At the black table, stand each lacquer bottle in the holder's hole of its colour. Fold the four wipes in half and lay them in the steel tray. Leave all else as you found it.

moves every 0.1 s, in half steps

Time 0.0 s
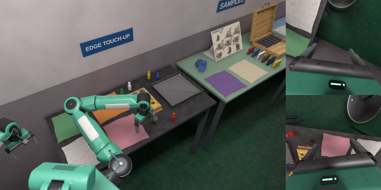C545 R502744433500600499439499421110e411700429 L341747391500600499439500421110e311710305

R500498496 L500498496
B500498500
B500494499
B499488497
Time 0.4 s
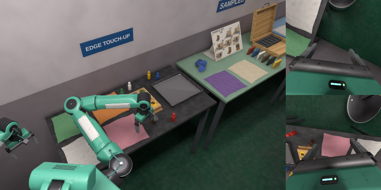C545 R503743434500600499439500421110e411700430 L342747392501600499438500421110e312710306

B499481495
L506498502 B499475494
B498469493
B498464491
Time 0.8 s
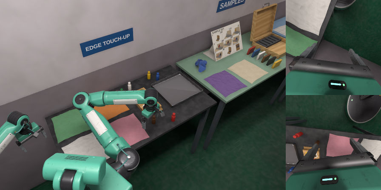C545 R513744442500600499437499422110e421700439 L352747404501600499437500422110e319710316

B498458490
B498453489
B497449488
B496444487
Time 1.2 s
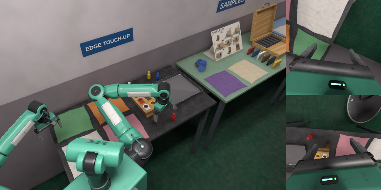C545 R532744456500600499435499424110e438700454 L369747423500600499434500425110e333710336

B496440486
B496437485
B496434484
B496431484
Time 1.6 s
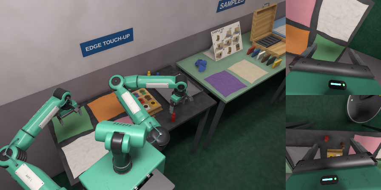C545 R558744472500600499431499427110e464700475 L394747447500600499431500428110e353710361

B496430484
R502498498 B496428483
B496427483
B495426482
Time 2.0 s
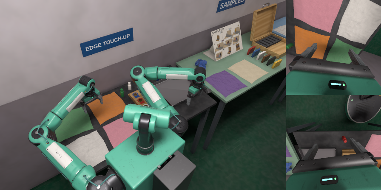C545 R588744490500600499428499431110e494700498 L423747473500600499427500431110e377710389

B495427482
B495428483
B496429483
B496430484
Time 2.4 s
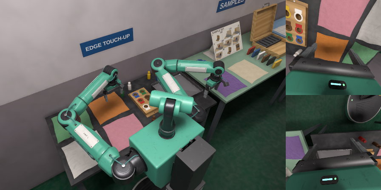C545 R619744506500600499424499435110e525700518 L454747498500600499424500435110e403710416

B496432484
B496435485
B496439485
B496443486
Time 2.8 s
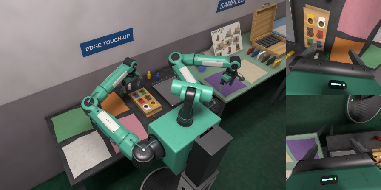C545 R647744519499600499421499438110e555700536 L482747518500600499421500439110e428710440

B497447488
B498451489
B498456489
B498461490
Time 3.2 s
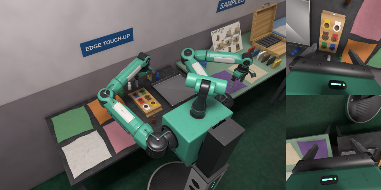C545 R668744528499600499419499441110e577700548 L503747533500600499419500442110e447711457

B498466492
B498472494
B499478495
B499485496
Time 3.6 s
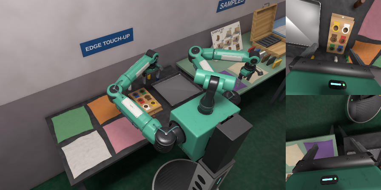C545 R680744532499600499418499443110e591700555 L515747540500600499418500443110e459711466

B500490498
hold
hold
hold
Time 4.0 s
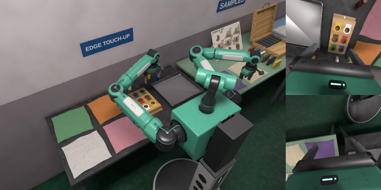C545 R681744533500600499418499443110e593700556 L516747541500600499418500443110e461711468

hold
hold
hold
hold
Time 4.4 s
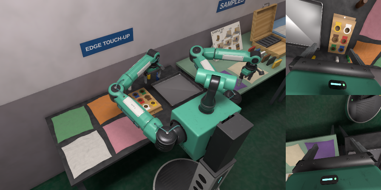C545 R682744533499600499418499443110e594700556 L516747541500600499418500443110e461710468

hold
E503500
E519503
E548508
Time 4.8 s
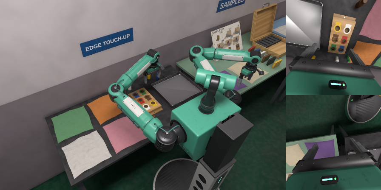C545 R681744533500600499418499443110e593700556 L516747541500600499418500443110e461710468

E582514
E611519
E630523
E636524
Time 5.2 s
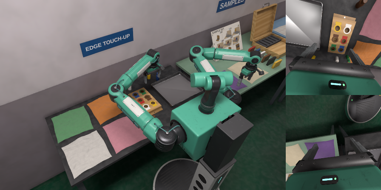C545 R681744533500600499418499443110e593700556 L516747541500600499418500443110e461710468

E627522
E604518
E570512
hold
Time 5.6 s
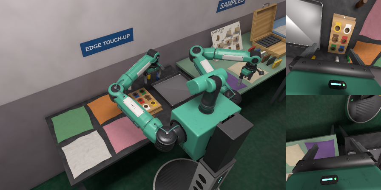C545 R681744533500600499418499443110e593700556 L516747541500600499418500443110e461710468

hold
hold
hold
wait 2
L497500498500500500460
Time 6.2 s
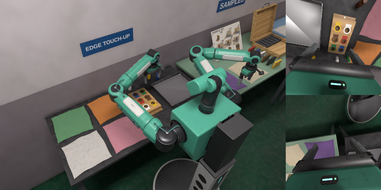C545 R681744533500600499418499443110e594700556 L516747541500600499418500443110e461710468

L484506499502500501460
L466514503503500502460
L447524507505500503461
L430532510507500505500
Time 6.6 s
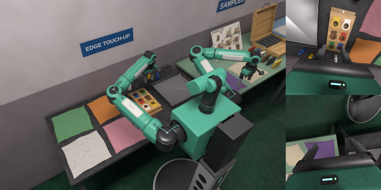C545 R682744533500600499418499443110e593700556 L507751543498600502418499443050e458712466

L420536510507500505500
L417536511508500503500
L417538511508500506500
L419538512508500506500
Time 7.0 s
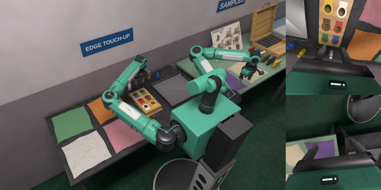C545 R681744533500600499418499443110e594700556 L489760546495600507418500443050e452717459

L418536514508500506500
L416536513508500506500
L419538512508500506500
L419536512508500506500
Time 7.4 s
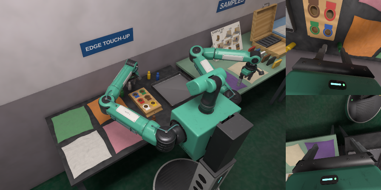C545 R681744533500600499418499443110e594700556 L471769549491599513418500443050e448721454

L427534511507500505500
L436530509507500505500
L449522506
L465514505503500502500
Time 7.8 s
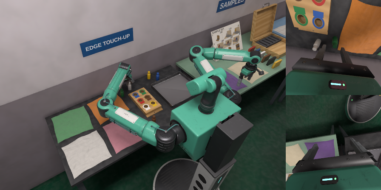C545 R681744533500600499418499443110e594700556 L458775552489598516417500443050e446725451

L482506502
hold
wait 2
L499498497
L501496496
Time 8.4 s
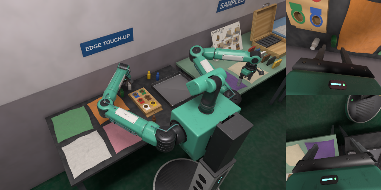C545 R681744533500600499418499443110e594700556 L457775552488598517418500443050e446725451

L501496496
L501496496
hold
hold
L497508501
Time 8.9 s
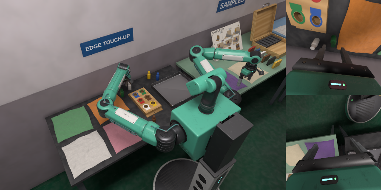C545 R681744533500600499418499443110e594700556 L457775552488598517418500443050e445725450

L495520504
L492534509
L489542512502498501500
L490544510
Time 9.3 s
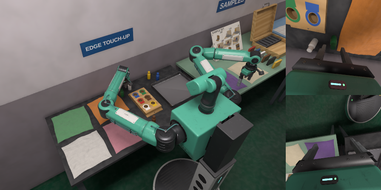C545 R681744533500600499418499443110e594700556 L455783554488598517418500443050e446729452

L492540509
L493530507
L494520505
L497508501
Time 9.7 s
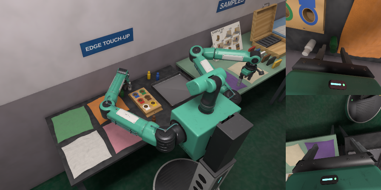C545 R681744533500600499418499443110e594700556 L453790556488598517418500443050e448732453

hold
L499498497
L499498497500500500492
hold
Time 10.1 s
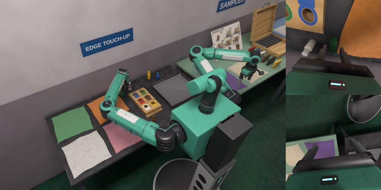C545 R681744533500600499418499443110e594700556 L453790556488598517418500443042e448732453

L501498498501500498492
hold
L499498497500500500492
hold
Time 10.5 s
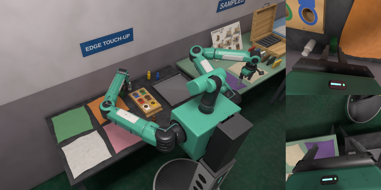C545 R681744533500600499418499443110e594700556 L453790556488598517418500443028e448732453

L501498498500500500492
hold
L501498498500500500492
hold
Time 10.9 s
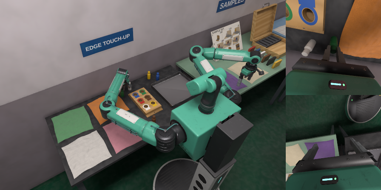C545 R681744533500600499418499443110e594700556 L453790556488598517418500443020e448732454

L499498497502500501492
hold
L499498497500500500500
hold
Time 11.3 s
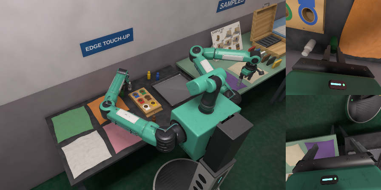C545 R681744533500600499418499443110e594700556 L453790556488598517418500443020e448732453

hold
L501484498
L502468497
L502450497
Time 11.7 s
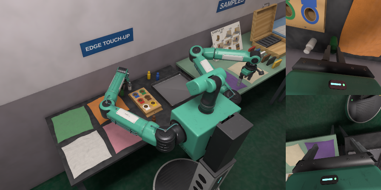C545 R681744533500600499418499443110e594700556 L453786556488598517418500443020e448731453

L505440496
L522442500
L544454503
L561474506
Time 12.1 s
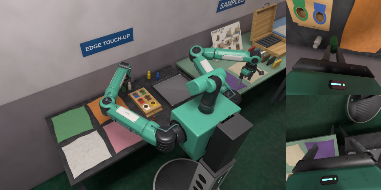C545 R681744533500600499418499443110e594700556 L460775557488598517418500443020e448725455

L568490508
L572498508
L570500507
L571498506
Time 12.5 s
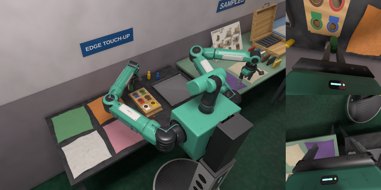C545 R681744533500600499418499443110e594700556 L475775559488598517418500443020e452725460

L571498506
L572498508
L570500507
L561502506
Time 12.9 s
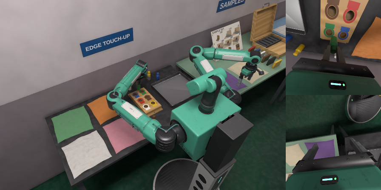C545 R681744533500600499418499443110e594700556 L490775561488598517418500443020e457724466

L553506505
L533514501
L513520499
L501514498
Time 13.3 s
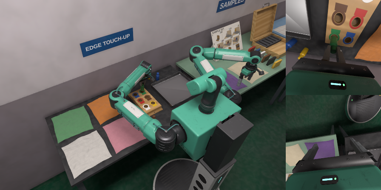C545 R682744533500600499418499443110e594700556 L496779562488598517418500443020e460726469

hold
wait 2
L501500496
L498504496
L495506497
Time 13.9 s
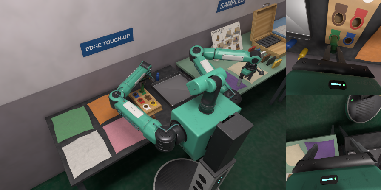C545 R682744533500600499418499443110e594700556 L496779562488598517418500443020e460727469

L498508496
L499510497
L499510497
L499508497
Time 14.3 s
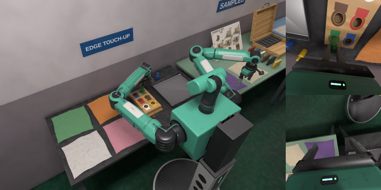C545 R681744533500600499418499443110e594700556 L496782562488598517418500443020e460728469

L499510497
L499510497
L499508497
L499508497
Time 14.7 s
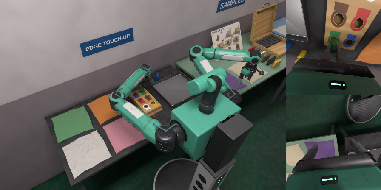C545 R681744533500600499418499443110e594700556 L496784562488598517418500443020e460729469

L499508497
L499508497
L499510497
L499510497
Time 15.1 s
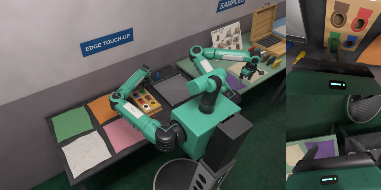C545 R681744533500600499418499443110e594700556 L496787562488598517418500443020e460730469

L499508497
L501508496
L501510496
L499498497
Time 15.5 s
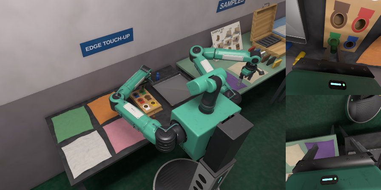C545 R682744533500600499418499443110e594700556 L496788562488598518418500443020e460731469

hold
hold
hold
hold
hold
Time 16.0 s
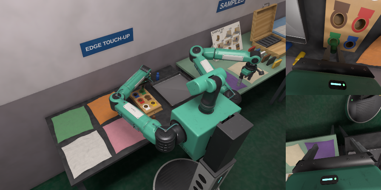C545 R681744533500600499418499443110e594700556 L496788562488598517418500443020e460731469

L501498498500500500526
hold
L501498496
hold
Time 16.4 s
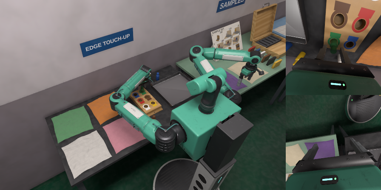C545 R682744533500600499418499443110e594700556 L496788562488598517418500443046e460731469

hold
hold
L499484497
L498468499
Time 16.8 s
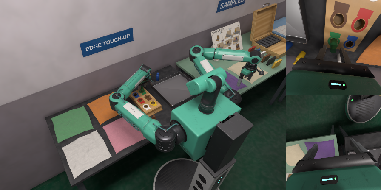C545 R681744533500600499418499443110e594700556 L496786562488598517418500443046e460730469

L496450499
L488442504500502500500
L467454513
L448474523
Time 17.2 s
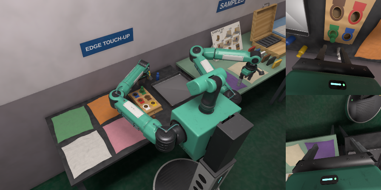C545 R682744533499600499418499443110e594700556 L491776564488598517417500444046e460725469

L436490529
L435498531
L435500531
L436502529
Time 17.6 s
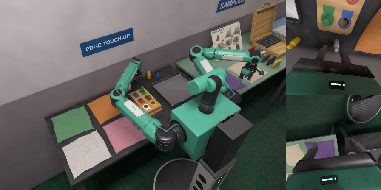C545 R681744533500600499418499443110e594700556 L477776572488598517417500444046e462725470

L443518526
L452534523
L470546516
L484548509
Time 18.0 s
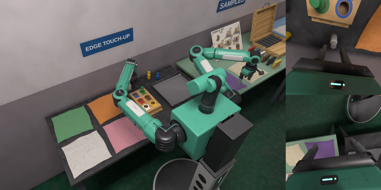C545 R681744533500600499418499443110e594700556 L468784576488598517417500444046e465728473

L495542504
L497530501
L498514499
hold
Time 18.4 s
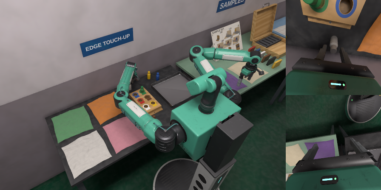C545 R681744533500600499418499443110e594700556 L468790577488598517417500444046e466732474

L501498496
hold
L499498497500500500492
hold
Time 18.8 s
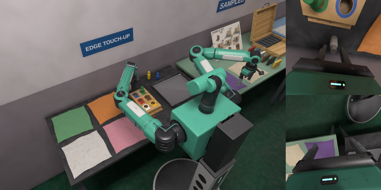C545 R681744533500600499418499443110e594700556 L468790577488598517417500444038e466732474

hold
L501496496501500498492
hold
L498498496500500500492
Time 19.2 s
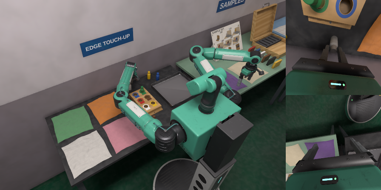C545 R681744533500600499418499443110e594700556 L468790577489598517417501444022e466732474

hold
L499498497500500500492
hold
L501498496
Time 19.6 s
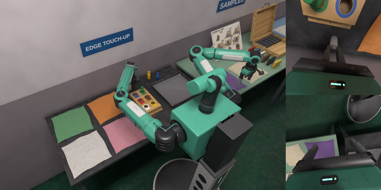C545 R681744533500600499418499443110e594700556 L468790577489598517417500444020e466732474

hold
L499498497500500500492
L499498497
hold
hold
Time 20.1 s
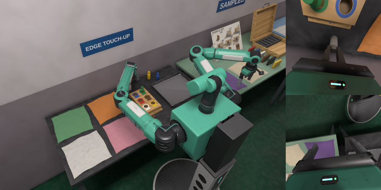C545 R681744533500600499418499443110e594700556 L468790577488598517417500444020e466732474

L499480497
L501460496
L503438492
L509428484502498501500
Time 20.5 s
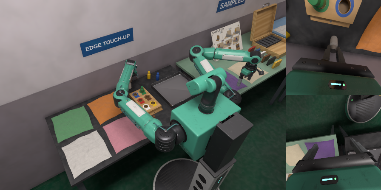C545 R681744533500600499418499443110e594700557 L468783577489598517417500444020e466728474

L523444460
L540470435
L546490422
L548496419
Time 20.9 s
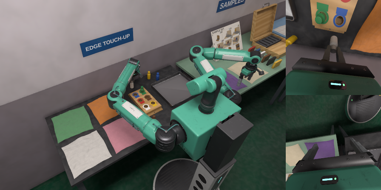C545 R681744533500600499418499443110e594700556 L475775565487598518418500443020e457724465

L549500418
L550500420
L550500420
L548500419
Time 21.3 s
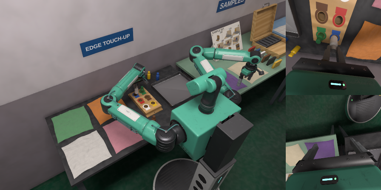C545 R681744533500600499418499443110e594700556 L486775549488598518418500443020e449724456

L548500419498500499500
L550500420
L550500420
L549500422
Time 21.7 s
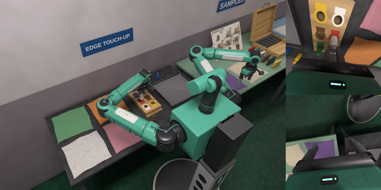C545 R681744533500600499418499443110e594700556 L496775532488598518418500443020e445724449

L545504427
L538508438
L524518461
L511526484
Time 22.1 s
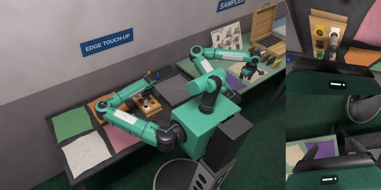C545 R681744533500600499418499443110e593700556 L504777519488598518418500443020e443725446

L503518495
hold
hold
hold
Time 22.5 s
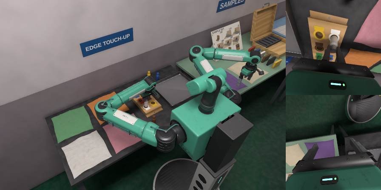C545 R681744533500600499418499443110e593700556 L504779519488598517418500443020e443727446

L499500497
L498504499
L499508502
L500510500
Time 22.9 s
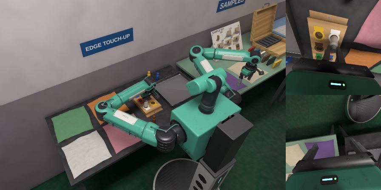C545 R681744533500600499418499443110e593700556 L504780519488598517418500443020e443727446

L499510497
L499510497
L501510498
L501510498
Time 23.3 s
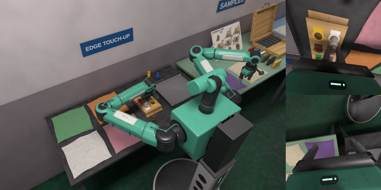C545 R681744533500600499418499443110e593700556 L504783519488598517418500443020e443729446

L501508498
L499508497
L499510497
L499510497
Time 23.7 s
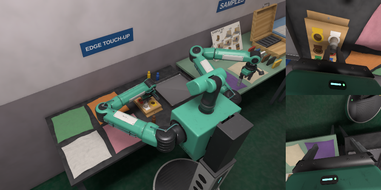C545 R681744533500600499418499443110e593700556 L504785519488598517418500443020e443730446

L499510497
L501510498
L501510498
L499508497
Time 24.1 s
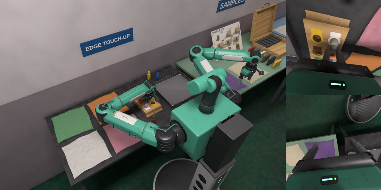C545 R681744533500600499418499443110e593700556 L504787520488598517418500443020e443731446

L499498497
hold
hold
hold
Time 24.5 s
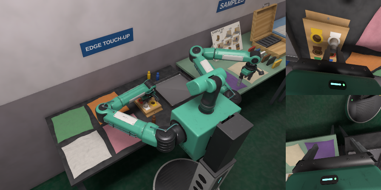C545 R681744533500600499418499443110e593700556 L504787520488598517418500443020e443731446

hold
hold
L501498498500500500526
hold
hold
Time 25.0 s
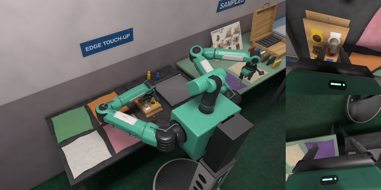C545 R681744533500600499418499443110e593700556 L504787520488598517418500443046e443731446

hold
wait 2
L499486497
L501470496
L503454492
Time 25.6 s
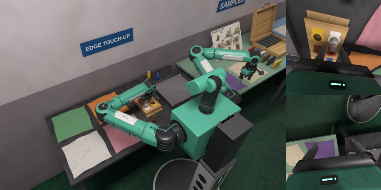C545 R681744533500600499418499443110e593700556 L504785519488598517418500443046e443729446

L505446486
L512454469497500498500
L519472448495500497500
L524488437495500497500
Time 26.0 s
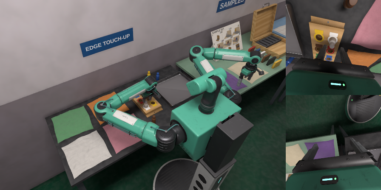C545 R681744533500600499418499443110e593700556 L507776513489598515418500443046e442725444

L525496432495500497500
L525502432493500495500
L527502433493500495500
L528502432493500495500
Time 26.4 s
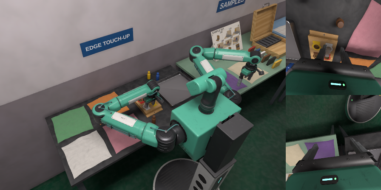C545 R681744533500600499418499443110e593700556 L512776499492599512418500443046e440726440

L527502433493500495500
L524504441495500497500
L521508449495500497500
L513516467
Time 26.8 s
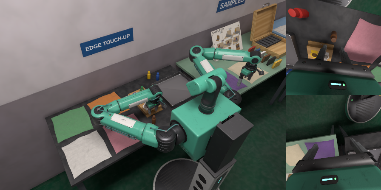C545 R681744533500600499418499443110e593700556 L517777486495600508418500443046e439727437

L506520485
L501514496
hold
hold
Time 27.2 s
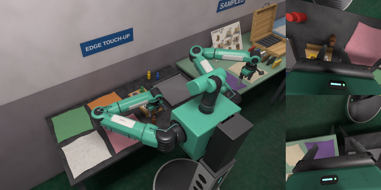C545 R681744533500600499418499443110e593700556 L518780485495600507418500443046e439729437

hold
L504504498
L506512499e499504502
L506522499e502508504
L506528499
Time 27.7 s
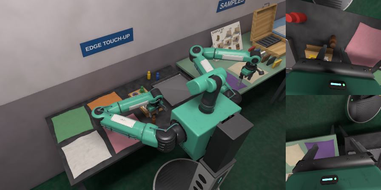C545 R681744533500600499418499443110e593700557 L518783485495600507418500443046e439730438

L506530499
L503526499
L501522498
L499516497
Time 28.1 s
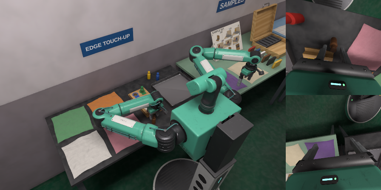C545 R681744533500600499418499443110e593700556 L519789485495600507418500443046e439734438

hold
L501500498
hold
hold
L499498497500502500492
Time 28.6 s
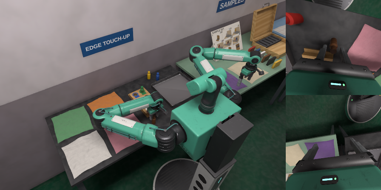C545 R681744533500600499418499443110e593700556 L519790485495600507418500443046e439734438

hold
L501498498500500500492
L501498498500500500492
L501498498500500500492
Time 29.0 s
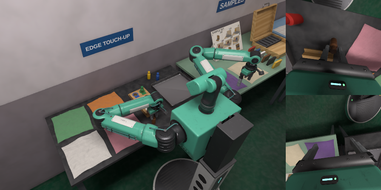C545 R681744533500600499418499443110e593700556 L519790485495600507417500444030e439734438

L499498497500500500492
L499500497500500500492
L501500498500500500492
L501500498
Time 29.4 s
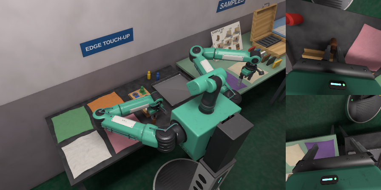C545 R681744533500600499418499443110e593700556 L519790485495600507417500444020e439734438

hold
L501500498500500500492
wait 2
L499482497
L501464498503498499500
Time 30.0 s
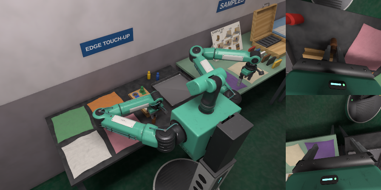C545 R681744533500600499418499443110e593700556 L519787485495600507417500444019e439734438

L502442501
L503432509
L508444537
L515468566
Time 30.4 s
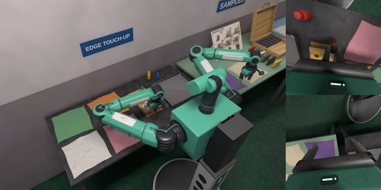C545 R681743533500600499418499443110e593700556 L520775491495600508418500443019e440727441

L518486583
L519496586
L517498585
L514498582
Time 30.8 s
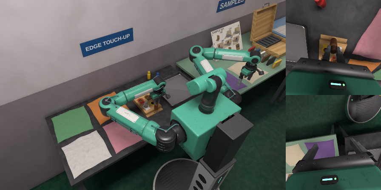C545 R681744533500600499418499443110e593700556 L524775510495600507418500443019e448726454

L499498582
L483498581
L464498577
L453498572
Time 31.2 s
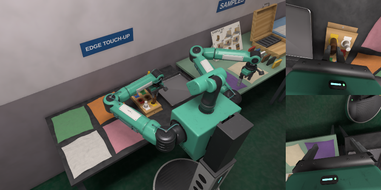C545 R681744533500600499418499443110e593700556 L519775527495600507418500443019e453726461

L448496569
L448496569
L454500563
L464508553
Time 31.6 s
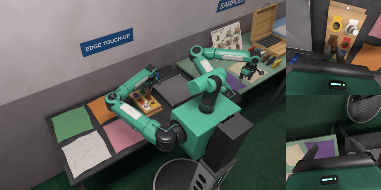C545 R681744533500600499418499443110e594700556 L509775542495600507418500443019e455726463

L477518530
L489522512
L497516501
hold
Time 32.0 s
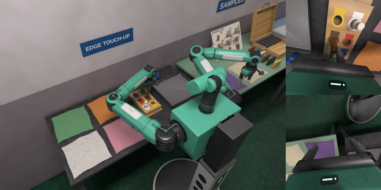C545 R681744533500600499418499443110e594700556 L507779545495600508418500443019e456728465

hold
hold
L501500496
L502504494
L502506494
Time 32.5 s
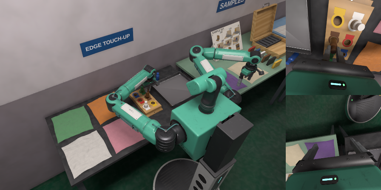C545 R681744533500600499418499443110e594700557 L507780545495600508418500443019e456728464

L501508496
L499510497
L499510497
L499508497
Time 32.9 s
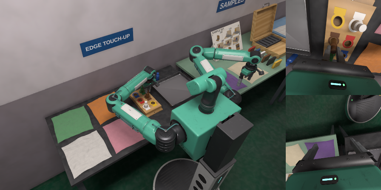C545 R681744533500600499418499443110e594700557 L507782545495600508418500443019e456729464

L499508497
L499510497
L499510497
L501510496
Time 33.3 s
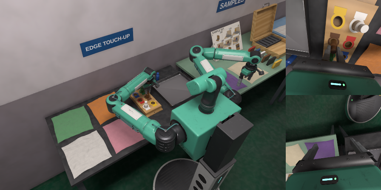C545 R681744533500600499418499443110e594700557 L507785545495600508418500443019e456730464

L501508496
L499510497
L499510497
L501510498
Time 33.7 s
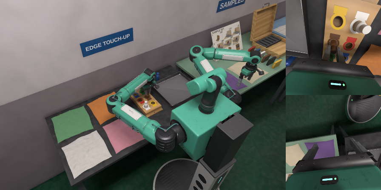C545 R681744533500600499418499443110e594700557 L507787545495600508418500443019e456732464

L502508497
L501508496
L499498497
hold
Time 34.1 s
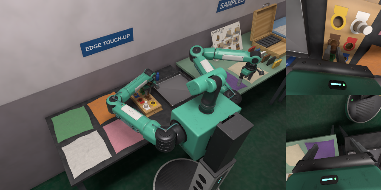C545 R681744533500600499418499443110e594700557 L507788545495600508418500443019e456732464

hold
hold
hold
hold
L501498496500500500527
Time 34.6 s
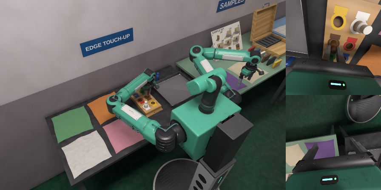C545 R681744533500600499418499443110e594700557 L507788545495600508418500443023e456732464

hold
hold
hold
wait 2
L499480497
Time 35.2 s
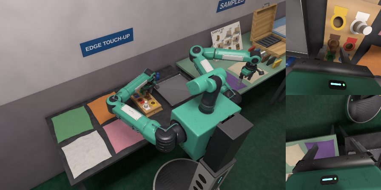C545 R681744533500600499418499443110e594700557 L508788545495600507418500443046e456732464

L501460496
L508442488
L520438475
L538456456498500499500
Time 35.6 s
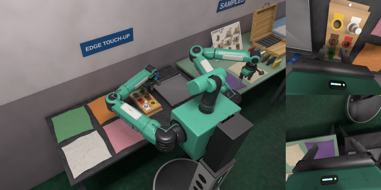C545 R681744533500600499418499443110e594700557 L511776541495600508418500443046e456727464

L553482437
L559496432
L560500430498500499500
L562500428
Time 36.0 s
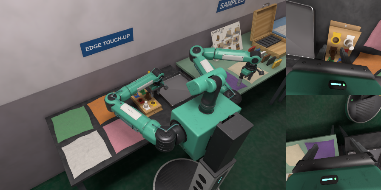C545 R681744533500600499418499443110e594700556 L523775527496600507418500443046e455726463

L562500428
L563500429498500499500
L563502429
L562502431498500499500
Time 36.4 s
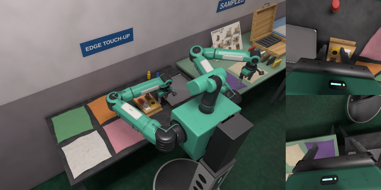C545 R681744533500600499418499443110e593700556 L537776512496600506418500443046e457727465

L562500428497500498500
L562500428
L560500430
L554504435
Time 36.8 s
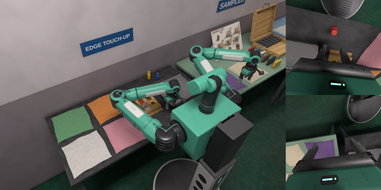C545 R681744533500600499418499443110e593700556 L550776497497600505418500443046e462727470

L547506445498500499500
L531516463
L515522481
L503516492
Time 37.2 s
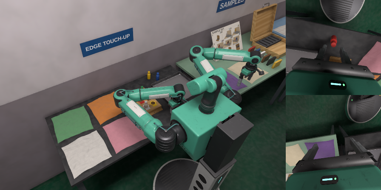C545 R681744533500600499418499443110e593700556 L556780491497600504418500443046e466729474

hold
L499498497
hold
hold
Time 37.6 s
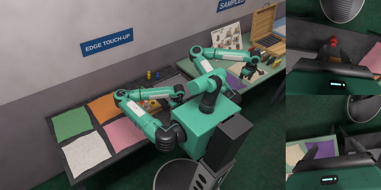C545 R682744533500600499418499443110e593700556 L556780491497600504418500443046e466730474

L499506497
L498514499
L498522499
L498528499
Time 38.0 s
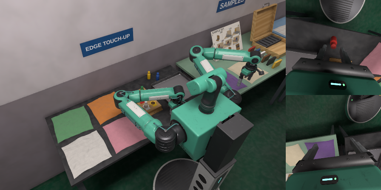C545 R681744533500600499418499443110e593700556 L556784491497600504418500443046e466732474

L498530496
L499526497
L499522497500502500500
L499514497
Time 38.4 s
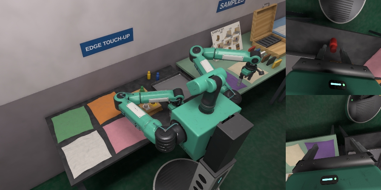C545 R681744533500600499418499443110e593700556 L556789491497600504417500444046e466735473

L499506497
hold
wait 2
L499498497500500500492
hold
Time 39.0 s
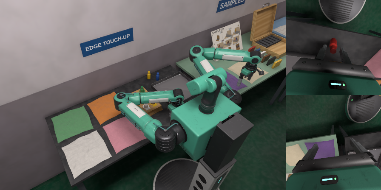C545 R681744533500600499418499443110e593700556 L556790491497600504417500444039e466736473

L499498497500500500492
hold
L499500497500500500492
hold
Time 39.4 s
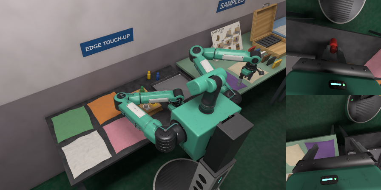C545 R681744533500600499418499443110e593700556 L556790491497600504417500444023e466736473

L499498497500500500492
hold
hold
hold
L501498498501500498492
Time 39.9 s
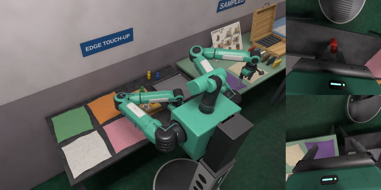C545 R681744533500600499418499443110e593700556 L556790491497600504417500444020e466736473

hold
hold
L499484497
L499464497502498501500
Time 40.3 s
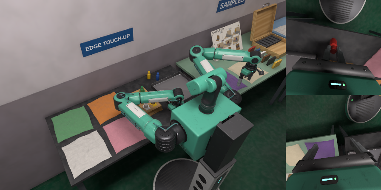C545 R681744533500600499418499443110e593700556 L556787491498600504418500443020e466735473

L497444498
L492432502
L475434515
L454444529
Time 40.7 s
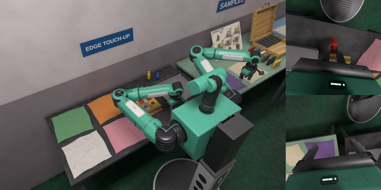C545 R682744533499600499418499443110e593700556 L552774494497600505418500443020e464727473

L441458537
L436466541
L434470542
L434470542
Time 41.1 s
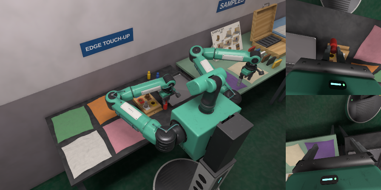C545 R681744533500600499418499443110e593700556 L538767503497600504418500443021e456723465

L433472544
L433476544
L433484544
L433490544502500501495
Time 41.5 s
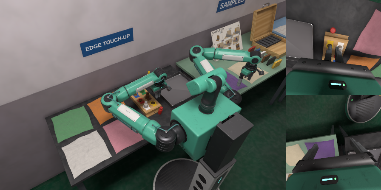C545 R681744533500600499418499443110e593700556 L524763513497600504418500443010e451722458

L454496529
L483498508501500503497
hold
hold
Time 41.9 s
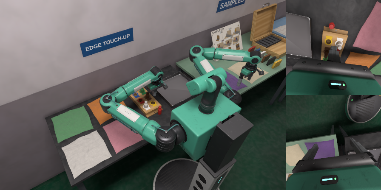C545 R681744533500600499418499443110e593700556 L520763516496600504418499443000e450722456

hold
hold
hold
L507506493500500500540
L515516486500500500540
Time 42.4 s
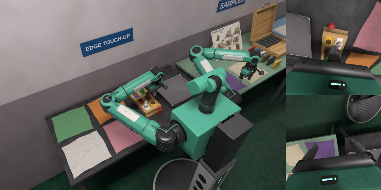C545 R681744533500600499418499443110e593700556 L520763516496600504418499443006e450722457

L525526478500500500540
L533532474
L536538472
L536542472499500497500
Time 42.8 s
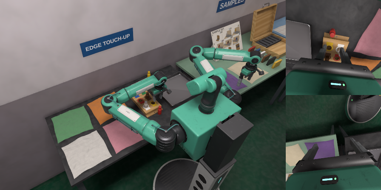C545 R681744533500600499418499443110e593700556 L527770511496600504418499443046e451726458

L526542477
L516540484
L508534491
L503526495
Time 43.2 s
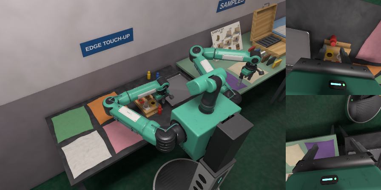C545 R681744533500600499418499443110e593700556 L531779508497600504418500443046e452731459

L499514497
hold
hold
hold
L501504498
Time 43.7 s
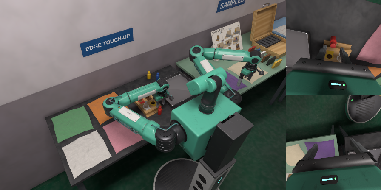C545 R681744533500600499418499443110e593700556 L531781508497600504418500443046e452732459

L501510498
L500520500502502501500
L498526499
L499526497
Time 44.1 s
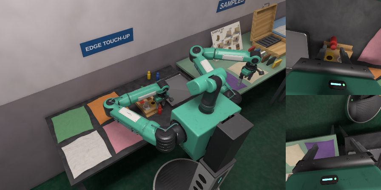C545 R681744533500600499418499443110e593700556 L531785508497600505417500444046e452735459

L499522497
L499518497
L499512497
L499506497
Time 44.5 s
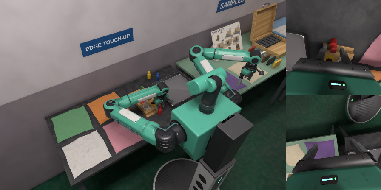C545 R681744533500600499418499443110e593700556 L531790508497600505417500444046e452737459

hold
hold
hold
L501498498500500500460
L501498498500500500460
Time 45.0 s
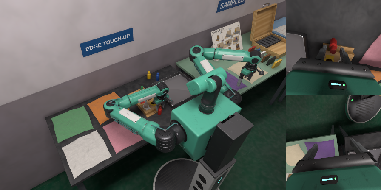C545 R681744533500600499418499443110e593700556 L531790508497600505417500444045e452737459

L499498497500500500460
L499498497501500498477
hold
hold
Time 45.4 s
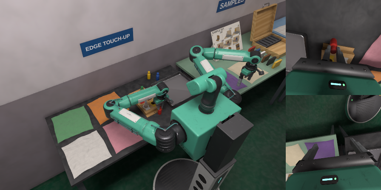C545 R681744533500600499418499443110e593700556 L531790508497600505417501444019e452737459

hold
hold
L499486497
L499470497
L498452499499498502500
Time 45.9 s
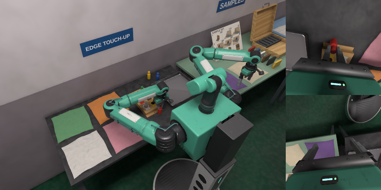C545 R681744533500600499418499443110e593700556 L531787508497600505417501444019e452736459

L499442502
L488448518
L478462536
L469478549
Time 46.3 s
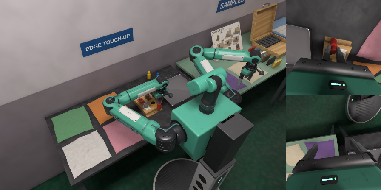C545 R682744533500600499418499443110e593700556 L528777512497600504418500443019e452730460

L464492555
L463498557
L463496554
L455496547
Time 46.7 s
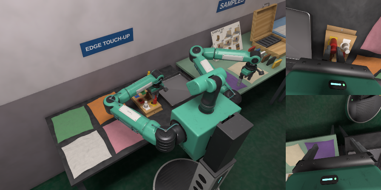C545 R681744533500600499418499443110e593700556 L521776525497600504418499443019e453729461

L447496539
L437498527
L434498518
L433498512
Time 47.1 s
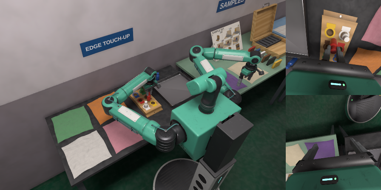C545 R681744533500600499418499443110e594700556 L508776532497600504418500443019e451728458

L433496512
L440498512
L449504511
L469512506
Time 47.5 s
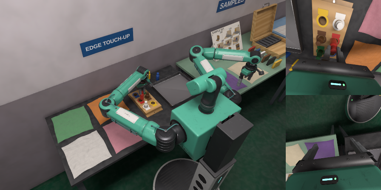C545 R681744533500600499418499443110e594700557 L495776535497600504418500443019e448728454

L486516500
L497512498
hold
hold
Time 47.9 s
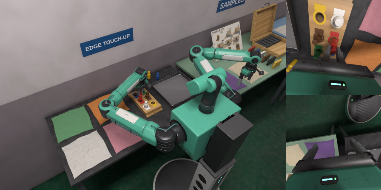C545 R681744533500600499418499443110e594700557 L493779535497600504418500443019e447730453

hold
L501500498
L501504498
L501506498
L499508497
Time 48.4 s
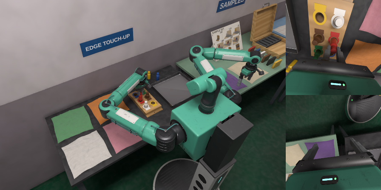C545 R681744533500600499418499443110e594700557 L493780536497600504418500443019e447730453

L499510497
L499510497
L501508498
L501508498
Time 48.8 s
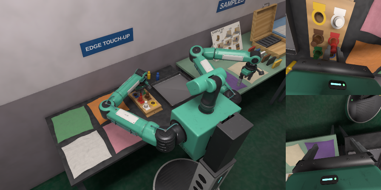C545 R681744533500600499418499443110e594700557 L493783536497600504418500443019e447731453

L499510497
L499510497
L499508497
L501508498
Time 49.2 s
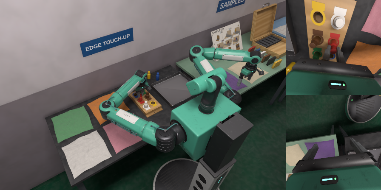C545 R681744533500600499418499443110e594700556 L493785536497600504418500443019e447733453

L501510498
L499510497
L499510497
L499510497
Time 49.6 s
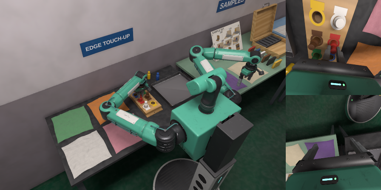C545 R681744533500600499418499443110e594700556 L493788536497600504418500443019e447734453

L499510497
L499510497
L499498497
hold
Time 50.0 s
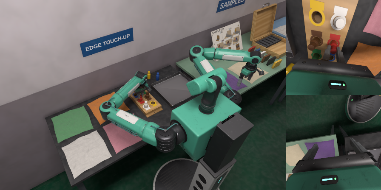C545 R681744533500600499418499443110e593700556 L493788536497600504418500443019e447734453

hold
hold
hold
hold
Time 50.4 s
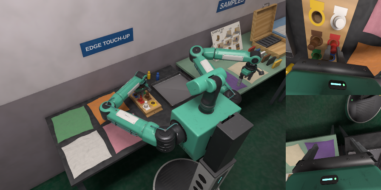C545 R681744533500600499418499443110e594700556 L493788535497600504418500443019e447734453

L501498498500500500527
hold
hold
hold
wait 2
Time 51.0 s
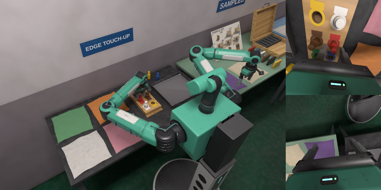C545 R681744533500600499418499443110e594700556 L493788536497600504418500443046e447734453

L499480497
L499460497
L497440493
L494430484500504500500
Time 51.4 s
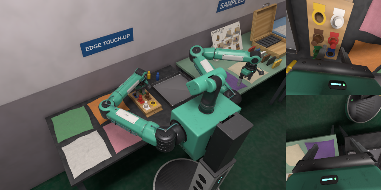C545 R681744533500600499418499443110e594700557 L493779535497600504418500443046e447731453

L486446468500516500500
L475472451498526499500
L469490440498532499500
L465498435499534502500
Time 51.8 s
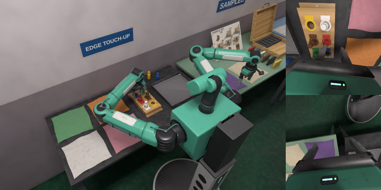C545 R681744533500600499418499443110e594700557 L487773525498600504408500461046e442727444

L464502432499534502500
L464500432497534501500
L466500430497534501500
L466500433498534499500
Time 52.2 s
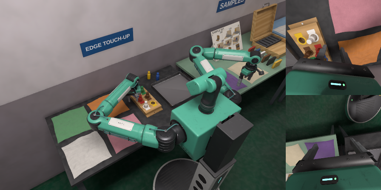C545 R681744533500600499418499443110e594700557 L480774510498600504401499486046e435728429

L466500433498534499500
L464500432497534501500
L466500433499534502500
L466500433499534502500
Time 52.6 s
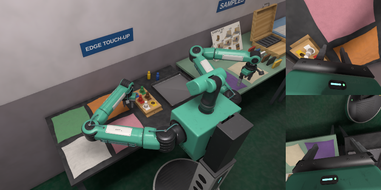C545 R681744533500600499418499443110e593700556 L472774496499600504401499512046e432728412

L466500433497534501500
L467500436497532501500
L477500452499522502500
L491498477499510502500
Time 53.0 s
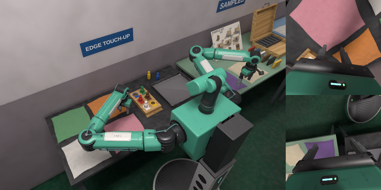C545 R681743532500600499418499443110e593700556 L466774484499600503405498531046e430729397

hold
hold
hold
hold
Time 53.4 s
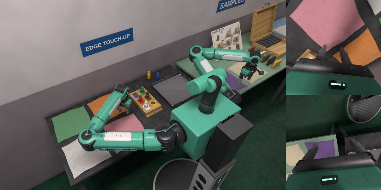C545 R681744533500600499418499443110e593700556 L466774484499600502405498531046e430729397

R510494478496502499500
R519486455488502499500
R527478433481504499500
R528468417476506500500
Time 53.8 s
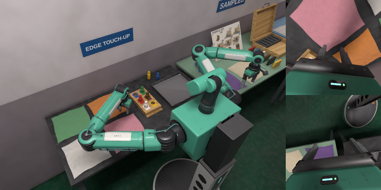C545 R685740522500599489417494445110e598699558 L466774484499600502405498531046e430728397

R523458407471508500500
R516448406470508501500
R504440410470508501500
R491434414472510502500
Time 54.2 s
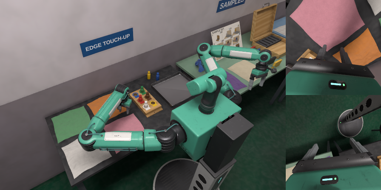C545 R688728503498595468414483453110e608697561 L466774484499600502405498531046e430728397

R478430422471512504500
R468424430472512505500
R458422442472514505500e497498498
R448420452474514506500
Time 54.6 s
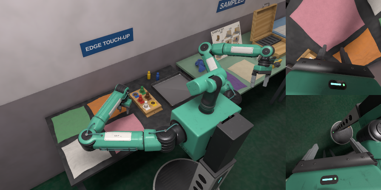C545 R680712488491586450410471466110e611695561 L466774484499600502405498531046e430728397

R438422467477514506500
R429426480480516508500
R421430494481516506500
R416436505483518508500
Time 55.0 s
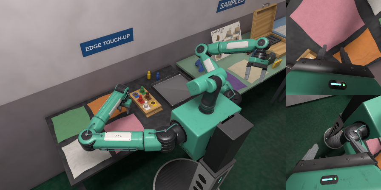C545 R664696485482578440409464481110e606697561 L466774484499600502405498531046e430728397

R413444518485518507500
R412452529488516506500
R412462539490516508500e445542491
R416470544491516506500e490570510
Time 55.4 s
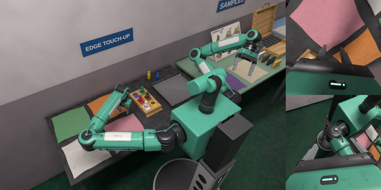C545 R645687492471571436409459495110e597704559 L466774484499600502405498531046e430728397

R438482537495512504500e594616547
R462492530498508503500e660628557
R476498527498506503500e659602534 L506496502500500500500
R475498522e629572514
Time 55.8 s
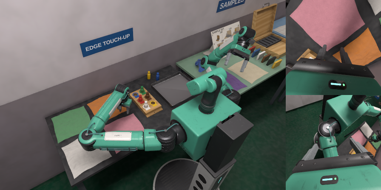C545 R636685499466569436410457502110e623726568 L466774485499600502405498531046e430729397

R469496520497504501500e603554503
R454498531497508501500e608550494
R436504551498510503500e622546485
R430512566498512503500e611540480
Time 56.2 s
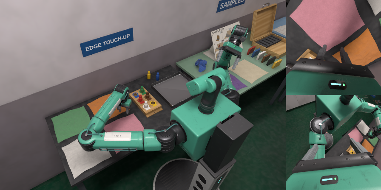C545 R624685508462568437410456508110e647736567 L465774484499600502405499531046e430728397

R431516572501512503500e584526480
R432522570502510501500e557518484 L501498498
R434526568503510502500e538516487
R435534569503510502500e524516490
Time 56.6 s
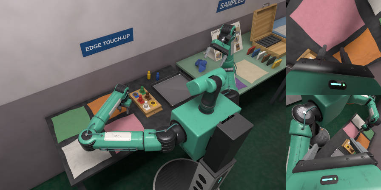C545 R609690524456568441412455514110e661741563 L466774485499600502405499531046e430729397

R438538572504508501500e520516492
R440544573504508501500e532504488
R442548570507508500500e541492487
R447550566509506501500e543482486
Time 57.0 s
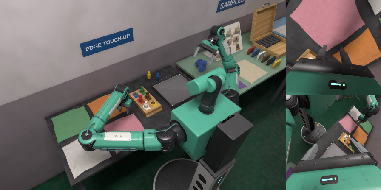C545 R596701540454571446412455517110e668742561 L466774485499600502405499531046e430729397

R450552562507504500500e541478487
R450556562508504498500e527474492
R449560564511504498460e518478495
R449564564513502499460e492496504
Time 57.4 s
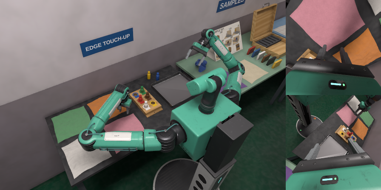C545 R585714555454575452412456516087e675737559 L466774485499600502405499531046e430729397

R451566561513500499460e483500508
R452570559514498497470e476502510
R453566555515498496500e470510511
R452568552515496496500e462516513
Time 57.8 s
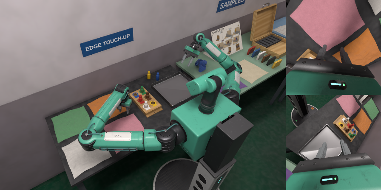C545 R575729568457581459410457510046e671738560 L466774485499600502405499531046e430729397

R452572552518494495500e454520514
R453574550521494495500e452522513
R452574549521492495500e450522512
R450572548521490495500e448516513
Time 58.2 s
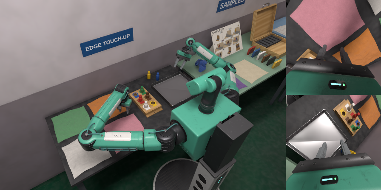C545 R565746580463587468408461499046e662742563 L466774485499600502405499531046e430728397

R448574547522488493500
R447572546525484493500
R445570545527482492500
R446564543530482492500
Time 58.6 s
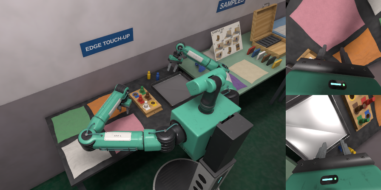C545 R554762590473594481407469481046e650745565 L466774485499600502405499531046e430729397

R448556540530482492500
R449548538527480492500
R448540537527478492500
R447534534530478492500
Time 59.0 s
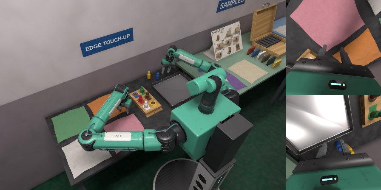C545 R543773599481598497410482461046e638746566 L466774485499600502405499531046e430729397

R450526531530478492500
R454518529526478491500
R459510525523480491500
R469506517518486495500
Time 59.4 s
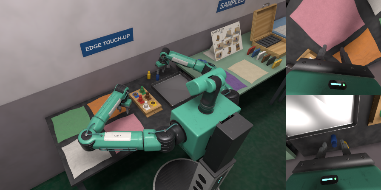C545 R533777605488598513416497446046e627744567 L465774484499600502405499531046e430729397

R480502511514490497500
R489498505
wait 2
R503498499
hold
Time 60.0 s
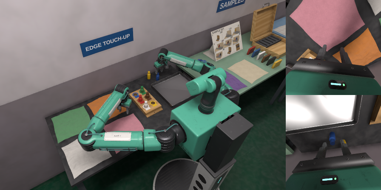C545 R531777607488598517418500443046e624743567 L466774484499600502405499531046e430729397

hold
R504498498
hold
hold
hold
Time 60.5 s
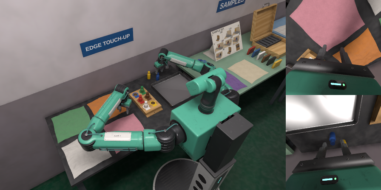C545 R531777607488598517418500443046e625743567 L466774484499600502405499531046e430729397

R500502507
R497508515
R494518520503500499500
R492526522
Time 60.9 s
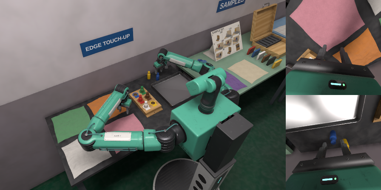C545 R530780610489598518418501443046e623743566 L466774484499600502405499531046e430729397

R493530517
R498530511
R499526504
R502518501
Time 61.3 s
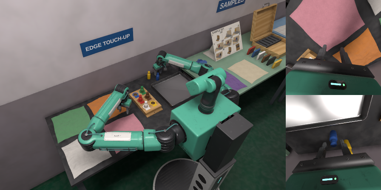C545 R529787613489598518418501443046e621745566 L466774484499600502405499531046e430729397

R501508498
hold
hold
R501502498
R501504498499500502500
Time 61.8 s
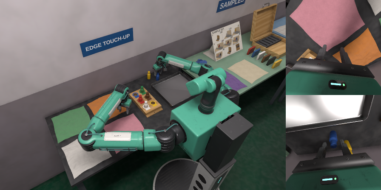C545 R529788613489598518418501443046e621746566 L466774484499600502405499531046e430729397

R501504498
R502502497
hold
hold
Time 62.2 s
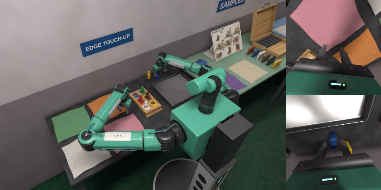C545 R529789612488598517418500443046e621747565 L466774484499600502405499531046e430729397

hold
R501498498500498500460
R501498498500498500460
R501498498499500502460
R503498499499500502476
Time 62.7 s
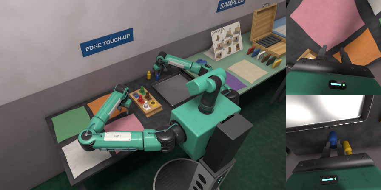C545 R529788612488598517418500443020e621747566 L466774484499600502405499531046e430729397

hold
hold
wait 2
R503488499501502498500
R502470501
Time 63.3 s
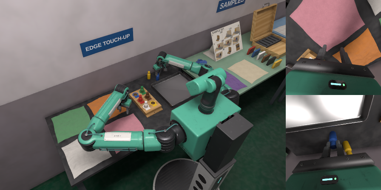C545 R529788612488598517418500443020e621746566 L466774484499600502405499531046e430729397

R498446499
R494436491
R477448477501500498500
R457468463
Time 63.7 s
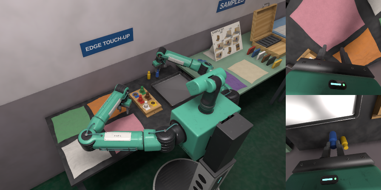C545 R527776610488598517418500443020e618741566 L466774484499600502405499531046e430729397

R444486454
R441496452
R441498452
R444496451e444508483
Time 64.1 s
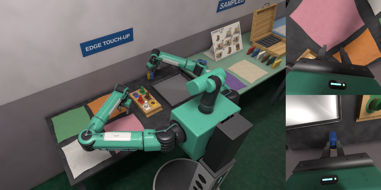C545 R513775601489598517418501443020e608740564 L465774484499600502405499531046e430729397

R444498451e445506481
R442500450e443500480
R441498452e440498478
R441498452
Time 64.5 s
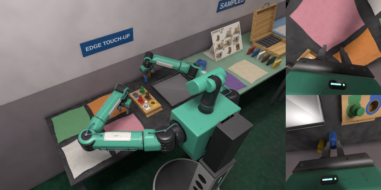C545 R500775590489598517418501443020e596740560 L465774484499600502405499531046e430728397

R442498450
R444498451
R444498451
R444498451
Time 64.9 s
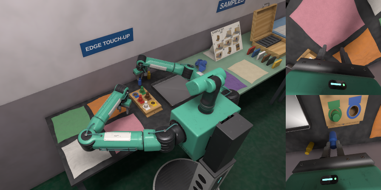C545 R487775580489598517418501443020e584739555 L465774484499600502405499531046e430728397

R446498448
R456498443
R479496435
R503496429
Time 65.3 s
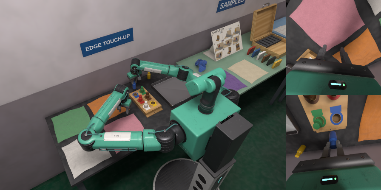C545 R477775567489598518418501443020e576738549 L465774484500600502405499531046e430728397

R518498432e506520502
R518502442e507522500
R513512463e504522498
R508518481e499516497
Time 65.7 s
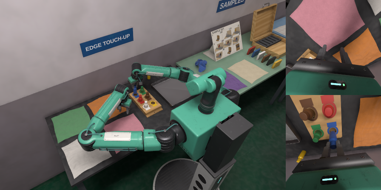C545 R480777555488598518418501443020e578742550 L466774484499600502405499531046e430728397

R506514492
hold
hold
hold
R504498498
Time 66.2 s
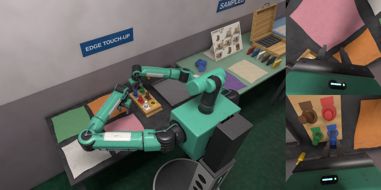C545 R480779554489598517418501443020e578743550 L465774484499600502405499531046e430729397

R503502495
R505506493
R503508495
R504508498
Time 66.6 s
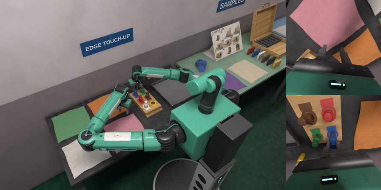C545 R480780553489598517418501443020e579744550 L465774484499600502405499531046e430729397

R504508498
R503512499
R503498499
hold
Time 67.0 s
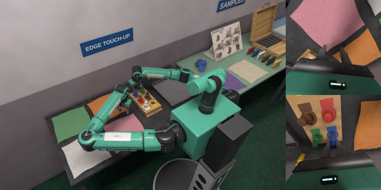C545 R480780553488598517418500443020e579744550 L466774484499600502405499531046e430729397

hold
hold
hold
hold
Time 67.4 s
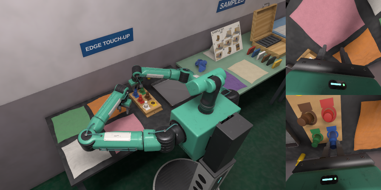C545 R480780553489598517418501443020e579744550 L465774484499600502405499531046e430729397

R502496501
R502494501
R501494503
R502494504
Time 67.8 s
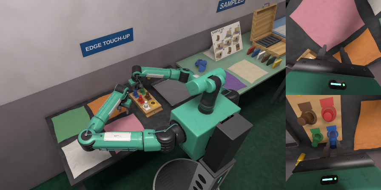C545 R480780554489598517418501443020e579744550 L465774484499600502405499531046e430729397

hold
hold
R503498499
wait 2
R502498501
R501498503
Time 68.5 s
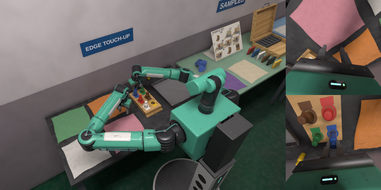C545 R480780554489598517418501443020e578743550 L465774484499600502405499531046e430729397

R501502503
R502506501
R504506501
R504506501
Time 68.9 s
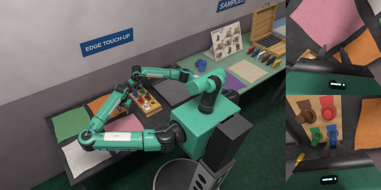C545 R480781555489598517418501443020e578744550 L465774484499600502405499531046e430729397

R503510499
R503510499
R503508499
R503508499
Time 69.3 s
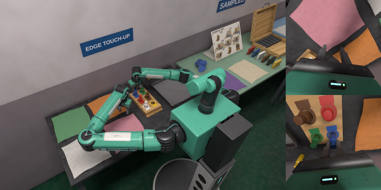C545 R480783555489598517418501443020e579745550 L465774484499600502405499531046e430729397

R503510499
R503510499
R503510499
R503510499
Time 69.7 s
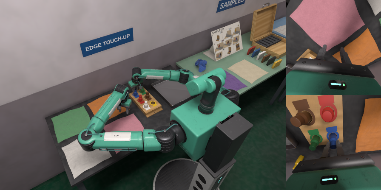C545 R480786555489598517418501443020e579746550 L465774484499600502405499531046e430729397

R503508499
R503510499
R503498499
hold
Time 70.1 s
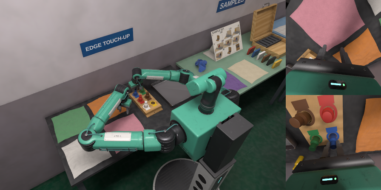C545 R480786555488598518418500443020e579746550 L466774484499600502405499531046e430729397

hold
hold
hold
hold
R503498499500500500526
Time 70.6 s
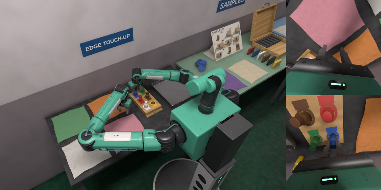C545 R480786555489598517418501443020e579746550 L465774484499600502405499531046e430729397

hold
hold
hold
hold
hold
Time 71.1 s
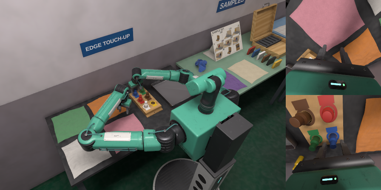C545 R480786555489598517418501443046e579746550 L465774484499600502405499531046e430729397

R503480499
R503462502
R507442507499500502500
R512434518
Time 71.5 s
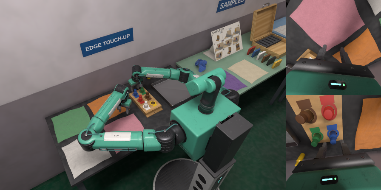C545 R480779556488598517418500443046e579743551 L465774484499600502405499531046e430729397

R524450543501500503500
R537476567503500502500
R545492579503500502500
R545496579503502502500e537502521
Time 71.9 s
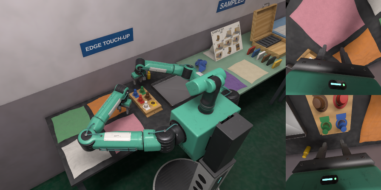C545 R487772568487597518418500443046e586739555 L465774484499600502405499531046e430729397

R543498578503502502500e535508517
R542500577503500502500e535502517
R542500577e533494515
R543498578503500502500e531496514
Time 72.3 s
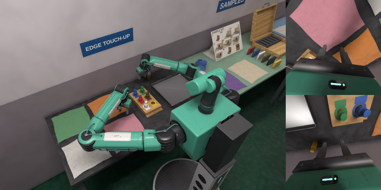C545 R495773585486597520418500443046e594739560 L465774484499600502405499531046e430729397

R545498579503500502500
R543498578503500502500
R543496578503500502500
R542500577503500502500
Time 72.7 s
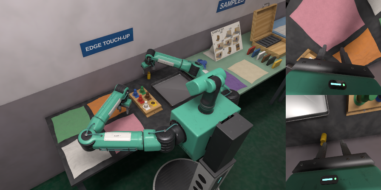C545 R504772603484596522418500443046e601738562 L465774484499600502405499531046e430729397

R537508569503500502500
R529516556
R516524533
R504526512502500501500
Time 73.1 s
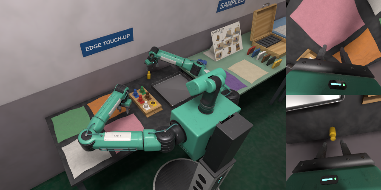C545 R510776615484596523418500443046e604738563 L466774484499600502405499531046e430729397

R500518500
hold
hold
hold
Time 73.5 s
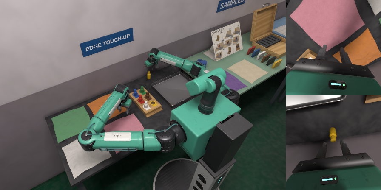C545 R510778615483596524418500443046e604739563 L466774484499600502405499531046e430729397

R500504500
R499512502
R498520503
R498524503
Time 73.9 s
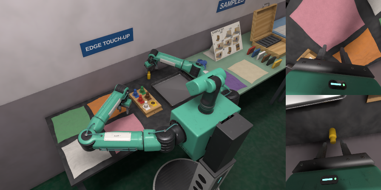C545 R509782616483596524418500443046e603740563 L465774484499600502405499531046e430729397

R499526504
R501524503
R502520501
R503514499
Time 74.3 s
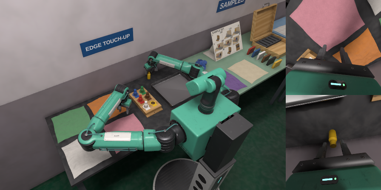C545 R509787617483596524418500443046e602742562 L465774484499600502405499531046e430729397

R503506499
hold
hold
R501498498500500500460
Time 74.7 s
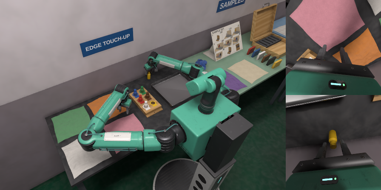C545 R509788617483596524418500443044e602743562 L465774484499600502405499531046e430729397

R501498498500500500460
R501498498500500500467
R504500498
hold
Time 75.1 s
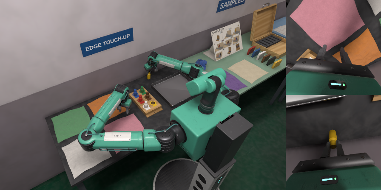C545 R509788617483596524418500443020e602743562 L465774484499600502405499531046e430729397

hold
hold
R503484499
R503466499
R502446497
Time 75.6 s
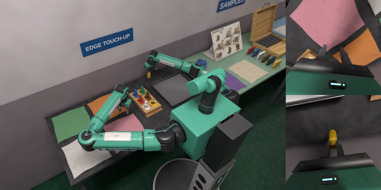C545 R509783617484596524418500443020e602741562 L465774484499600502405499531046e430729397

R505438489
R511446466e514492505
R518468442
R522486430
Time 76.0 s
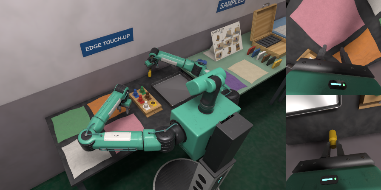C545 R511774608483595524418500443020e606739564 L465774484499600502405499531046e430728397

R523494424
R523498421
R522498423
R523498424
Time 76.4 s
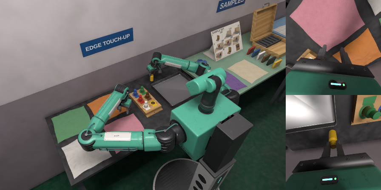C545 R515774592483595525418500443020e615742565 L465774484499600502405499531046e430728397

R523498424498500499500
R522498423
R522498423e508518498
R522500423
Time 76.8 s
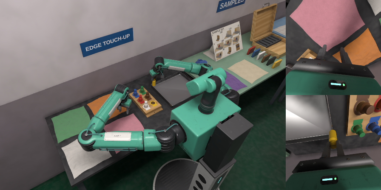C545 R519774576483596524418500443020e619744566 L465774484499600502405499531046e430729397

R523498424
R523496424
R522498423
R522498423
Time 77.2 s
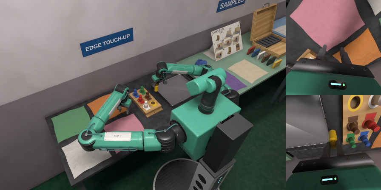C545 R523774559483596524418500443020e621746566 L466774484499600502405499531046e430729397

R521498424e497494501
R515498425e489480502
R505498426e480482501
R484498428e458472498
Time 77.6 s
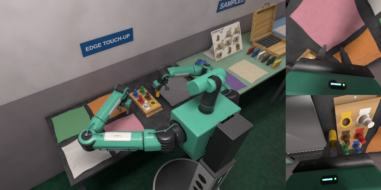C545 R525774543483596524418499443020e619744566 L466774484499600502405499531046e430729397

R467498436e441470494
R463500445
R465504452
R479510471500500500500
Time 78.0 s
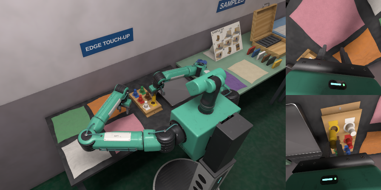C545 R517775532483596524418500443020e607740564 L465774484499600502405499531046e430729397

R493516485
R501512496
hold
hold
R501498498
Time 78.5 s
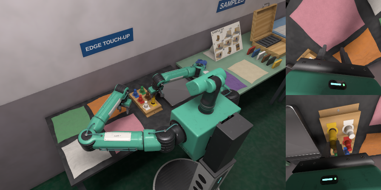C545 R516777531483596524418500443020e605741563 L465774484499600502405499531046e430729397

hold
R503498499
hold
R502502501
R499506502
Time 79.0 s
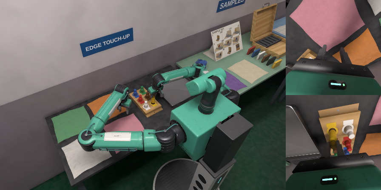C545 R516777531483596524418500443020e605741563 L465774484499600502405499531046e430729397

R500508500
R503510499
R504510498
R503510499
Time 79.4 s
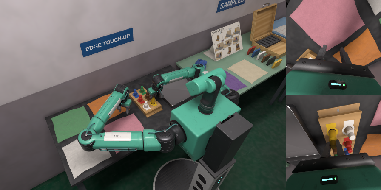C545 R515780531483596524418500443020e605743563 L465774484499600502405499531046e430729397

R503510499
R503510499
R503508499
R503508499
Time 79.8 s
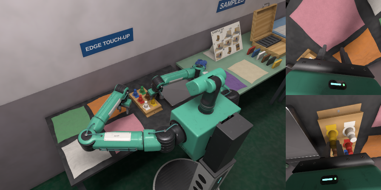C545 R515782531484596524418500443020e605744563 L465774484499600502405499531046e430729397

R503508499
R503510499
R504510498
R504510498
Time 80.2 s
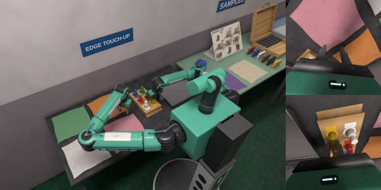C545 R515785531483596524418500443020e606745563 L465774484499600502405499531046e430729397

R503510499
R503510499
R503508499
R503498499
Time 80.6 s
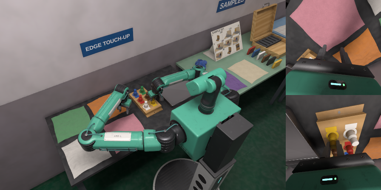C545 R515786531483595524418500443020e606746562 L466774484499600502405499531046e430729397

hold
hold
hold
hold
hold
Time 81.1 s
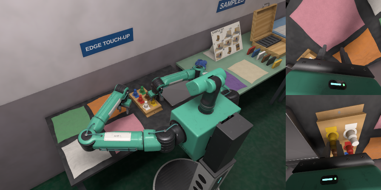C545 R515786531483596524418500443020e606746562 L465774484499600502405499531046e430729397

R503498499500500500526
hold
hold
hold
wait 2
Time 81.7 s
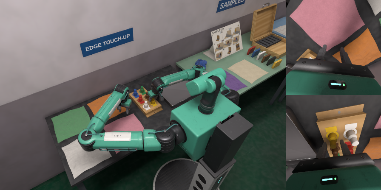C545 R515786531484596524418500443046e606746562 L465774484499600502405499531046e430729397

R503490499 L506498499500494500500
R503478499 L508498498500486500500
R503466499 L508498498500476500500
R503458499 L511496498500470500500
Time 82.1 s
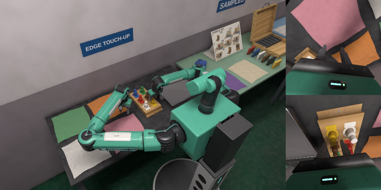C545 R515782531484596524418500443046e605744563 L466774484499600502402499521046e430729398

R508454498 L513496499500466500500
R516456499500502500500 L513498499500464500500
R517470500497512501500e508476506 L514498497498464499500
R516484499494520501500e510472507 L514498497498466499500
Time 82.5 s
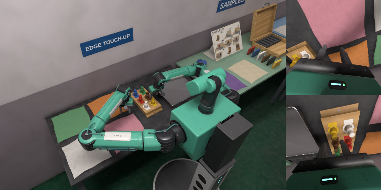C545 R518774531484596524416499446046e606738564 L468774484499600502400499495046e430729399

R517492497494524501500e508480506 L514498497500466500500
R518496495493526500500 L514498497500464500500
R519496496492526502500 L513496499501464498500
R521498498493526503500e514490505 L513496499501466498500
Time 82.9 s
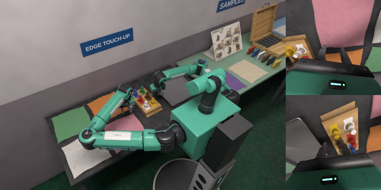C545 R521773530487597521407496463046e608736565 L471774484499600501405500469046e431729400

R524500497494526501500e517478507 L514498497500466500500
R524498497493524500500e512484504 L514498497500464500500
R523498494493524500500e512498504 L511498498498464499500
R522500496493526500500 L513498499498466499500e501496513
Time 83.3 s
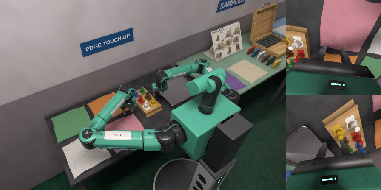C545 R525773530490598518402494482046e611733566 L473774483499600501417500445046e431729401

R522500496492526502500 L513496499500464500500
R522500496493524503500 L514496500500464500500
R523500494494524501500 L514498500500466500500
R522500496493526500518 L514500500500466500518
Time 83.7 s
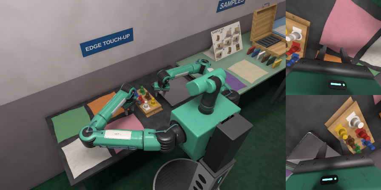C545 R530773529492599514400492501046e614735566 L476774484499600500434500425046e431728403

R522500496493526500500 L520500499499464497500
R522500496494524501500e521492505 L528500502501464496500
R522500496494524501500e523476506 L533500505501466496500
R522498496493526503500e525482505 L534500507499466497500
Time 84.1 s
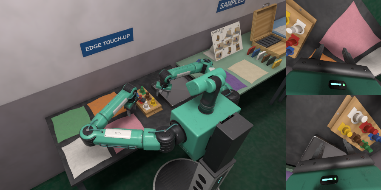C545 R534774528494599511402492520064e618733567 L480774484502600500457501410064e431729405

R522498496492526502500 L534500507499464497500
R522500496493524500500 L533500508499464497500
R522500496493524500500 L533500508501466496500
R522500493494526501500 L533500508501466496500
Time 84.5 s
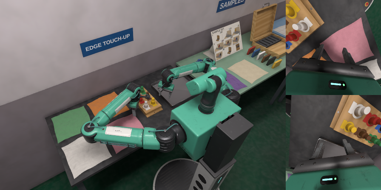C545 R538774527494600506408492539064e623733568 L487774486504600500482501402064e431729410

R522500493494526501500 L535500509501464498500
R521498495492524502500 L535502509501464498500
R521498495492524502500 L533502508501464496500
R522500496494526501500 L533500508501466496500
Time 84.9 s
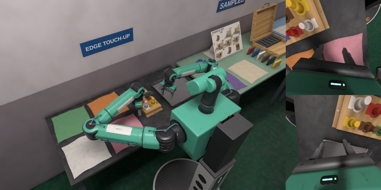C545 R543774526494600501417494556064e628735568 L494775488506600502509502400064e432730416

R521500495494526501500 L533500508501466496500
R521500495493524500500 L533502508499464497500
R521500495493524500500 L533502508499464497500
R521500495494524501500 L533500508501466496500e504498522
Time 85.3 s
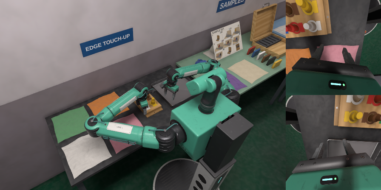C545 R547774526493600498430497571064e633736568 L501776490507600503535501406064e434731422

R518498495494524501500 L529500508502468497500
R515498496494520501500 L525500505501472498500
R512498496494514501500 L521498505499480497500
R511500498497510501500 L515500503499486497500
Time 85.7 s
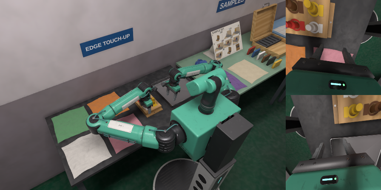C545 R550775525491599494441499581064e637738568 L507776492508599505554500416064e435731426

R507500497500506500500 L507500500500492500500
R502498497500502500500
L501498498
hold
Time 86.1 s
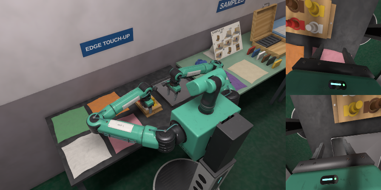C545 R551775525491599494443500582064e638738568 L508776492508599506557500418064e435731427

hold
hold
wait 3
L503498499 B500503500
B500511500
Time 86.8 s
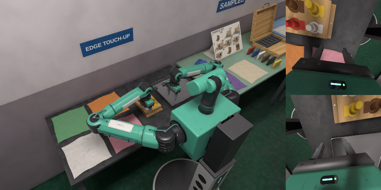C545 R550775525491599494443500582064e638738568 L507776492508600505557500417064e435731427

B500522500
B500534500
B500545500
B500553499
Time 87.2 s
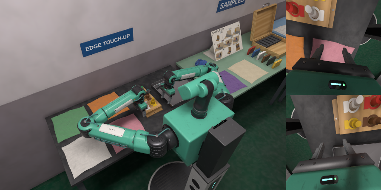C545 R537775516491599494443500582064e626738560 L494776483508600506557500418064e423731419

B499559499
B499563500
L501498498 B500565500
B500565499
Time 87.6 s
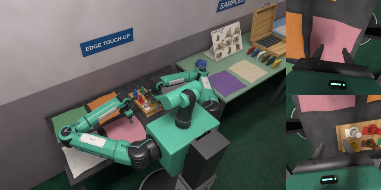C545 R515774500491599494443500582064e605738544 L472776467508600506556500417064e401731404

B500563499
B500558500
B500551500
B500543500
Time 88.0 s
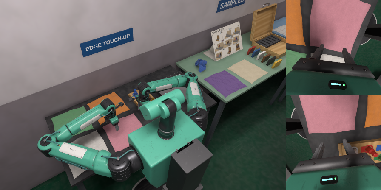C545 R494774486491599494443500582064e584738530 L451776454509599506556500417064e380731390

B500532500
B500520500
B499509500
hold
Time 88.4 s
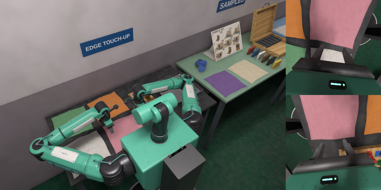C545 R488775482491599494443500582064e576738524 L445776449509599506556500417064e372731385

hold
hold
hold
hold
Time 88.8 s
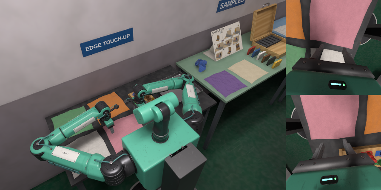C545 R489775482491599494443500582064e576738524 L445776449508599506556500417064e373731384

hold
hold
R502508497 L501508498
R502520497500502500500 L501520498500502500500
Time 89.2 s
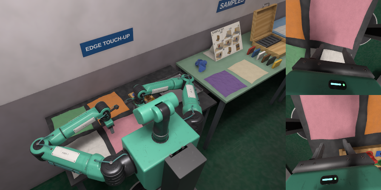C545 R489776482491599494443500582064e576738524 L445777449508600506556500417064e373731384

R503534495 L499534497
R503542495500504500500 L499544497500504500500
R503550495500504500500 L499550497
R503552495500504500500 L499552497500504500500
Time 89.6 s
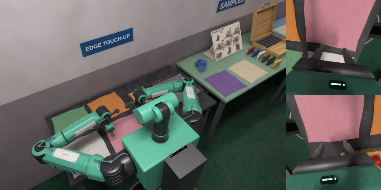C545 R489786481491599494446500584064e578743523 L445787449509599505554500416064e373736383

R505552493500504500500 L499552497
R505550493500504500500 L499552497502504501500
R503546495500504500500 L499546497
R503540495 L499540497500502500500
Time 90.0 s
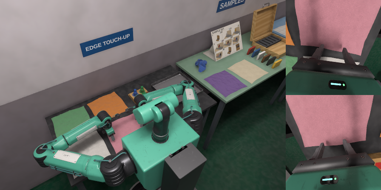C545 R490797480491599494448501586064e579749522 L445798449508600505552500415064e373742382

R505530496502502501500 L501530498501502498500
R502522497 L501522498
R501510498 L499510497500502500500
R501502498
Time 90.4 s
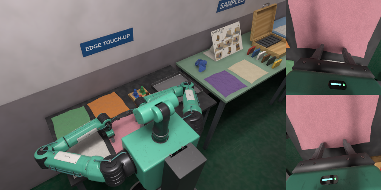C545 R490801480491599495449500586064e580752521 L445803449509599505551500414064e373745381

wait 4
R499498497
hold
hold
hold
R501500498 L503500499
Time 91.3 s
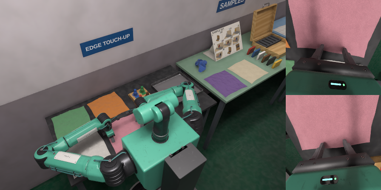C545 R490801480491599495449500586064e579752521 L445802449509599505551500414064e373745381

R501502498 L503502499
R501504498 L501504498
R501504498 L501504498
R501504498 L501504498
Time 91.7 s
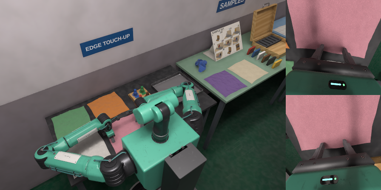C545 R490802480491599495449500586064e580752521 L445803449509599505551500414064e373746381

R499504497 L501504498
hold
R500500500
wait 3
R501500498 L503500499
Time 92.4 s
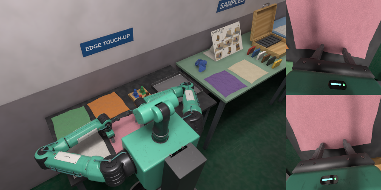C545 R489803480491599495449500586064e579753521 L445804449509599505551500414064e374746381

R501502498 L503502499
R501504498 L501504498
R501506498 L501504498
L501506498
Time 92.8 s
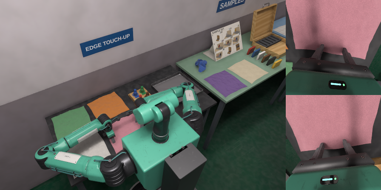C545 R489803480491599496449499586064e579753521 L445805449509599505551500414064e374746381

R501504498
L501504498
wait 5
R501504498498502499492 L501504498500500500490
L501504498500500500490
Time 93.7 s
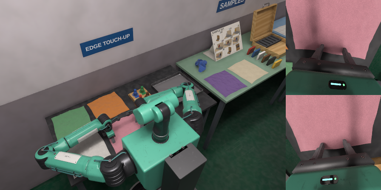C545 R489803480490599496449499586058e579753521 L445805449509599505551500414057e374746381

R501504498498500499490
L501502498502500501503
R503504495497500498503 L501502498502500501495
L501504498
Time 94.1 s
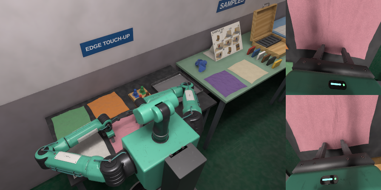C545 R489803480491599496449499586050e579753521 L445805449509599505551500414052e374746381

hold
hold
R501504498498500499491 L500504500500500500493
hold
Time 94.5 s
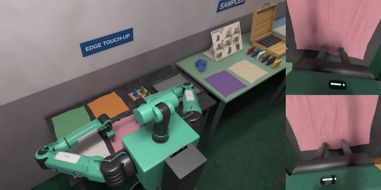C545 R489803480491599495449499586045e579753521 L445805449509599505551500414045e374746381

hold
R502506497497500501503
R502506497497500501495 L500502500502500501494
R502504497
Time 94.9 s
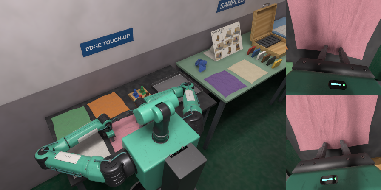C545 R489803480490599495449499586040e580753521 L445805449509599505551500414039e374746381

L500504500
hold
R502506497498500499493 L500504500500500500493
hold
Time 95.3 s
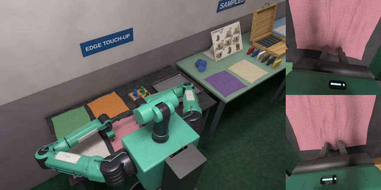C545 R489803480490599495449499586033e580753521 L445805449509599505551500414033e374746381

hold
hold
R503504495498500499494 L501502498502500501493
hold
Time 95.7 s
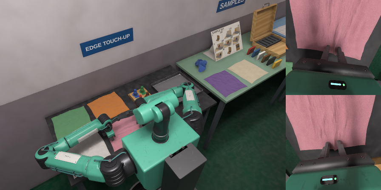C545 R489803480490599495449499586027e580753521 L445805449509600505551500414026e374746381

L501504498
hold
R502506497498500499493 L500504500500500500494
hold
hold
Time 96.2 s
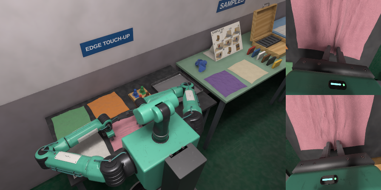C545 R489803480490599495449499586021e580753521 L445805449509600505551500414021e374746381

R502504497
R502504497498500499493 L500502500500500500493
hold
L501504498
hold
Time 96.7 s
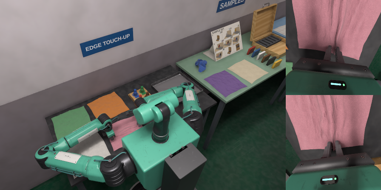C545 R489803480490599495449499586015e580753521 L445805449509600505551500414015e374746381

R502506497498500499495 L501504498503500499494
hold
L500504500500500500500
hold
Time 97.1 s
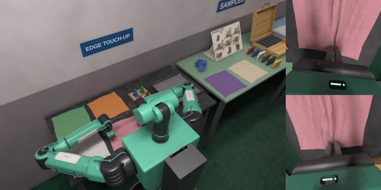C545 R489803480491599495449499586010e580753521 L445805449509599505551500414009e374747381

R502504497498500499495
R502504497498500499495
hold
R502506497
R502506497500500500500
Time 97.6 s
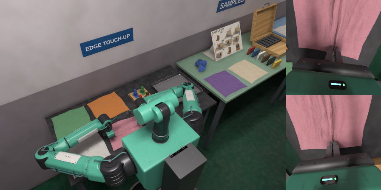C545 R489803480491599495449500586003e579753521 L445805449509599505551500414009e374747381

hold
R502504497
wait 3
R502506497 L500502500
hold
L500504500500500500495
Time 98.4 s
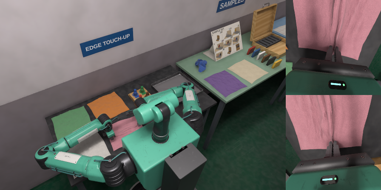C545 R489803480490599495449499586003e580753521 L445805449509599505551500414007e374747381

R502504497
hold
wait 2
R502506497 L500504500502500501490
hold
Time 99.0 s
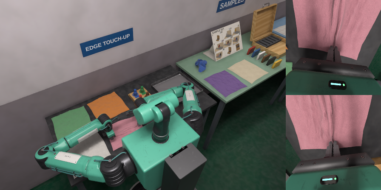C545 R489803480490599495449499586003e580753521 L445805449509599505551500414002e374747381

hold
R502504497
hold
hold
R502506497
hold
hold
R502504497
hold
hold
hold
R502506497
hold
hold
R502504497
hold
hold
R502506497
hold
hold
R502504497
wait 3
R502506497
hold
hold
R502504497
hold
hold
R502506497
hold
hold
R502506497498500499511 L499504502500500500512
hold
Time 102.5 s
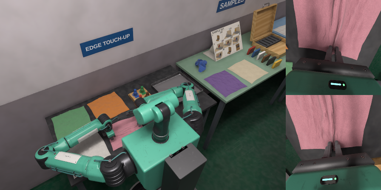C545 R490803480491599495449500586013e579753521 L445805449509600505551500414014e374746381

R501504498
hold
R500506500500500500511 L501504498500500500510
hold
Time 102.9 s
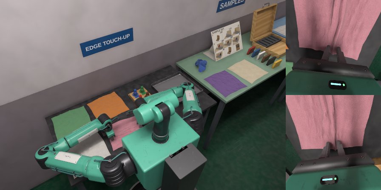C545 R490803480491599495449500586024e579753521 L445805449508600505551500414023e374746381

R499504502
hold
R499504502500500500510 L502506497500500500511
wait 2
L503504495
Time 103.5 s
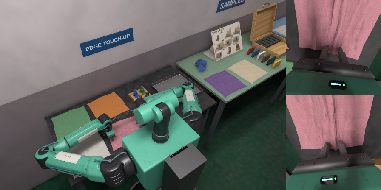C545 R490803480491599495449500586033e579753521 L445805449508600505551501414033e374746381

R499504502500500500511 L503504495500500500511
hold
hold
L502506497
R500504500500500500511 L502506497499500497510
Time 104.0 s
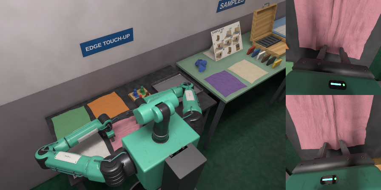C545 R490803480491599495449500586043e579753521 L445805449508600506551501414044e374746381

hold
L503504495500500500500
hold
R500504500500500500509 L503506495500500500509
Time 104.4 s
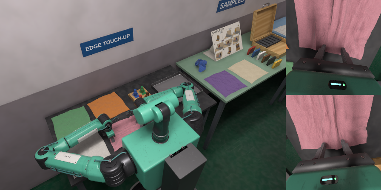C545 R490803480491599495449500586053e579753521 L445805449509599506551501414053e374747381

hold
L503504495
hold
hold
hold
L502506497
hold
L502504497
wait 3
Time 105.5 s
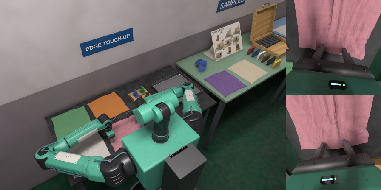C545 R490803480491599495449500586061e579753521 L445805449509599506551500414061e374747381

R499498502 L502498497
R501494503 L503494495
R501494503 L503494495500500500500
R501496503501500503500 L505496493498500499500
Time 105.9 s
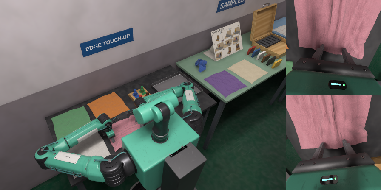C545 R489802480491599495449500586062e579753521 L445804449509599505551500414062e374746381

hold
R503500499500500500500
hold
R501500498500500500468 L501498498500500500468
hold
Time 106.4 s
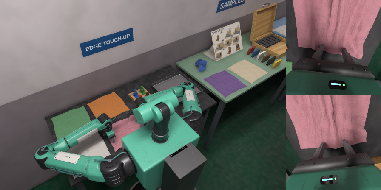C545 R489802481490599495449499586054e580753521 L445804448510599504551499414056e374746381

R501498498
hold
hold
hold
R501500498 L501500498
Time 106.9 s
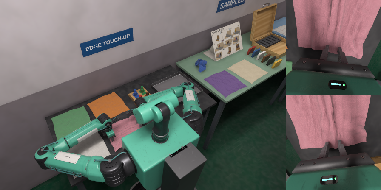C545 R489802481490599495449499586030e580753521 L445804448510599504551499414030e374746381

R501504498 L501504498
R501506498 L501506498
R501506498 L501506498
R499506497 L501504498
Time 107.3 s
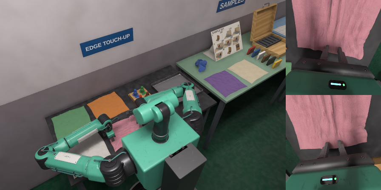C545 R489803481490599495449499586030e580753521 L445805448509599505551499414030e374747381

L503506499
hold
hold
hold
R501504498 L501504498
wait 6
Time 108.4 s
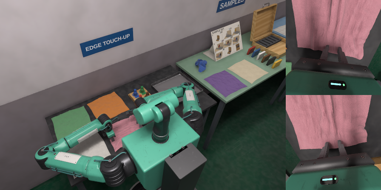C545 R489803481490599496449499586030e580753521 L445805448509599505551499414030e374747381

R499504497500500500493 L501506498500500500493
R501506496
R503504495498500499490 L502504497500500500494
R505504493
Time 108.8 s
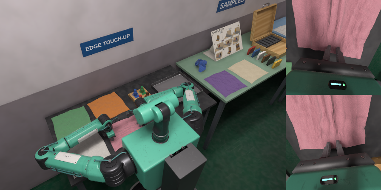C545 R489803481490599496449499586020e580753521 L445805448509599505551500414019e374747381

R505506493498500499493 L502504497500500500494
R506506492
R506504492498500499495 L502504497498500499495
R507504490 L503506495
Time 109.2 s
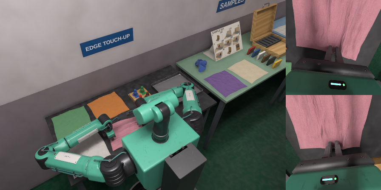C545 R490803480490599496449499586011e580753521 L445805448509599505551499414012e374747381

R506506492 L503504495500500500494
R506506492 L503504495500500500494
R506506492498500499494
R506506492498500499494 L503506495
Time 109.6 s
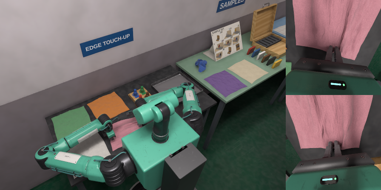C545 R490803479490599496449498586008e580753521 L446805448509599505551500414008e374747381

hold
hold
hold
L503504495
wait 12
R505498493 L503498495
R506492495 L503490495
R504482498 L501482496
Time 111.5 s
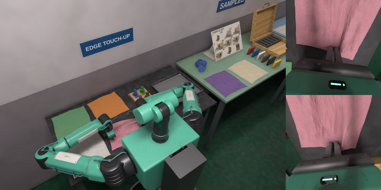C545 R490802479490599495449499586007e580753521 L446803448509599505551499414002e374746381

R503474499 L499476497
R500468500 L501468498500500500495
R500466500 L501466498
R501470498 L501470498498500499500
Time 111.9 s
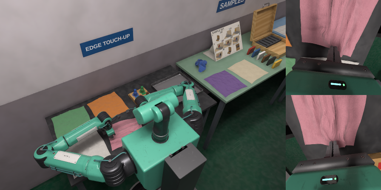C545 R490796479490599495449499586002e579750522 L446798448509599505551499414002e373744381

R501474498 L501474498
R501480498 L501478498
R501484498 L501484498
L501492498
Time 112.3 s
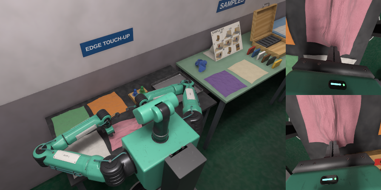C545 R490792479490599495449500586002e579748522 L446793448510599504551498414002e373742382

hold
hold
hold
R500486500 L501486498
R500472500500498500500 L501472498
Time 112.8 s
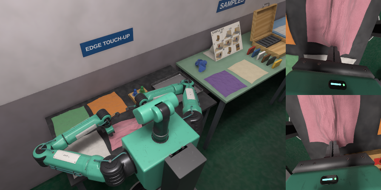C545 R490790479490599495449499586002e579748522 L446792448510599504551498414002e373741382

R501458498 L501458498502498501500
R501448498 L501446498
R500440500501498498500 L501440498
R502438501499498497500 L501436498502500501500
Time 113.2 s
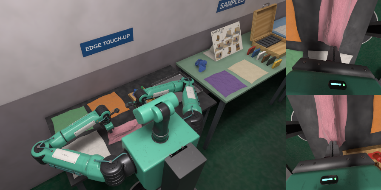C545 R490780479491599495448500585002e577742524 L446781448510599505552499414002e372736383

R499436502 L502436497502498501500
R499436502500498500500 L502436497e502464508
R498436503500496500500 L502436497499496502500
R497438505500494500500 L503436495499494502500
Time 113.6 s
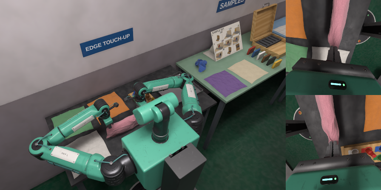C545 R490766480491599494446500584002e575735525 L446767448509599506553500415002e372728384

R497444505501494498500 L503442495500494500500
R498450503500496500500e490464500 L503450495
R499460502500496500500e499466502 L502462497500496500500
R501472503e499470502 L502472497
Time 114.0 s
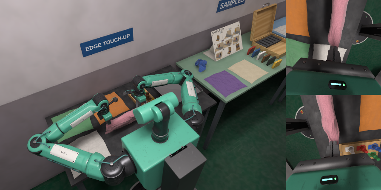C545 R489755481492599494443500582002e573728525 L446757447509599506556500417002e373722385

R502486501 L502486497
hold
hold
hold
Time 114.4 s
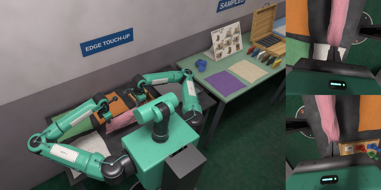C545 R489753481492599494443501582002e573726525 L446755447509599506557500418002e373721385

L501498498
hold
hold
hold
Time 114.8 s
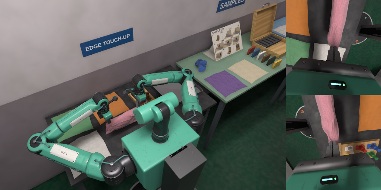C545 R489753481492599494443500582002e573726525 L446755447509599506557500418002e373721385

hold
hold
hold
hold
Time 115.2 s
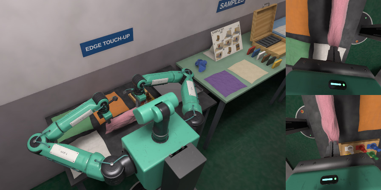C545 R489753481492599494443500582002e573726525 L446755447509599506557500418002e373721385

hold
hold
hold
hold
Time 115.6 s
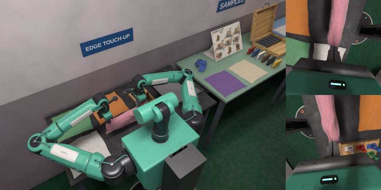C545 R489753481492599494443500582002e573726525 L446755447509599506557500418002e373721385

hold
hold
hold
hold
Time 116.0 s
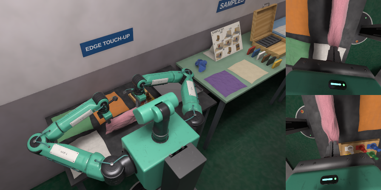C545 R489753481492599494443500582002e573726525 L446755447509599506557500418002e373721385

hold
hold
hold
R501498498
hold
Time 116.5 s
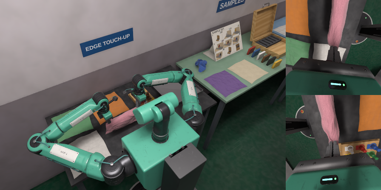C545 R489753481492599494443500582002e573726525 L446755447509599506557500418002e373721385

B500496500
B500490500
B500482500
B500475500
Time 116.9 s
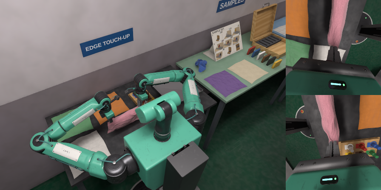C545 R493753484492600494443500582002e576726527 L450755450509599506557500418002e376721387

B500467500
B500461500
B500455500
B500449500
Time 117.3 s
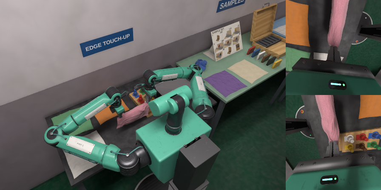C545 R508753494492599494443500582002e590726537 L465755460509599506557500418002e390721397

B500444500
B501440500
B501436500
B500432500
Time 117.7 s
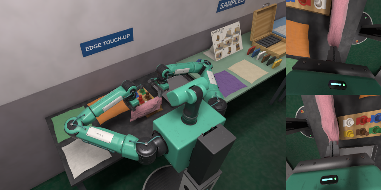C545 R530753509492599494443500582002e611726551 L487755475509599506557500418002e411721411

B500430500
B500429500
B500429500
B500428500
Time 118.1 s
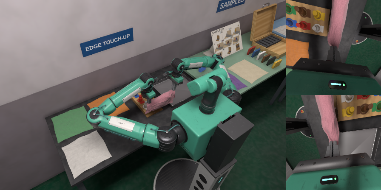C545 R556753527492599494443500582002e636726569 L513755493508599506557500418002e436721429

B501428500
B501430500
B500433500
B500436500
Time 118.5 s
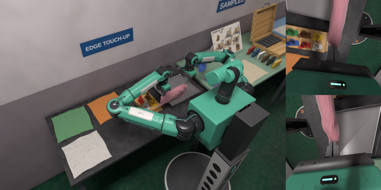C545 R581753544492599494443501582002e662726586 L538755510508599506557500418002e461721446

B500440500
B500444500
B500449500
B500455500
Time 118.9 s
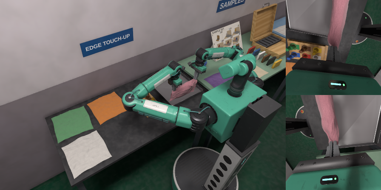C545 R600753557492599494443500582002e682726600 L558755523508599506557500418002e482721460

B500461500
B500468500
B500475500
B500482500
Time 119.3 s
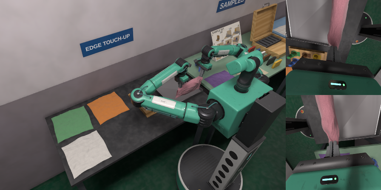C545 R611753565492599494443500582002e694726608 L568755531508599506557500418002e494721468

B500489500
hold
hold
hold
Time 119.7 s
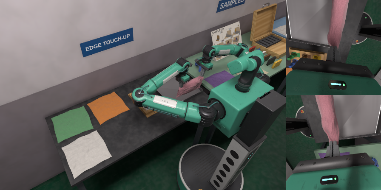C545 R612753565492599494443500582002e696726610 L569755531508599506557500418002e496721470

hold
hold
hold
hold
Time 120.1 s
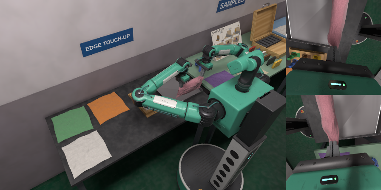C545 R612753565492599494443500582002e696726610 L570755532508599506557500418002e496721470

R498502503 L497502505
R493506510500502500500 L492506512500502500500
R488512518 L486510520
R485514526500504500500 L484512528500502500500
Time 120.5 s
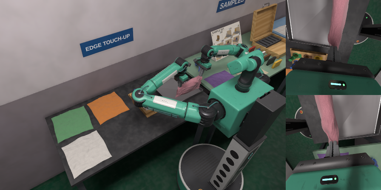C545 R610755569492599494444501583002e696727610 L567757535509599506556500417002e496722470

R484516528 L481514531500504500500
R482518529502504501500 L480514532
R481518528502504501500 L480514532502504501500
R481516528502504501500 L480514532
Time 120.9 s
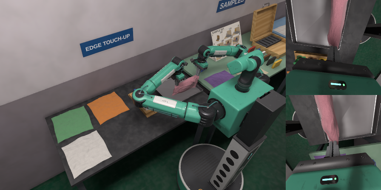C545 R606759575491599494447500585002e695729610 L563760543509599506553500416002e497725472

R482518529500504500500 L480516532500504500500
R482520529500504500500 L480516532
R484522528 L480516532502502501500
R485524526502504501500 L481518531502504501500
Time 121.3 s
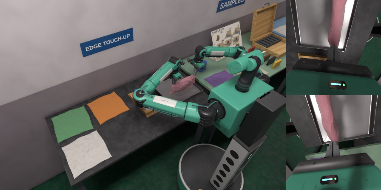C545 R602764582491599494449500586002e694732609 L558764550509599505552500414002e497727474

R487526523 L484522528
R488528521 L485526526500502500500
R486530520500502500500 L485530526
R486530520 L484530523500502500500
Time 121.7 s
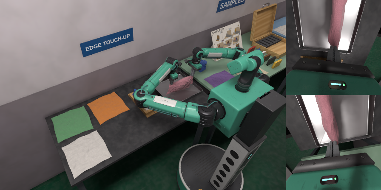C545 R599771587491599495450500587002e693735609 L554771556509599505550499414002e498730476

R485528521 L484530523
R484526523 L486528524
R484524523 L483528525
R484524523 L482526526
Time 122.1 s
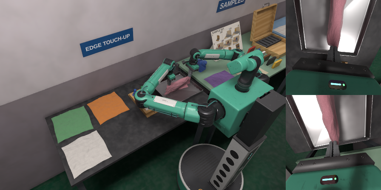C545 R595777593492600495450500587002e691738609 L551777562510599505550499413002e499734478

R483526525 L482526526502500501500
R483526525 L482526526
R484524523 L483526525
R483524522 L483526525
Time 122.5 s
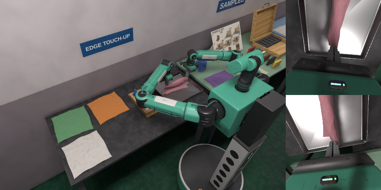C545 R591783598492600495450500587002e689740608 L547783568509599505550500413002e501736481

R481524524 L480526525
R483524525 L480524525
R483526525501500503500 L482526526
R483526525 L482526526
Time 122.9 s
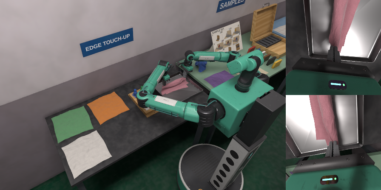C545 R587789604491599495450500587002e686743608 L542790574509599505550500413002e503739484

R483524525 L482526526
R483524525 L482526526
R483524522 L483526525
R483524522 L481524524
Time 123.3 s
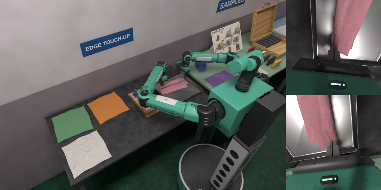C545 R583794610491599495450500587002e682745607 L538796580509599505550500413002e505741487

R485522521 L484522523
R488518518 L486520520
R490514515 L490516515
R493510510 L493510510
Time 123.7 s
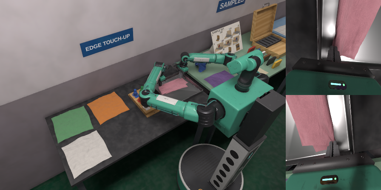C545 R580799614491599495450500587002e679746606 L535800584509599505550500413002e507743490

L497504505
R500498500
hold
hold
hold
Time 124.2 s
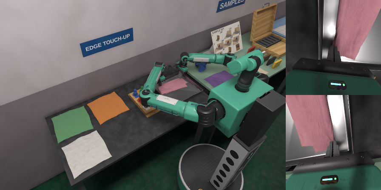C545 R580799614491599495450500587002e679747606 L535801585509599505550500413002e507743491

R501498498500500500528 L501498498500500500529
hold
hold
hold
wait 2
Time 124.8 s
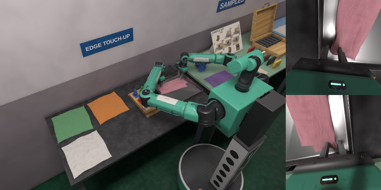C545 R580799614491599495450500587030e679747606 L535801585509599505550500413031e507743491

R501490498 L501490498
R501478498 L501480498
R501464498 L501470498
R503458495 L501464496
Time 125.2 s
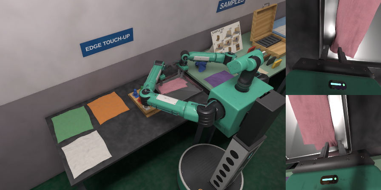C545 R580794614491599495450500587030e679745607 L535796585509599505550500413031e507742491

R508464481500502500500 L503464488500502500500
R514474466500504500500 L506468477500504500500
R518486456500504500500 L510478468500504500500
R520496453500504500500 L513490460500504500500e486490478
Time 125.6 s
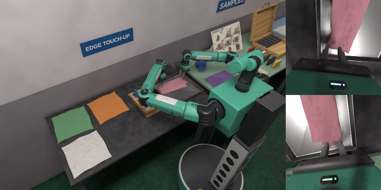C545 R583789607490599495453499588030e681743607 L536791580509599505548500412031e505739488

R520500453498506499500 L512500457500504500500e485496473
R520500453 L511502456500506500500
R518502452500504500500 L512502457
R518502452501504498500 L511502459500504500500
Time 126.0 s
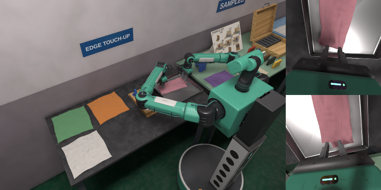C545 R587790597490599496456500590030e685744608 L538791571509599505545501410031e501739481

R519500458500504500500 L510502464500504500500
R516500462500504500500 L508502467498504499500
R512500472 L508500474498504499500
R509500480498502499500e502496501 L505498482
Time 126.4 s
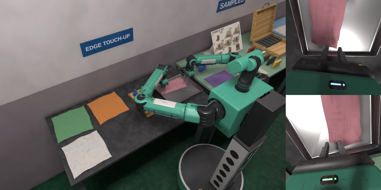C545 R589790590490599496458500591030e687745607 L540792564510599504542500409031e499739476

R505500489 L504498491
hold
hold
hold
R501506498 L501506498
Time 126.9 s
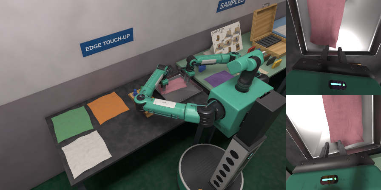C545 R590791589491599495458500591030e687744608 L540792564510599504542500409031e499739475

R501514498502502501500 L501514498499502502500
R499524497 L500524500499504502500
R498530499502502501500 L501532503
R498530499502504501500 L502534501500502500500
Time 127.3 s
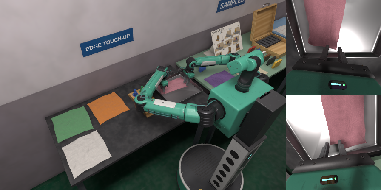C545 R589796589490599496460499591030e687747607 L540797564509600504540500408031e499742476

R498528499 L500528500500504500500
R498522499 L500520500
R500514500502502501500 L502516501
R501506498 L503508499
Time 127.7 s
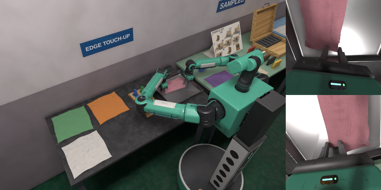C545 R589801589490599497461498592030e687749607 L540803565509600503539499408031e500744476

hold
hold
hold
R501500498 L501500498
R501502498 L501502498
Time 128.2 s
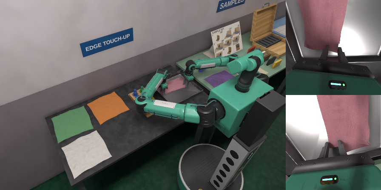C545 R589801589489599498462498592030e687749607 L540803564509600503539499408031e500744476

R501504498 L501504498
R501506498 L501504498
L503504499
L503506499
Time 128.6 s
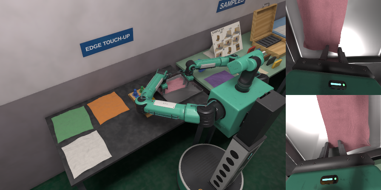C545 R589801589489599498462498592030e687749607 L540804564509600503539500408031e500745476

hold
L501506498
hold
hold
hold
L501504498
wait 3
R501504498
R501504498498500499490 L501504498500500500490
R501504498498500499490 L501504498500500500490
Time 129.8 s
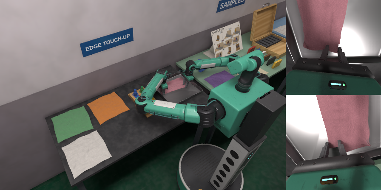C545 R589801589489599498462498592021e687749607 L540804564509600503539500408029e500745476

hold
R502506497498500499504 L501504498500500500503
R502506497498500499497 L501504498500500500496
hold
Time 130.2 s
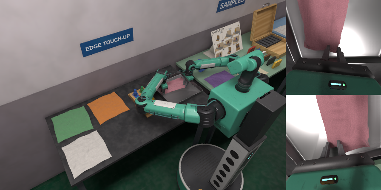C545 R589801589490599498462498592021e686749607 L540804565509600504539500408020e500745476

R503504499 L501506498
hold
R501506498500500500492 L501504498500500500493
hold
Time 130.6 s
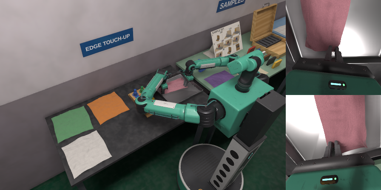C545 R589801589490599498462498592009e686749607 L540804565509600504539500408011e500745476

R502506497498500499503
hold
R501506498497500501494 L501506498498500499495
R503504499499500502494 L501504498498500499495
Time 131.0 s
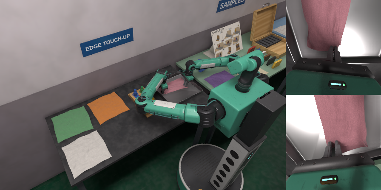C545 R589801589489599498462498592003e686750607 L540804565509600503539500408003e500745476

R503506499500500500495
hold
L499506497
R504504498498500499500
hold
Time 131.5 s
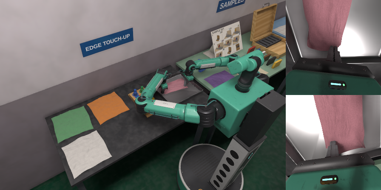C545 R589801589489599498462498592000e687749607 L540804565509600503538499408003e500745476

R501506498 L501504498500500500500
hold
hold
hold
L501506498
hold
hold
L499504497
hold
hold
R503504499 L501506498
hold
R501506498
L501504498
hold
hold
hold
L501506498
hold
R503504499
L501504498
R501506498
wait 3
L499506497
hold
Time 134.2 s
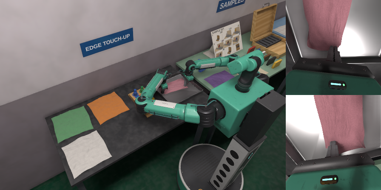C545 R589801589490599498462498592000e687749607 L540804565509600503539500408003e500745476

hold
L501504498
hold
L501506498
R503504499
hold
R501506498 L501504498
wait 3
L501506498
R503504499
hold
R501506498 L499504497
hold
hold
L501506498
hold
hold
R501496498500500500500
R502492497502500501528
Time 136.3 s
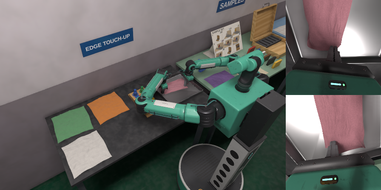C545 R589801589490599498462498592000e686749607 L540804565509600503539500408003e500745476

R505496489504500501500
R511500481506500502500
R509502484
R505502493502500501500
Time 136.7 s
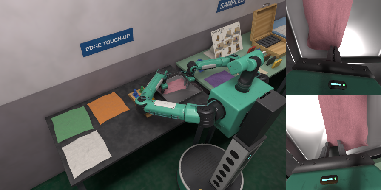C545 R590801586488599501462495592028e688749607 L540804565509600503539500408003e500745476

R501502498
R500504500
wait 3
R501504498
hold
hold
R500506500
hold
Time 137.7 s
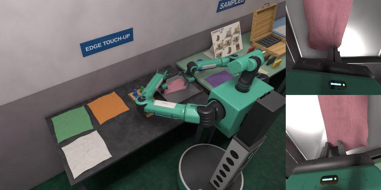C545 R590802586488599501462494592028e687750607 L540804565509600503539500408003e500745476

hold
hold
R501504498
hold
hold
R501506498
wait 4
R500504500500500500494
R499504502
R499506502
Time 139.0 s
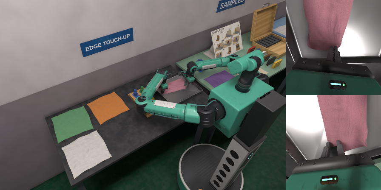C545 R590802587489599501462494592022e687750607 L540804565509600503539500408003e500745476

hold
R500504500500500500497
R499504502
R499506502
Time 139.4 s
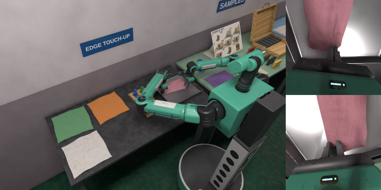C545 R590802587489599501462494592020e687750607 L540804565509600503539500408003e500745476

hold
R500504500500500500495
R499504502
R499506502
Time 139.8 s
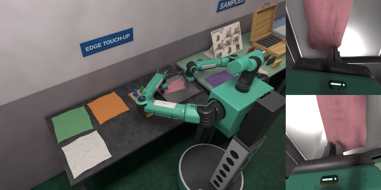C545 R589802587489599501462494592015e687750607 L540804565509600503539500408003e500745476

hold
R502504501500500500495
R501504503
R499506502
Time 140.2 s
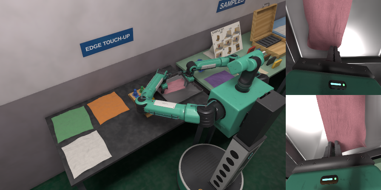C545 R589802588489599501462494592011e687750607 L540804565509600503539500408003e500745476

hold
R501504503500500500495
R499504504500500500495
R498506503
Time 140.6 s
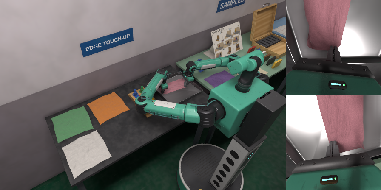C545 R589801588489599501462494592001e687749607 L540804565509600503539500408003e500745476

hold
hold
R502504501
hold
R502506501
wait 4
R502500501 L501500498
R502494501 L501494498
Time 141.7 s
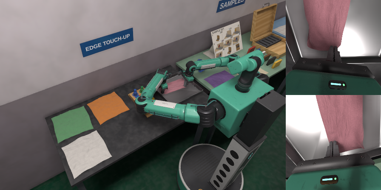C545 R588801588489599501461494592001e686749607 L540804565509600503539499408003e500745476

R502486501497500501500 L500484500
R500476500 L500476500
R500472500 L501474498
R500476500498500499500 L500476500501500498500
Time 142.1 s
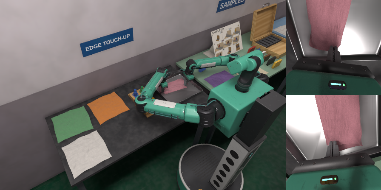C545 R588798589488599500461495592001e686748607 L540800565509600503538499408003e500743476

R500482500 L500482500
R500488500 L500486500
hold
R501496498
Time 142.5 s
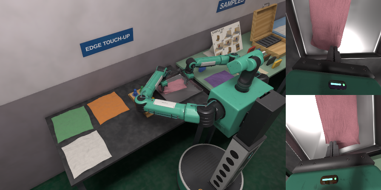C545 R588795589489599499462497592001e686746607 L540797565510599504539499408003e500742476

R501498498
hold
hold
hold
R501500498500494500500
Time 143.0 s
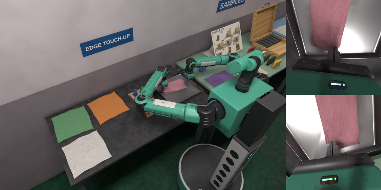C545 R588795589489599499461496592001e686746607 L540797565510599504539499408003e500742476

R501500496500488500500 L501498498
R499498494500480500500
R499498494501474498500
R500498493501472498500
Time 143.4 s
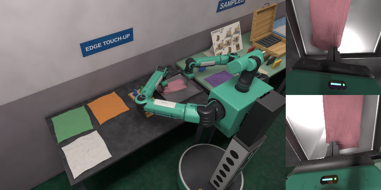C545 R588795588491600498447497585001e685746607 L540797565510599503538499408003e500742476

R498500492502470501540
R498498492502470501540
R500498493501470498540
R499498494501468498529
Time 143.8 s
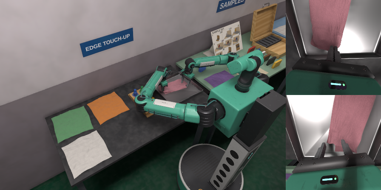C545 R587795587492600497429496570062e684745607 L540797565510599504539499408003e500742476

R497500493503468499500
R498500492503470499500
R500500493501470498500
R500500493501470498500
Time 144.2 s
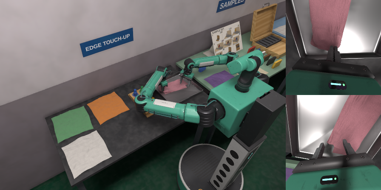C545 R587795586494600497414496552064e682745607 L540797565510599504539499408003e500742476

R500500493500470500500
R499498494500470500500
R499498494503470499500
R497500493503470499500
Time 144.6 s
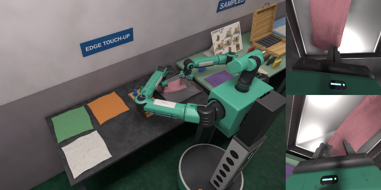C545 R586796585495600497405496531064e680744607 L540797565510599504539499408003e500742476

R498500492503470499500
R500498493501470498500
R501498496501470498500
R499500494501470498500
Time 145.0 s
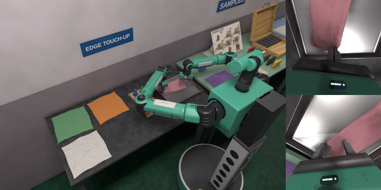C545 R586796584497600498400497508064e678743607 L540797565510599504538499408003e500742476

R500500493503470499500
R500498493503470499500
R499498494500470500500
R497500493500468500500
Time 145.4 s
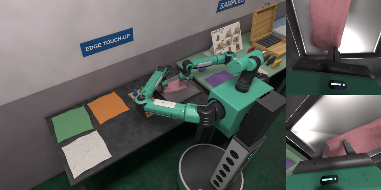C545 R585796582498600498401498485064e677743607 L540797565510599504538499408003e500742476

R499500494501470498500
R499498494503472499500
R501498496503476499500
R501500496500482500500
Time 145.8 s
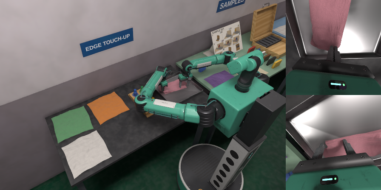C545 R585796581500600500406500466064e675742606 L540797565510599504538499408003e500742476

R501500496500488500500
R501498496500494500500
hold
hold
hold
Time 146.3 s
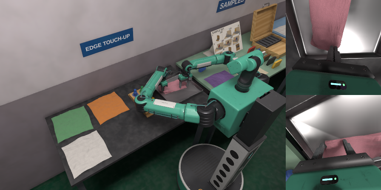C545 R584796581500600500408500462064e675742606 L540797565510599504538499408003e500742476

R500504500
R496510499
R492514497
R492516497503498499500
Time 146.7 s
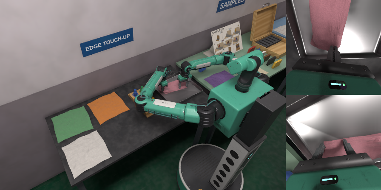C545 R583799581500600500408500462064e674743606 L540797565510599504539499408003e500742476

R494514498
R497510498500500500500
R498506499
hold
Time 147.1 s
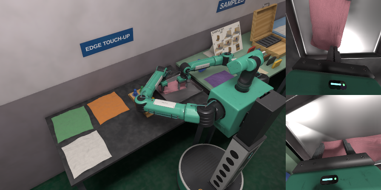C545 R582801581500600500408500461064e672744605 L540797565510599504538499408003e500742476

R501498498
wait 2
R501500498
R501504498
R503506499
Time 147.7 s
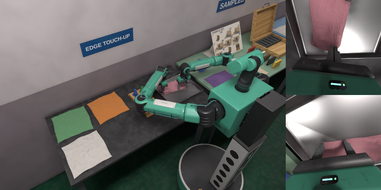C545 R582801581500600500408500461064e672744605 L540797565510599504539499408003e500742476

R503506499
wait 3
R503506499
hold
hold
R503504499
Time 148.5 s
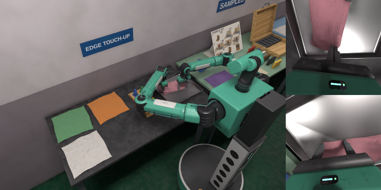C545 R582802581499600500408499461064e672744605 L540797565510599504539499408003e500742476

hold
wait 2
R503506499500500500500
R503506499499500502500
R503504499499500502500
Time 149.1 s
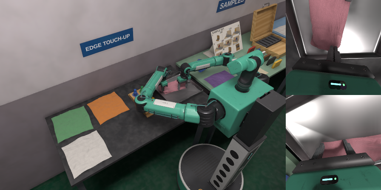C545 R582802581498600499408498461064e673745606 L540797565510599504538499408003e500742476

R503506499499500502500
hold
hold
hold
R503504499
hold
hold
R503506499
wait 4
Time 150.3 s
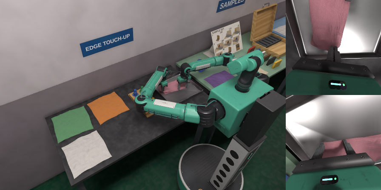C545 R582802581497600499408497461064e673745606 L540797565510599504538499408003e500742476

R501504498500500500492
R499504497
R499504497499500502494
R499504497
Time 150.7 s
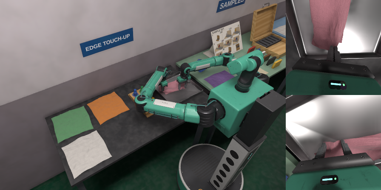C545 R581802581497600499408497461050e673745606 L540797565510599504538499408003e500742476

R498504496500500500494
hold
R497504498498500499494
R497504498
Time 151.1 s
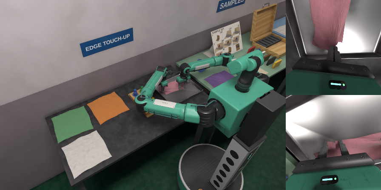C545 R580802580498600499408497461039e672745605 L540797565510599504538499408003e500742476

R498504496500500500493
R498504496
R499504497500500500495
R499504497
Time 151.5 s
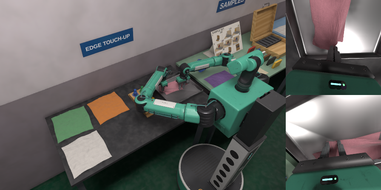C545 R579802580497600499408497461027e671745605 L540797565510599504538499408003e500742476

R498504499500500500493
R497506498
R498504496500500500494
R498504496
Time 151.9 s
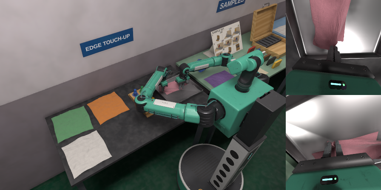C545 R578802579496600499408497461015e670745605 L540797565510599504538499408003e500742476

R499506497499502497494
R498504499
R498504499500500500495
R501506498500500500495
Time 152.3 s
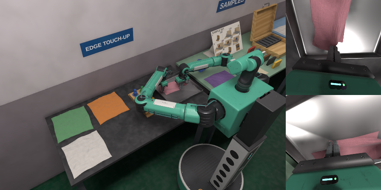C545 R578802579497600499408497461003e669745605 L540797565510599504539499408003e500742476

hold
hold
R503504499
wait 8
R504506498
hold
hold
R503504499
hold
hold
hold
hold
hold
hold
R502506497
hold
R503504499
hold
hold
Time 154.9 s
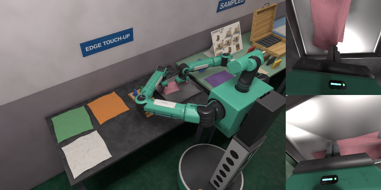C545 R578802579497600499408497462003e669745605 L540797565510599504539499408003e500742476

hold
R503506499
hold
hold
R503504499
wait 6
R503506499
hold
R503504499
hold
hold
hold
hold
hold
R503506499
hold
R503504499
hold
hold
hold
hold
R502498504500498500500 L502494501
R502490508 L499488504500498500500
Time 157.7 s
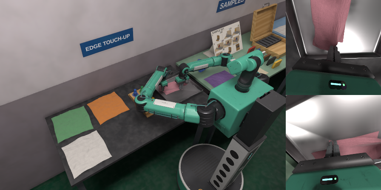C545 R578801580497600499408497461003e669745605 L540797565510599504539499408003e500742476

R497480515501498498500 L498480506
R496470519501496498500 L499474509500496500500
R495466521499496497500 L499472509
R496464524499496497500 L498472511501496503500
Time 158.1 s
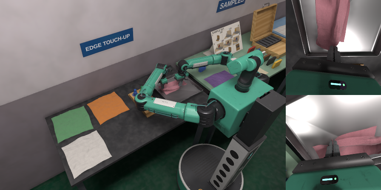C545 R576795584499600499409499459003e669742605 L539792567510599504541499409003e500740478

R496464524501496498500 L498472511501496503500
R496466524500496500500 L498472511500496500500
R495466525501496498500 L497472512500496500500
R494466527501496498500 L495474514500496500500
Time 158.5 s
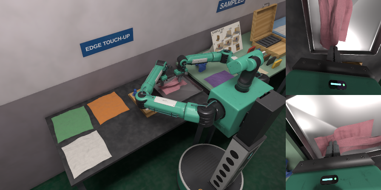C545 R575788590500600500410500456003e668737605 L538786570509599504544500410003e501737480

R490468525 L494476515500496500500
R489470526500496500500 L493476514502496501500
R487472530 L491478516502496501500
R486476531502496501500 L492480519500496500500
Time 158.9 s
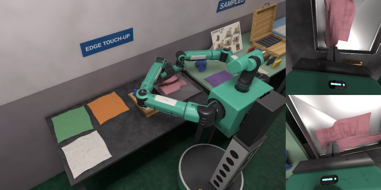C545 R572782596500600499411500454003e666734605 L536781574509599505546500411003e501735483

R486478531502496501500 L491480520500496500500
R486478531500496500500 L491480520500496500500
R484478530500496500500 L492480519500496500500
R483478532502496501500 L492482519502496501500
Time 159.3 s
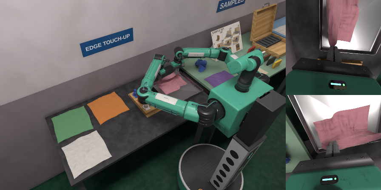C545 R569777603500600499413500451003e662731604 L534778579509599505549500413003e503733486

R483478532502496501500 L491482520502496501500
R484478530500496500500 L489482519500496500500
R485478529500496500500 L492482519500496500500
R487482525502496501500 L494484515
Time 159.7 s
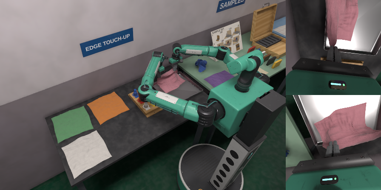C545 R565773610500600499414500448003e659728603 L531774583509599505552500414003e505731489

R492486519 L495488511
R495490514 L497492508499498502500
R498492506 L498494503
hold
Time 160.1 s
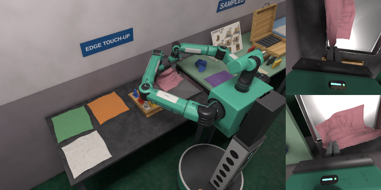C545 R564771612500600500415500448003e657727602 L530773585509600505552500415003e506730491

hold
hold
hold
R506502495500498500500 L507502493
R511506488 L512506486
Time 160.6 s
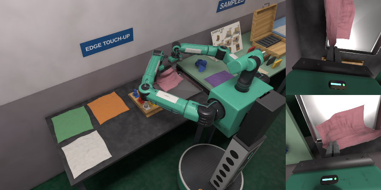C545 R564772612500600500415500447003e657727602 L531773584509600505552500415003e506730491

R516510480 L515512479
R521512473 L518514474
R523516470 L520516470501498498500
R523516470 L522516471
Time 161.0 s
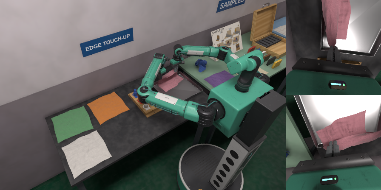C545 R568775606500600500415500447003e661729604 L535777579509599506553500415003e504732487

R524516468499498497500 L522518471
R524516468 L523520470
R525516471 L521518469500498500500
R524518473 L520518470
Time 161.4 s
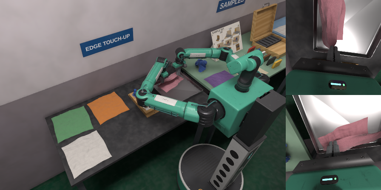C545 R573779600501600500416501446003e665731605 L539781573509599506554500416003e502735483

R522522471 L521522473
R521524473 L520526475
R519526476 L517528475
R516528477 L515530479
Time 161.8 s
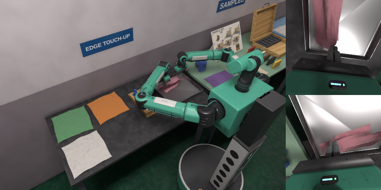C545 R576785595501600500416501446003e669734606 L543787567509599506554500416003e500738479

R516532480 L514532480
R515532481 L512532482
R515532481 L512532482
R514532480 L512534482
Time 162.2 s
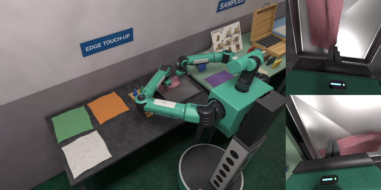C545 R579793591501600500416501446003e671738606 L545795564509599506554500416003e500742477

R513530485 L510530485
R512524486 L509526487
R509518487 L510520490
R507512490 L508514491
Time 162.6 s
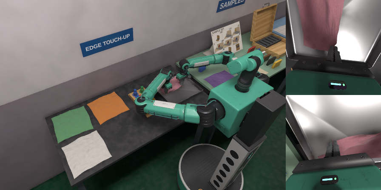C545 R581798588501600500416501446003e672741606 L547800561509599506554500416003e500745475

R505506496
hold
hold
hold
L501498498
hold
R503498499
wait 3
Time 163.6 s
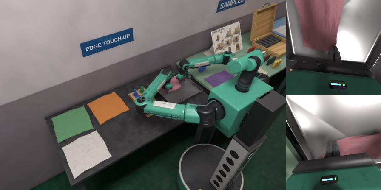C545 R581799588501600500416501446003e673742606 L547801561509599506554500416003e500745475

R502486501 L500486500
R501472503 L500472500
R499456504500498500500 L501456503
R497444505 L498444503501498503500e499468512
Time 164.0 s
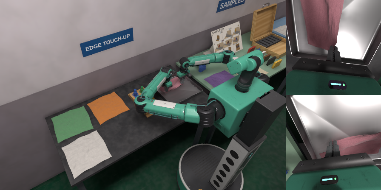C545 R581792589501600500416501445003e673739606 L547794562509599506554500416003e499743475

R495438507 L498438503
R497436508 L499434504
R497436508502498501500 L499434504
R498436506 L499434504500498500500
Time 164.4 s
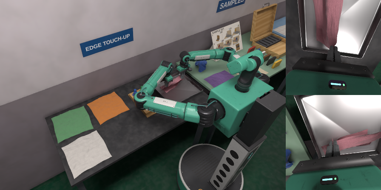C545 R580778590500600500417500445003e672733607 L546780563508599506555501416003e499736477

R499434504 L499432502
R499434502 L501432498
R503434499 L503434495
R506436495 L506436492
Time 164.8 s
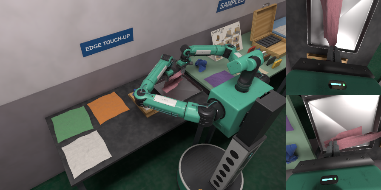C545 R580764591500600500417500445003e671726607 L546766563508599507555501417003e499729478

R510436490 L511436488
R511438483e506456499 L514436483
R514438483e511440498 L514438480
R515436481e508444496 L515438479
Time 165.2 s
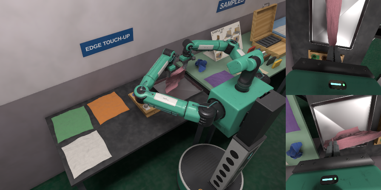C545 R582751587500600500417500444003e672716607 L549753560508599506555501417003e499723478

R515438481500500500500e507442493 L515438479
R515440481e510444492 L515440481
R514444483e507458493 L514444480e502454497
R513452485e502474494 L512452482e503446492
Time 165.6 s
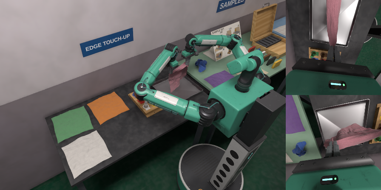C545 R585738584499600500417500444003e674704605 L551740556508599506555501417003e499715477

R511462488e502478494 L509462487e503462495
R508472491e502476494 L507472490e504482501
R505486496e502486497 L505486493
hold
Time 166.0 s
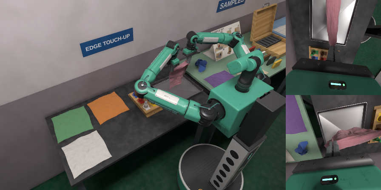C545 R586734582500600500417500444003e675699604 L553736554508599506555501417003e500709476

hold
hold
L501498498
hold
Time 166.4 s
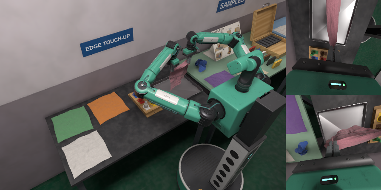C545 R586734582500600500417500444003e675699604 L552736554508599506555501417003e500709476

hold
hold
hold
hold
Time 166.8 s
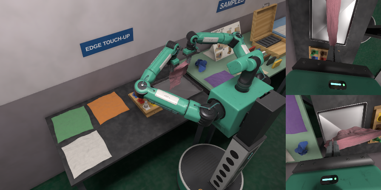C545 R586734582500600500417500444003e675699604 L552736554508599506555501417003e500709476

hold
hold
hold
hold
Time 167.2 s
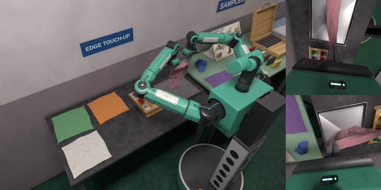C545 R586734582500600500417500444003e675699604 L552736554508599506555501417003e500709476

hold
hold
hold
hold
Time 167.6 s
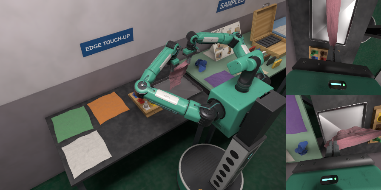C545 R586734582500600500417500444003e675699604 L552736554508599506555501417003e500709476

hold
R503504495 L500504500
R504512491 L499512502
R506522487 L497520501498498499500
R507530486 L496526502
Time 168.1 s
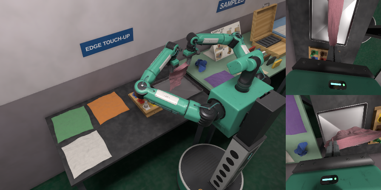C545 R586737581500600500417500444003e675701604 L552739555509599506556500417003e499711476

R507532483 L495530504
R506534480 L495532504
R506534480 L494530505
R508534481 L494530508
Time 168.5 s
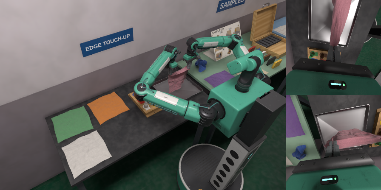C545 R587744577500600500417500444003e675704605 L550746556509599506556500417003e499714476

R507534483 L492528512
R506536485 L490526515
R503534492 L488524518
R496534502 L488524518
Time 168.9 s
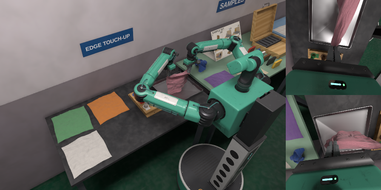C545 R588752575500600500417500444003e675708606 L548752559509599506556500417003e499718477

R490532510 L488522518
R488528518e488512499 L488522518
R485526521 L488522518
R485526521500500500500 L489524517
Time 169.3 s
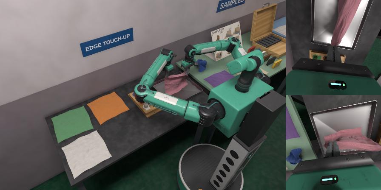C545 R585759578500600500417500444003e674711606 L545757564509599505556500417003e499720478

R485528521 L488524518
R485526521 L488522518
R485526521 L489522519
R487526523 L489522519
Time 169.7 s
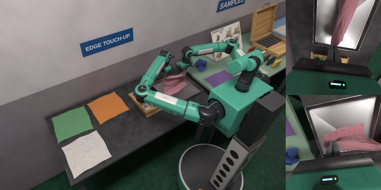C545 R581765583500600500417500444003e672715606 L542763568509599505556500417003e500723480

R487526523 L488524518
R485526521 L488524518
R485528521 L489524517
R485528521 L488522518
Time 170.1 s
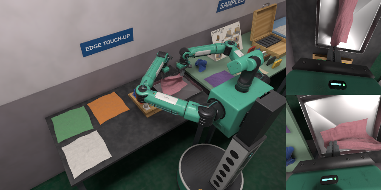C545 R578772589500600500417500444003e670718606 L539768572509599505556500417003e501726482

R485526521 L488522518
R485526521 L488522518
R485526521 L488522518
R486526520 L488522518
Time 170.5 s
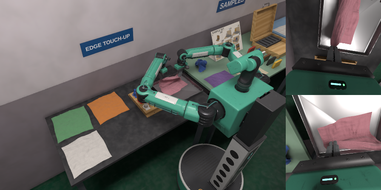C545 R574778594500600500417500444003e667722606 L536774577509599506556500417003e502728485

R488522518 L489522517
R489520517 L493518514
R491516513 L495512511
R494510508 L497508505
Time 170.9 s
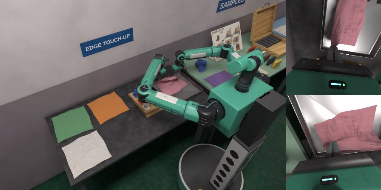C545 R571783598500600500417500444003e665724605 L534778580509599506556500417003e503730487

R498504503 L499504502
hold
L501498498
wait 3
R502496501 L499496502
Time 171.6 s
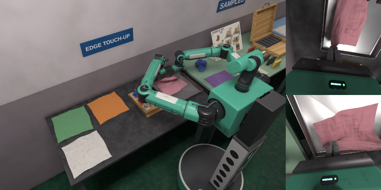C545 R571783598500600500417500444003e664725605 L533779580509599506556500417003e503730487

R501496503 L497496508
R501498506 L494496513
R500498507499500502500 L491496516
R499498509 L490494518
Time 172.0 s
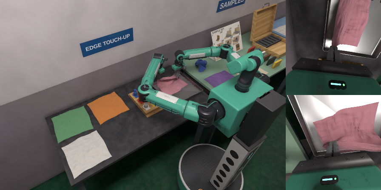C545 R571783600500600500417500444003e664725605 L531779583509599506556500417003e505730489

R499498509 L490494518
R499498509 L491494516
R500496507 L493494514
R499496504 L493494510501502503500
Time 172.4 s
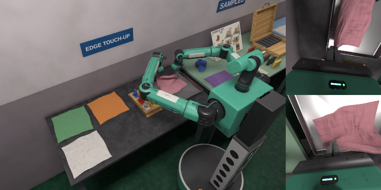C545 R570783602500600500417499445003e664725605 L529778587509599506556500417003e506729492

R501498503 L495496507
R502498501 L498496503500500500500
hold
hold
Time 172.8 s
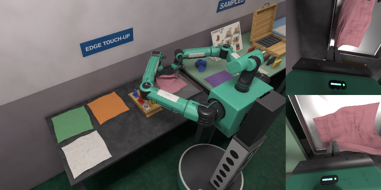C545 R570783603499600500417499444003e664725605 L529777588509599506555500417003e507729493

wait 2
R505500496 L505502493
R508502491 L509504487
R512504486 L515506479
R514504483500498500500 L518508474
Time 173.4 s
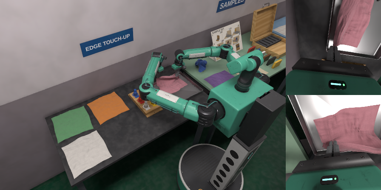C545 R571784601499600500417499445003e665725605 L530779586509599506555500417003e506730491

R514506483 L521512469
R515506481501498498500 L523512470500498500500
R515506481 L523512470e491504484
R515506481498498499500 L523512470e491502482
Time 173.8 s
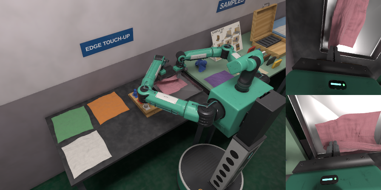C545 R573785597500600500418500443003e667726606 L535782580509599506556500417003e503731487

R516508484498498499500 L523512470
R514510483500498500500 L523514470
R514512483500498500500 L522514471500498500500
R514512483 L520516470
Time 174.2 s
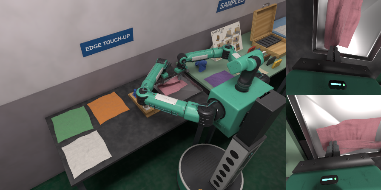C545 R576788594500600500418500442003e669727606 L539785574508599506557500418003e501732483

R513512485500498500500 L522518471
R510512485 L521520473
R511514488500498500500 L518522474500498500500
R512516486 L517524475
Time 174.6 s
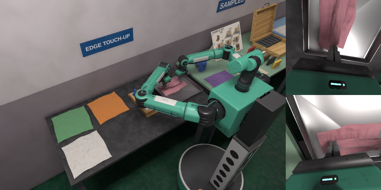C545 R578791591500600500419500441003e670729607 L543790568508599506557500418003e500735479

R510516485500498500500 L517526478500498500500
R509516487500498500500 L517526478
R508516488500498500500e500502500 L516526477500498500500
R509516487500498500500 L516526477
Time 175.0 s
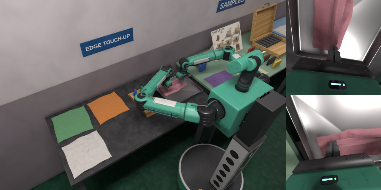C545 R580795589500600500420500440003e671730607 L547796563508599506558500419003e499738476

R508514488 L516524477500498500500
R508514491500498500500 L512520482
R507510493 L510514485
R506506495 L508510488
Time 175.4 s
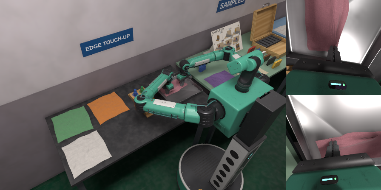C545 R581798587501600500421500439003e672731607 L549800559508599507559500419003e499741474

hold
hold
L503498499
hold
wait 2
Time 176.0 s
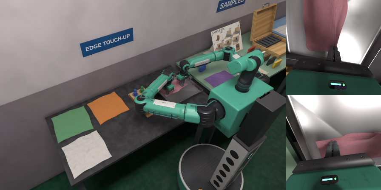C545 R582799587501600500421500439003e672731607 L550801559508599506559500419003e499741474

R501502498 L501500498
R503506499500500500513 L501502498
R508504503
R513500506500500500527
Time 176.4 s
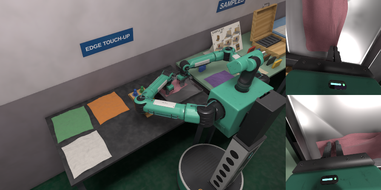C545 R582800587501600500421500439026e672732607 L550802559508599506559500419003e499741474

R514498507
R514498507502500501514
R513498509
R513498509500500500514 L501500498500498500517
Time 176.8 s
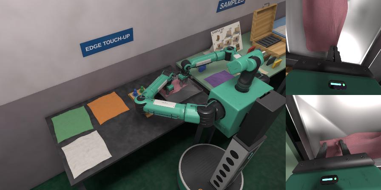C545 R585800589500600500421500439054e675732608 L550802559508599506559500419003e499741474

R514498507
R514500507500500500512
R514500507
R514498507
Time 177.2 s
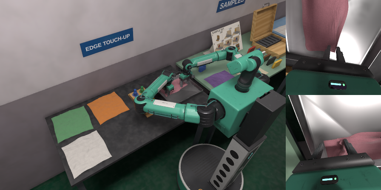C545 R588800591500600500421500439070e678732608 L550802559508599506560500420020e499742474

R508498506
R503498502
hold
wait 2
R497498491499500502481
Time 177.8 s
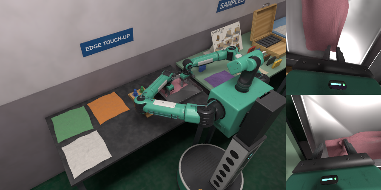C545 R588800592501600500421500439070e679732608 L550802559508599506560500420020e499742474

R490498483499500502462
R486498481499500502500
R485498483499500502466
R486498481499500502500
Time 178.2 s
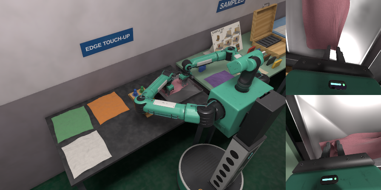C545 R586800589499600499421499439013e677732608 L550802559508599506560500420020e499741474

R488498482499500502500
R493498488499500502500
hold
R501498498
hold
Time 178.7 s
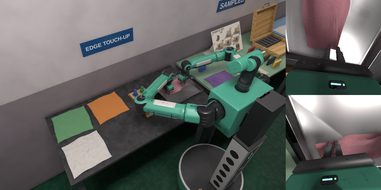C545 R584800586498600498421498439013e675733607 L550802559508599506560500420020e499741474

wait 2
R501502498 L503500499
R501504498 L503502499
hold
R503502499 L500502500
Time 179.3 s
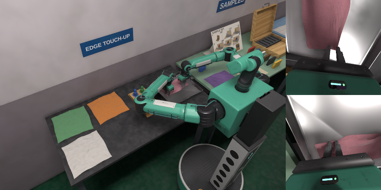C545 R584801586498600498421498439013e675733607 L550802559508599506560500420020e499742474

R503504499 L501502498
R501504498 L503504499
R501502498
R501504498 L503502499
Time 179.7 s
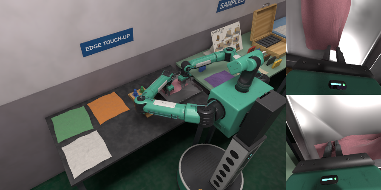C545 R584801586498600498421498439013e675734607 L550803559508599506560500420020e499742474

L501502498
L501504498
R501502498
L501504498
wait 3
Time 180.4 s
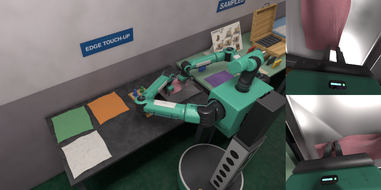C545 R584801586498600498421498439013e675734607 L550804559508599507560501420020e499743474

R503502499500500500508 L501502498
R506504502
R509504504500500500515
R511502505
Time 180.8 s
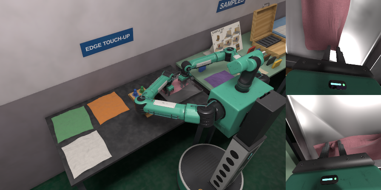C545 R584801587498600499421498439029e675734608 L550804559508599507560501420020e499743474

R511504505500500500508
R511504505
R511504505498500499509
R511504505
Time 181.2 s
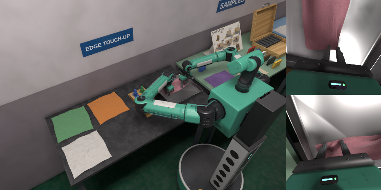C545 R586801588498600498421498439045e677733608 L550804559508599507560501420020e499743474

R511504505500500500508
R513504506 L501504498
R512504508499500502509
R510504507 L501502498
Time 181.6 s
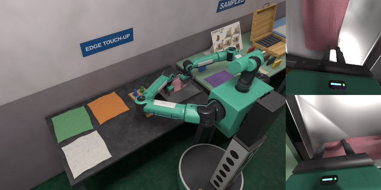C545 R588801589498600499421497439061e679733608 L550804559508599507560501420020e499743474

R509504504498500499500
hold
hold
hold
R503488499 L501496498
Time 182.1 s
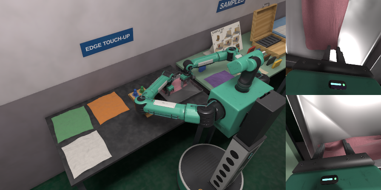C545 R588801590498600499421498439061e680733608 L550804559508599507560501420020e499743474

R503472499 L501488498
R499452504499502502500 L501476498
R496442509500504500500 L501466498
R494452513500516500500 L500460500
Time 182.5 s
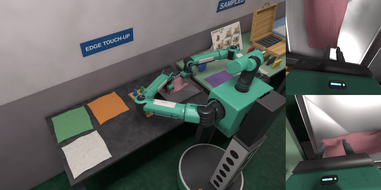C545 R588793591498600498420497440061e681729609 L550799559508599507560500420020e499741474

R491472516498528499500 L498462503
R491482520497534501500 L494466513
R489482524499536502500 L489470519
R487484525500536500500 L486474520500502500500
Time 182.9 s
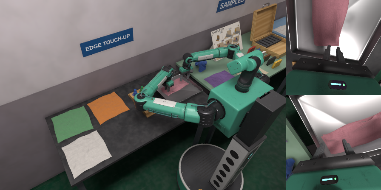C545 R586788596497600497408496460061e680727609 L548792562508599506560500420020e499737476

R486484524498536499500 L484478523
R486484524497534501500 L482480526
R486484527497534501503 L484482528499502502540
R486484527499536502500 L484482528499500502540
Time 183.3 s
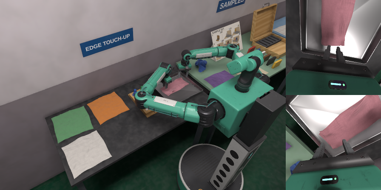C545 R582784601496600496401496486062e678726608 L544788567508599506559500419021e500735479

R487484525500536500500 L482482526500500500540
R487484525498534499500 L482480526502500501521
R487484525497534501500 L482480526502502501500
R487486525499534502500 L482482526
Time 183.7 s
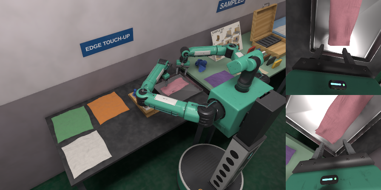C545 R579781607495600495401495513064e676725608 L540784573508599506558500419064e502733483

R486484527500534500500 L483482525
R486484527498536499500 L483482525
R487484525497536501500 L482482526
R487484525499534502500e485488497 L484482528e510498517
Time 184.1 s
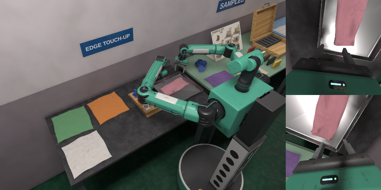C545 R576778613493600495408496539064e674724607 L536781579508599506558500419064e503732487

R486482527500534500500 L484480528500502500500e513484523
R487482525500534500500 L482482526e515486527
R487486525497534501500 L482482526
R486486527497536501500 L482482526
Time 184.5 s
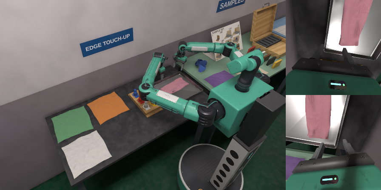C545 R573775619491599495421496561064e671721607 L532777586509599506557500418064e506729491

R487484525500536500500 L482480526
R490484522500532500500 L484482523
R491486520500526500500 L488486518
R491490516500520500500 L490488515
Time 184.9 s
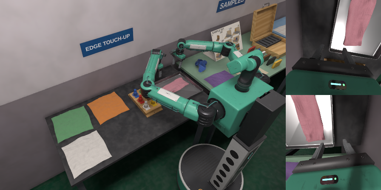C545 R571772625490599496438497578064e668720606 L528774591509599506557500418064e509727496

R495492511500514500500 L493492510
R499494504500508500500 L498494503
R501496498 L500496500
hold
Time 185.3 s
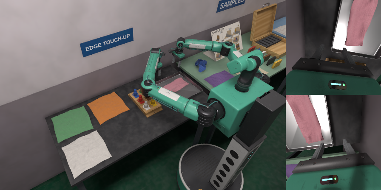C545 R570771627490599497443497582064e667720605 L527773593508599506557500418064e510726497

hold
L501498498500502500500
hold
hold
hold
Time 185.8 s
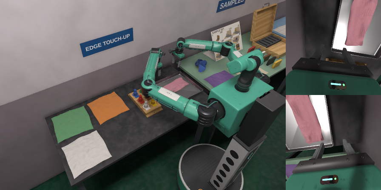C545 R570771627490599497443497582064e667720605 L527773593509599506557500418064e510726497

B500504500
B500510500
B500518499
R496498495500500500500 B500526500
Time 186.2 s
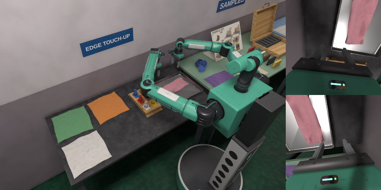C545 R567771625489599497443497582064e663720603 L524773591508600505556500417064e506726495

B500533500
B500539500
B500545499
B500551499
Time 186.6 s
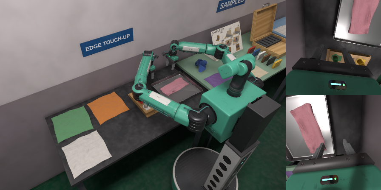C545 R553771615489599496443497582064e650720594 L510773582508599506556500417064e493726486

B500556499
B500560499
B499565500
B499568500
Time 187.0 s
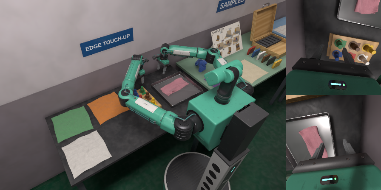C545 R532771601489599496444497583064e629720579 L489773567508599505556500417064e471726471

B500570499
B500571499
B500572499
B500571499
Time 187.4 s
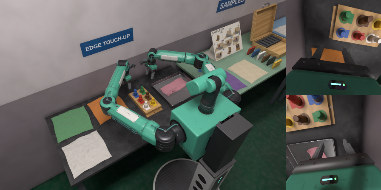C545 R507771584490599497444497583064e604720562 L464773550509599506556500417064e446726454

B500571499
B499569500
B500567500
B500564499
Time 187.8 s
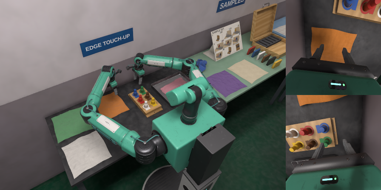C545 R482771567490599497444497583064e579720545 L439773533509599506556500417064e421726438

B500560499
B500554499
B500549500
B500544500
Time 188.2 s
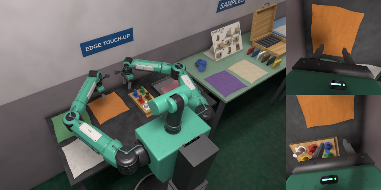C545 R462771553490599497444497583064e559720531 L419773520509599506556500417064e401726425

B500538500
B500530499
B500523499
B500516500
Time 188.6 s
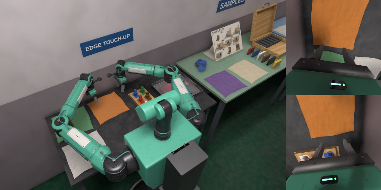C545 R451771546490599497444497583064e548720524 L408773513509599506556500417064e390726417

B500509500
hold
hold
hold
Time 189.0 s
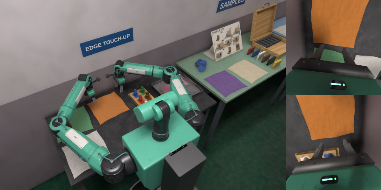C545 R449771545490599497444497583064e546720522 L406773511509599506556500417064e388726416

hold
hold
R501510496 L501510496
R501522496 L502524494
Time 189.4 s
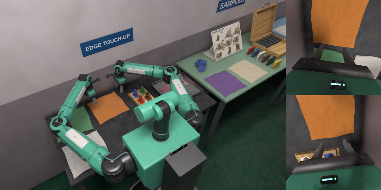C545 R449772545489599497444497583064e546720522 L406774511509599506556500417064e388727416

R501538496 L502538494
R502548494500498500500 L502548494500498500500
R501556491 L501556491
R500556493 L502558489
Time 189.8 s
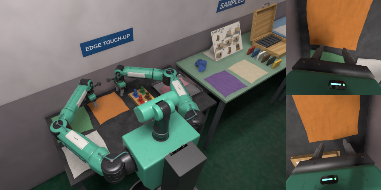C545 R449782544490599496444497583064e546725523 L406784510508599505556500417064e387732414

R500558493502498501500 L502560489502498501500
R500556493 L501558491
R500552493 L499552490
R502546494 L501546491
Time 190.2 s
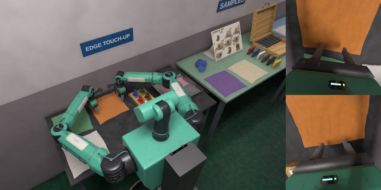C545 R449795543490599497443497582064e546732522 L407797508508599506557500418064e386738413

R503534495 L502534494
R501522496 L503524495501498498500
R499510497 L502512497
hold
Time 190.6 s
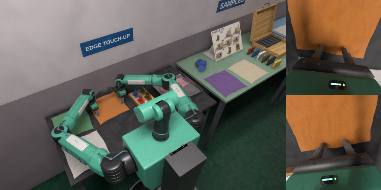C545 R449801542490599497443496582064e545735522 L407803508509599506558500418064e386741412

R502498497500498500500
hold
hold
hold
R501502498 L501500498
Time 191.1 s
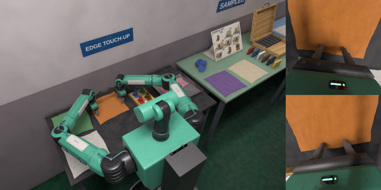C545 R449801542490599497442497582064e545735522 L407803508509599507558500418064e386741412

R501504498 L501504498
R501506498 L501506498
R501506498 L503506499
R501506498 L503506499
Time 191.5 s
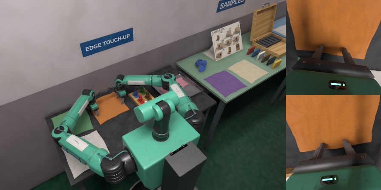C545 R449802542490599497442497582064e545735522 L407804508509599507558500418064e387742412

R501508498 L501506498
L501506498
R501506498 L501508498
hold
hold
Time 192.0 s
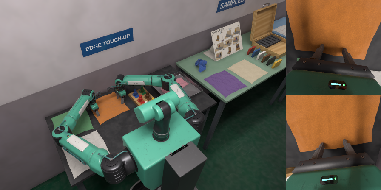C545 R449802542490599497442497581064e544735522 L407805508509599506558500418064e387742412

R499508497 L501506498
hold
R501506498
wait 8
R500506500500500500490 L500506500502500501492
R497506501500500500490 L499506502
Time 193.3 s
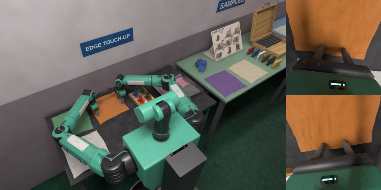C545 R449802542491599496442498581055e544735522 L407805508509599506558500418056e387742412

R495506504499502502490 L497506505502500501490
R496506507501502503496 L496506507
R496506507502500501495 L494506506502500501495
R496508507 L493506507
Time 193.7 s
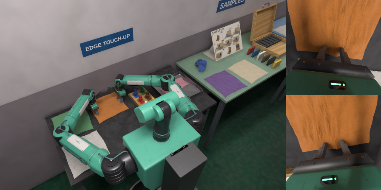C545 R448802543490599496442498582046e543736521 L406805509509599506557500418045e388742413

R494506508500500500490 L493506507502500501493
R494506508 L493506507
R496506507502500501496 L494506506502500501493
R494506508 L493506507
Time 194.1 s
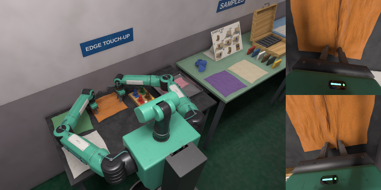C545 R447802544490599496442498582033e542736521 L405805510509599506558500418032e388742414

hold
hold
L498506503
hold
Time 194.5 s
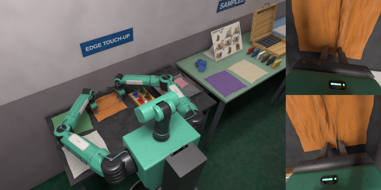C545 R447802545491599496442498582033e541736521 L405805511509599506558500418032e389742415

hold
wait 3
R498506503502500501492 L497506501502500501492
R496506507 L495506504
R494506508502500501490 L494506506500500500490
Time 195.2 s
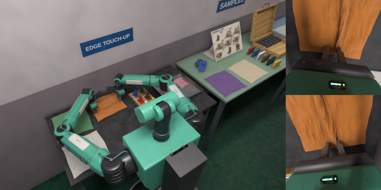C545 R446802545490599496442498582022e541736520 L405805511509599506557500418022e389742415

R497506508501500503494 L496506507
R497508508501500503490 L496506507502500501490
R497508508 L494506506502500501490
R497506505500500500497 L494506506502500501496
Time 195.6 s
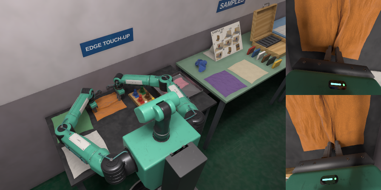C545 R446802546490599496442497582011e540736520 L404805512509599506557500418010e390742416

R496506507 L494506506
R496506509502500501494 L493506507502500501495
R496508509502500501494 L493506507502500501495
L494506506
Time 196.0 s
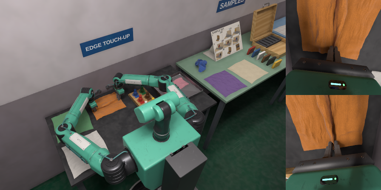C545 R445802547490599496442498582008e538736520 L403805513509599507557500418003e390742417

R499506504
hold
R499508504
L497508501
R499506504
L497506501
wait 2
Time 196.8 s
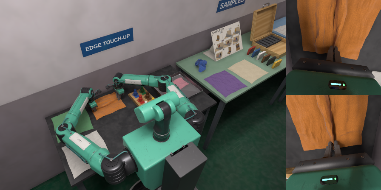C545 R445802547490599496442498582008e538736519 L403805513509599507557500418003e390742417

R501508503
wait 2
R501494503 L497492501
R501478503 L497476501
R502454501 L500454500500500500500
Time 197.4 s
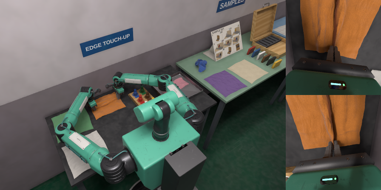C545 R444799548490599496442498582007e539735520 L402802514509599506557500418003e390741417

R503434495501500498500 L503434495
R504424493 L504424493
R503424495498502499500 L502424497
R504426498 L502426497
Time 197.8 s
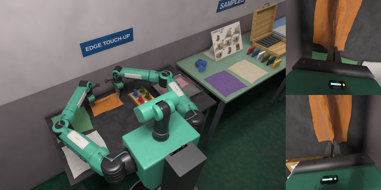C545 R445783547491599496443498582007e539728521 L403786514509599507557501418003e389734416

R506428494498500499500 L503426495
R514430483 L510430485
R521434473 L517432475
R527440463 L524438463499502502500
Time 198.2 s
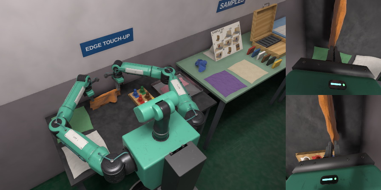C545 R448769543491599495443499582007e543720522 L405772510508599507557501418003e387727415

R532446456 L532446456
R535456451499500497500 L535454451
R537462448 L537462448
R539474445 L538472443
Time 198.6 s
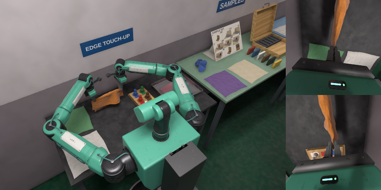C545 R455760532492600495443499582007e551715523 L413762500508599506557501418003e383723408

R542482441 L542482441
R544490438 L544490438498500499500
R544496438 L544496438
R544500438e538496504 L542500437
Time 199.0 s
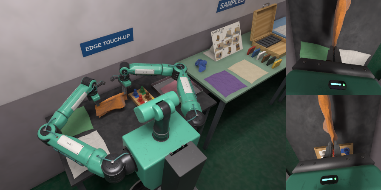C545 R464759519491600495443499582007e561714525 L422761487508599506557501418003e379723401

R543500440 L544500438
R543500440 L544500438
R545498439 L543500440
R545498439 L543500440
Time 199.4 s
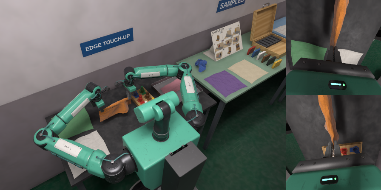C545 R473759506491599495443499582007e569713525 L431761474508599506557501418003e376724394

R544498438 L542498437e491498477
R544498438 L542498437e491496477
R543498440 L543498440e492496480
R538498446 L539500445
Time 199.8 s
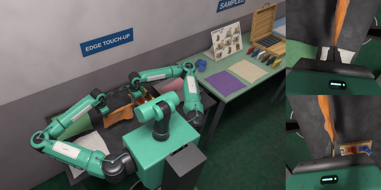C545 R482759493491599495443499582007e575713525 L440761460508599506557501418003e374723389

R534498453 L535500451
R527500463 L525500462
R519500474 L518498473
R512498486 L510498485
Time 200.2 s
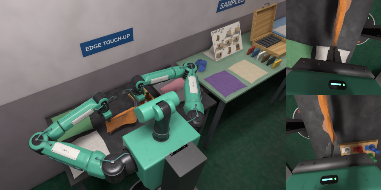C545 R487759486491599495443499582007e577713525 L445761453508599506557500418003e373722387

hold
hold
hold
hold
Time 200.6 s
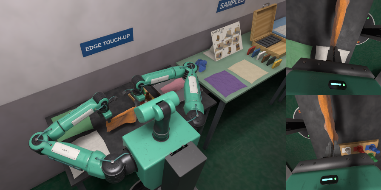C545 R487759486491599495443499582007e577713525 L445761453508599506557500418003e373722387

hold
hold
hold
hold
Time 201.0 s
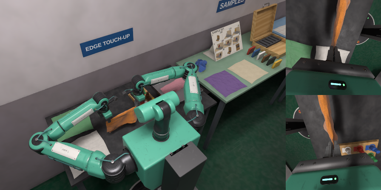C545 R487759486491599495443499582007e577713525 L445761453508599506557500418003e373722387

hold
hold
hold
hold
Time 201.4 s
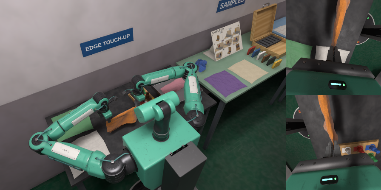C545 R487759486491599495443499582007e577713525 L445761453508599506557500418003e373722387

hold
hold
hold
hold
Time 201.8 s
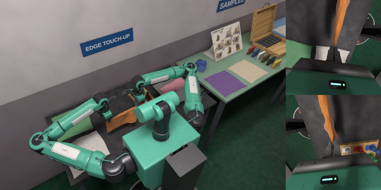C545 R487759486491599495443499582007e577713525 L445761453508599506557500418003e373722387

hold
hold
hold
B500498500
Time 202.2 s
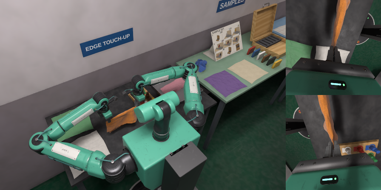C545 R487759486491599495443499582007e577713525 L445761453508599506557500418003e373722387

B500493500
B500486500
B501478500
R506500502 B501471500
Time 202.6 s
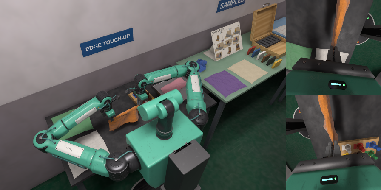C545 R492759490491599495443499582007e582713528 L450761457509599506557500418003e378722391

B501464500
B501458500
B501452500
B501447500
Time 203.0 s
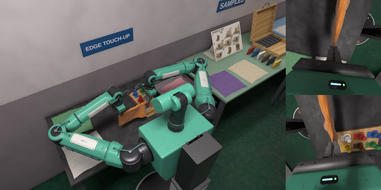C545 R508759501491599495443499582007e597713539 L466761468509599506557500418003e393722401

B501442500
B501437500
B501434499
B502431499
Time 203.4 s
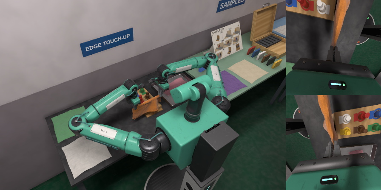C545 R531759517491599495443499582007e619713554 L489761484509599506557500418003e415722416

B502430500
B502428500
B501428500
B501429500
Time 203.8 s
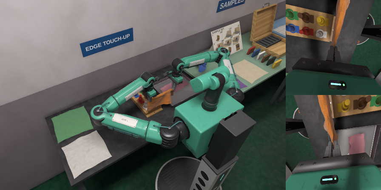C545 R557759535491599495443499582007e644713572 L515761502508599506557500418003e440722434

B502430500
B502431499
B501435500
B501439500
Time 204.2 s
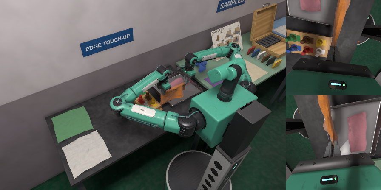C545 R581759552491599494443499582007e669713588 L539761519508599506557500418003e465722451

B502442500
B501447499
B501453500
B501459500
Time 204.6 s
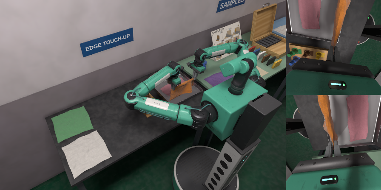C545 R600759565491599495443499582007e688713602 L557761532508600506557500418003e484722465

B501466500
B500472500
B500479500
B500487500
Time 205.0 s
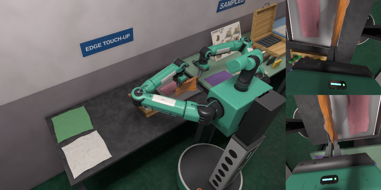C545 R609759571491599495443499582007e698713609 L567761538508599506557500418003e494722472

B501495500
hold
hold
hold
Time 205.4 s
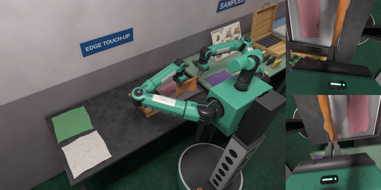C545 R608759571491599495443499582007e699713610 L566761538509599506557500418003e495722472

hold
hold
hold
hold
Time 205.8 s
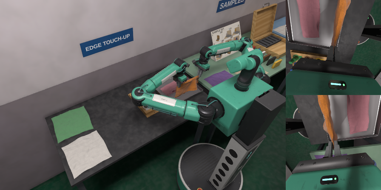C545 R609759571491599495443499582007e699713610 L567761538508599506557500418003e495722473

hold
hold
hold
hold
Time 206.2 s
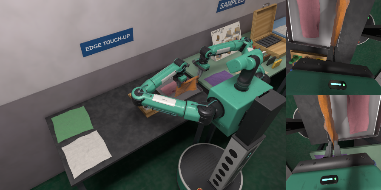C545 R609759571491599495443499582007e699713610 L566761538508599506557500418003e495722473

hold
hold
hold
hold
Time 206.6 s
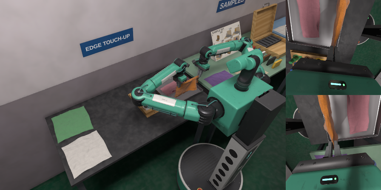C545 R609759571491599495443499582007e699713610 L566761538508599506557500418003e495722473

hold
hold
hold
hold
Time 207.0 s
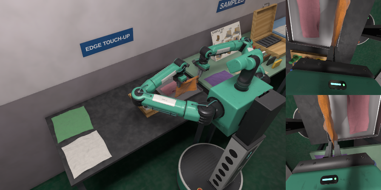C545 R609759571491599495443499582007e699713610 L566761538508599506557500418003e495722472

hold
hold
hold
hold
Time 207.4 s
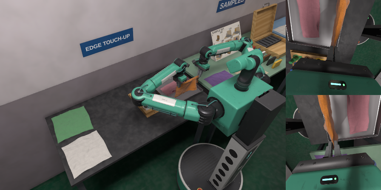C545 R609759571491599495443499582007e699713610 L566761538508599506557500418003e495722472

hold
hold
hold
hold
hold
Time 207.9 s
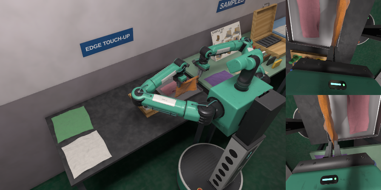C545 R609759571491599495443499582007e699713610 L566761538508599506557500418003e495722472

R499506497 L501508498
R499516497 L499518497
R498528496 L498528496
R496536495 L498536496
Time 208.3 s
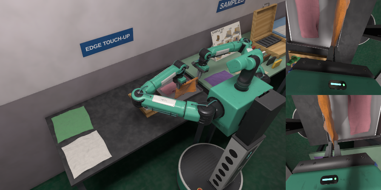C545 R608764571491599495443499582007e699715610 L566766538508599506557500418003e495725472

R495540497 L497542498
R493542500498500499500 L496542499
R492542504493500496500 L493542503495500497500
R491540506490500493500 L491540506492498494500
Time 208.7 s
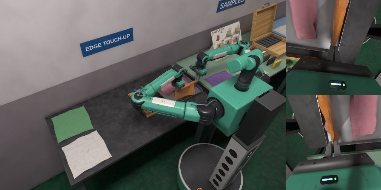C545 R606773572494599491443503582007e697720611 L565775539510599503557497418003e494730471

R489536512490500493500 L489538512490498493500
R489534517488500492500 L489536517489500491500
R488532518487500491500 L487534520488500489500
R487530520485500490500 L487530520485500490500
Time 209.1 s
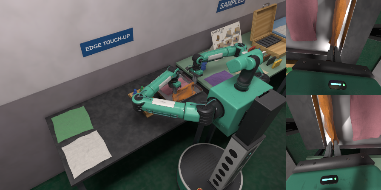C545 R603781575500598482443515581007e694725611 L562783543517598494557486419003e495735472

R484530521485500490500 L486528522485500490500
R486528522485500490500 L485528523485500490500
R485526523487500491500 L483528522485500490500
R483526522487500491500e471516497 L485526523487500491500
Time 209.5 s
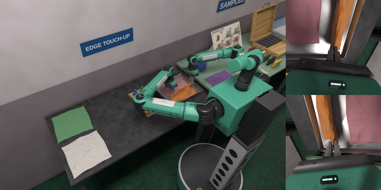C545 R600788581507595471445528579007e689731611 L558790548525595483555472421003e497739476

R483526525485502490500 L483524525487500491500
R483524525487500491500 L483524525485500490500
R482522527487500491500 L481522526485500490500
R481520526487500491500 L482520527487500491500
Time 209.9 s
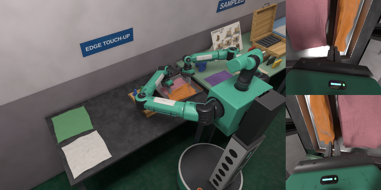C545 R595793587514591460448541575007e682734610 L554795554532591472552459425003e500743482

R483518525487500491500 L483518525488500492500
R486514522491500492500 L486516522490500493500
R490510515493500493500 L488510514492500494500
R493508510495500497500 L493506510495500497500
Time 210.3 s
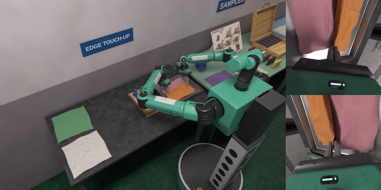C545 R593796591520586454451550571007e675738608 L551799558537587466550451428003e503745487

L497502505
R500498500500500500500 L500500500
L501498498500500500500
hold
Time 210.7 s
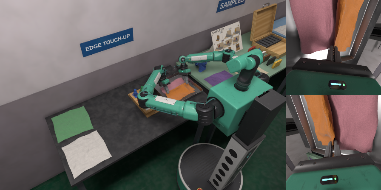C545 R592797591520586453451550571007e674738608 L551799559537586465550450429003e504745488

hold
R501500498500500500515 L501498498500500500519
hold
R501498498
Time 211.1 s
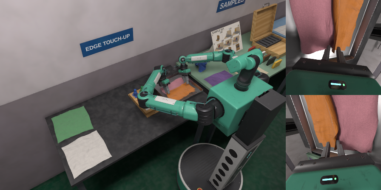C545 R592797592520586453451550571022e674738608 L551799559537586465549450429022e504745488

hold
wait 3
R499492504 L498492503
R496486509 L496486509
R492476512502500501500 L495476511502502501500
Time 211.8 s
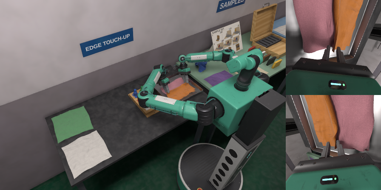C545 R591795593520586453451550571022e673738608 L550797560537586465549450429022e504745489

R493470510505500503500 L496470509503502502500
R499470502512500508500 L499468502512500508500
R504474493518500512514 L504472493520500513514
R511478483522500514500 L510476485522500514500e482476473
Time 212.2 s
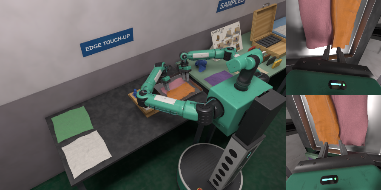C545 R591789593514592462448539576036e676733609 L550791560531592474552461424034e502741487

R515482477522500517500 L516482479522500514500
R517490475522500517500e539478507 L520490477521500516500
R518496473522500514500 L521496476522500514500
R518500469522500514500 L523502472522500514500
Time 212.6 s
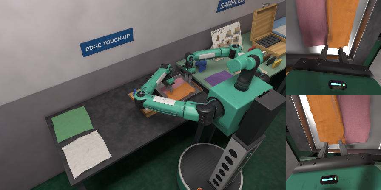C545 R594788588502598479444519581036e685729610 L554790556520597490555480419036e498737480

R519504464519500515500 L525504469520500513500
R519504467517500514500 L523504472518500512500
R518504473515500510500 L520504477517500511500
R513502480512500508500 L517502482512500508500
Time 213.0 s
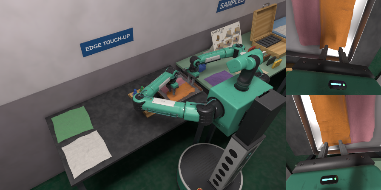C545 R598789582493599491443504582036e691727611 L558791550511599503556496417036e496737474

R508500484508500506500 L512500486508500506500
R506500492 L506500492
hold
R501498498
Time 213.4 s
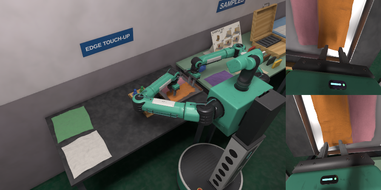C545 R598789580492599494443500582036e692727611 L559791549509599506556500417036e496737473

hold
R501500498 L501500498
R501506498502500501500 L501506498
R503514499 L500514500
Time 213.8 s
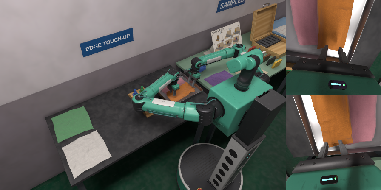C545 R598790580491599494443500582036e692728611 L559792549509599506556499417036e496737473

R504524501502500501500 L498524503
R504532501 L495532504499498502500
R504532501502500501500 L496532502
R502528501503500502500 L498530503
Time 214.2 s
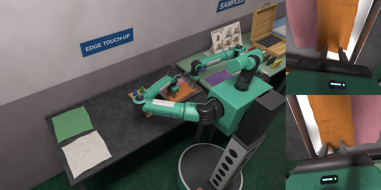C545 R599797581491599495443498582036e693731611 L558799550509600505557499418036e496740473

R503522499 L499522502
R504516498 L498516499
R503508499 L498508499
hold
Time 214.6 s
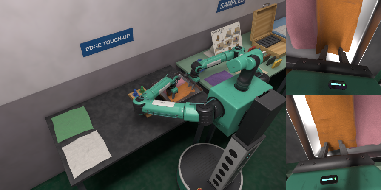C545 R599800581490599496443498582036e693733611 L558802550509599505557499418036e497742473

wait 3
R501500498 L503500499
hold
R501502498 L501502498
R501502498 L501502498
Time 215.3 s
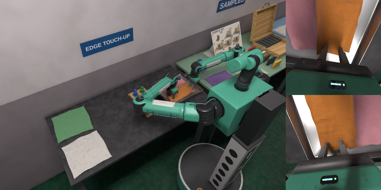C545 R599800581490599496443498582036e693733611 L558803550509599505557499418036e497743473

R501502498 L501502498
R501502498 L501502498
R501502498
R499502497 L503502499
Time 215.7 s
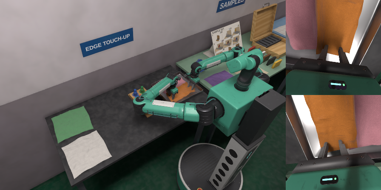C545 R599801581490599496443498582036e693734611 L558803550509599505557499418036e497743473

R499502497
R501502498
R501504498
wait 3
R502502501 L502500497500498500500
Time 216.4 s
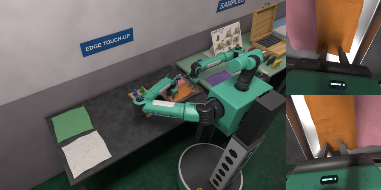C545 R599801581490599496443497582036e692734611 L558803550508600505557499418036e497743473

R502502504500496500500 L505500496500496500500
R501502506500494500500 L508500496500494500500
R501500506499494502500 L509500497500494500500
R501500506499492502500 L509500497500494500500
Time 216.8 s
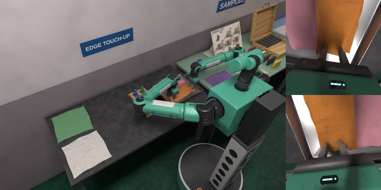C545 R599801582490599496440498580036e693734611 L559803550508600506560500420036e497743474

R503502507500492500500 L509500497500492500500
R501502506502494501500 L508500496500492500500
R500502507502494501500 L508500496500494500500
R500500507500492500500 L509500497500494500500
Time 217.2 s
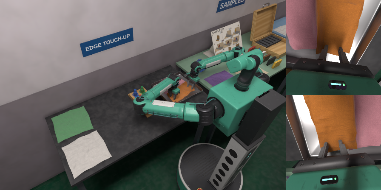C545 R599801584490599496436497577036e693734611 L560803549508600506564500423036e497744474

R500502507500492500500 L509500497500492500500
R500502507500494500500 L508500496498492499500
R501500506500494500500 L508500496498494499500
R502500504500494500500 L507500497500496500500
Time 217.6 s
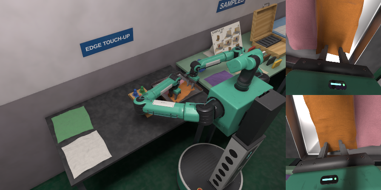C545 R599801585491599495432497573036e693734611 L562803549508600506568499427036e497744475

R502502501
L501500498501498498500
hold
L501500498500500500500
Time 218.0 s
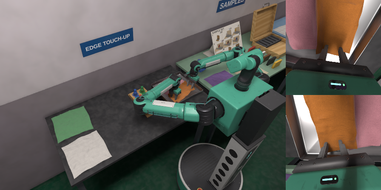C545 R599801586491599495431497572036e694734611 L562803549508599507569500428036e497744474

hold
R501500496500502500500 L500500500500502500500
R500500493500506500500 L496500499500506500500
R499502490500508500500 L490500501500508500500
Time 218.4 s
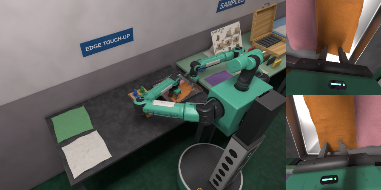C545 R599801585491599495433497574036e693734611 L562803549508599507568500426036e497744474

R501500488500508500500 L490500501500508500500
R500500486500508500500 L490500501500508500500
R500500486500508500500 L490500501500508500500
R501500488500508500500 L490500501500508500500
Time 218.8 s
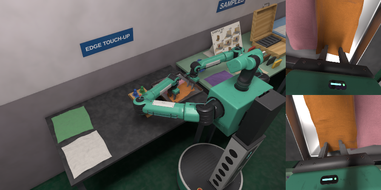C545 R598801583490599496437497578036e693734611 L560803549508599506563500423036e497744473

R501502488500508500500 L490502501500510500500
R499500487500508500500 L489500502500510500500
R499500487500510500500 L489500502500508500500
R499500487500510500500 L489502502500508500500
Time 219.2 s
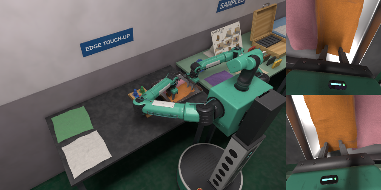C545 R598801581490599496443497582036e692734610 L557803550509599505558499418036e497743472

R499500487500508500500 L490500501500508500500
R499502490500506500500 L493500500500506500500
hold
hold
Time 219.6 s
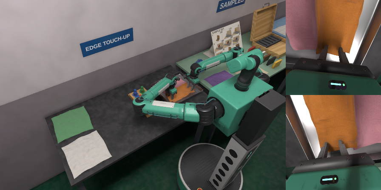C545 R598801579490599497446497584036e691734610 L556803550509599505554499416036e496743472

hold
R501486498 L500484500
R502468501 L499468502
R496448509 L496448509502502501500
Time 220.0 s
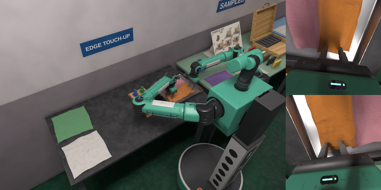C545 R598797579490599496446498584036e691733611 L555799551509599505554499416036e496742472

R490440522 L490438519
R478446541 L477444538
R468458556500502500528 L466458554500502500528
R464466562 L461466563
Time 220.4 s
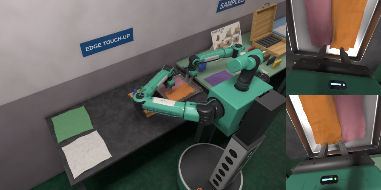C545 R592786589490599496447498585049e690728611 L549788560509599505553500415057e497737476

R462470564502502501500 L458470563500502500500
R462468564 L461468563
R462468564502502501500 L461468563502502501500
R462470564 L459470562502504501500
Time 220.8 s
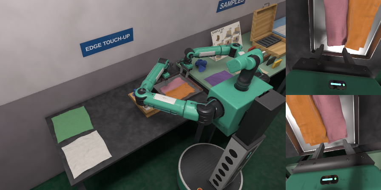C545 R584780603490599497448497585064e684725610 L540782574509599505551500414064e500733484

R462472564502502501500 L458470563
R462472564502504501500e461482493 L461470563
R462472564 L462470561502502501500
R466472559502502501500 L465472556
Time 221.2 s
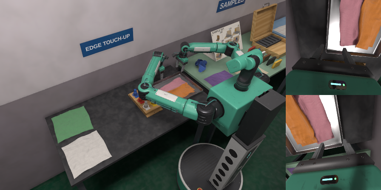C545 R576774618489599497450497586064e676722609 L531776588509599505550500413064e504730493

R470474549 L468476548
R477480538 L476480537
R485486526 L483484525501502503500
R494492513502502501500 L494492513
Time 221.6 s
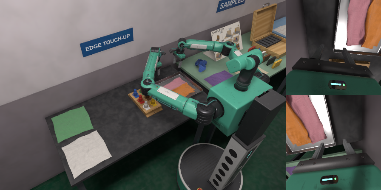C545 R571770625489599498450497587064e669720608 L526773596509599505549500413064e509727500

hold
L501498498
hold
hold
R501498498
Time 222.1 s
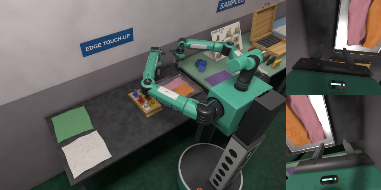C545 R571770625489599498451496587064e669720607 L526773596508600505549501413064e509727500

B500501500
B500505500
B500510500
B500516500
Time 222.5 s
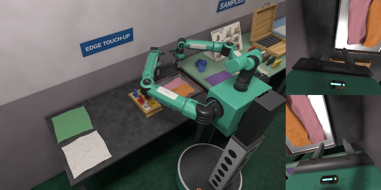C545 R569770624489599498451496587064e668720606 L524773595508600505549501413064e507727499

B499521500
B499526500
B499531500
B499536500
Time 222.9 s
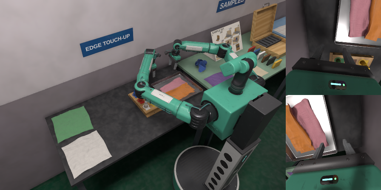C545 R559770617489599498451496587064e659720600 L514773587508600505549501413064e498727493

B499541500
B499545500
B499549500
B498553501
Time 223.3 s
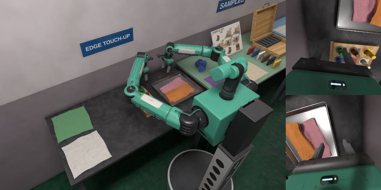C545 R543770605489599498451496587064e643720589 L498773576508600505549501413064e483727482

B498556501
B498560500
B499564500
B498566501
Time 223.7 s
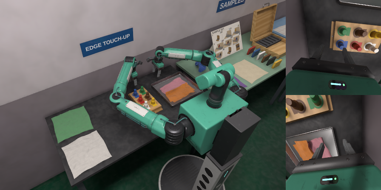C545 R521770590489599498451496587064e622720574 L476773560508600505549501413064e461727467

B498568501
B498570500
B498572500
B498573500
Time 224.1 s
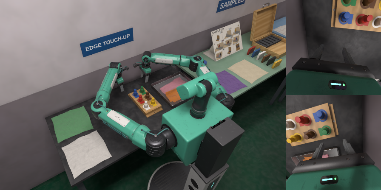C545 R495770572489599498450496587064e597720557 L450773542508600505549501413064e437727449

B498575500
B498575500
B498575501
B498574501
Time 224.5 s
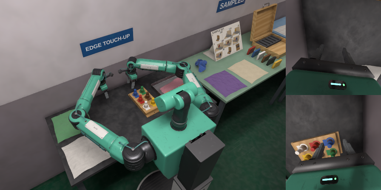C545 R468770553489599498450496587064e570720538 L423773523508600505549501413064e410727430

B498574500
B498573500
B498571501
B498569501
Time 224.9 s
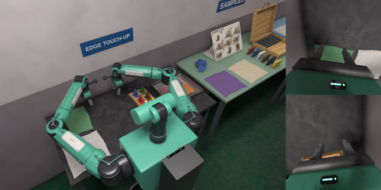C545 R442770535489599498450496587064e544720520 L398773505508599505550501413064e384727412

B498567500
B498565500
B498562500
B499558500
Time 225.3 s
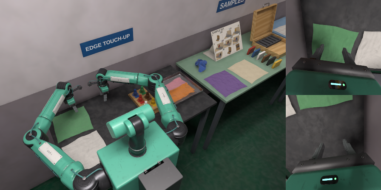C545 R420770519489599498450496587064e521720503 L375773489508599506549501413064e361727395

B499554501
B499551501
B498547500
B499543500
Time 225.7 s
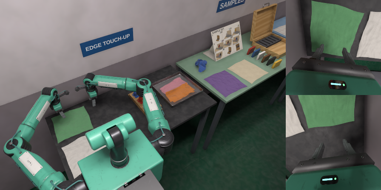C545 R402770506489599498450496587064e502720490 L357773476508599506550501413064e343727382

B499539500
B499533500
B499528500
L506498502500500500500 B500523500
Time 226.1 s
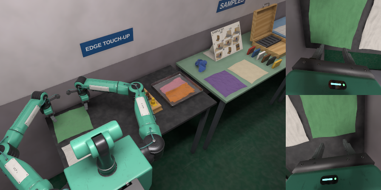C545 R390770498489599498450496587064e490720482 L346773468508599506550501413064e330727373

B500519500
L503498499 B499513500
B499508500
hold
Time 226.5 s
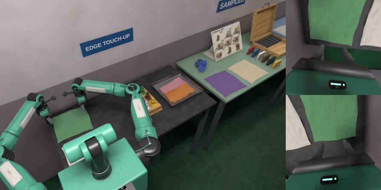C545 R386770495489599498450496587064e485720478 L341773465509599506550501413064e325727370

hold
hold
hold
hold
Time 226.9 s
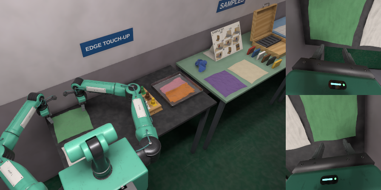C545 R387770495489599498450496587064e485720478 L342773466509599505550500413064e325727370

R502510497500500500490 L502510497500500500490
R506524499 L504524498
R507538500 L503540499
R507548500 L504548501
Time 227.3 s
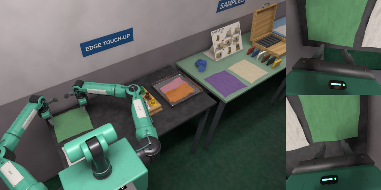C545 R387777495489599498450496587054e485723478 L342779466509599505550500413054e325730370

R508556498 L504554501
R508558498500502500500 L506558499
R508558498 L506560499
R508556498 L504560498500502500500
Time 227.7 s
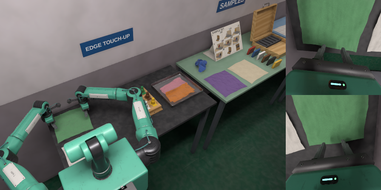C545 R389790496489599498451496587054e487729479 L343792466509599505549500413054e326736370

R508552498 L504552498
R507546500 L504546498
R506536499 L503534499
R504524498 L503526499
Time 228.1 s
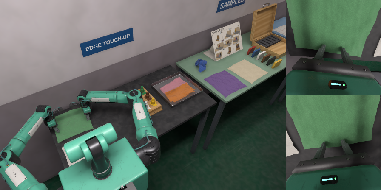C545 R390799496489599498451496587054e487734478 L344802466509599505549500413054e327741370

hold
L501502498
R501498498
hold
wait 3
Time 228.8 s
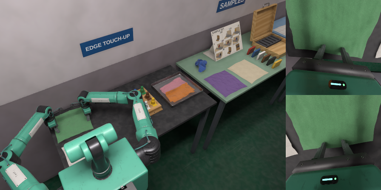C545 R390800496489599498451496587054e487735478 L344803466509599505549500413054e327742370

hold
R501498496
hold
R501498498
hold
L502500497
R501502498 L502502497
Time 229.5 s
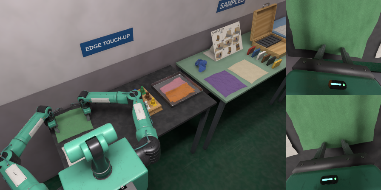C545 R390800496489599498451496587054e487735478 L344803466509599505549500413054e327742370

R499506497 L501504498
R499506497 L501506498
R501506498 L503506499
R501506498 L503506499
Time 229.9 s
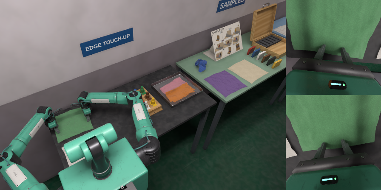C545 R389802496489599498451496587054e487736478 L344805466509599505549500413054e327743370

R501508498 L503506499
L503508499
hold
R501506498
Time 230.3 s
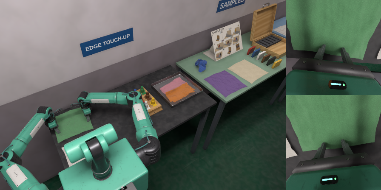C545 R389802496489599498451497587054e486736478 L344805466509599505549500413054e328743371

L503506499
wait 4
L501504498
hold
hold
hold
R501506498500502500500 L503506499
hold
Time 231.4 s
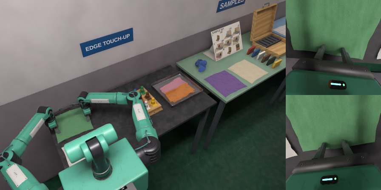C545 R389802496490599497451497587054e486736478 L344805466509599505549500413054e328743371

R501506498500500500500
R500506500500500500490 L502506501503500499492
R499506502502500501490 L501506503
R497506505502500501493 L497506505502500501493
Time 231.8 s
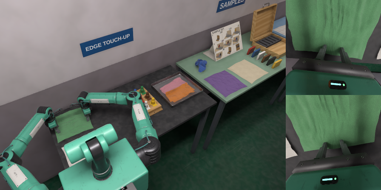C545 R389802496490599498451497587042e486736478 L344805466509599505549500413041e328743371

R497506508 L496506507
R497508508500500500494 L494506508502500501494
R496506509 L494506508
R496506509502500501493 L496506509502500501493
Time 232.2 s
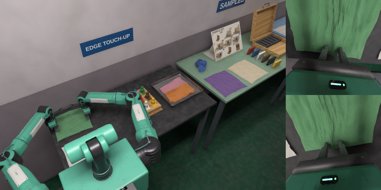C545 R389802497490599497451498587029e485737477 L343805467509599505549500413029e329743372

R494508508 L494506508
L497506505
R499508504
R499508504 L498506503
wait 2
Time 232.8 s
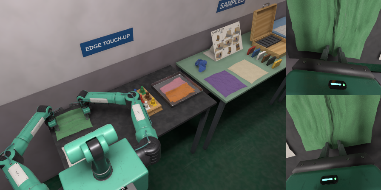C545 R388802498490599497451498587028e484737477 L343805468509599505549500413029e329743373

R499506504502500501492 L498506503503500499492
R497506508 L497506505
R496506509502500501490 L496506507502500501490
R497506508 L494506508502500501492
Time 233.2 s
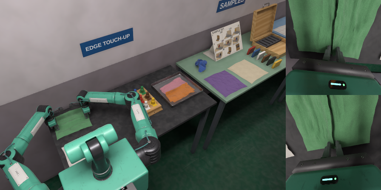C545 R388802499490599497451497587016e483737477 L342805469509599505549500413014e330743373

R497506508502500501493 L494506508502500501491
R496506509 L496506507
R496506509 L496506507500500500495
R496506509 L494506508500500500495
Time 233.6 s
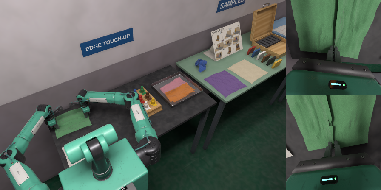C545 R387802500490599498451497587009e482737477 L342805471509599505549500413003e331743375

R497506508
L498506503
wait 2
R498508503
L499508502
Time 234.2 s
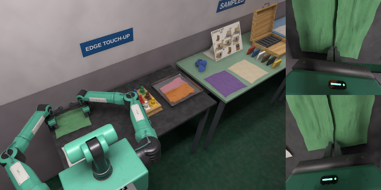C545 R387802500490599498451497587009e482737477 L341805471509599505549500413003e331743375

R499506502500500500495
hold
L499506502
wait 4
R499496504 L499496502
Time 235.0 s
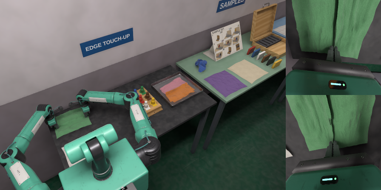C545 R387802500490599497451498587003e481737476 L341805471509599505549500413003e331743375

R499484504 L499482502
R500464500499500502500 L500462500
R502448494 L503446495502500501500
R503442495 L504438493
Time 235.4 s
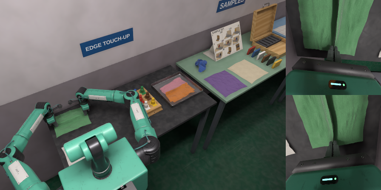C545 R386796501490599496451498587003e482734477 L341799472509599506549500413003e330739375

R502442497498498499500 L503440495
R501444498 L504440498
R501444498 L505442496
R502442497 L504440493
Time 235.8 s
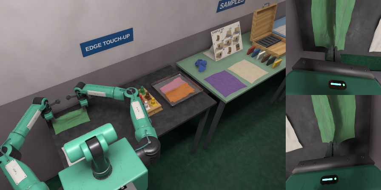C545 R386784501490599496451499587003e482728477 L342786471509599506549501413003e329733374

R504442493 L507440490500498500500
R507444490 L509440487
R511446488500498500500 L512444482500498500500
R511446483 L514446476
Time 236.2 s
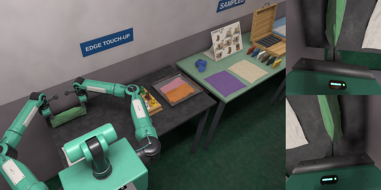C545 R388772499490599496450499587003e484722478 L343773469509599506550501413003e327727372

R513448477500496500500 L516450472500498500500
R516450477 L520452470500496500500
R518454473500498500500 L522452467
R520456470498496499500 L523456465498496499500
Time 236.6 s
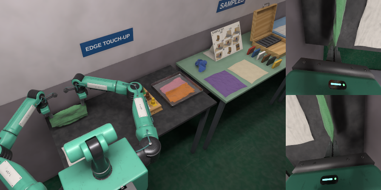C545 R391761494490599496448499586003e488717478 L347763463508599506552501414003e324723368

R522456467 L523460462
R525462463500498500500 L526464457500498500500
R526466462500496500500 L530470455500496500500
R528472459 L531474454
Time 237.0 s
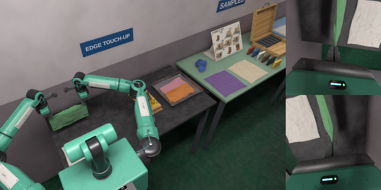C545 R395753486490599495446499584003e493713479 L353755454508599506554501416003e321720363

R529476457500496500500 L531478454
R530480455 L532482452500498500500
R530480455500498500500 L531484451500496500500
R529484457498498499500 L530486455
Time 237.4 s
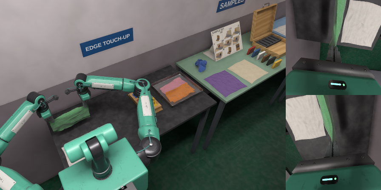C545 R402749477490599495444498583003e499712480 L359751444508599507556501417003e318719357

R526486462498496499500e519492501 L526486462498498499500
R521490473e510490499 L520490470498498499500
R515492481 L515492478
R508496488 L508496488
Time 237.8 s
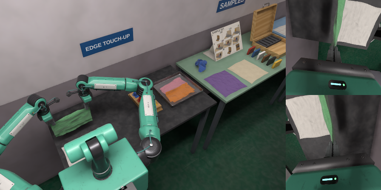C545 R406747471490599495443499582003e503710480 L363749438508599507557501418003e317718354

L503498495
R501498498
hold
hold
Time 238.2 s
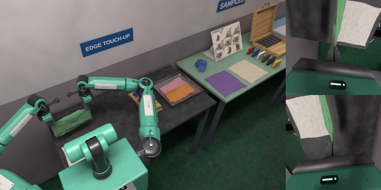C545 R406747471491599494443499582003e503710480 L364749437508599506557501418003e317718354

hold
hold
hold
hold
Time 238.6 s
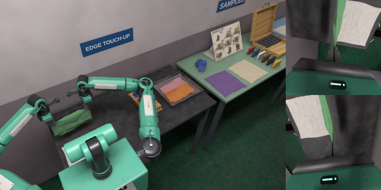C545 R406746471491599494443499582003e503710480 L364749437508599506557501418003e317718354

hold
hold
hold
hold
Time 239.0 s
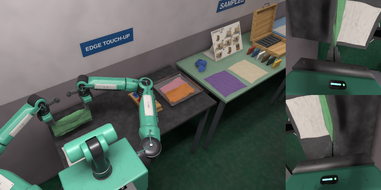C545 R406746471491599494443499582003e503710480 L364749437508599506557501418003e317718354

hold
hold
hold
B500498500
B500494500
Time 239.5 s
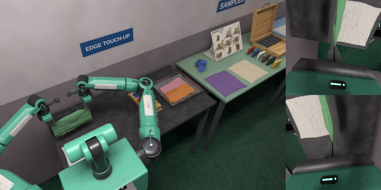C545 R406746471491599494443499582003e503710480 L364749437508599506557501418003e317718354

B500488500
B500482500
B500477500
B501472500
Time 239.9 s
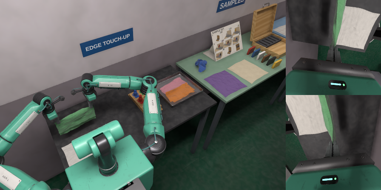C545 R413746476491599494443499582003e509710484 L371749442508599506557501418003e323718358

B501467500
B501462500
B500458499
B500454499
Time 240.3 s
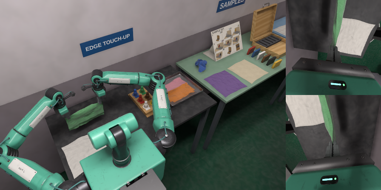C545 R427747485491599494443499582003e522710493 L385749452508599506556500417003e336719368

B501449500
B501445500
B501441500
B501439499
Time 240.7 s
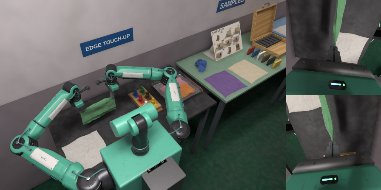C545 R447746499491599494443499582003e542710506 L405749466508599506556501417003e355719381

B501436499
B501433499
B501431500
B501429500
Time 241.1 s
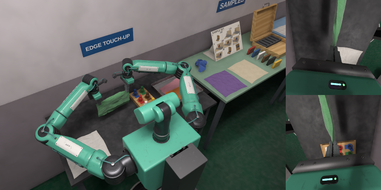C545 R472746516491599494443499582003e566710523 L429749483508599506556501417003e379718398

B501427500
B501426499
B501425499
B501425499
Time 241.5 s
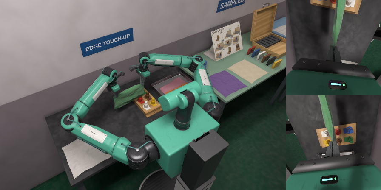C545 R499746535491599494443499582003e593710541 L456749501508599506556501417003e405718416

B501426500
B502427500
B502427500
B501428499
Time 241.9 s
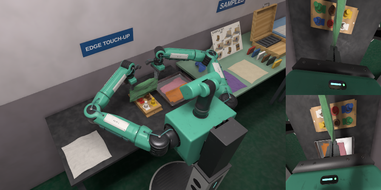C545 R525747553491599494443499583003e619710559 L482749520508599506556500417003e432718435

B501430499
B501432499
B501435500
B501438500
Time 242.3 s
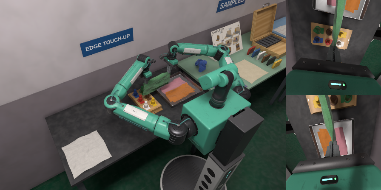C545 R550746569490599494444499583003e644710576 L507749536508599506556501417003e456718451

B501440499
B501444499
B500448500
B500452500
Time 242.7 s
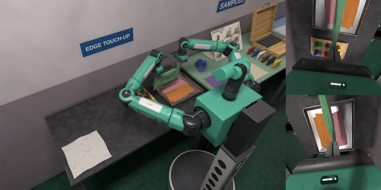C545 R570747583490599494444499583003e664710590 L527749550508599506556500417003e477718466

B501456500
B501461500
B501466500
B500471500
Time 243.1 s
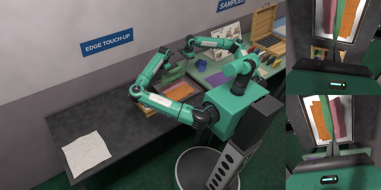C545 R583747592490599494444499583003e679710599 L541749559508599506556501417003e491718475

B500476499
B500481500
B501486500
B500491500
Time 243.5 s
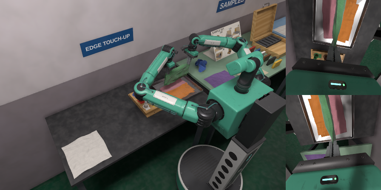C545 R590746596490599494444499583003e686710604 L547749563508599506556501417003e498718480

hold
hold
hold
hold
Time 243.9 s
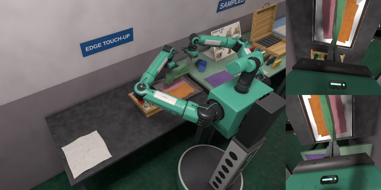C545 R590746596491599494444499583003e687710605 L547749563508599506556501417003e499718481

hold
hold
hold
hold
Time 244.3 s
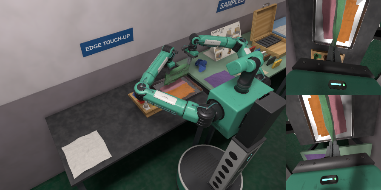C545 R590746596491599494444499583003e687710605 L547749563508599506556501417003e499718481

hold
hold
hold
hold
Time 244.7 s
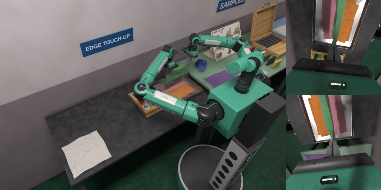C545 R590746596491599494444499583003e687710605 L547749563508599506556501417003e499718481

hold
hold
hold
hold
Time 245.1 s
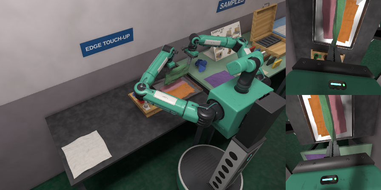C545 R590746596491599494444499583003e687710605 L547749563508599506556501417003e499718481

hold
hold
hold
R501506498 L501506498
R499516497 L500516500
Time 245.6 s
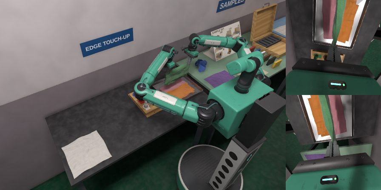C545 R590747596490599494444499583003e687710605 L547750563508599506556501417003e499719481

R498528499 L500528500
R497534501 L500534500
R497540501 L498538499500498500500
R498542499500498500500 L500542500
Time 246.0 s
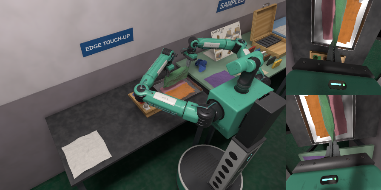C545 R589755597491599494444499583003e687714605 L547757564508599506556500417003e499723480

R498542499 L500542500
R498542499 L499542502
R497542501 L499542502
R497542501 L499540502500498500500
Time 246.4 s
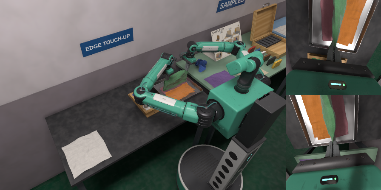C545 R588764597491599494443500582003e686719606 L546767564508599506556500417003e498727480

R496540502 L498540503
R495540504498500499500 L497540505
R496540507497500498500 L496542507497500498500
R495538508495500497500 L495538508495500497500
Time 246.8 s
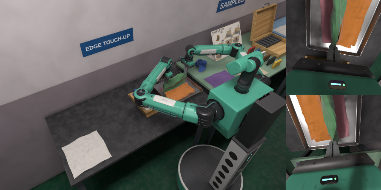C545 R587773599492599493443501582003e685723606 L545776566509599505557499418003e499732480

R493534510493500496500 L492532512493500496500
R492528512493500496500 L492528512493500496500
R495520508493500496500 L492520509493500496500
R497512505 L494512506495500497500
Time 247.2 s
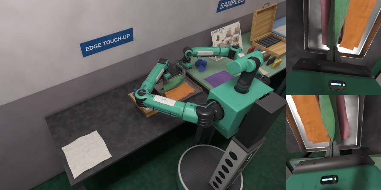C545 R585780601495599488443508582003e681727605 L543783568513599500557493418003e500735482

R499504502498500499500 L499504502
hold
hold
hold
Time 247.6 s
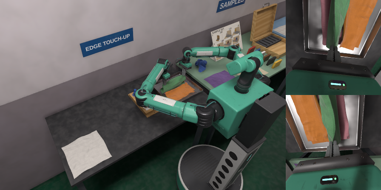C545 R585781602496599487443509582003e681728605 L543783569513599499557491418003e500735483

hold
hold
R497498505 L497498505
R492498512498500499500 L492500512498500499500
R486500517497500498500 L488500518497500498500
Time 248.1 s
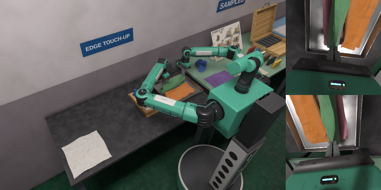C545 R583781604497599486443510582003e680728605 L542784571514599498557490418003e501735484

R482500524498500496500 L485500523496500495500
R481502526498500496500 L482502527
R481504526495500497500 L481504526497500498500
R482508527493500496500 L482508524493500496500
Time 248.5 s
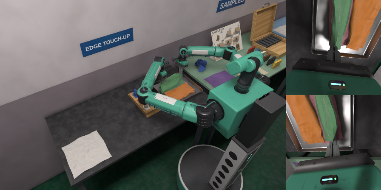C545 R579782610500598482444514581003e673728604 L537785577517598495556486419003e503736488

R484512525493500496500 L485512523493500496500
R485518523493500496500 L485518523493500496500
R486520522493500496500 L487520520492500495500
R486522517493500496500 L488522518492500495500
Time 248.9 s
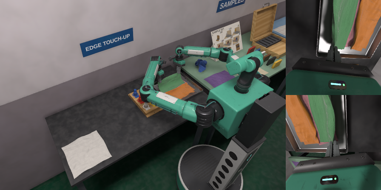C545 R576786615503597477445521580003e665731602 L534789582521597489556478420003e508737495

R489524517493500496500 L489524517493500496500
R491524513493500496500 L491524513495500497500
R493522510495500497500 L493522510495500497500
R496518507498500496500 L496516507
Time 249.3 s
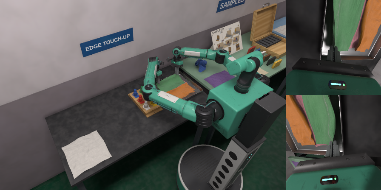C545 R573792618506596472445527579003e658734599 L532795585524596484555473421003e512739499

R498512503 L498512503498500499500
R500504500
R501500498500500500500 L501500498
hold
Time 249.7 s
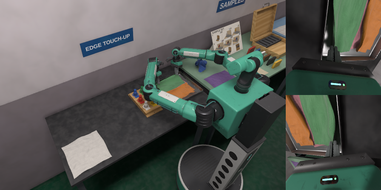C545 R573793619507596472445528579003e656735599 L532796585524596484555473421003e513740500

hold
hold
R501498498500500500517 L501498498500500500517
hold
hold
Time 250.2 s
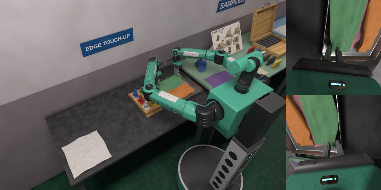C545 R573793619508596472445528579020e656735598 L531796585524596484555473421020e513740500

hold
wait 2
R502490501 L501490503
R497478508501500503500 L497478508
R496460507504500505500 L496460507502500504500
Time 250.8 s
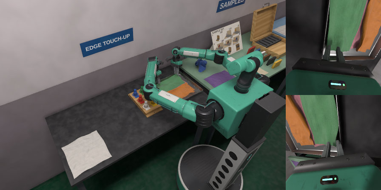C545 R572791619507596472445527579020e655734598 L531794586524596484555473421020e513739501

R500442500507500507500 L497444501506500506500
R509434487512500508500 L506434487512500508500
R521434471515500510500e553462521 L519434472517500511500
R530442458515500510500e566464520 L526442457517500511500
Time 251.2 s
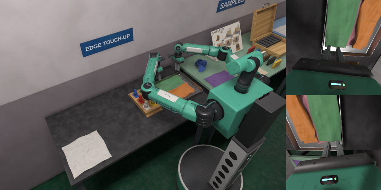C545 R574779617501598480444517581020e664726602 L532781584518598492556483419020e508733496

R536452449513500509500 L531452449513500509500
R538468442510500507534 L535464444510500507534
R543480438507500504500 L538478439507500504500
R545488436504500505500 L542486437503500502500
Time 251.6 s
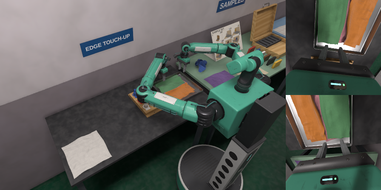C545 R582771605495599489443507582054e678722605 L539774573513599500557493418047e501730485

R546492434502500504500 L544494433502502501500
R547496433502502501500 L544496433502502501500
R545496431503502502500 L544496433502500501500
R544496433503500502500 L544496433502500501500
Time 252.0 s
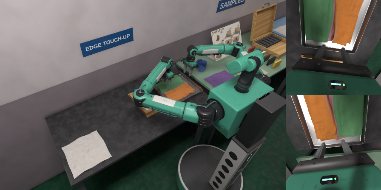C545 R591770591492599492444503583054e688721606 L548773559511599502556496417054e497730477

R546496434503500502500e533492500 L544498433503502502500
R546496434 L544498433e486496470
R547494433503500502500 L544496433502500501500
R543494438503500502500 L541494438502500501500
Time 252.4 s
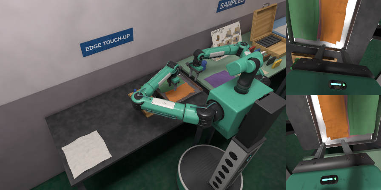C545 R601770577490599495444499583054e696720606 L558772544509599505556498417054e494730470

R539496444503502502500 L537496443502500501500
R531498453 L531498453502500501500
R523498465503500499500 L523498465
R514498478 L514498478
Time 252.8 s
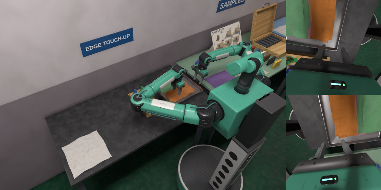C545 R607770567489599497445496583054e699719606 L564772534508599506556500417054e493730467

R507498490 L507498490
hold
hold
hold
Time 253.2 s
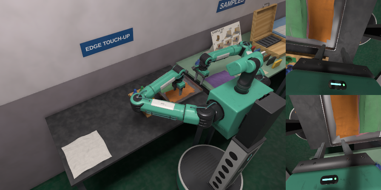C545 R608769566489599497445497583054e699719606 L565772533509599506556500417054e493730467

hold
B500503500
B500507500
B500513500
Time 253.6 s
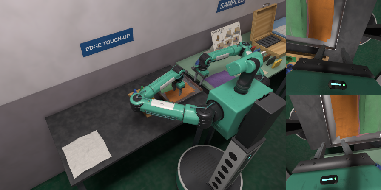C545 R607770565489599497445497583054e698719605 L564772532509599506556500417054e492730466

R499498494500500500500 B499518500
B499524500
B499529500
R499498497 B500534500
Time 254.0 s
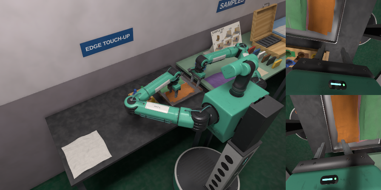C545 R598769558489599497445497583054e690719599 L555771526509599506556500417054e484730460

L498500496 B499538500
B499543500
R499498497 B499547500
B499551500
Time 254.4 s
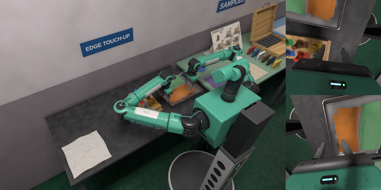C545 R582769547489599497445497583054e675719589 L539772515509599506556500417054e469730450

B498555500
B498559500
B499562500
B499565500
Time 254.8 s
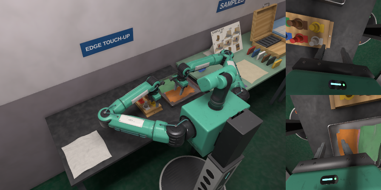C545 R561769533489599497445497583054e654719575 L517772500509599506556500417054e448730436

B498567500
B498569500
B498571500
B498573500
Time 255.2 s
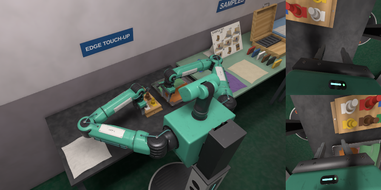C545 R536769515489599497445497583054e629719558 L492772483509599506556500417054e424730418

B498574500
B499575500
B499574500
B498574500
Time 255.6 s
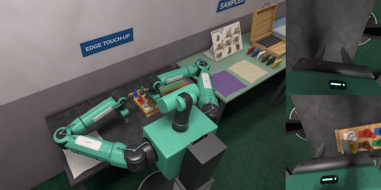C545 R509769497489599497445497583054e603719539 L465772464509599506556500417054e397730400

B498574500
B498574500
B498572500
B498571500
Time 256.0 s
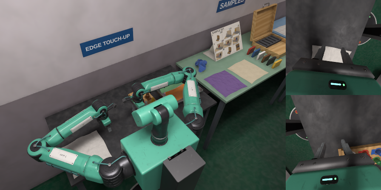C545 R483769479489599497445497583054e577719521 L439772446509599506556500417054e371730382

B498568500
B498566500
B499563500
B499560500
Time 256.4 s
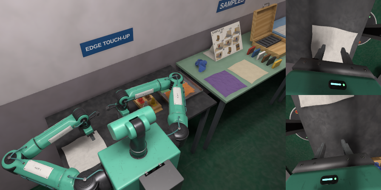C545 R459769462489599497445497583054e553719505 L416772430509599506556500417054e347730366

B499557500
B498553500
B499549500
B499545500
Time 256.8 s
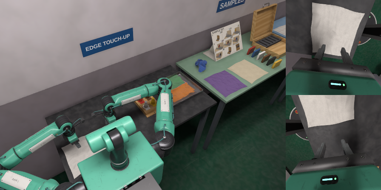C545 R441769450489599497445497583054e533719491 L397772417509599506556500417054e328730352

B499541500
B499536500
B499530500
B499525500
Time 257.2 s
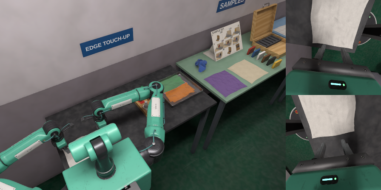C545 R428769441490599497445497583054e520719482 L385772408509599506556500417054e315730343

B499521500
B500516500
B500510500
B500505500
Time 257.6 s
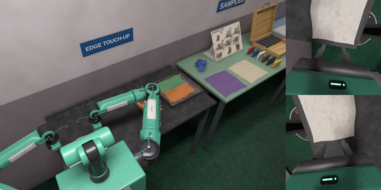C545 R423769438490599497445497583054e514719478 L380772405509599506556500417054e309730339

hold
hold
hold
hold
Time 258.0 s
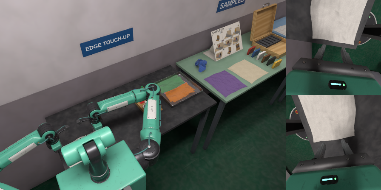C545 R424769438489599497445497583054e514719478 L380772405509599506556500417054e309730339

R502510497 L502510497
R505526496 L505524496
R509540497 L508540498
R511552498 L511552498
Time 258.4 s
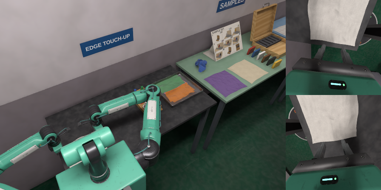C545 R425776438490599497445497583054e515722478 L381778405509599506556500417054e309733339

R511558498500498500500 L512558496
R512562496 L511560495502498501500
R511562495 L509562497
R511560495 L511562498
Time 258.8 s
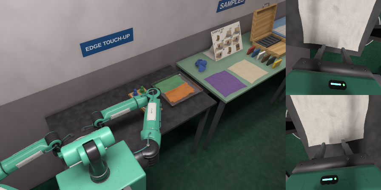C545 R427790437490599497444497583054e517730478 L384792404508599506556500417054e309740339

R511554495e510526499 L511556498
R511548495e506518499 L509548497
R508538496 L508536496
R507526497500498500500 L505526496
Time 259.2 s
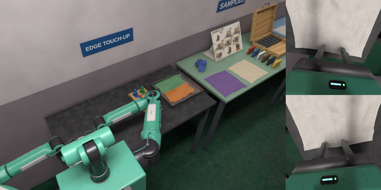C545 R428800437490599497444497583054e518735478 L385802404508599506556500417054e311746339

R503512499
L501502498
hold
hold
R501500498 L501500498
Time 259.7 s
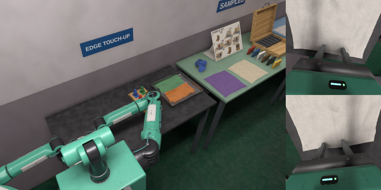C545 R429801437490599497443497582054e518736477 L385803404508599506556501417054e311747339

R501502498 L501502498
R501504498 L501504498
R499504497 L503504499
R499504497 L503504499
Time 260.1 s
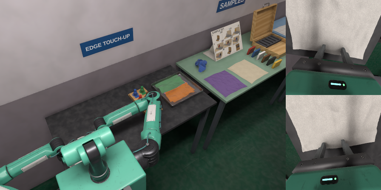C545 R428802437490599497443497582054e518736477 L386804404508599506556501417054e311748339

R501506498 L501506498
R501506498 L501506498
R501506498 L501506498
hold
hold
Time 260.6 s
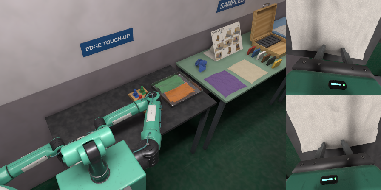C545 R428803437490599497443497582054e518737477 L386805404508599506556500417054e311748339

hold
L501504498
R501504498
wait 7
R500506500502500501492 L500504500502498501492
R499504502 L499504502
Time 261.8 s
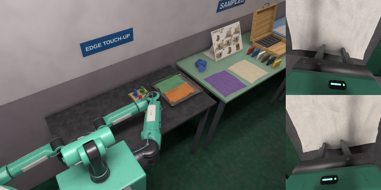C545 R428803437490599497443497582047e518737477 L386805404508599506557500418054e311748339

R496504507501500503493 L497504505500500500490
R495504508 L496504507
R495506508502502501493 L495504508
R495506508 L496504507502500501490
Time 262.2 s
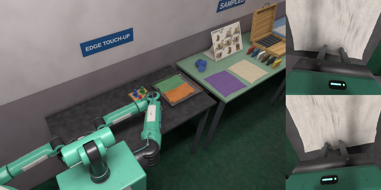C545 R428803438490599497443497582034e518737477 L385805405508599506557500418036e311748340

R493504510502500501493 L495504508502500501490
R493504510 L495506508502500501492
R496504507
L496504502
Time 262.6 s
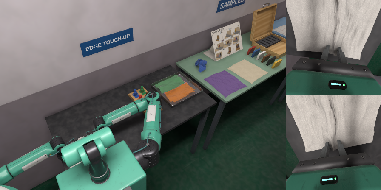C545 R427803439490599497443497582028e517737477 L384805406508600505557500418028e311748340

R497506505502500501493 L495504504503500499493
R496506507 L496504507
R496504509500500500490 L496504507502500501492
R496504509 L495504508
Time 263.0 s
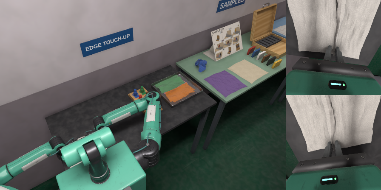C545 R426803440490599496443497582012e517737477 L384805407508599506556500417014e311748340

R495504508502500501497 L495506508502500501495
R495506508 L493504507
R496506507502500501495 L493504507502498501495
R495504508502500501495 L493504507500498500495
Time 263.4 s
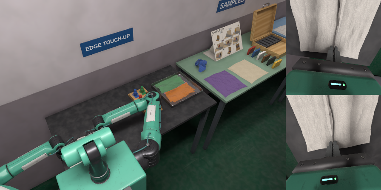C545 R426803441490599497443497582003e516737477 L383805408508599506557500418003e311748340

R496504509 L496506507
L497504505
R499506504
hold
R499506502500502500500
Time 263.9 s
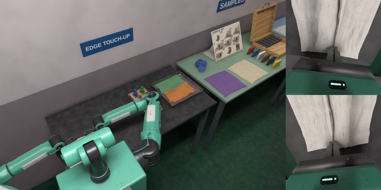C545 R425803441490599497443497582003e516737477 L382805409508599506557500418003e311748340

hold
hold
L499506502
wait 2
R499494504 L499494502
R499482504499500502500 L499482502
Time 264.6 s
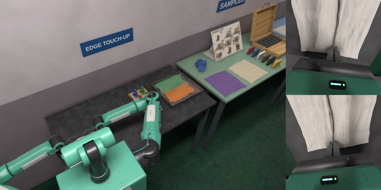C545 R425802442490599497443497582003e516737477 L382804409508599506557500418003e311747340

R499466502497500501500 L500466500
R501452498498500499500 L502452497502502501500
R502446497498500499500 L503446495
R501446498 L502446497
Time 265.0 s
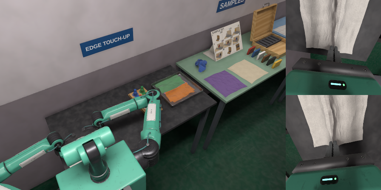C545 R425794442490599495443499582003e517733478 L382795409508599506556501417003e311743341

R500446500498498499500 L501444498
R500446500 L501444498
R500444500 L501446498
R501446498 L502446497
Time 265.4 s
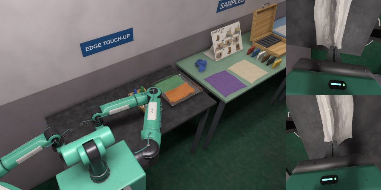C545 R425782442491599494443500582003e517727478 L382784409508599506556501417003e310738342

R499446497e496470499 L502444497
R499446497e496470499 L501444498
R498444499e494470498 L499446497
R498446499 L499446497
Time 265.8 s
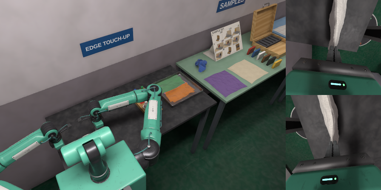C545 R424770442491599494443499582003e517720478 L382772409508599506556501417003e310732343

R498446499 L499444497
R498446499 L499446497
R498450499e497488501 L498450499e500470500
R498456499e492478497 L498456499
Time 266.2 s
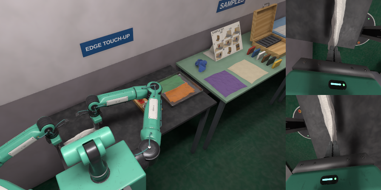C545 R424759442490599494443499582003e516716477 L382760408508599506556501417003e310725344

R498468499 L499466497
R498476499 L499476497
R499488497 L499488497
R501494498
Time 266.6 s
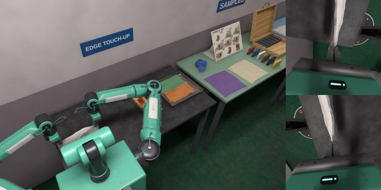C545 R423753442491599494443500582003e515712477 L381755408508599506556501417003e310722344

hold
hold
hold
hold
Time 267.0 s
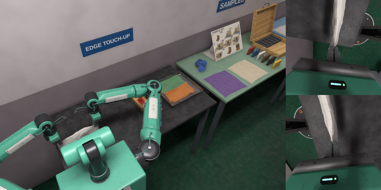C545 R424753442491599494443500582003e515712477 L381755408508599506556501417003e310722344

hold
hold
hold
hold
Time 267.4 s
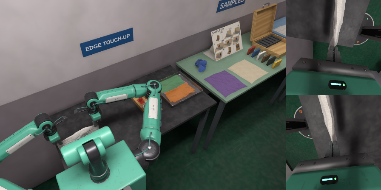C545 R424753442491599494443500582003e515712477 L381755408508599506556501417003e310722344

hold
hold
hold
hold
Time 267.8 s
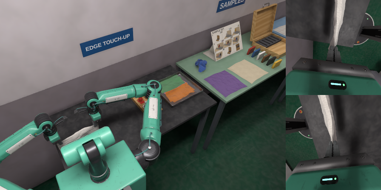C545 R424753442491599494443500582003e515712477 L381755408508599506556501417003e310722344

hold
hold
hold
hold
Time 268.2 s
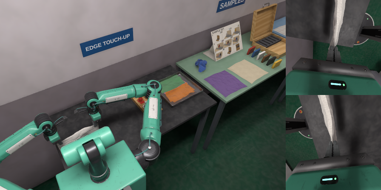C545 R424753442491599494443500582003e515712477 L381755408508599506556501417003e310722344

hold
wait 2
B500499500
B500495500
B500489500
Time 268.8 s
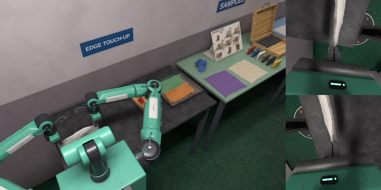C545 R424753442491599494443500582003e516712477 L382755409508599506556501417003e311722344

B500483500
B501478500
B501473500
B501469500
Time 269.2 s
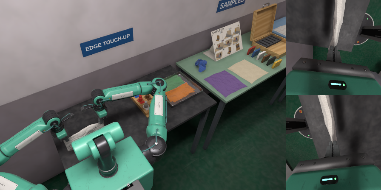C545 R433753448491599494443500582003e524712483 L391755415508599506556501417003e318722349

L503498499 B501464500
B501459500
B501455500
B501450500
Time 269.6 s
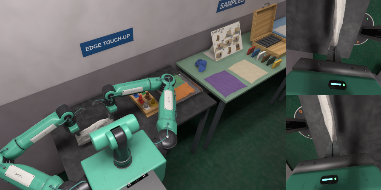C545 R448753459491599494443500582003e538712492 L406755425508599506556501417003e333722359

B501446500
B501443500
B501440500
B501437500
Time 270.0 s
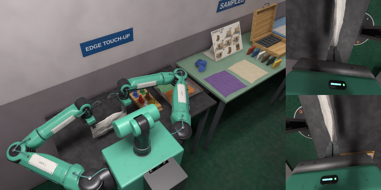C545 R469753473491599494443500582003e558712506 L427755440508599506556501417003e353722373

B501433499
B502431499
B502429500
B502429500
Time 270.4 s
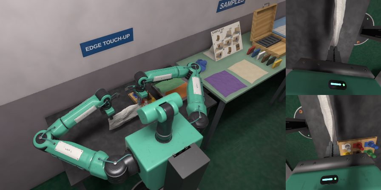C545 R494753490491599494443500582003e583712523 L452755457508599506556501417003e378722390

B501427500
B501425500
B502426500
B502425499
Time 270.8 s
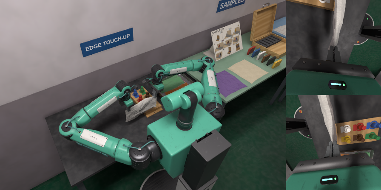C545 R521753508491599494443500582003e609712541 L479755475508599506556501417003e404722408

B502426500
B501426500
B501427500
B501429500
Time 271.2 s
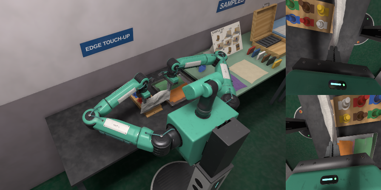C545 R547753526491599494443500582003e636712559 L505755493508599506556501417003e431722427

B502431500
B502433499
B502435500
B501439500
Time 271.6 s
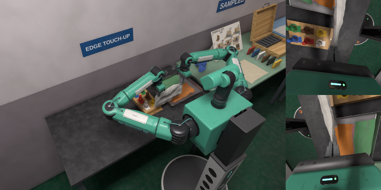C545 R571753543491599494443500582003e660712576 L529755510508599506556501417003e455722443

R501498496 B501442500
B501446500
B501450500
L498498496501500498500 B501454500
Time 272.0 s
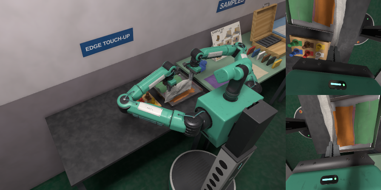C545 R590753556491599494443500582003e680712589 L548755523508599506556501417003e474722457

L499498497 B501458500
B501463500
B501467500
B501472500
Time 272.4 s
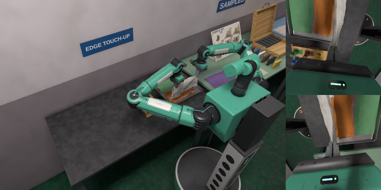C545 R603753565491599494443500582003e694712599 L561755532509599507556501417003e488722466

B500478500
B500483500
B500488500
B500493500
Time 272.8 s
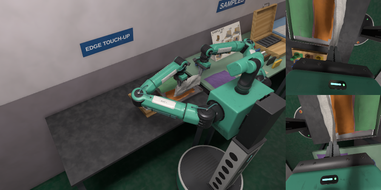C545 R609753568491599494443500582003e700712603 L567755535509599507556501417003e495722470

L498500496
hold
hold
hold
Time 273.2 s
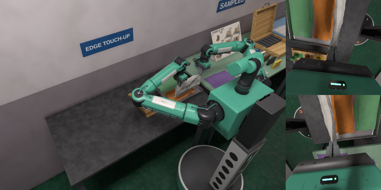C545 R609753568491599494443500582003e701712604 L566755535509599507556501417003e495722470

hold
hold
hold
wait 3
R501506498 L501506498
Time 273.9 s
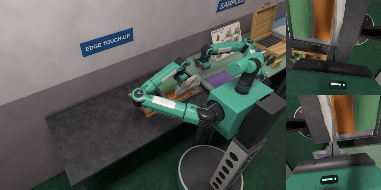C545 R609753568491599494443500582003e701712604 L567755535509599507556501417003e495722470

R499514497 L501514498
R499522497 L499522497
R499528497 L498528499
R499534497 L500534500
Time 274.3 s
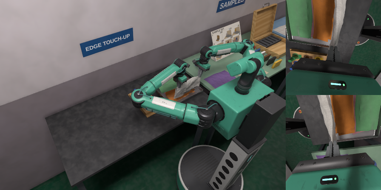C545 R608758568491599494443500582003e700715604 L566760535509599507556500417003e495725470

R498536499 L500536500499498502500
R498536499 L500534500
R498534499 L499534502
R497534501 L499536502
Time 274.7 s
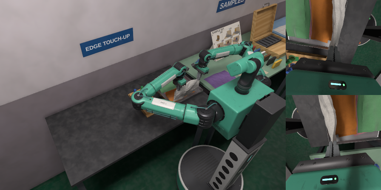C545 R608766569491599494443500582003e700719604 L566768536508599506557500418003e495729470

R496534502 L496534502
R494532506498500499500 L494534506498500499500
R495532508 L493532510
R492532512497500498500 L492532512497500498500
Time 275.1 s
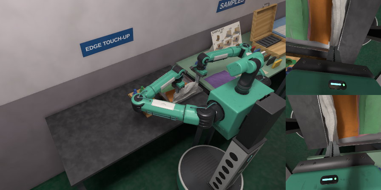C545 R606774570492599493443501582003e699723605 L565776537509599505557499418003e495733469

R491530513495500497500 L491530513495500497500
R490526515493502496500e486512500 L489524517494500494500
R486520517493500496500e484508502 L488520518494500494500
R484516521493500496500 L484518521493500496500
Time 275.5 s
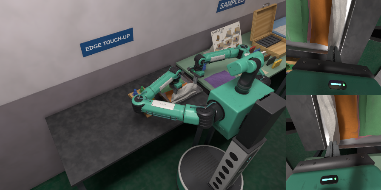C545 R604780574495599488443507582003e697726605 L562782541512599501557494418003e495737470

R483516522493500493500 L483516522492500495500
R484514525490500493500 L484512525490500493500
R484512525490500493500 L484512525490500493500
R485512523490500493500 L485512523490500493500
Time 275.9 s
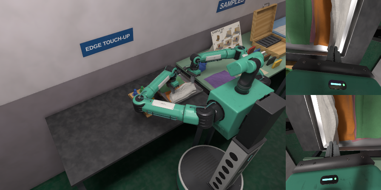C545 R600783580500598481444515581003e692729605 L558785547517598494556485419003e497739473

R483514522492500495500 L486514522490500493500
R484516521490500493500 L483516522490500493500
R487518520491500492500 L484518521490500493500
R487520520488500492500 L487520520490500493500
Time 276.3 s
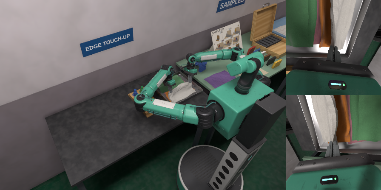C545 R596787585505596474445525580003e687732604 L555789552522596486555475420003e499741477

R486522517488500492500 L489522517488500492500
R490520515488500492500 L490520515489500491500
R491518511490500493500 L491518513490500493500
R495514508493500496500 L493514510493500496500
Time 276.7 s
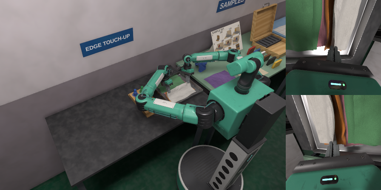C545 R594792588511593465447535577003e681735604 L552794556528593477553465423003e501744481

R496508507495500497500 L497510505495500497500
R498502503
hold
hold
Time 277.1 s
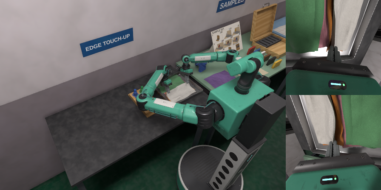C545 R593794589512592463447538576003e680736603 L551796556529592475553463424003e502745482

L500498500
L500498500
hold
hold
R501500498499500497500 L500498500498500499500
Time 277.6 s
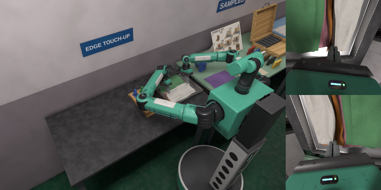C545 R593794590512592463447538576003e680736603 L551796557529592475553463424003e502745482

R500500500496500495500 L499500502495500497500
R498502503493500496500 L498502503492500495500
R497502505492500495500 L498504503491500492500
R497502505490500493500 L498502506491500492500
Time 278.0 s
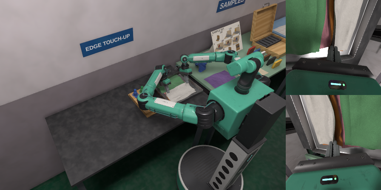C545 R592794591516589458449544574003e677737603 L551796558534589470551456426003e504746485

R497502505488500492500 L497502505490500493500
R497502505490500493500 L497502505492500495500
R498502503492500495500 L498502503492500495500
R499500502494500494500 L498500503493498496500
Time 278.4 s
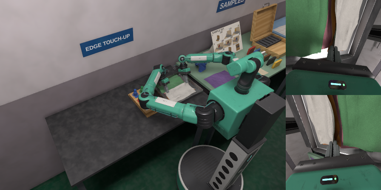C545 R591795592521585452452552571003e673739602 L550797559538585464549448429003e506747488

R499500502 L499500502495500497500
R500498500498500499500
L501498498500500500500
R501498498
L501498498
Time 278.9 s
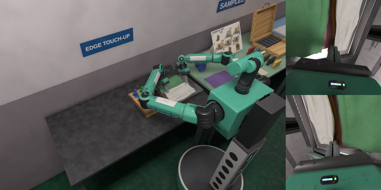C545 R591795592522584451452553570003e671739601 L549797559539584463548447430003e506747489

R501498498500500500515 L501498498500500500515
hold
hold
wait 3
R500498500
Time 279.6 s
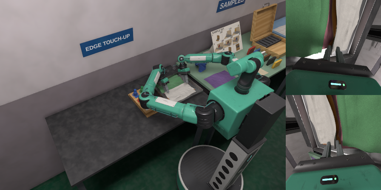C545 R591795592522584451452553570018e671739601 L549797559539584463548447430018e506747489

R497494505 L498494503
R492490509 L493488510
R488480514503500502500 L490480515503500502500
R486472517505500503500 L489470517504500505500
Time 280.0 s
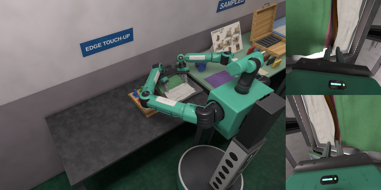C545 R589793594521585451452552570018e669738601 L548795562539585463548448430018e507746490

R490462515507500504500 L490462512506500506500
R495460511510498507540 L493460507510500507540
R499460504512498510540 L496460502513500509540
R504464498516500513540 L499464497517500511540
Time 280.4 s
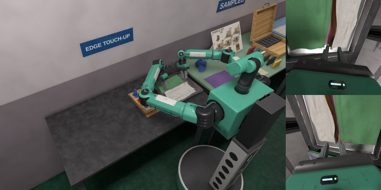C545 R588785597517589457449545573043e670733602 L546787564534589469551455427039e506741490

R507464497520502513521e531468508 L502464494520500513525e483472479
R508464495520500513500 L504462491520500513500
R509466494518500512500 L504464491517500514500
R507470493515500510500 L503470492515500510500
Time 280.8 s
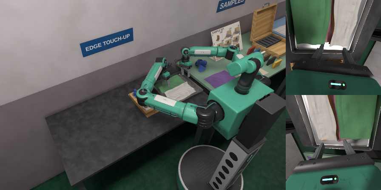C545 R589778596508595471445529579064e678727604 L546780563525595482555471421064e502735484

R505476496511500509500 L503476495512500508500
R504482498507500507500 L502482494508500505500
R504490498505500503500 L502490497505500503500
hold
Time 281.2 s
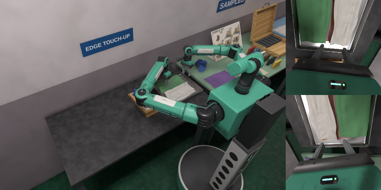C545 R590774596503597477444521580064e682724604 L546776562520597489556479420064e500733482

R501498498
hold
R502498497 L503498495
R511494490502500501500 L505494484502500501500
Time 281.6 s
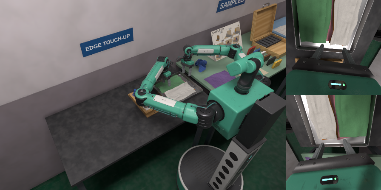C545 R590774596503597477444521580064e681724604 L547776562521597489556479420064e500733482

R521488483503500502500 L506490473503500502500
R533482471505500503500 L510482459505500503500
R540478464505500503500 L514478445505500503500
R545476460506500506500 L516476439506500506500
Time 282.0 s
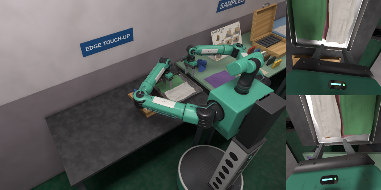C545 R596771591501598480444517581064e689722605 L548773554518598492556483419064e497732475

R549476458506500506500 L515476436506500506500
R551476459507500504500 L517476437507500504500
R548474460505500503500 L517476437507500504500
R548474460505500503500e543484497 L517476434507502504500
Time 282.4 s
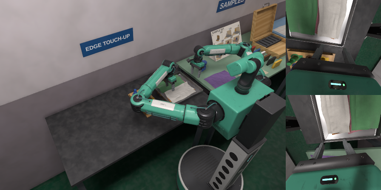C545 R606766582497599485443510582064e700720604 L552768540514599498557490418064e493730465

R549476458507500504500e544482495 L515476436505502503500
R549476458507500504500 L517476437505500503500
R548476460507500504500 L517476437507500504500
R543476464505500503500 L514478442507500504500
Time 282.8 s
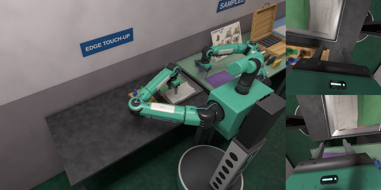C545 R616761573493599491443504582064e709717603 L555763527511599503556496418064e491727455

R538480467505500503500 L512482448505500503500
R529486474 L511486462e498486477
R521490483502500501500 L508490474501500503500
R511494490 L504494486
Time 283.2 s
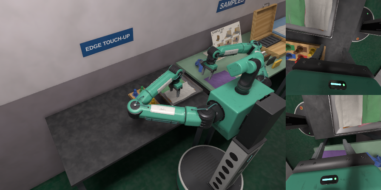C545 R623758568491599494443500582064e715715602 L557760518509599506557500418064e490725449

hold
hold
L501498498
hold
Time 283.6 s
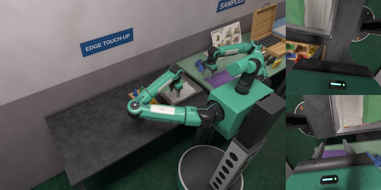C545 R623758567491599493443501582064e715715602 L557760517508600505557500418064e490724449

hold
hold
hold
hold
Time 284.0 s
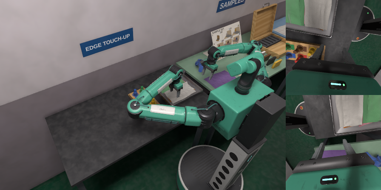C545 R623758567491599493443501582064e715715602 L557760517508600505557500417064e490724449

hold
hold
hold
hold
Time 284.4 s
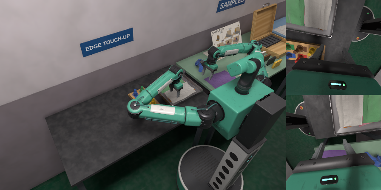C545 R623758567491599493443501582064e715715602 L557760517508600505557500418064e490724449

done
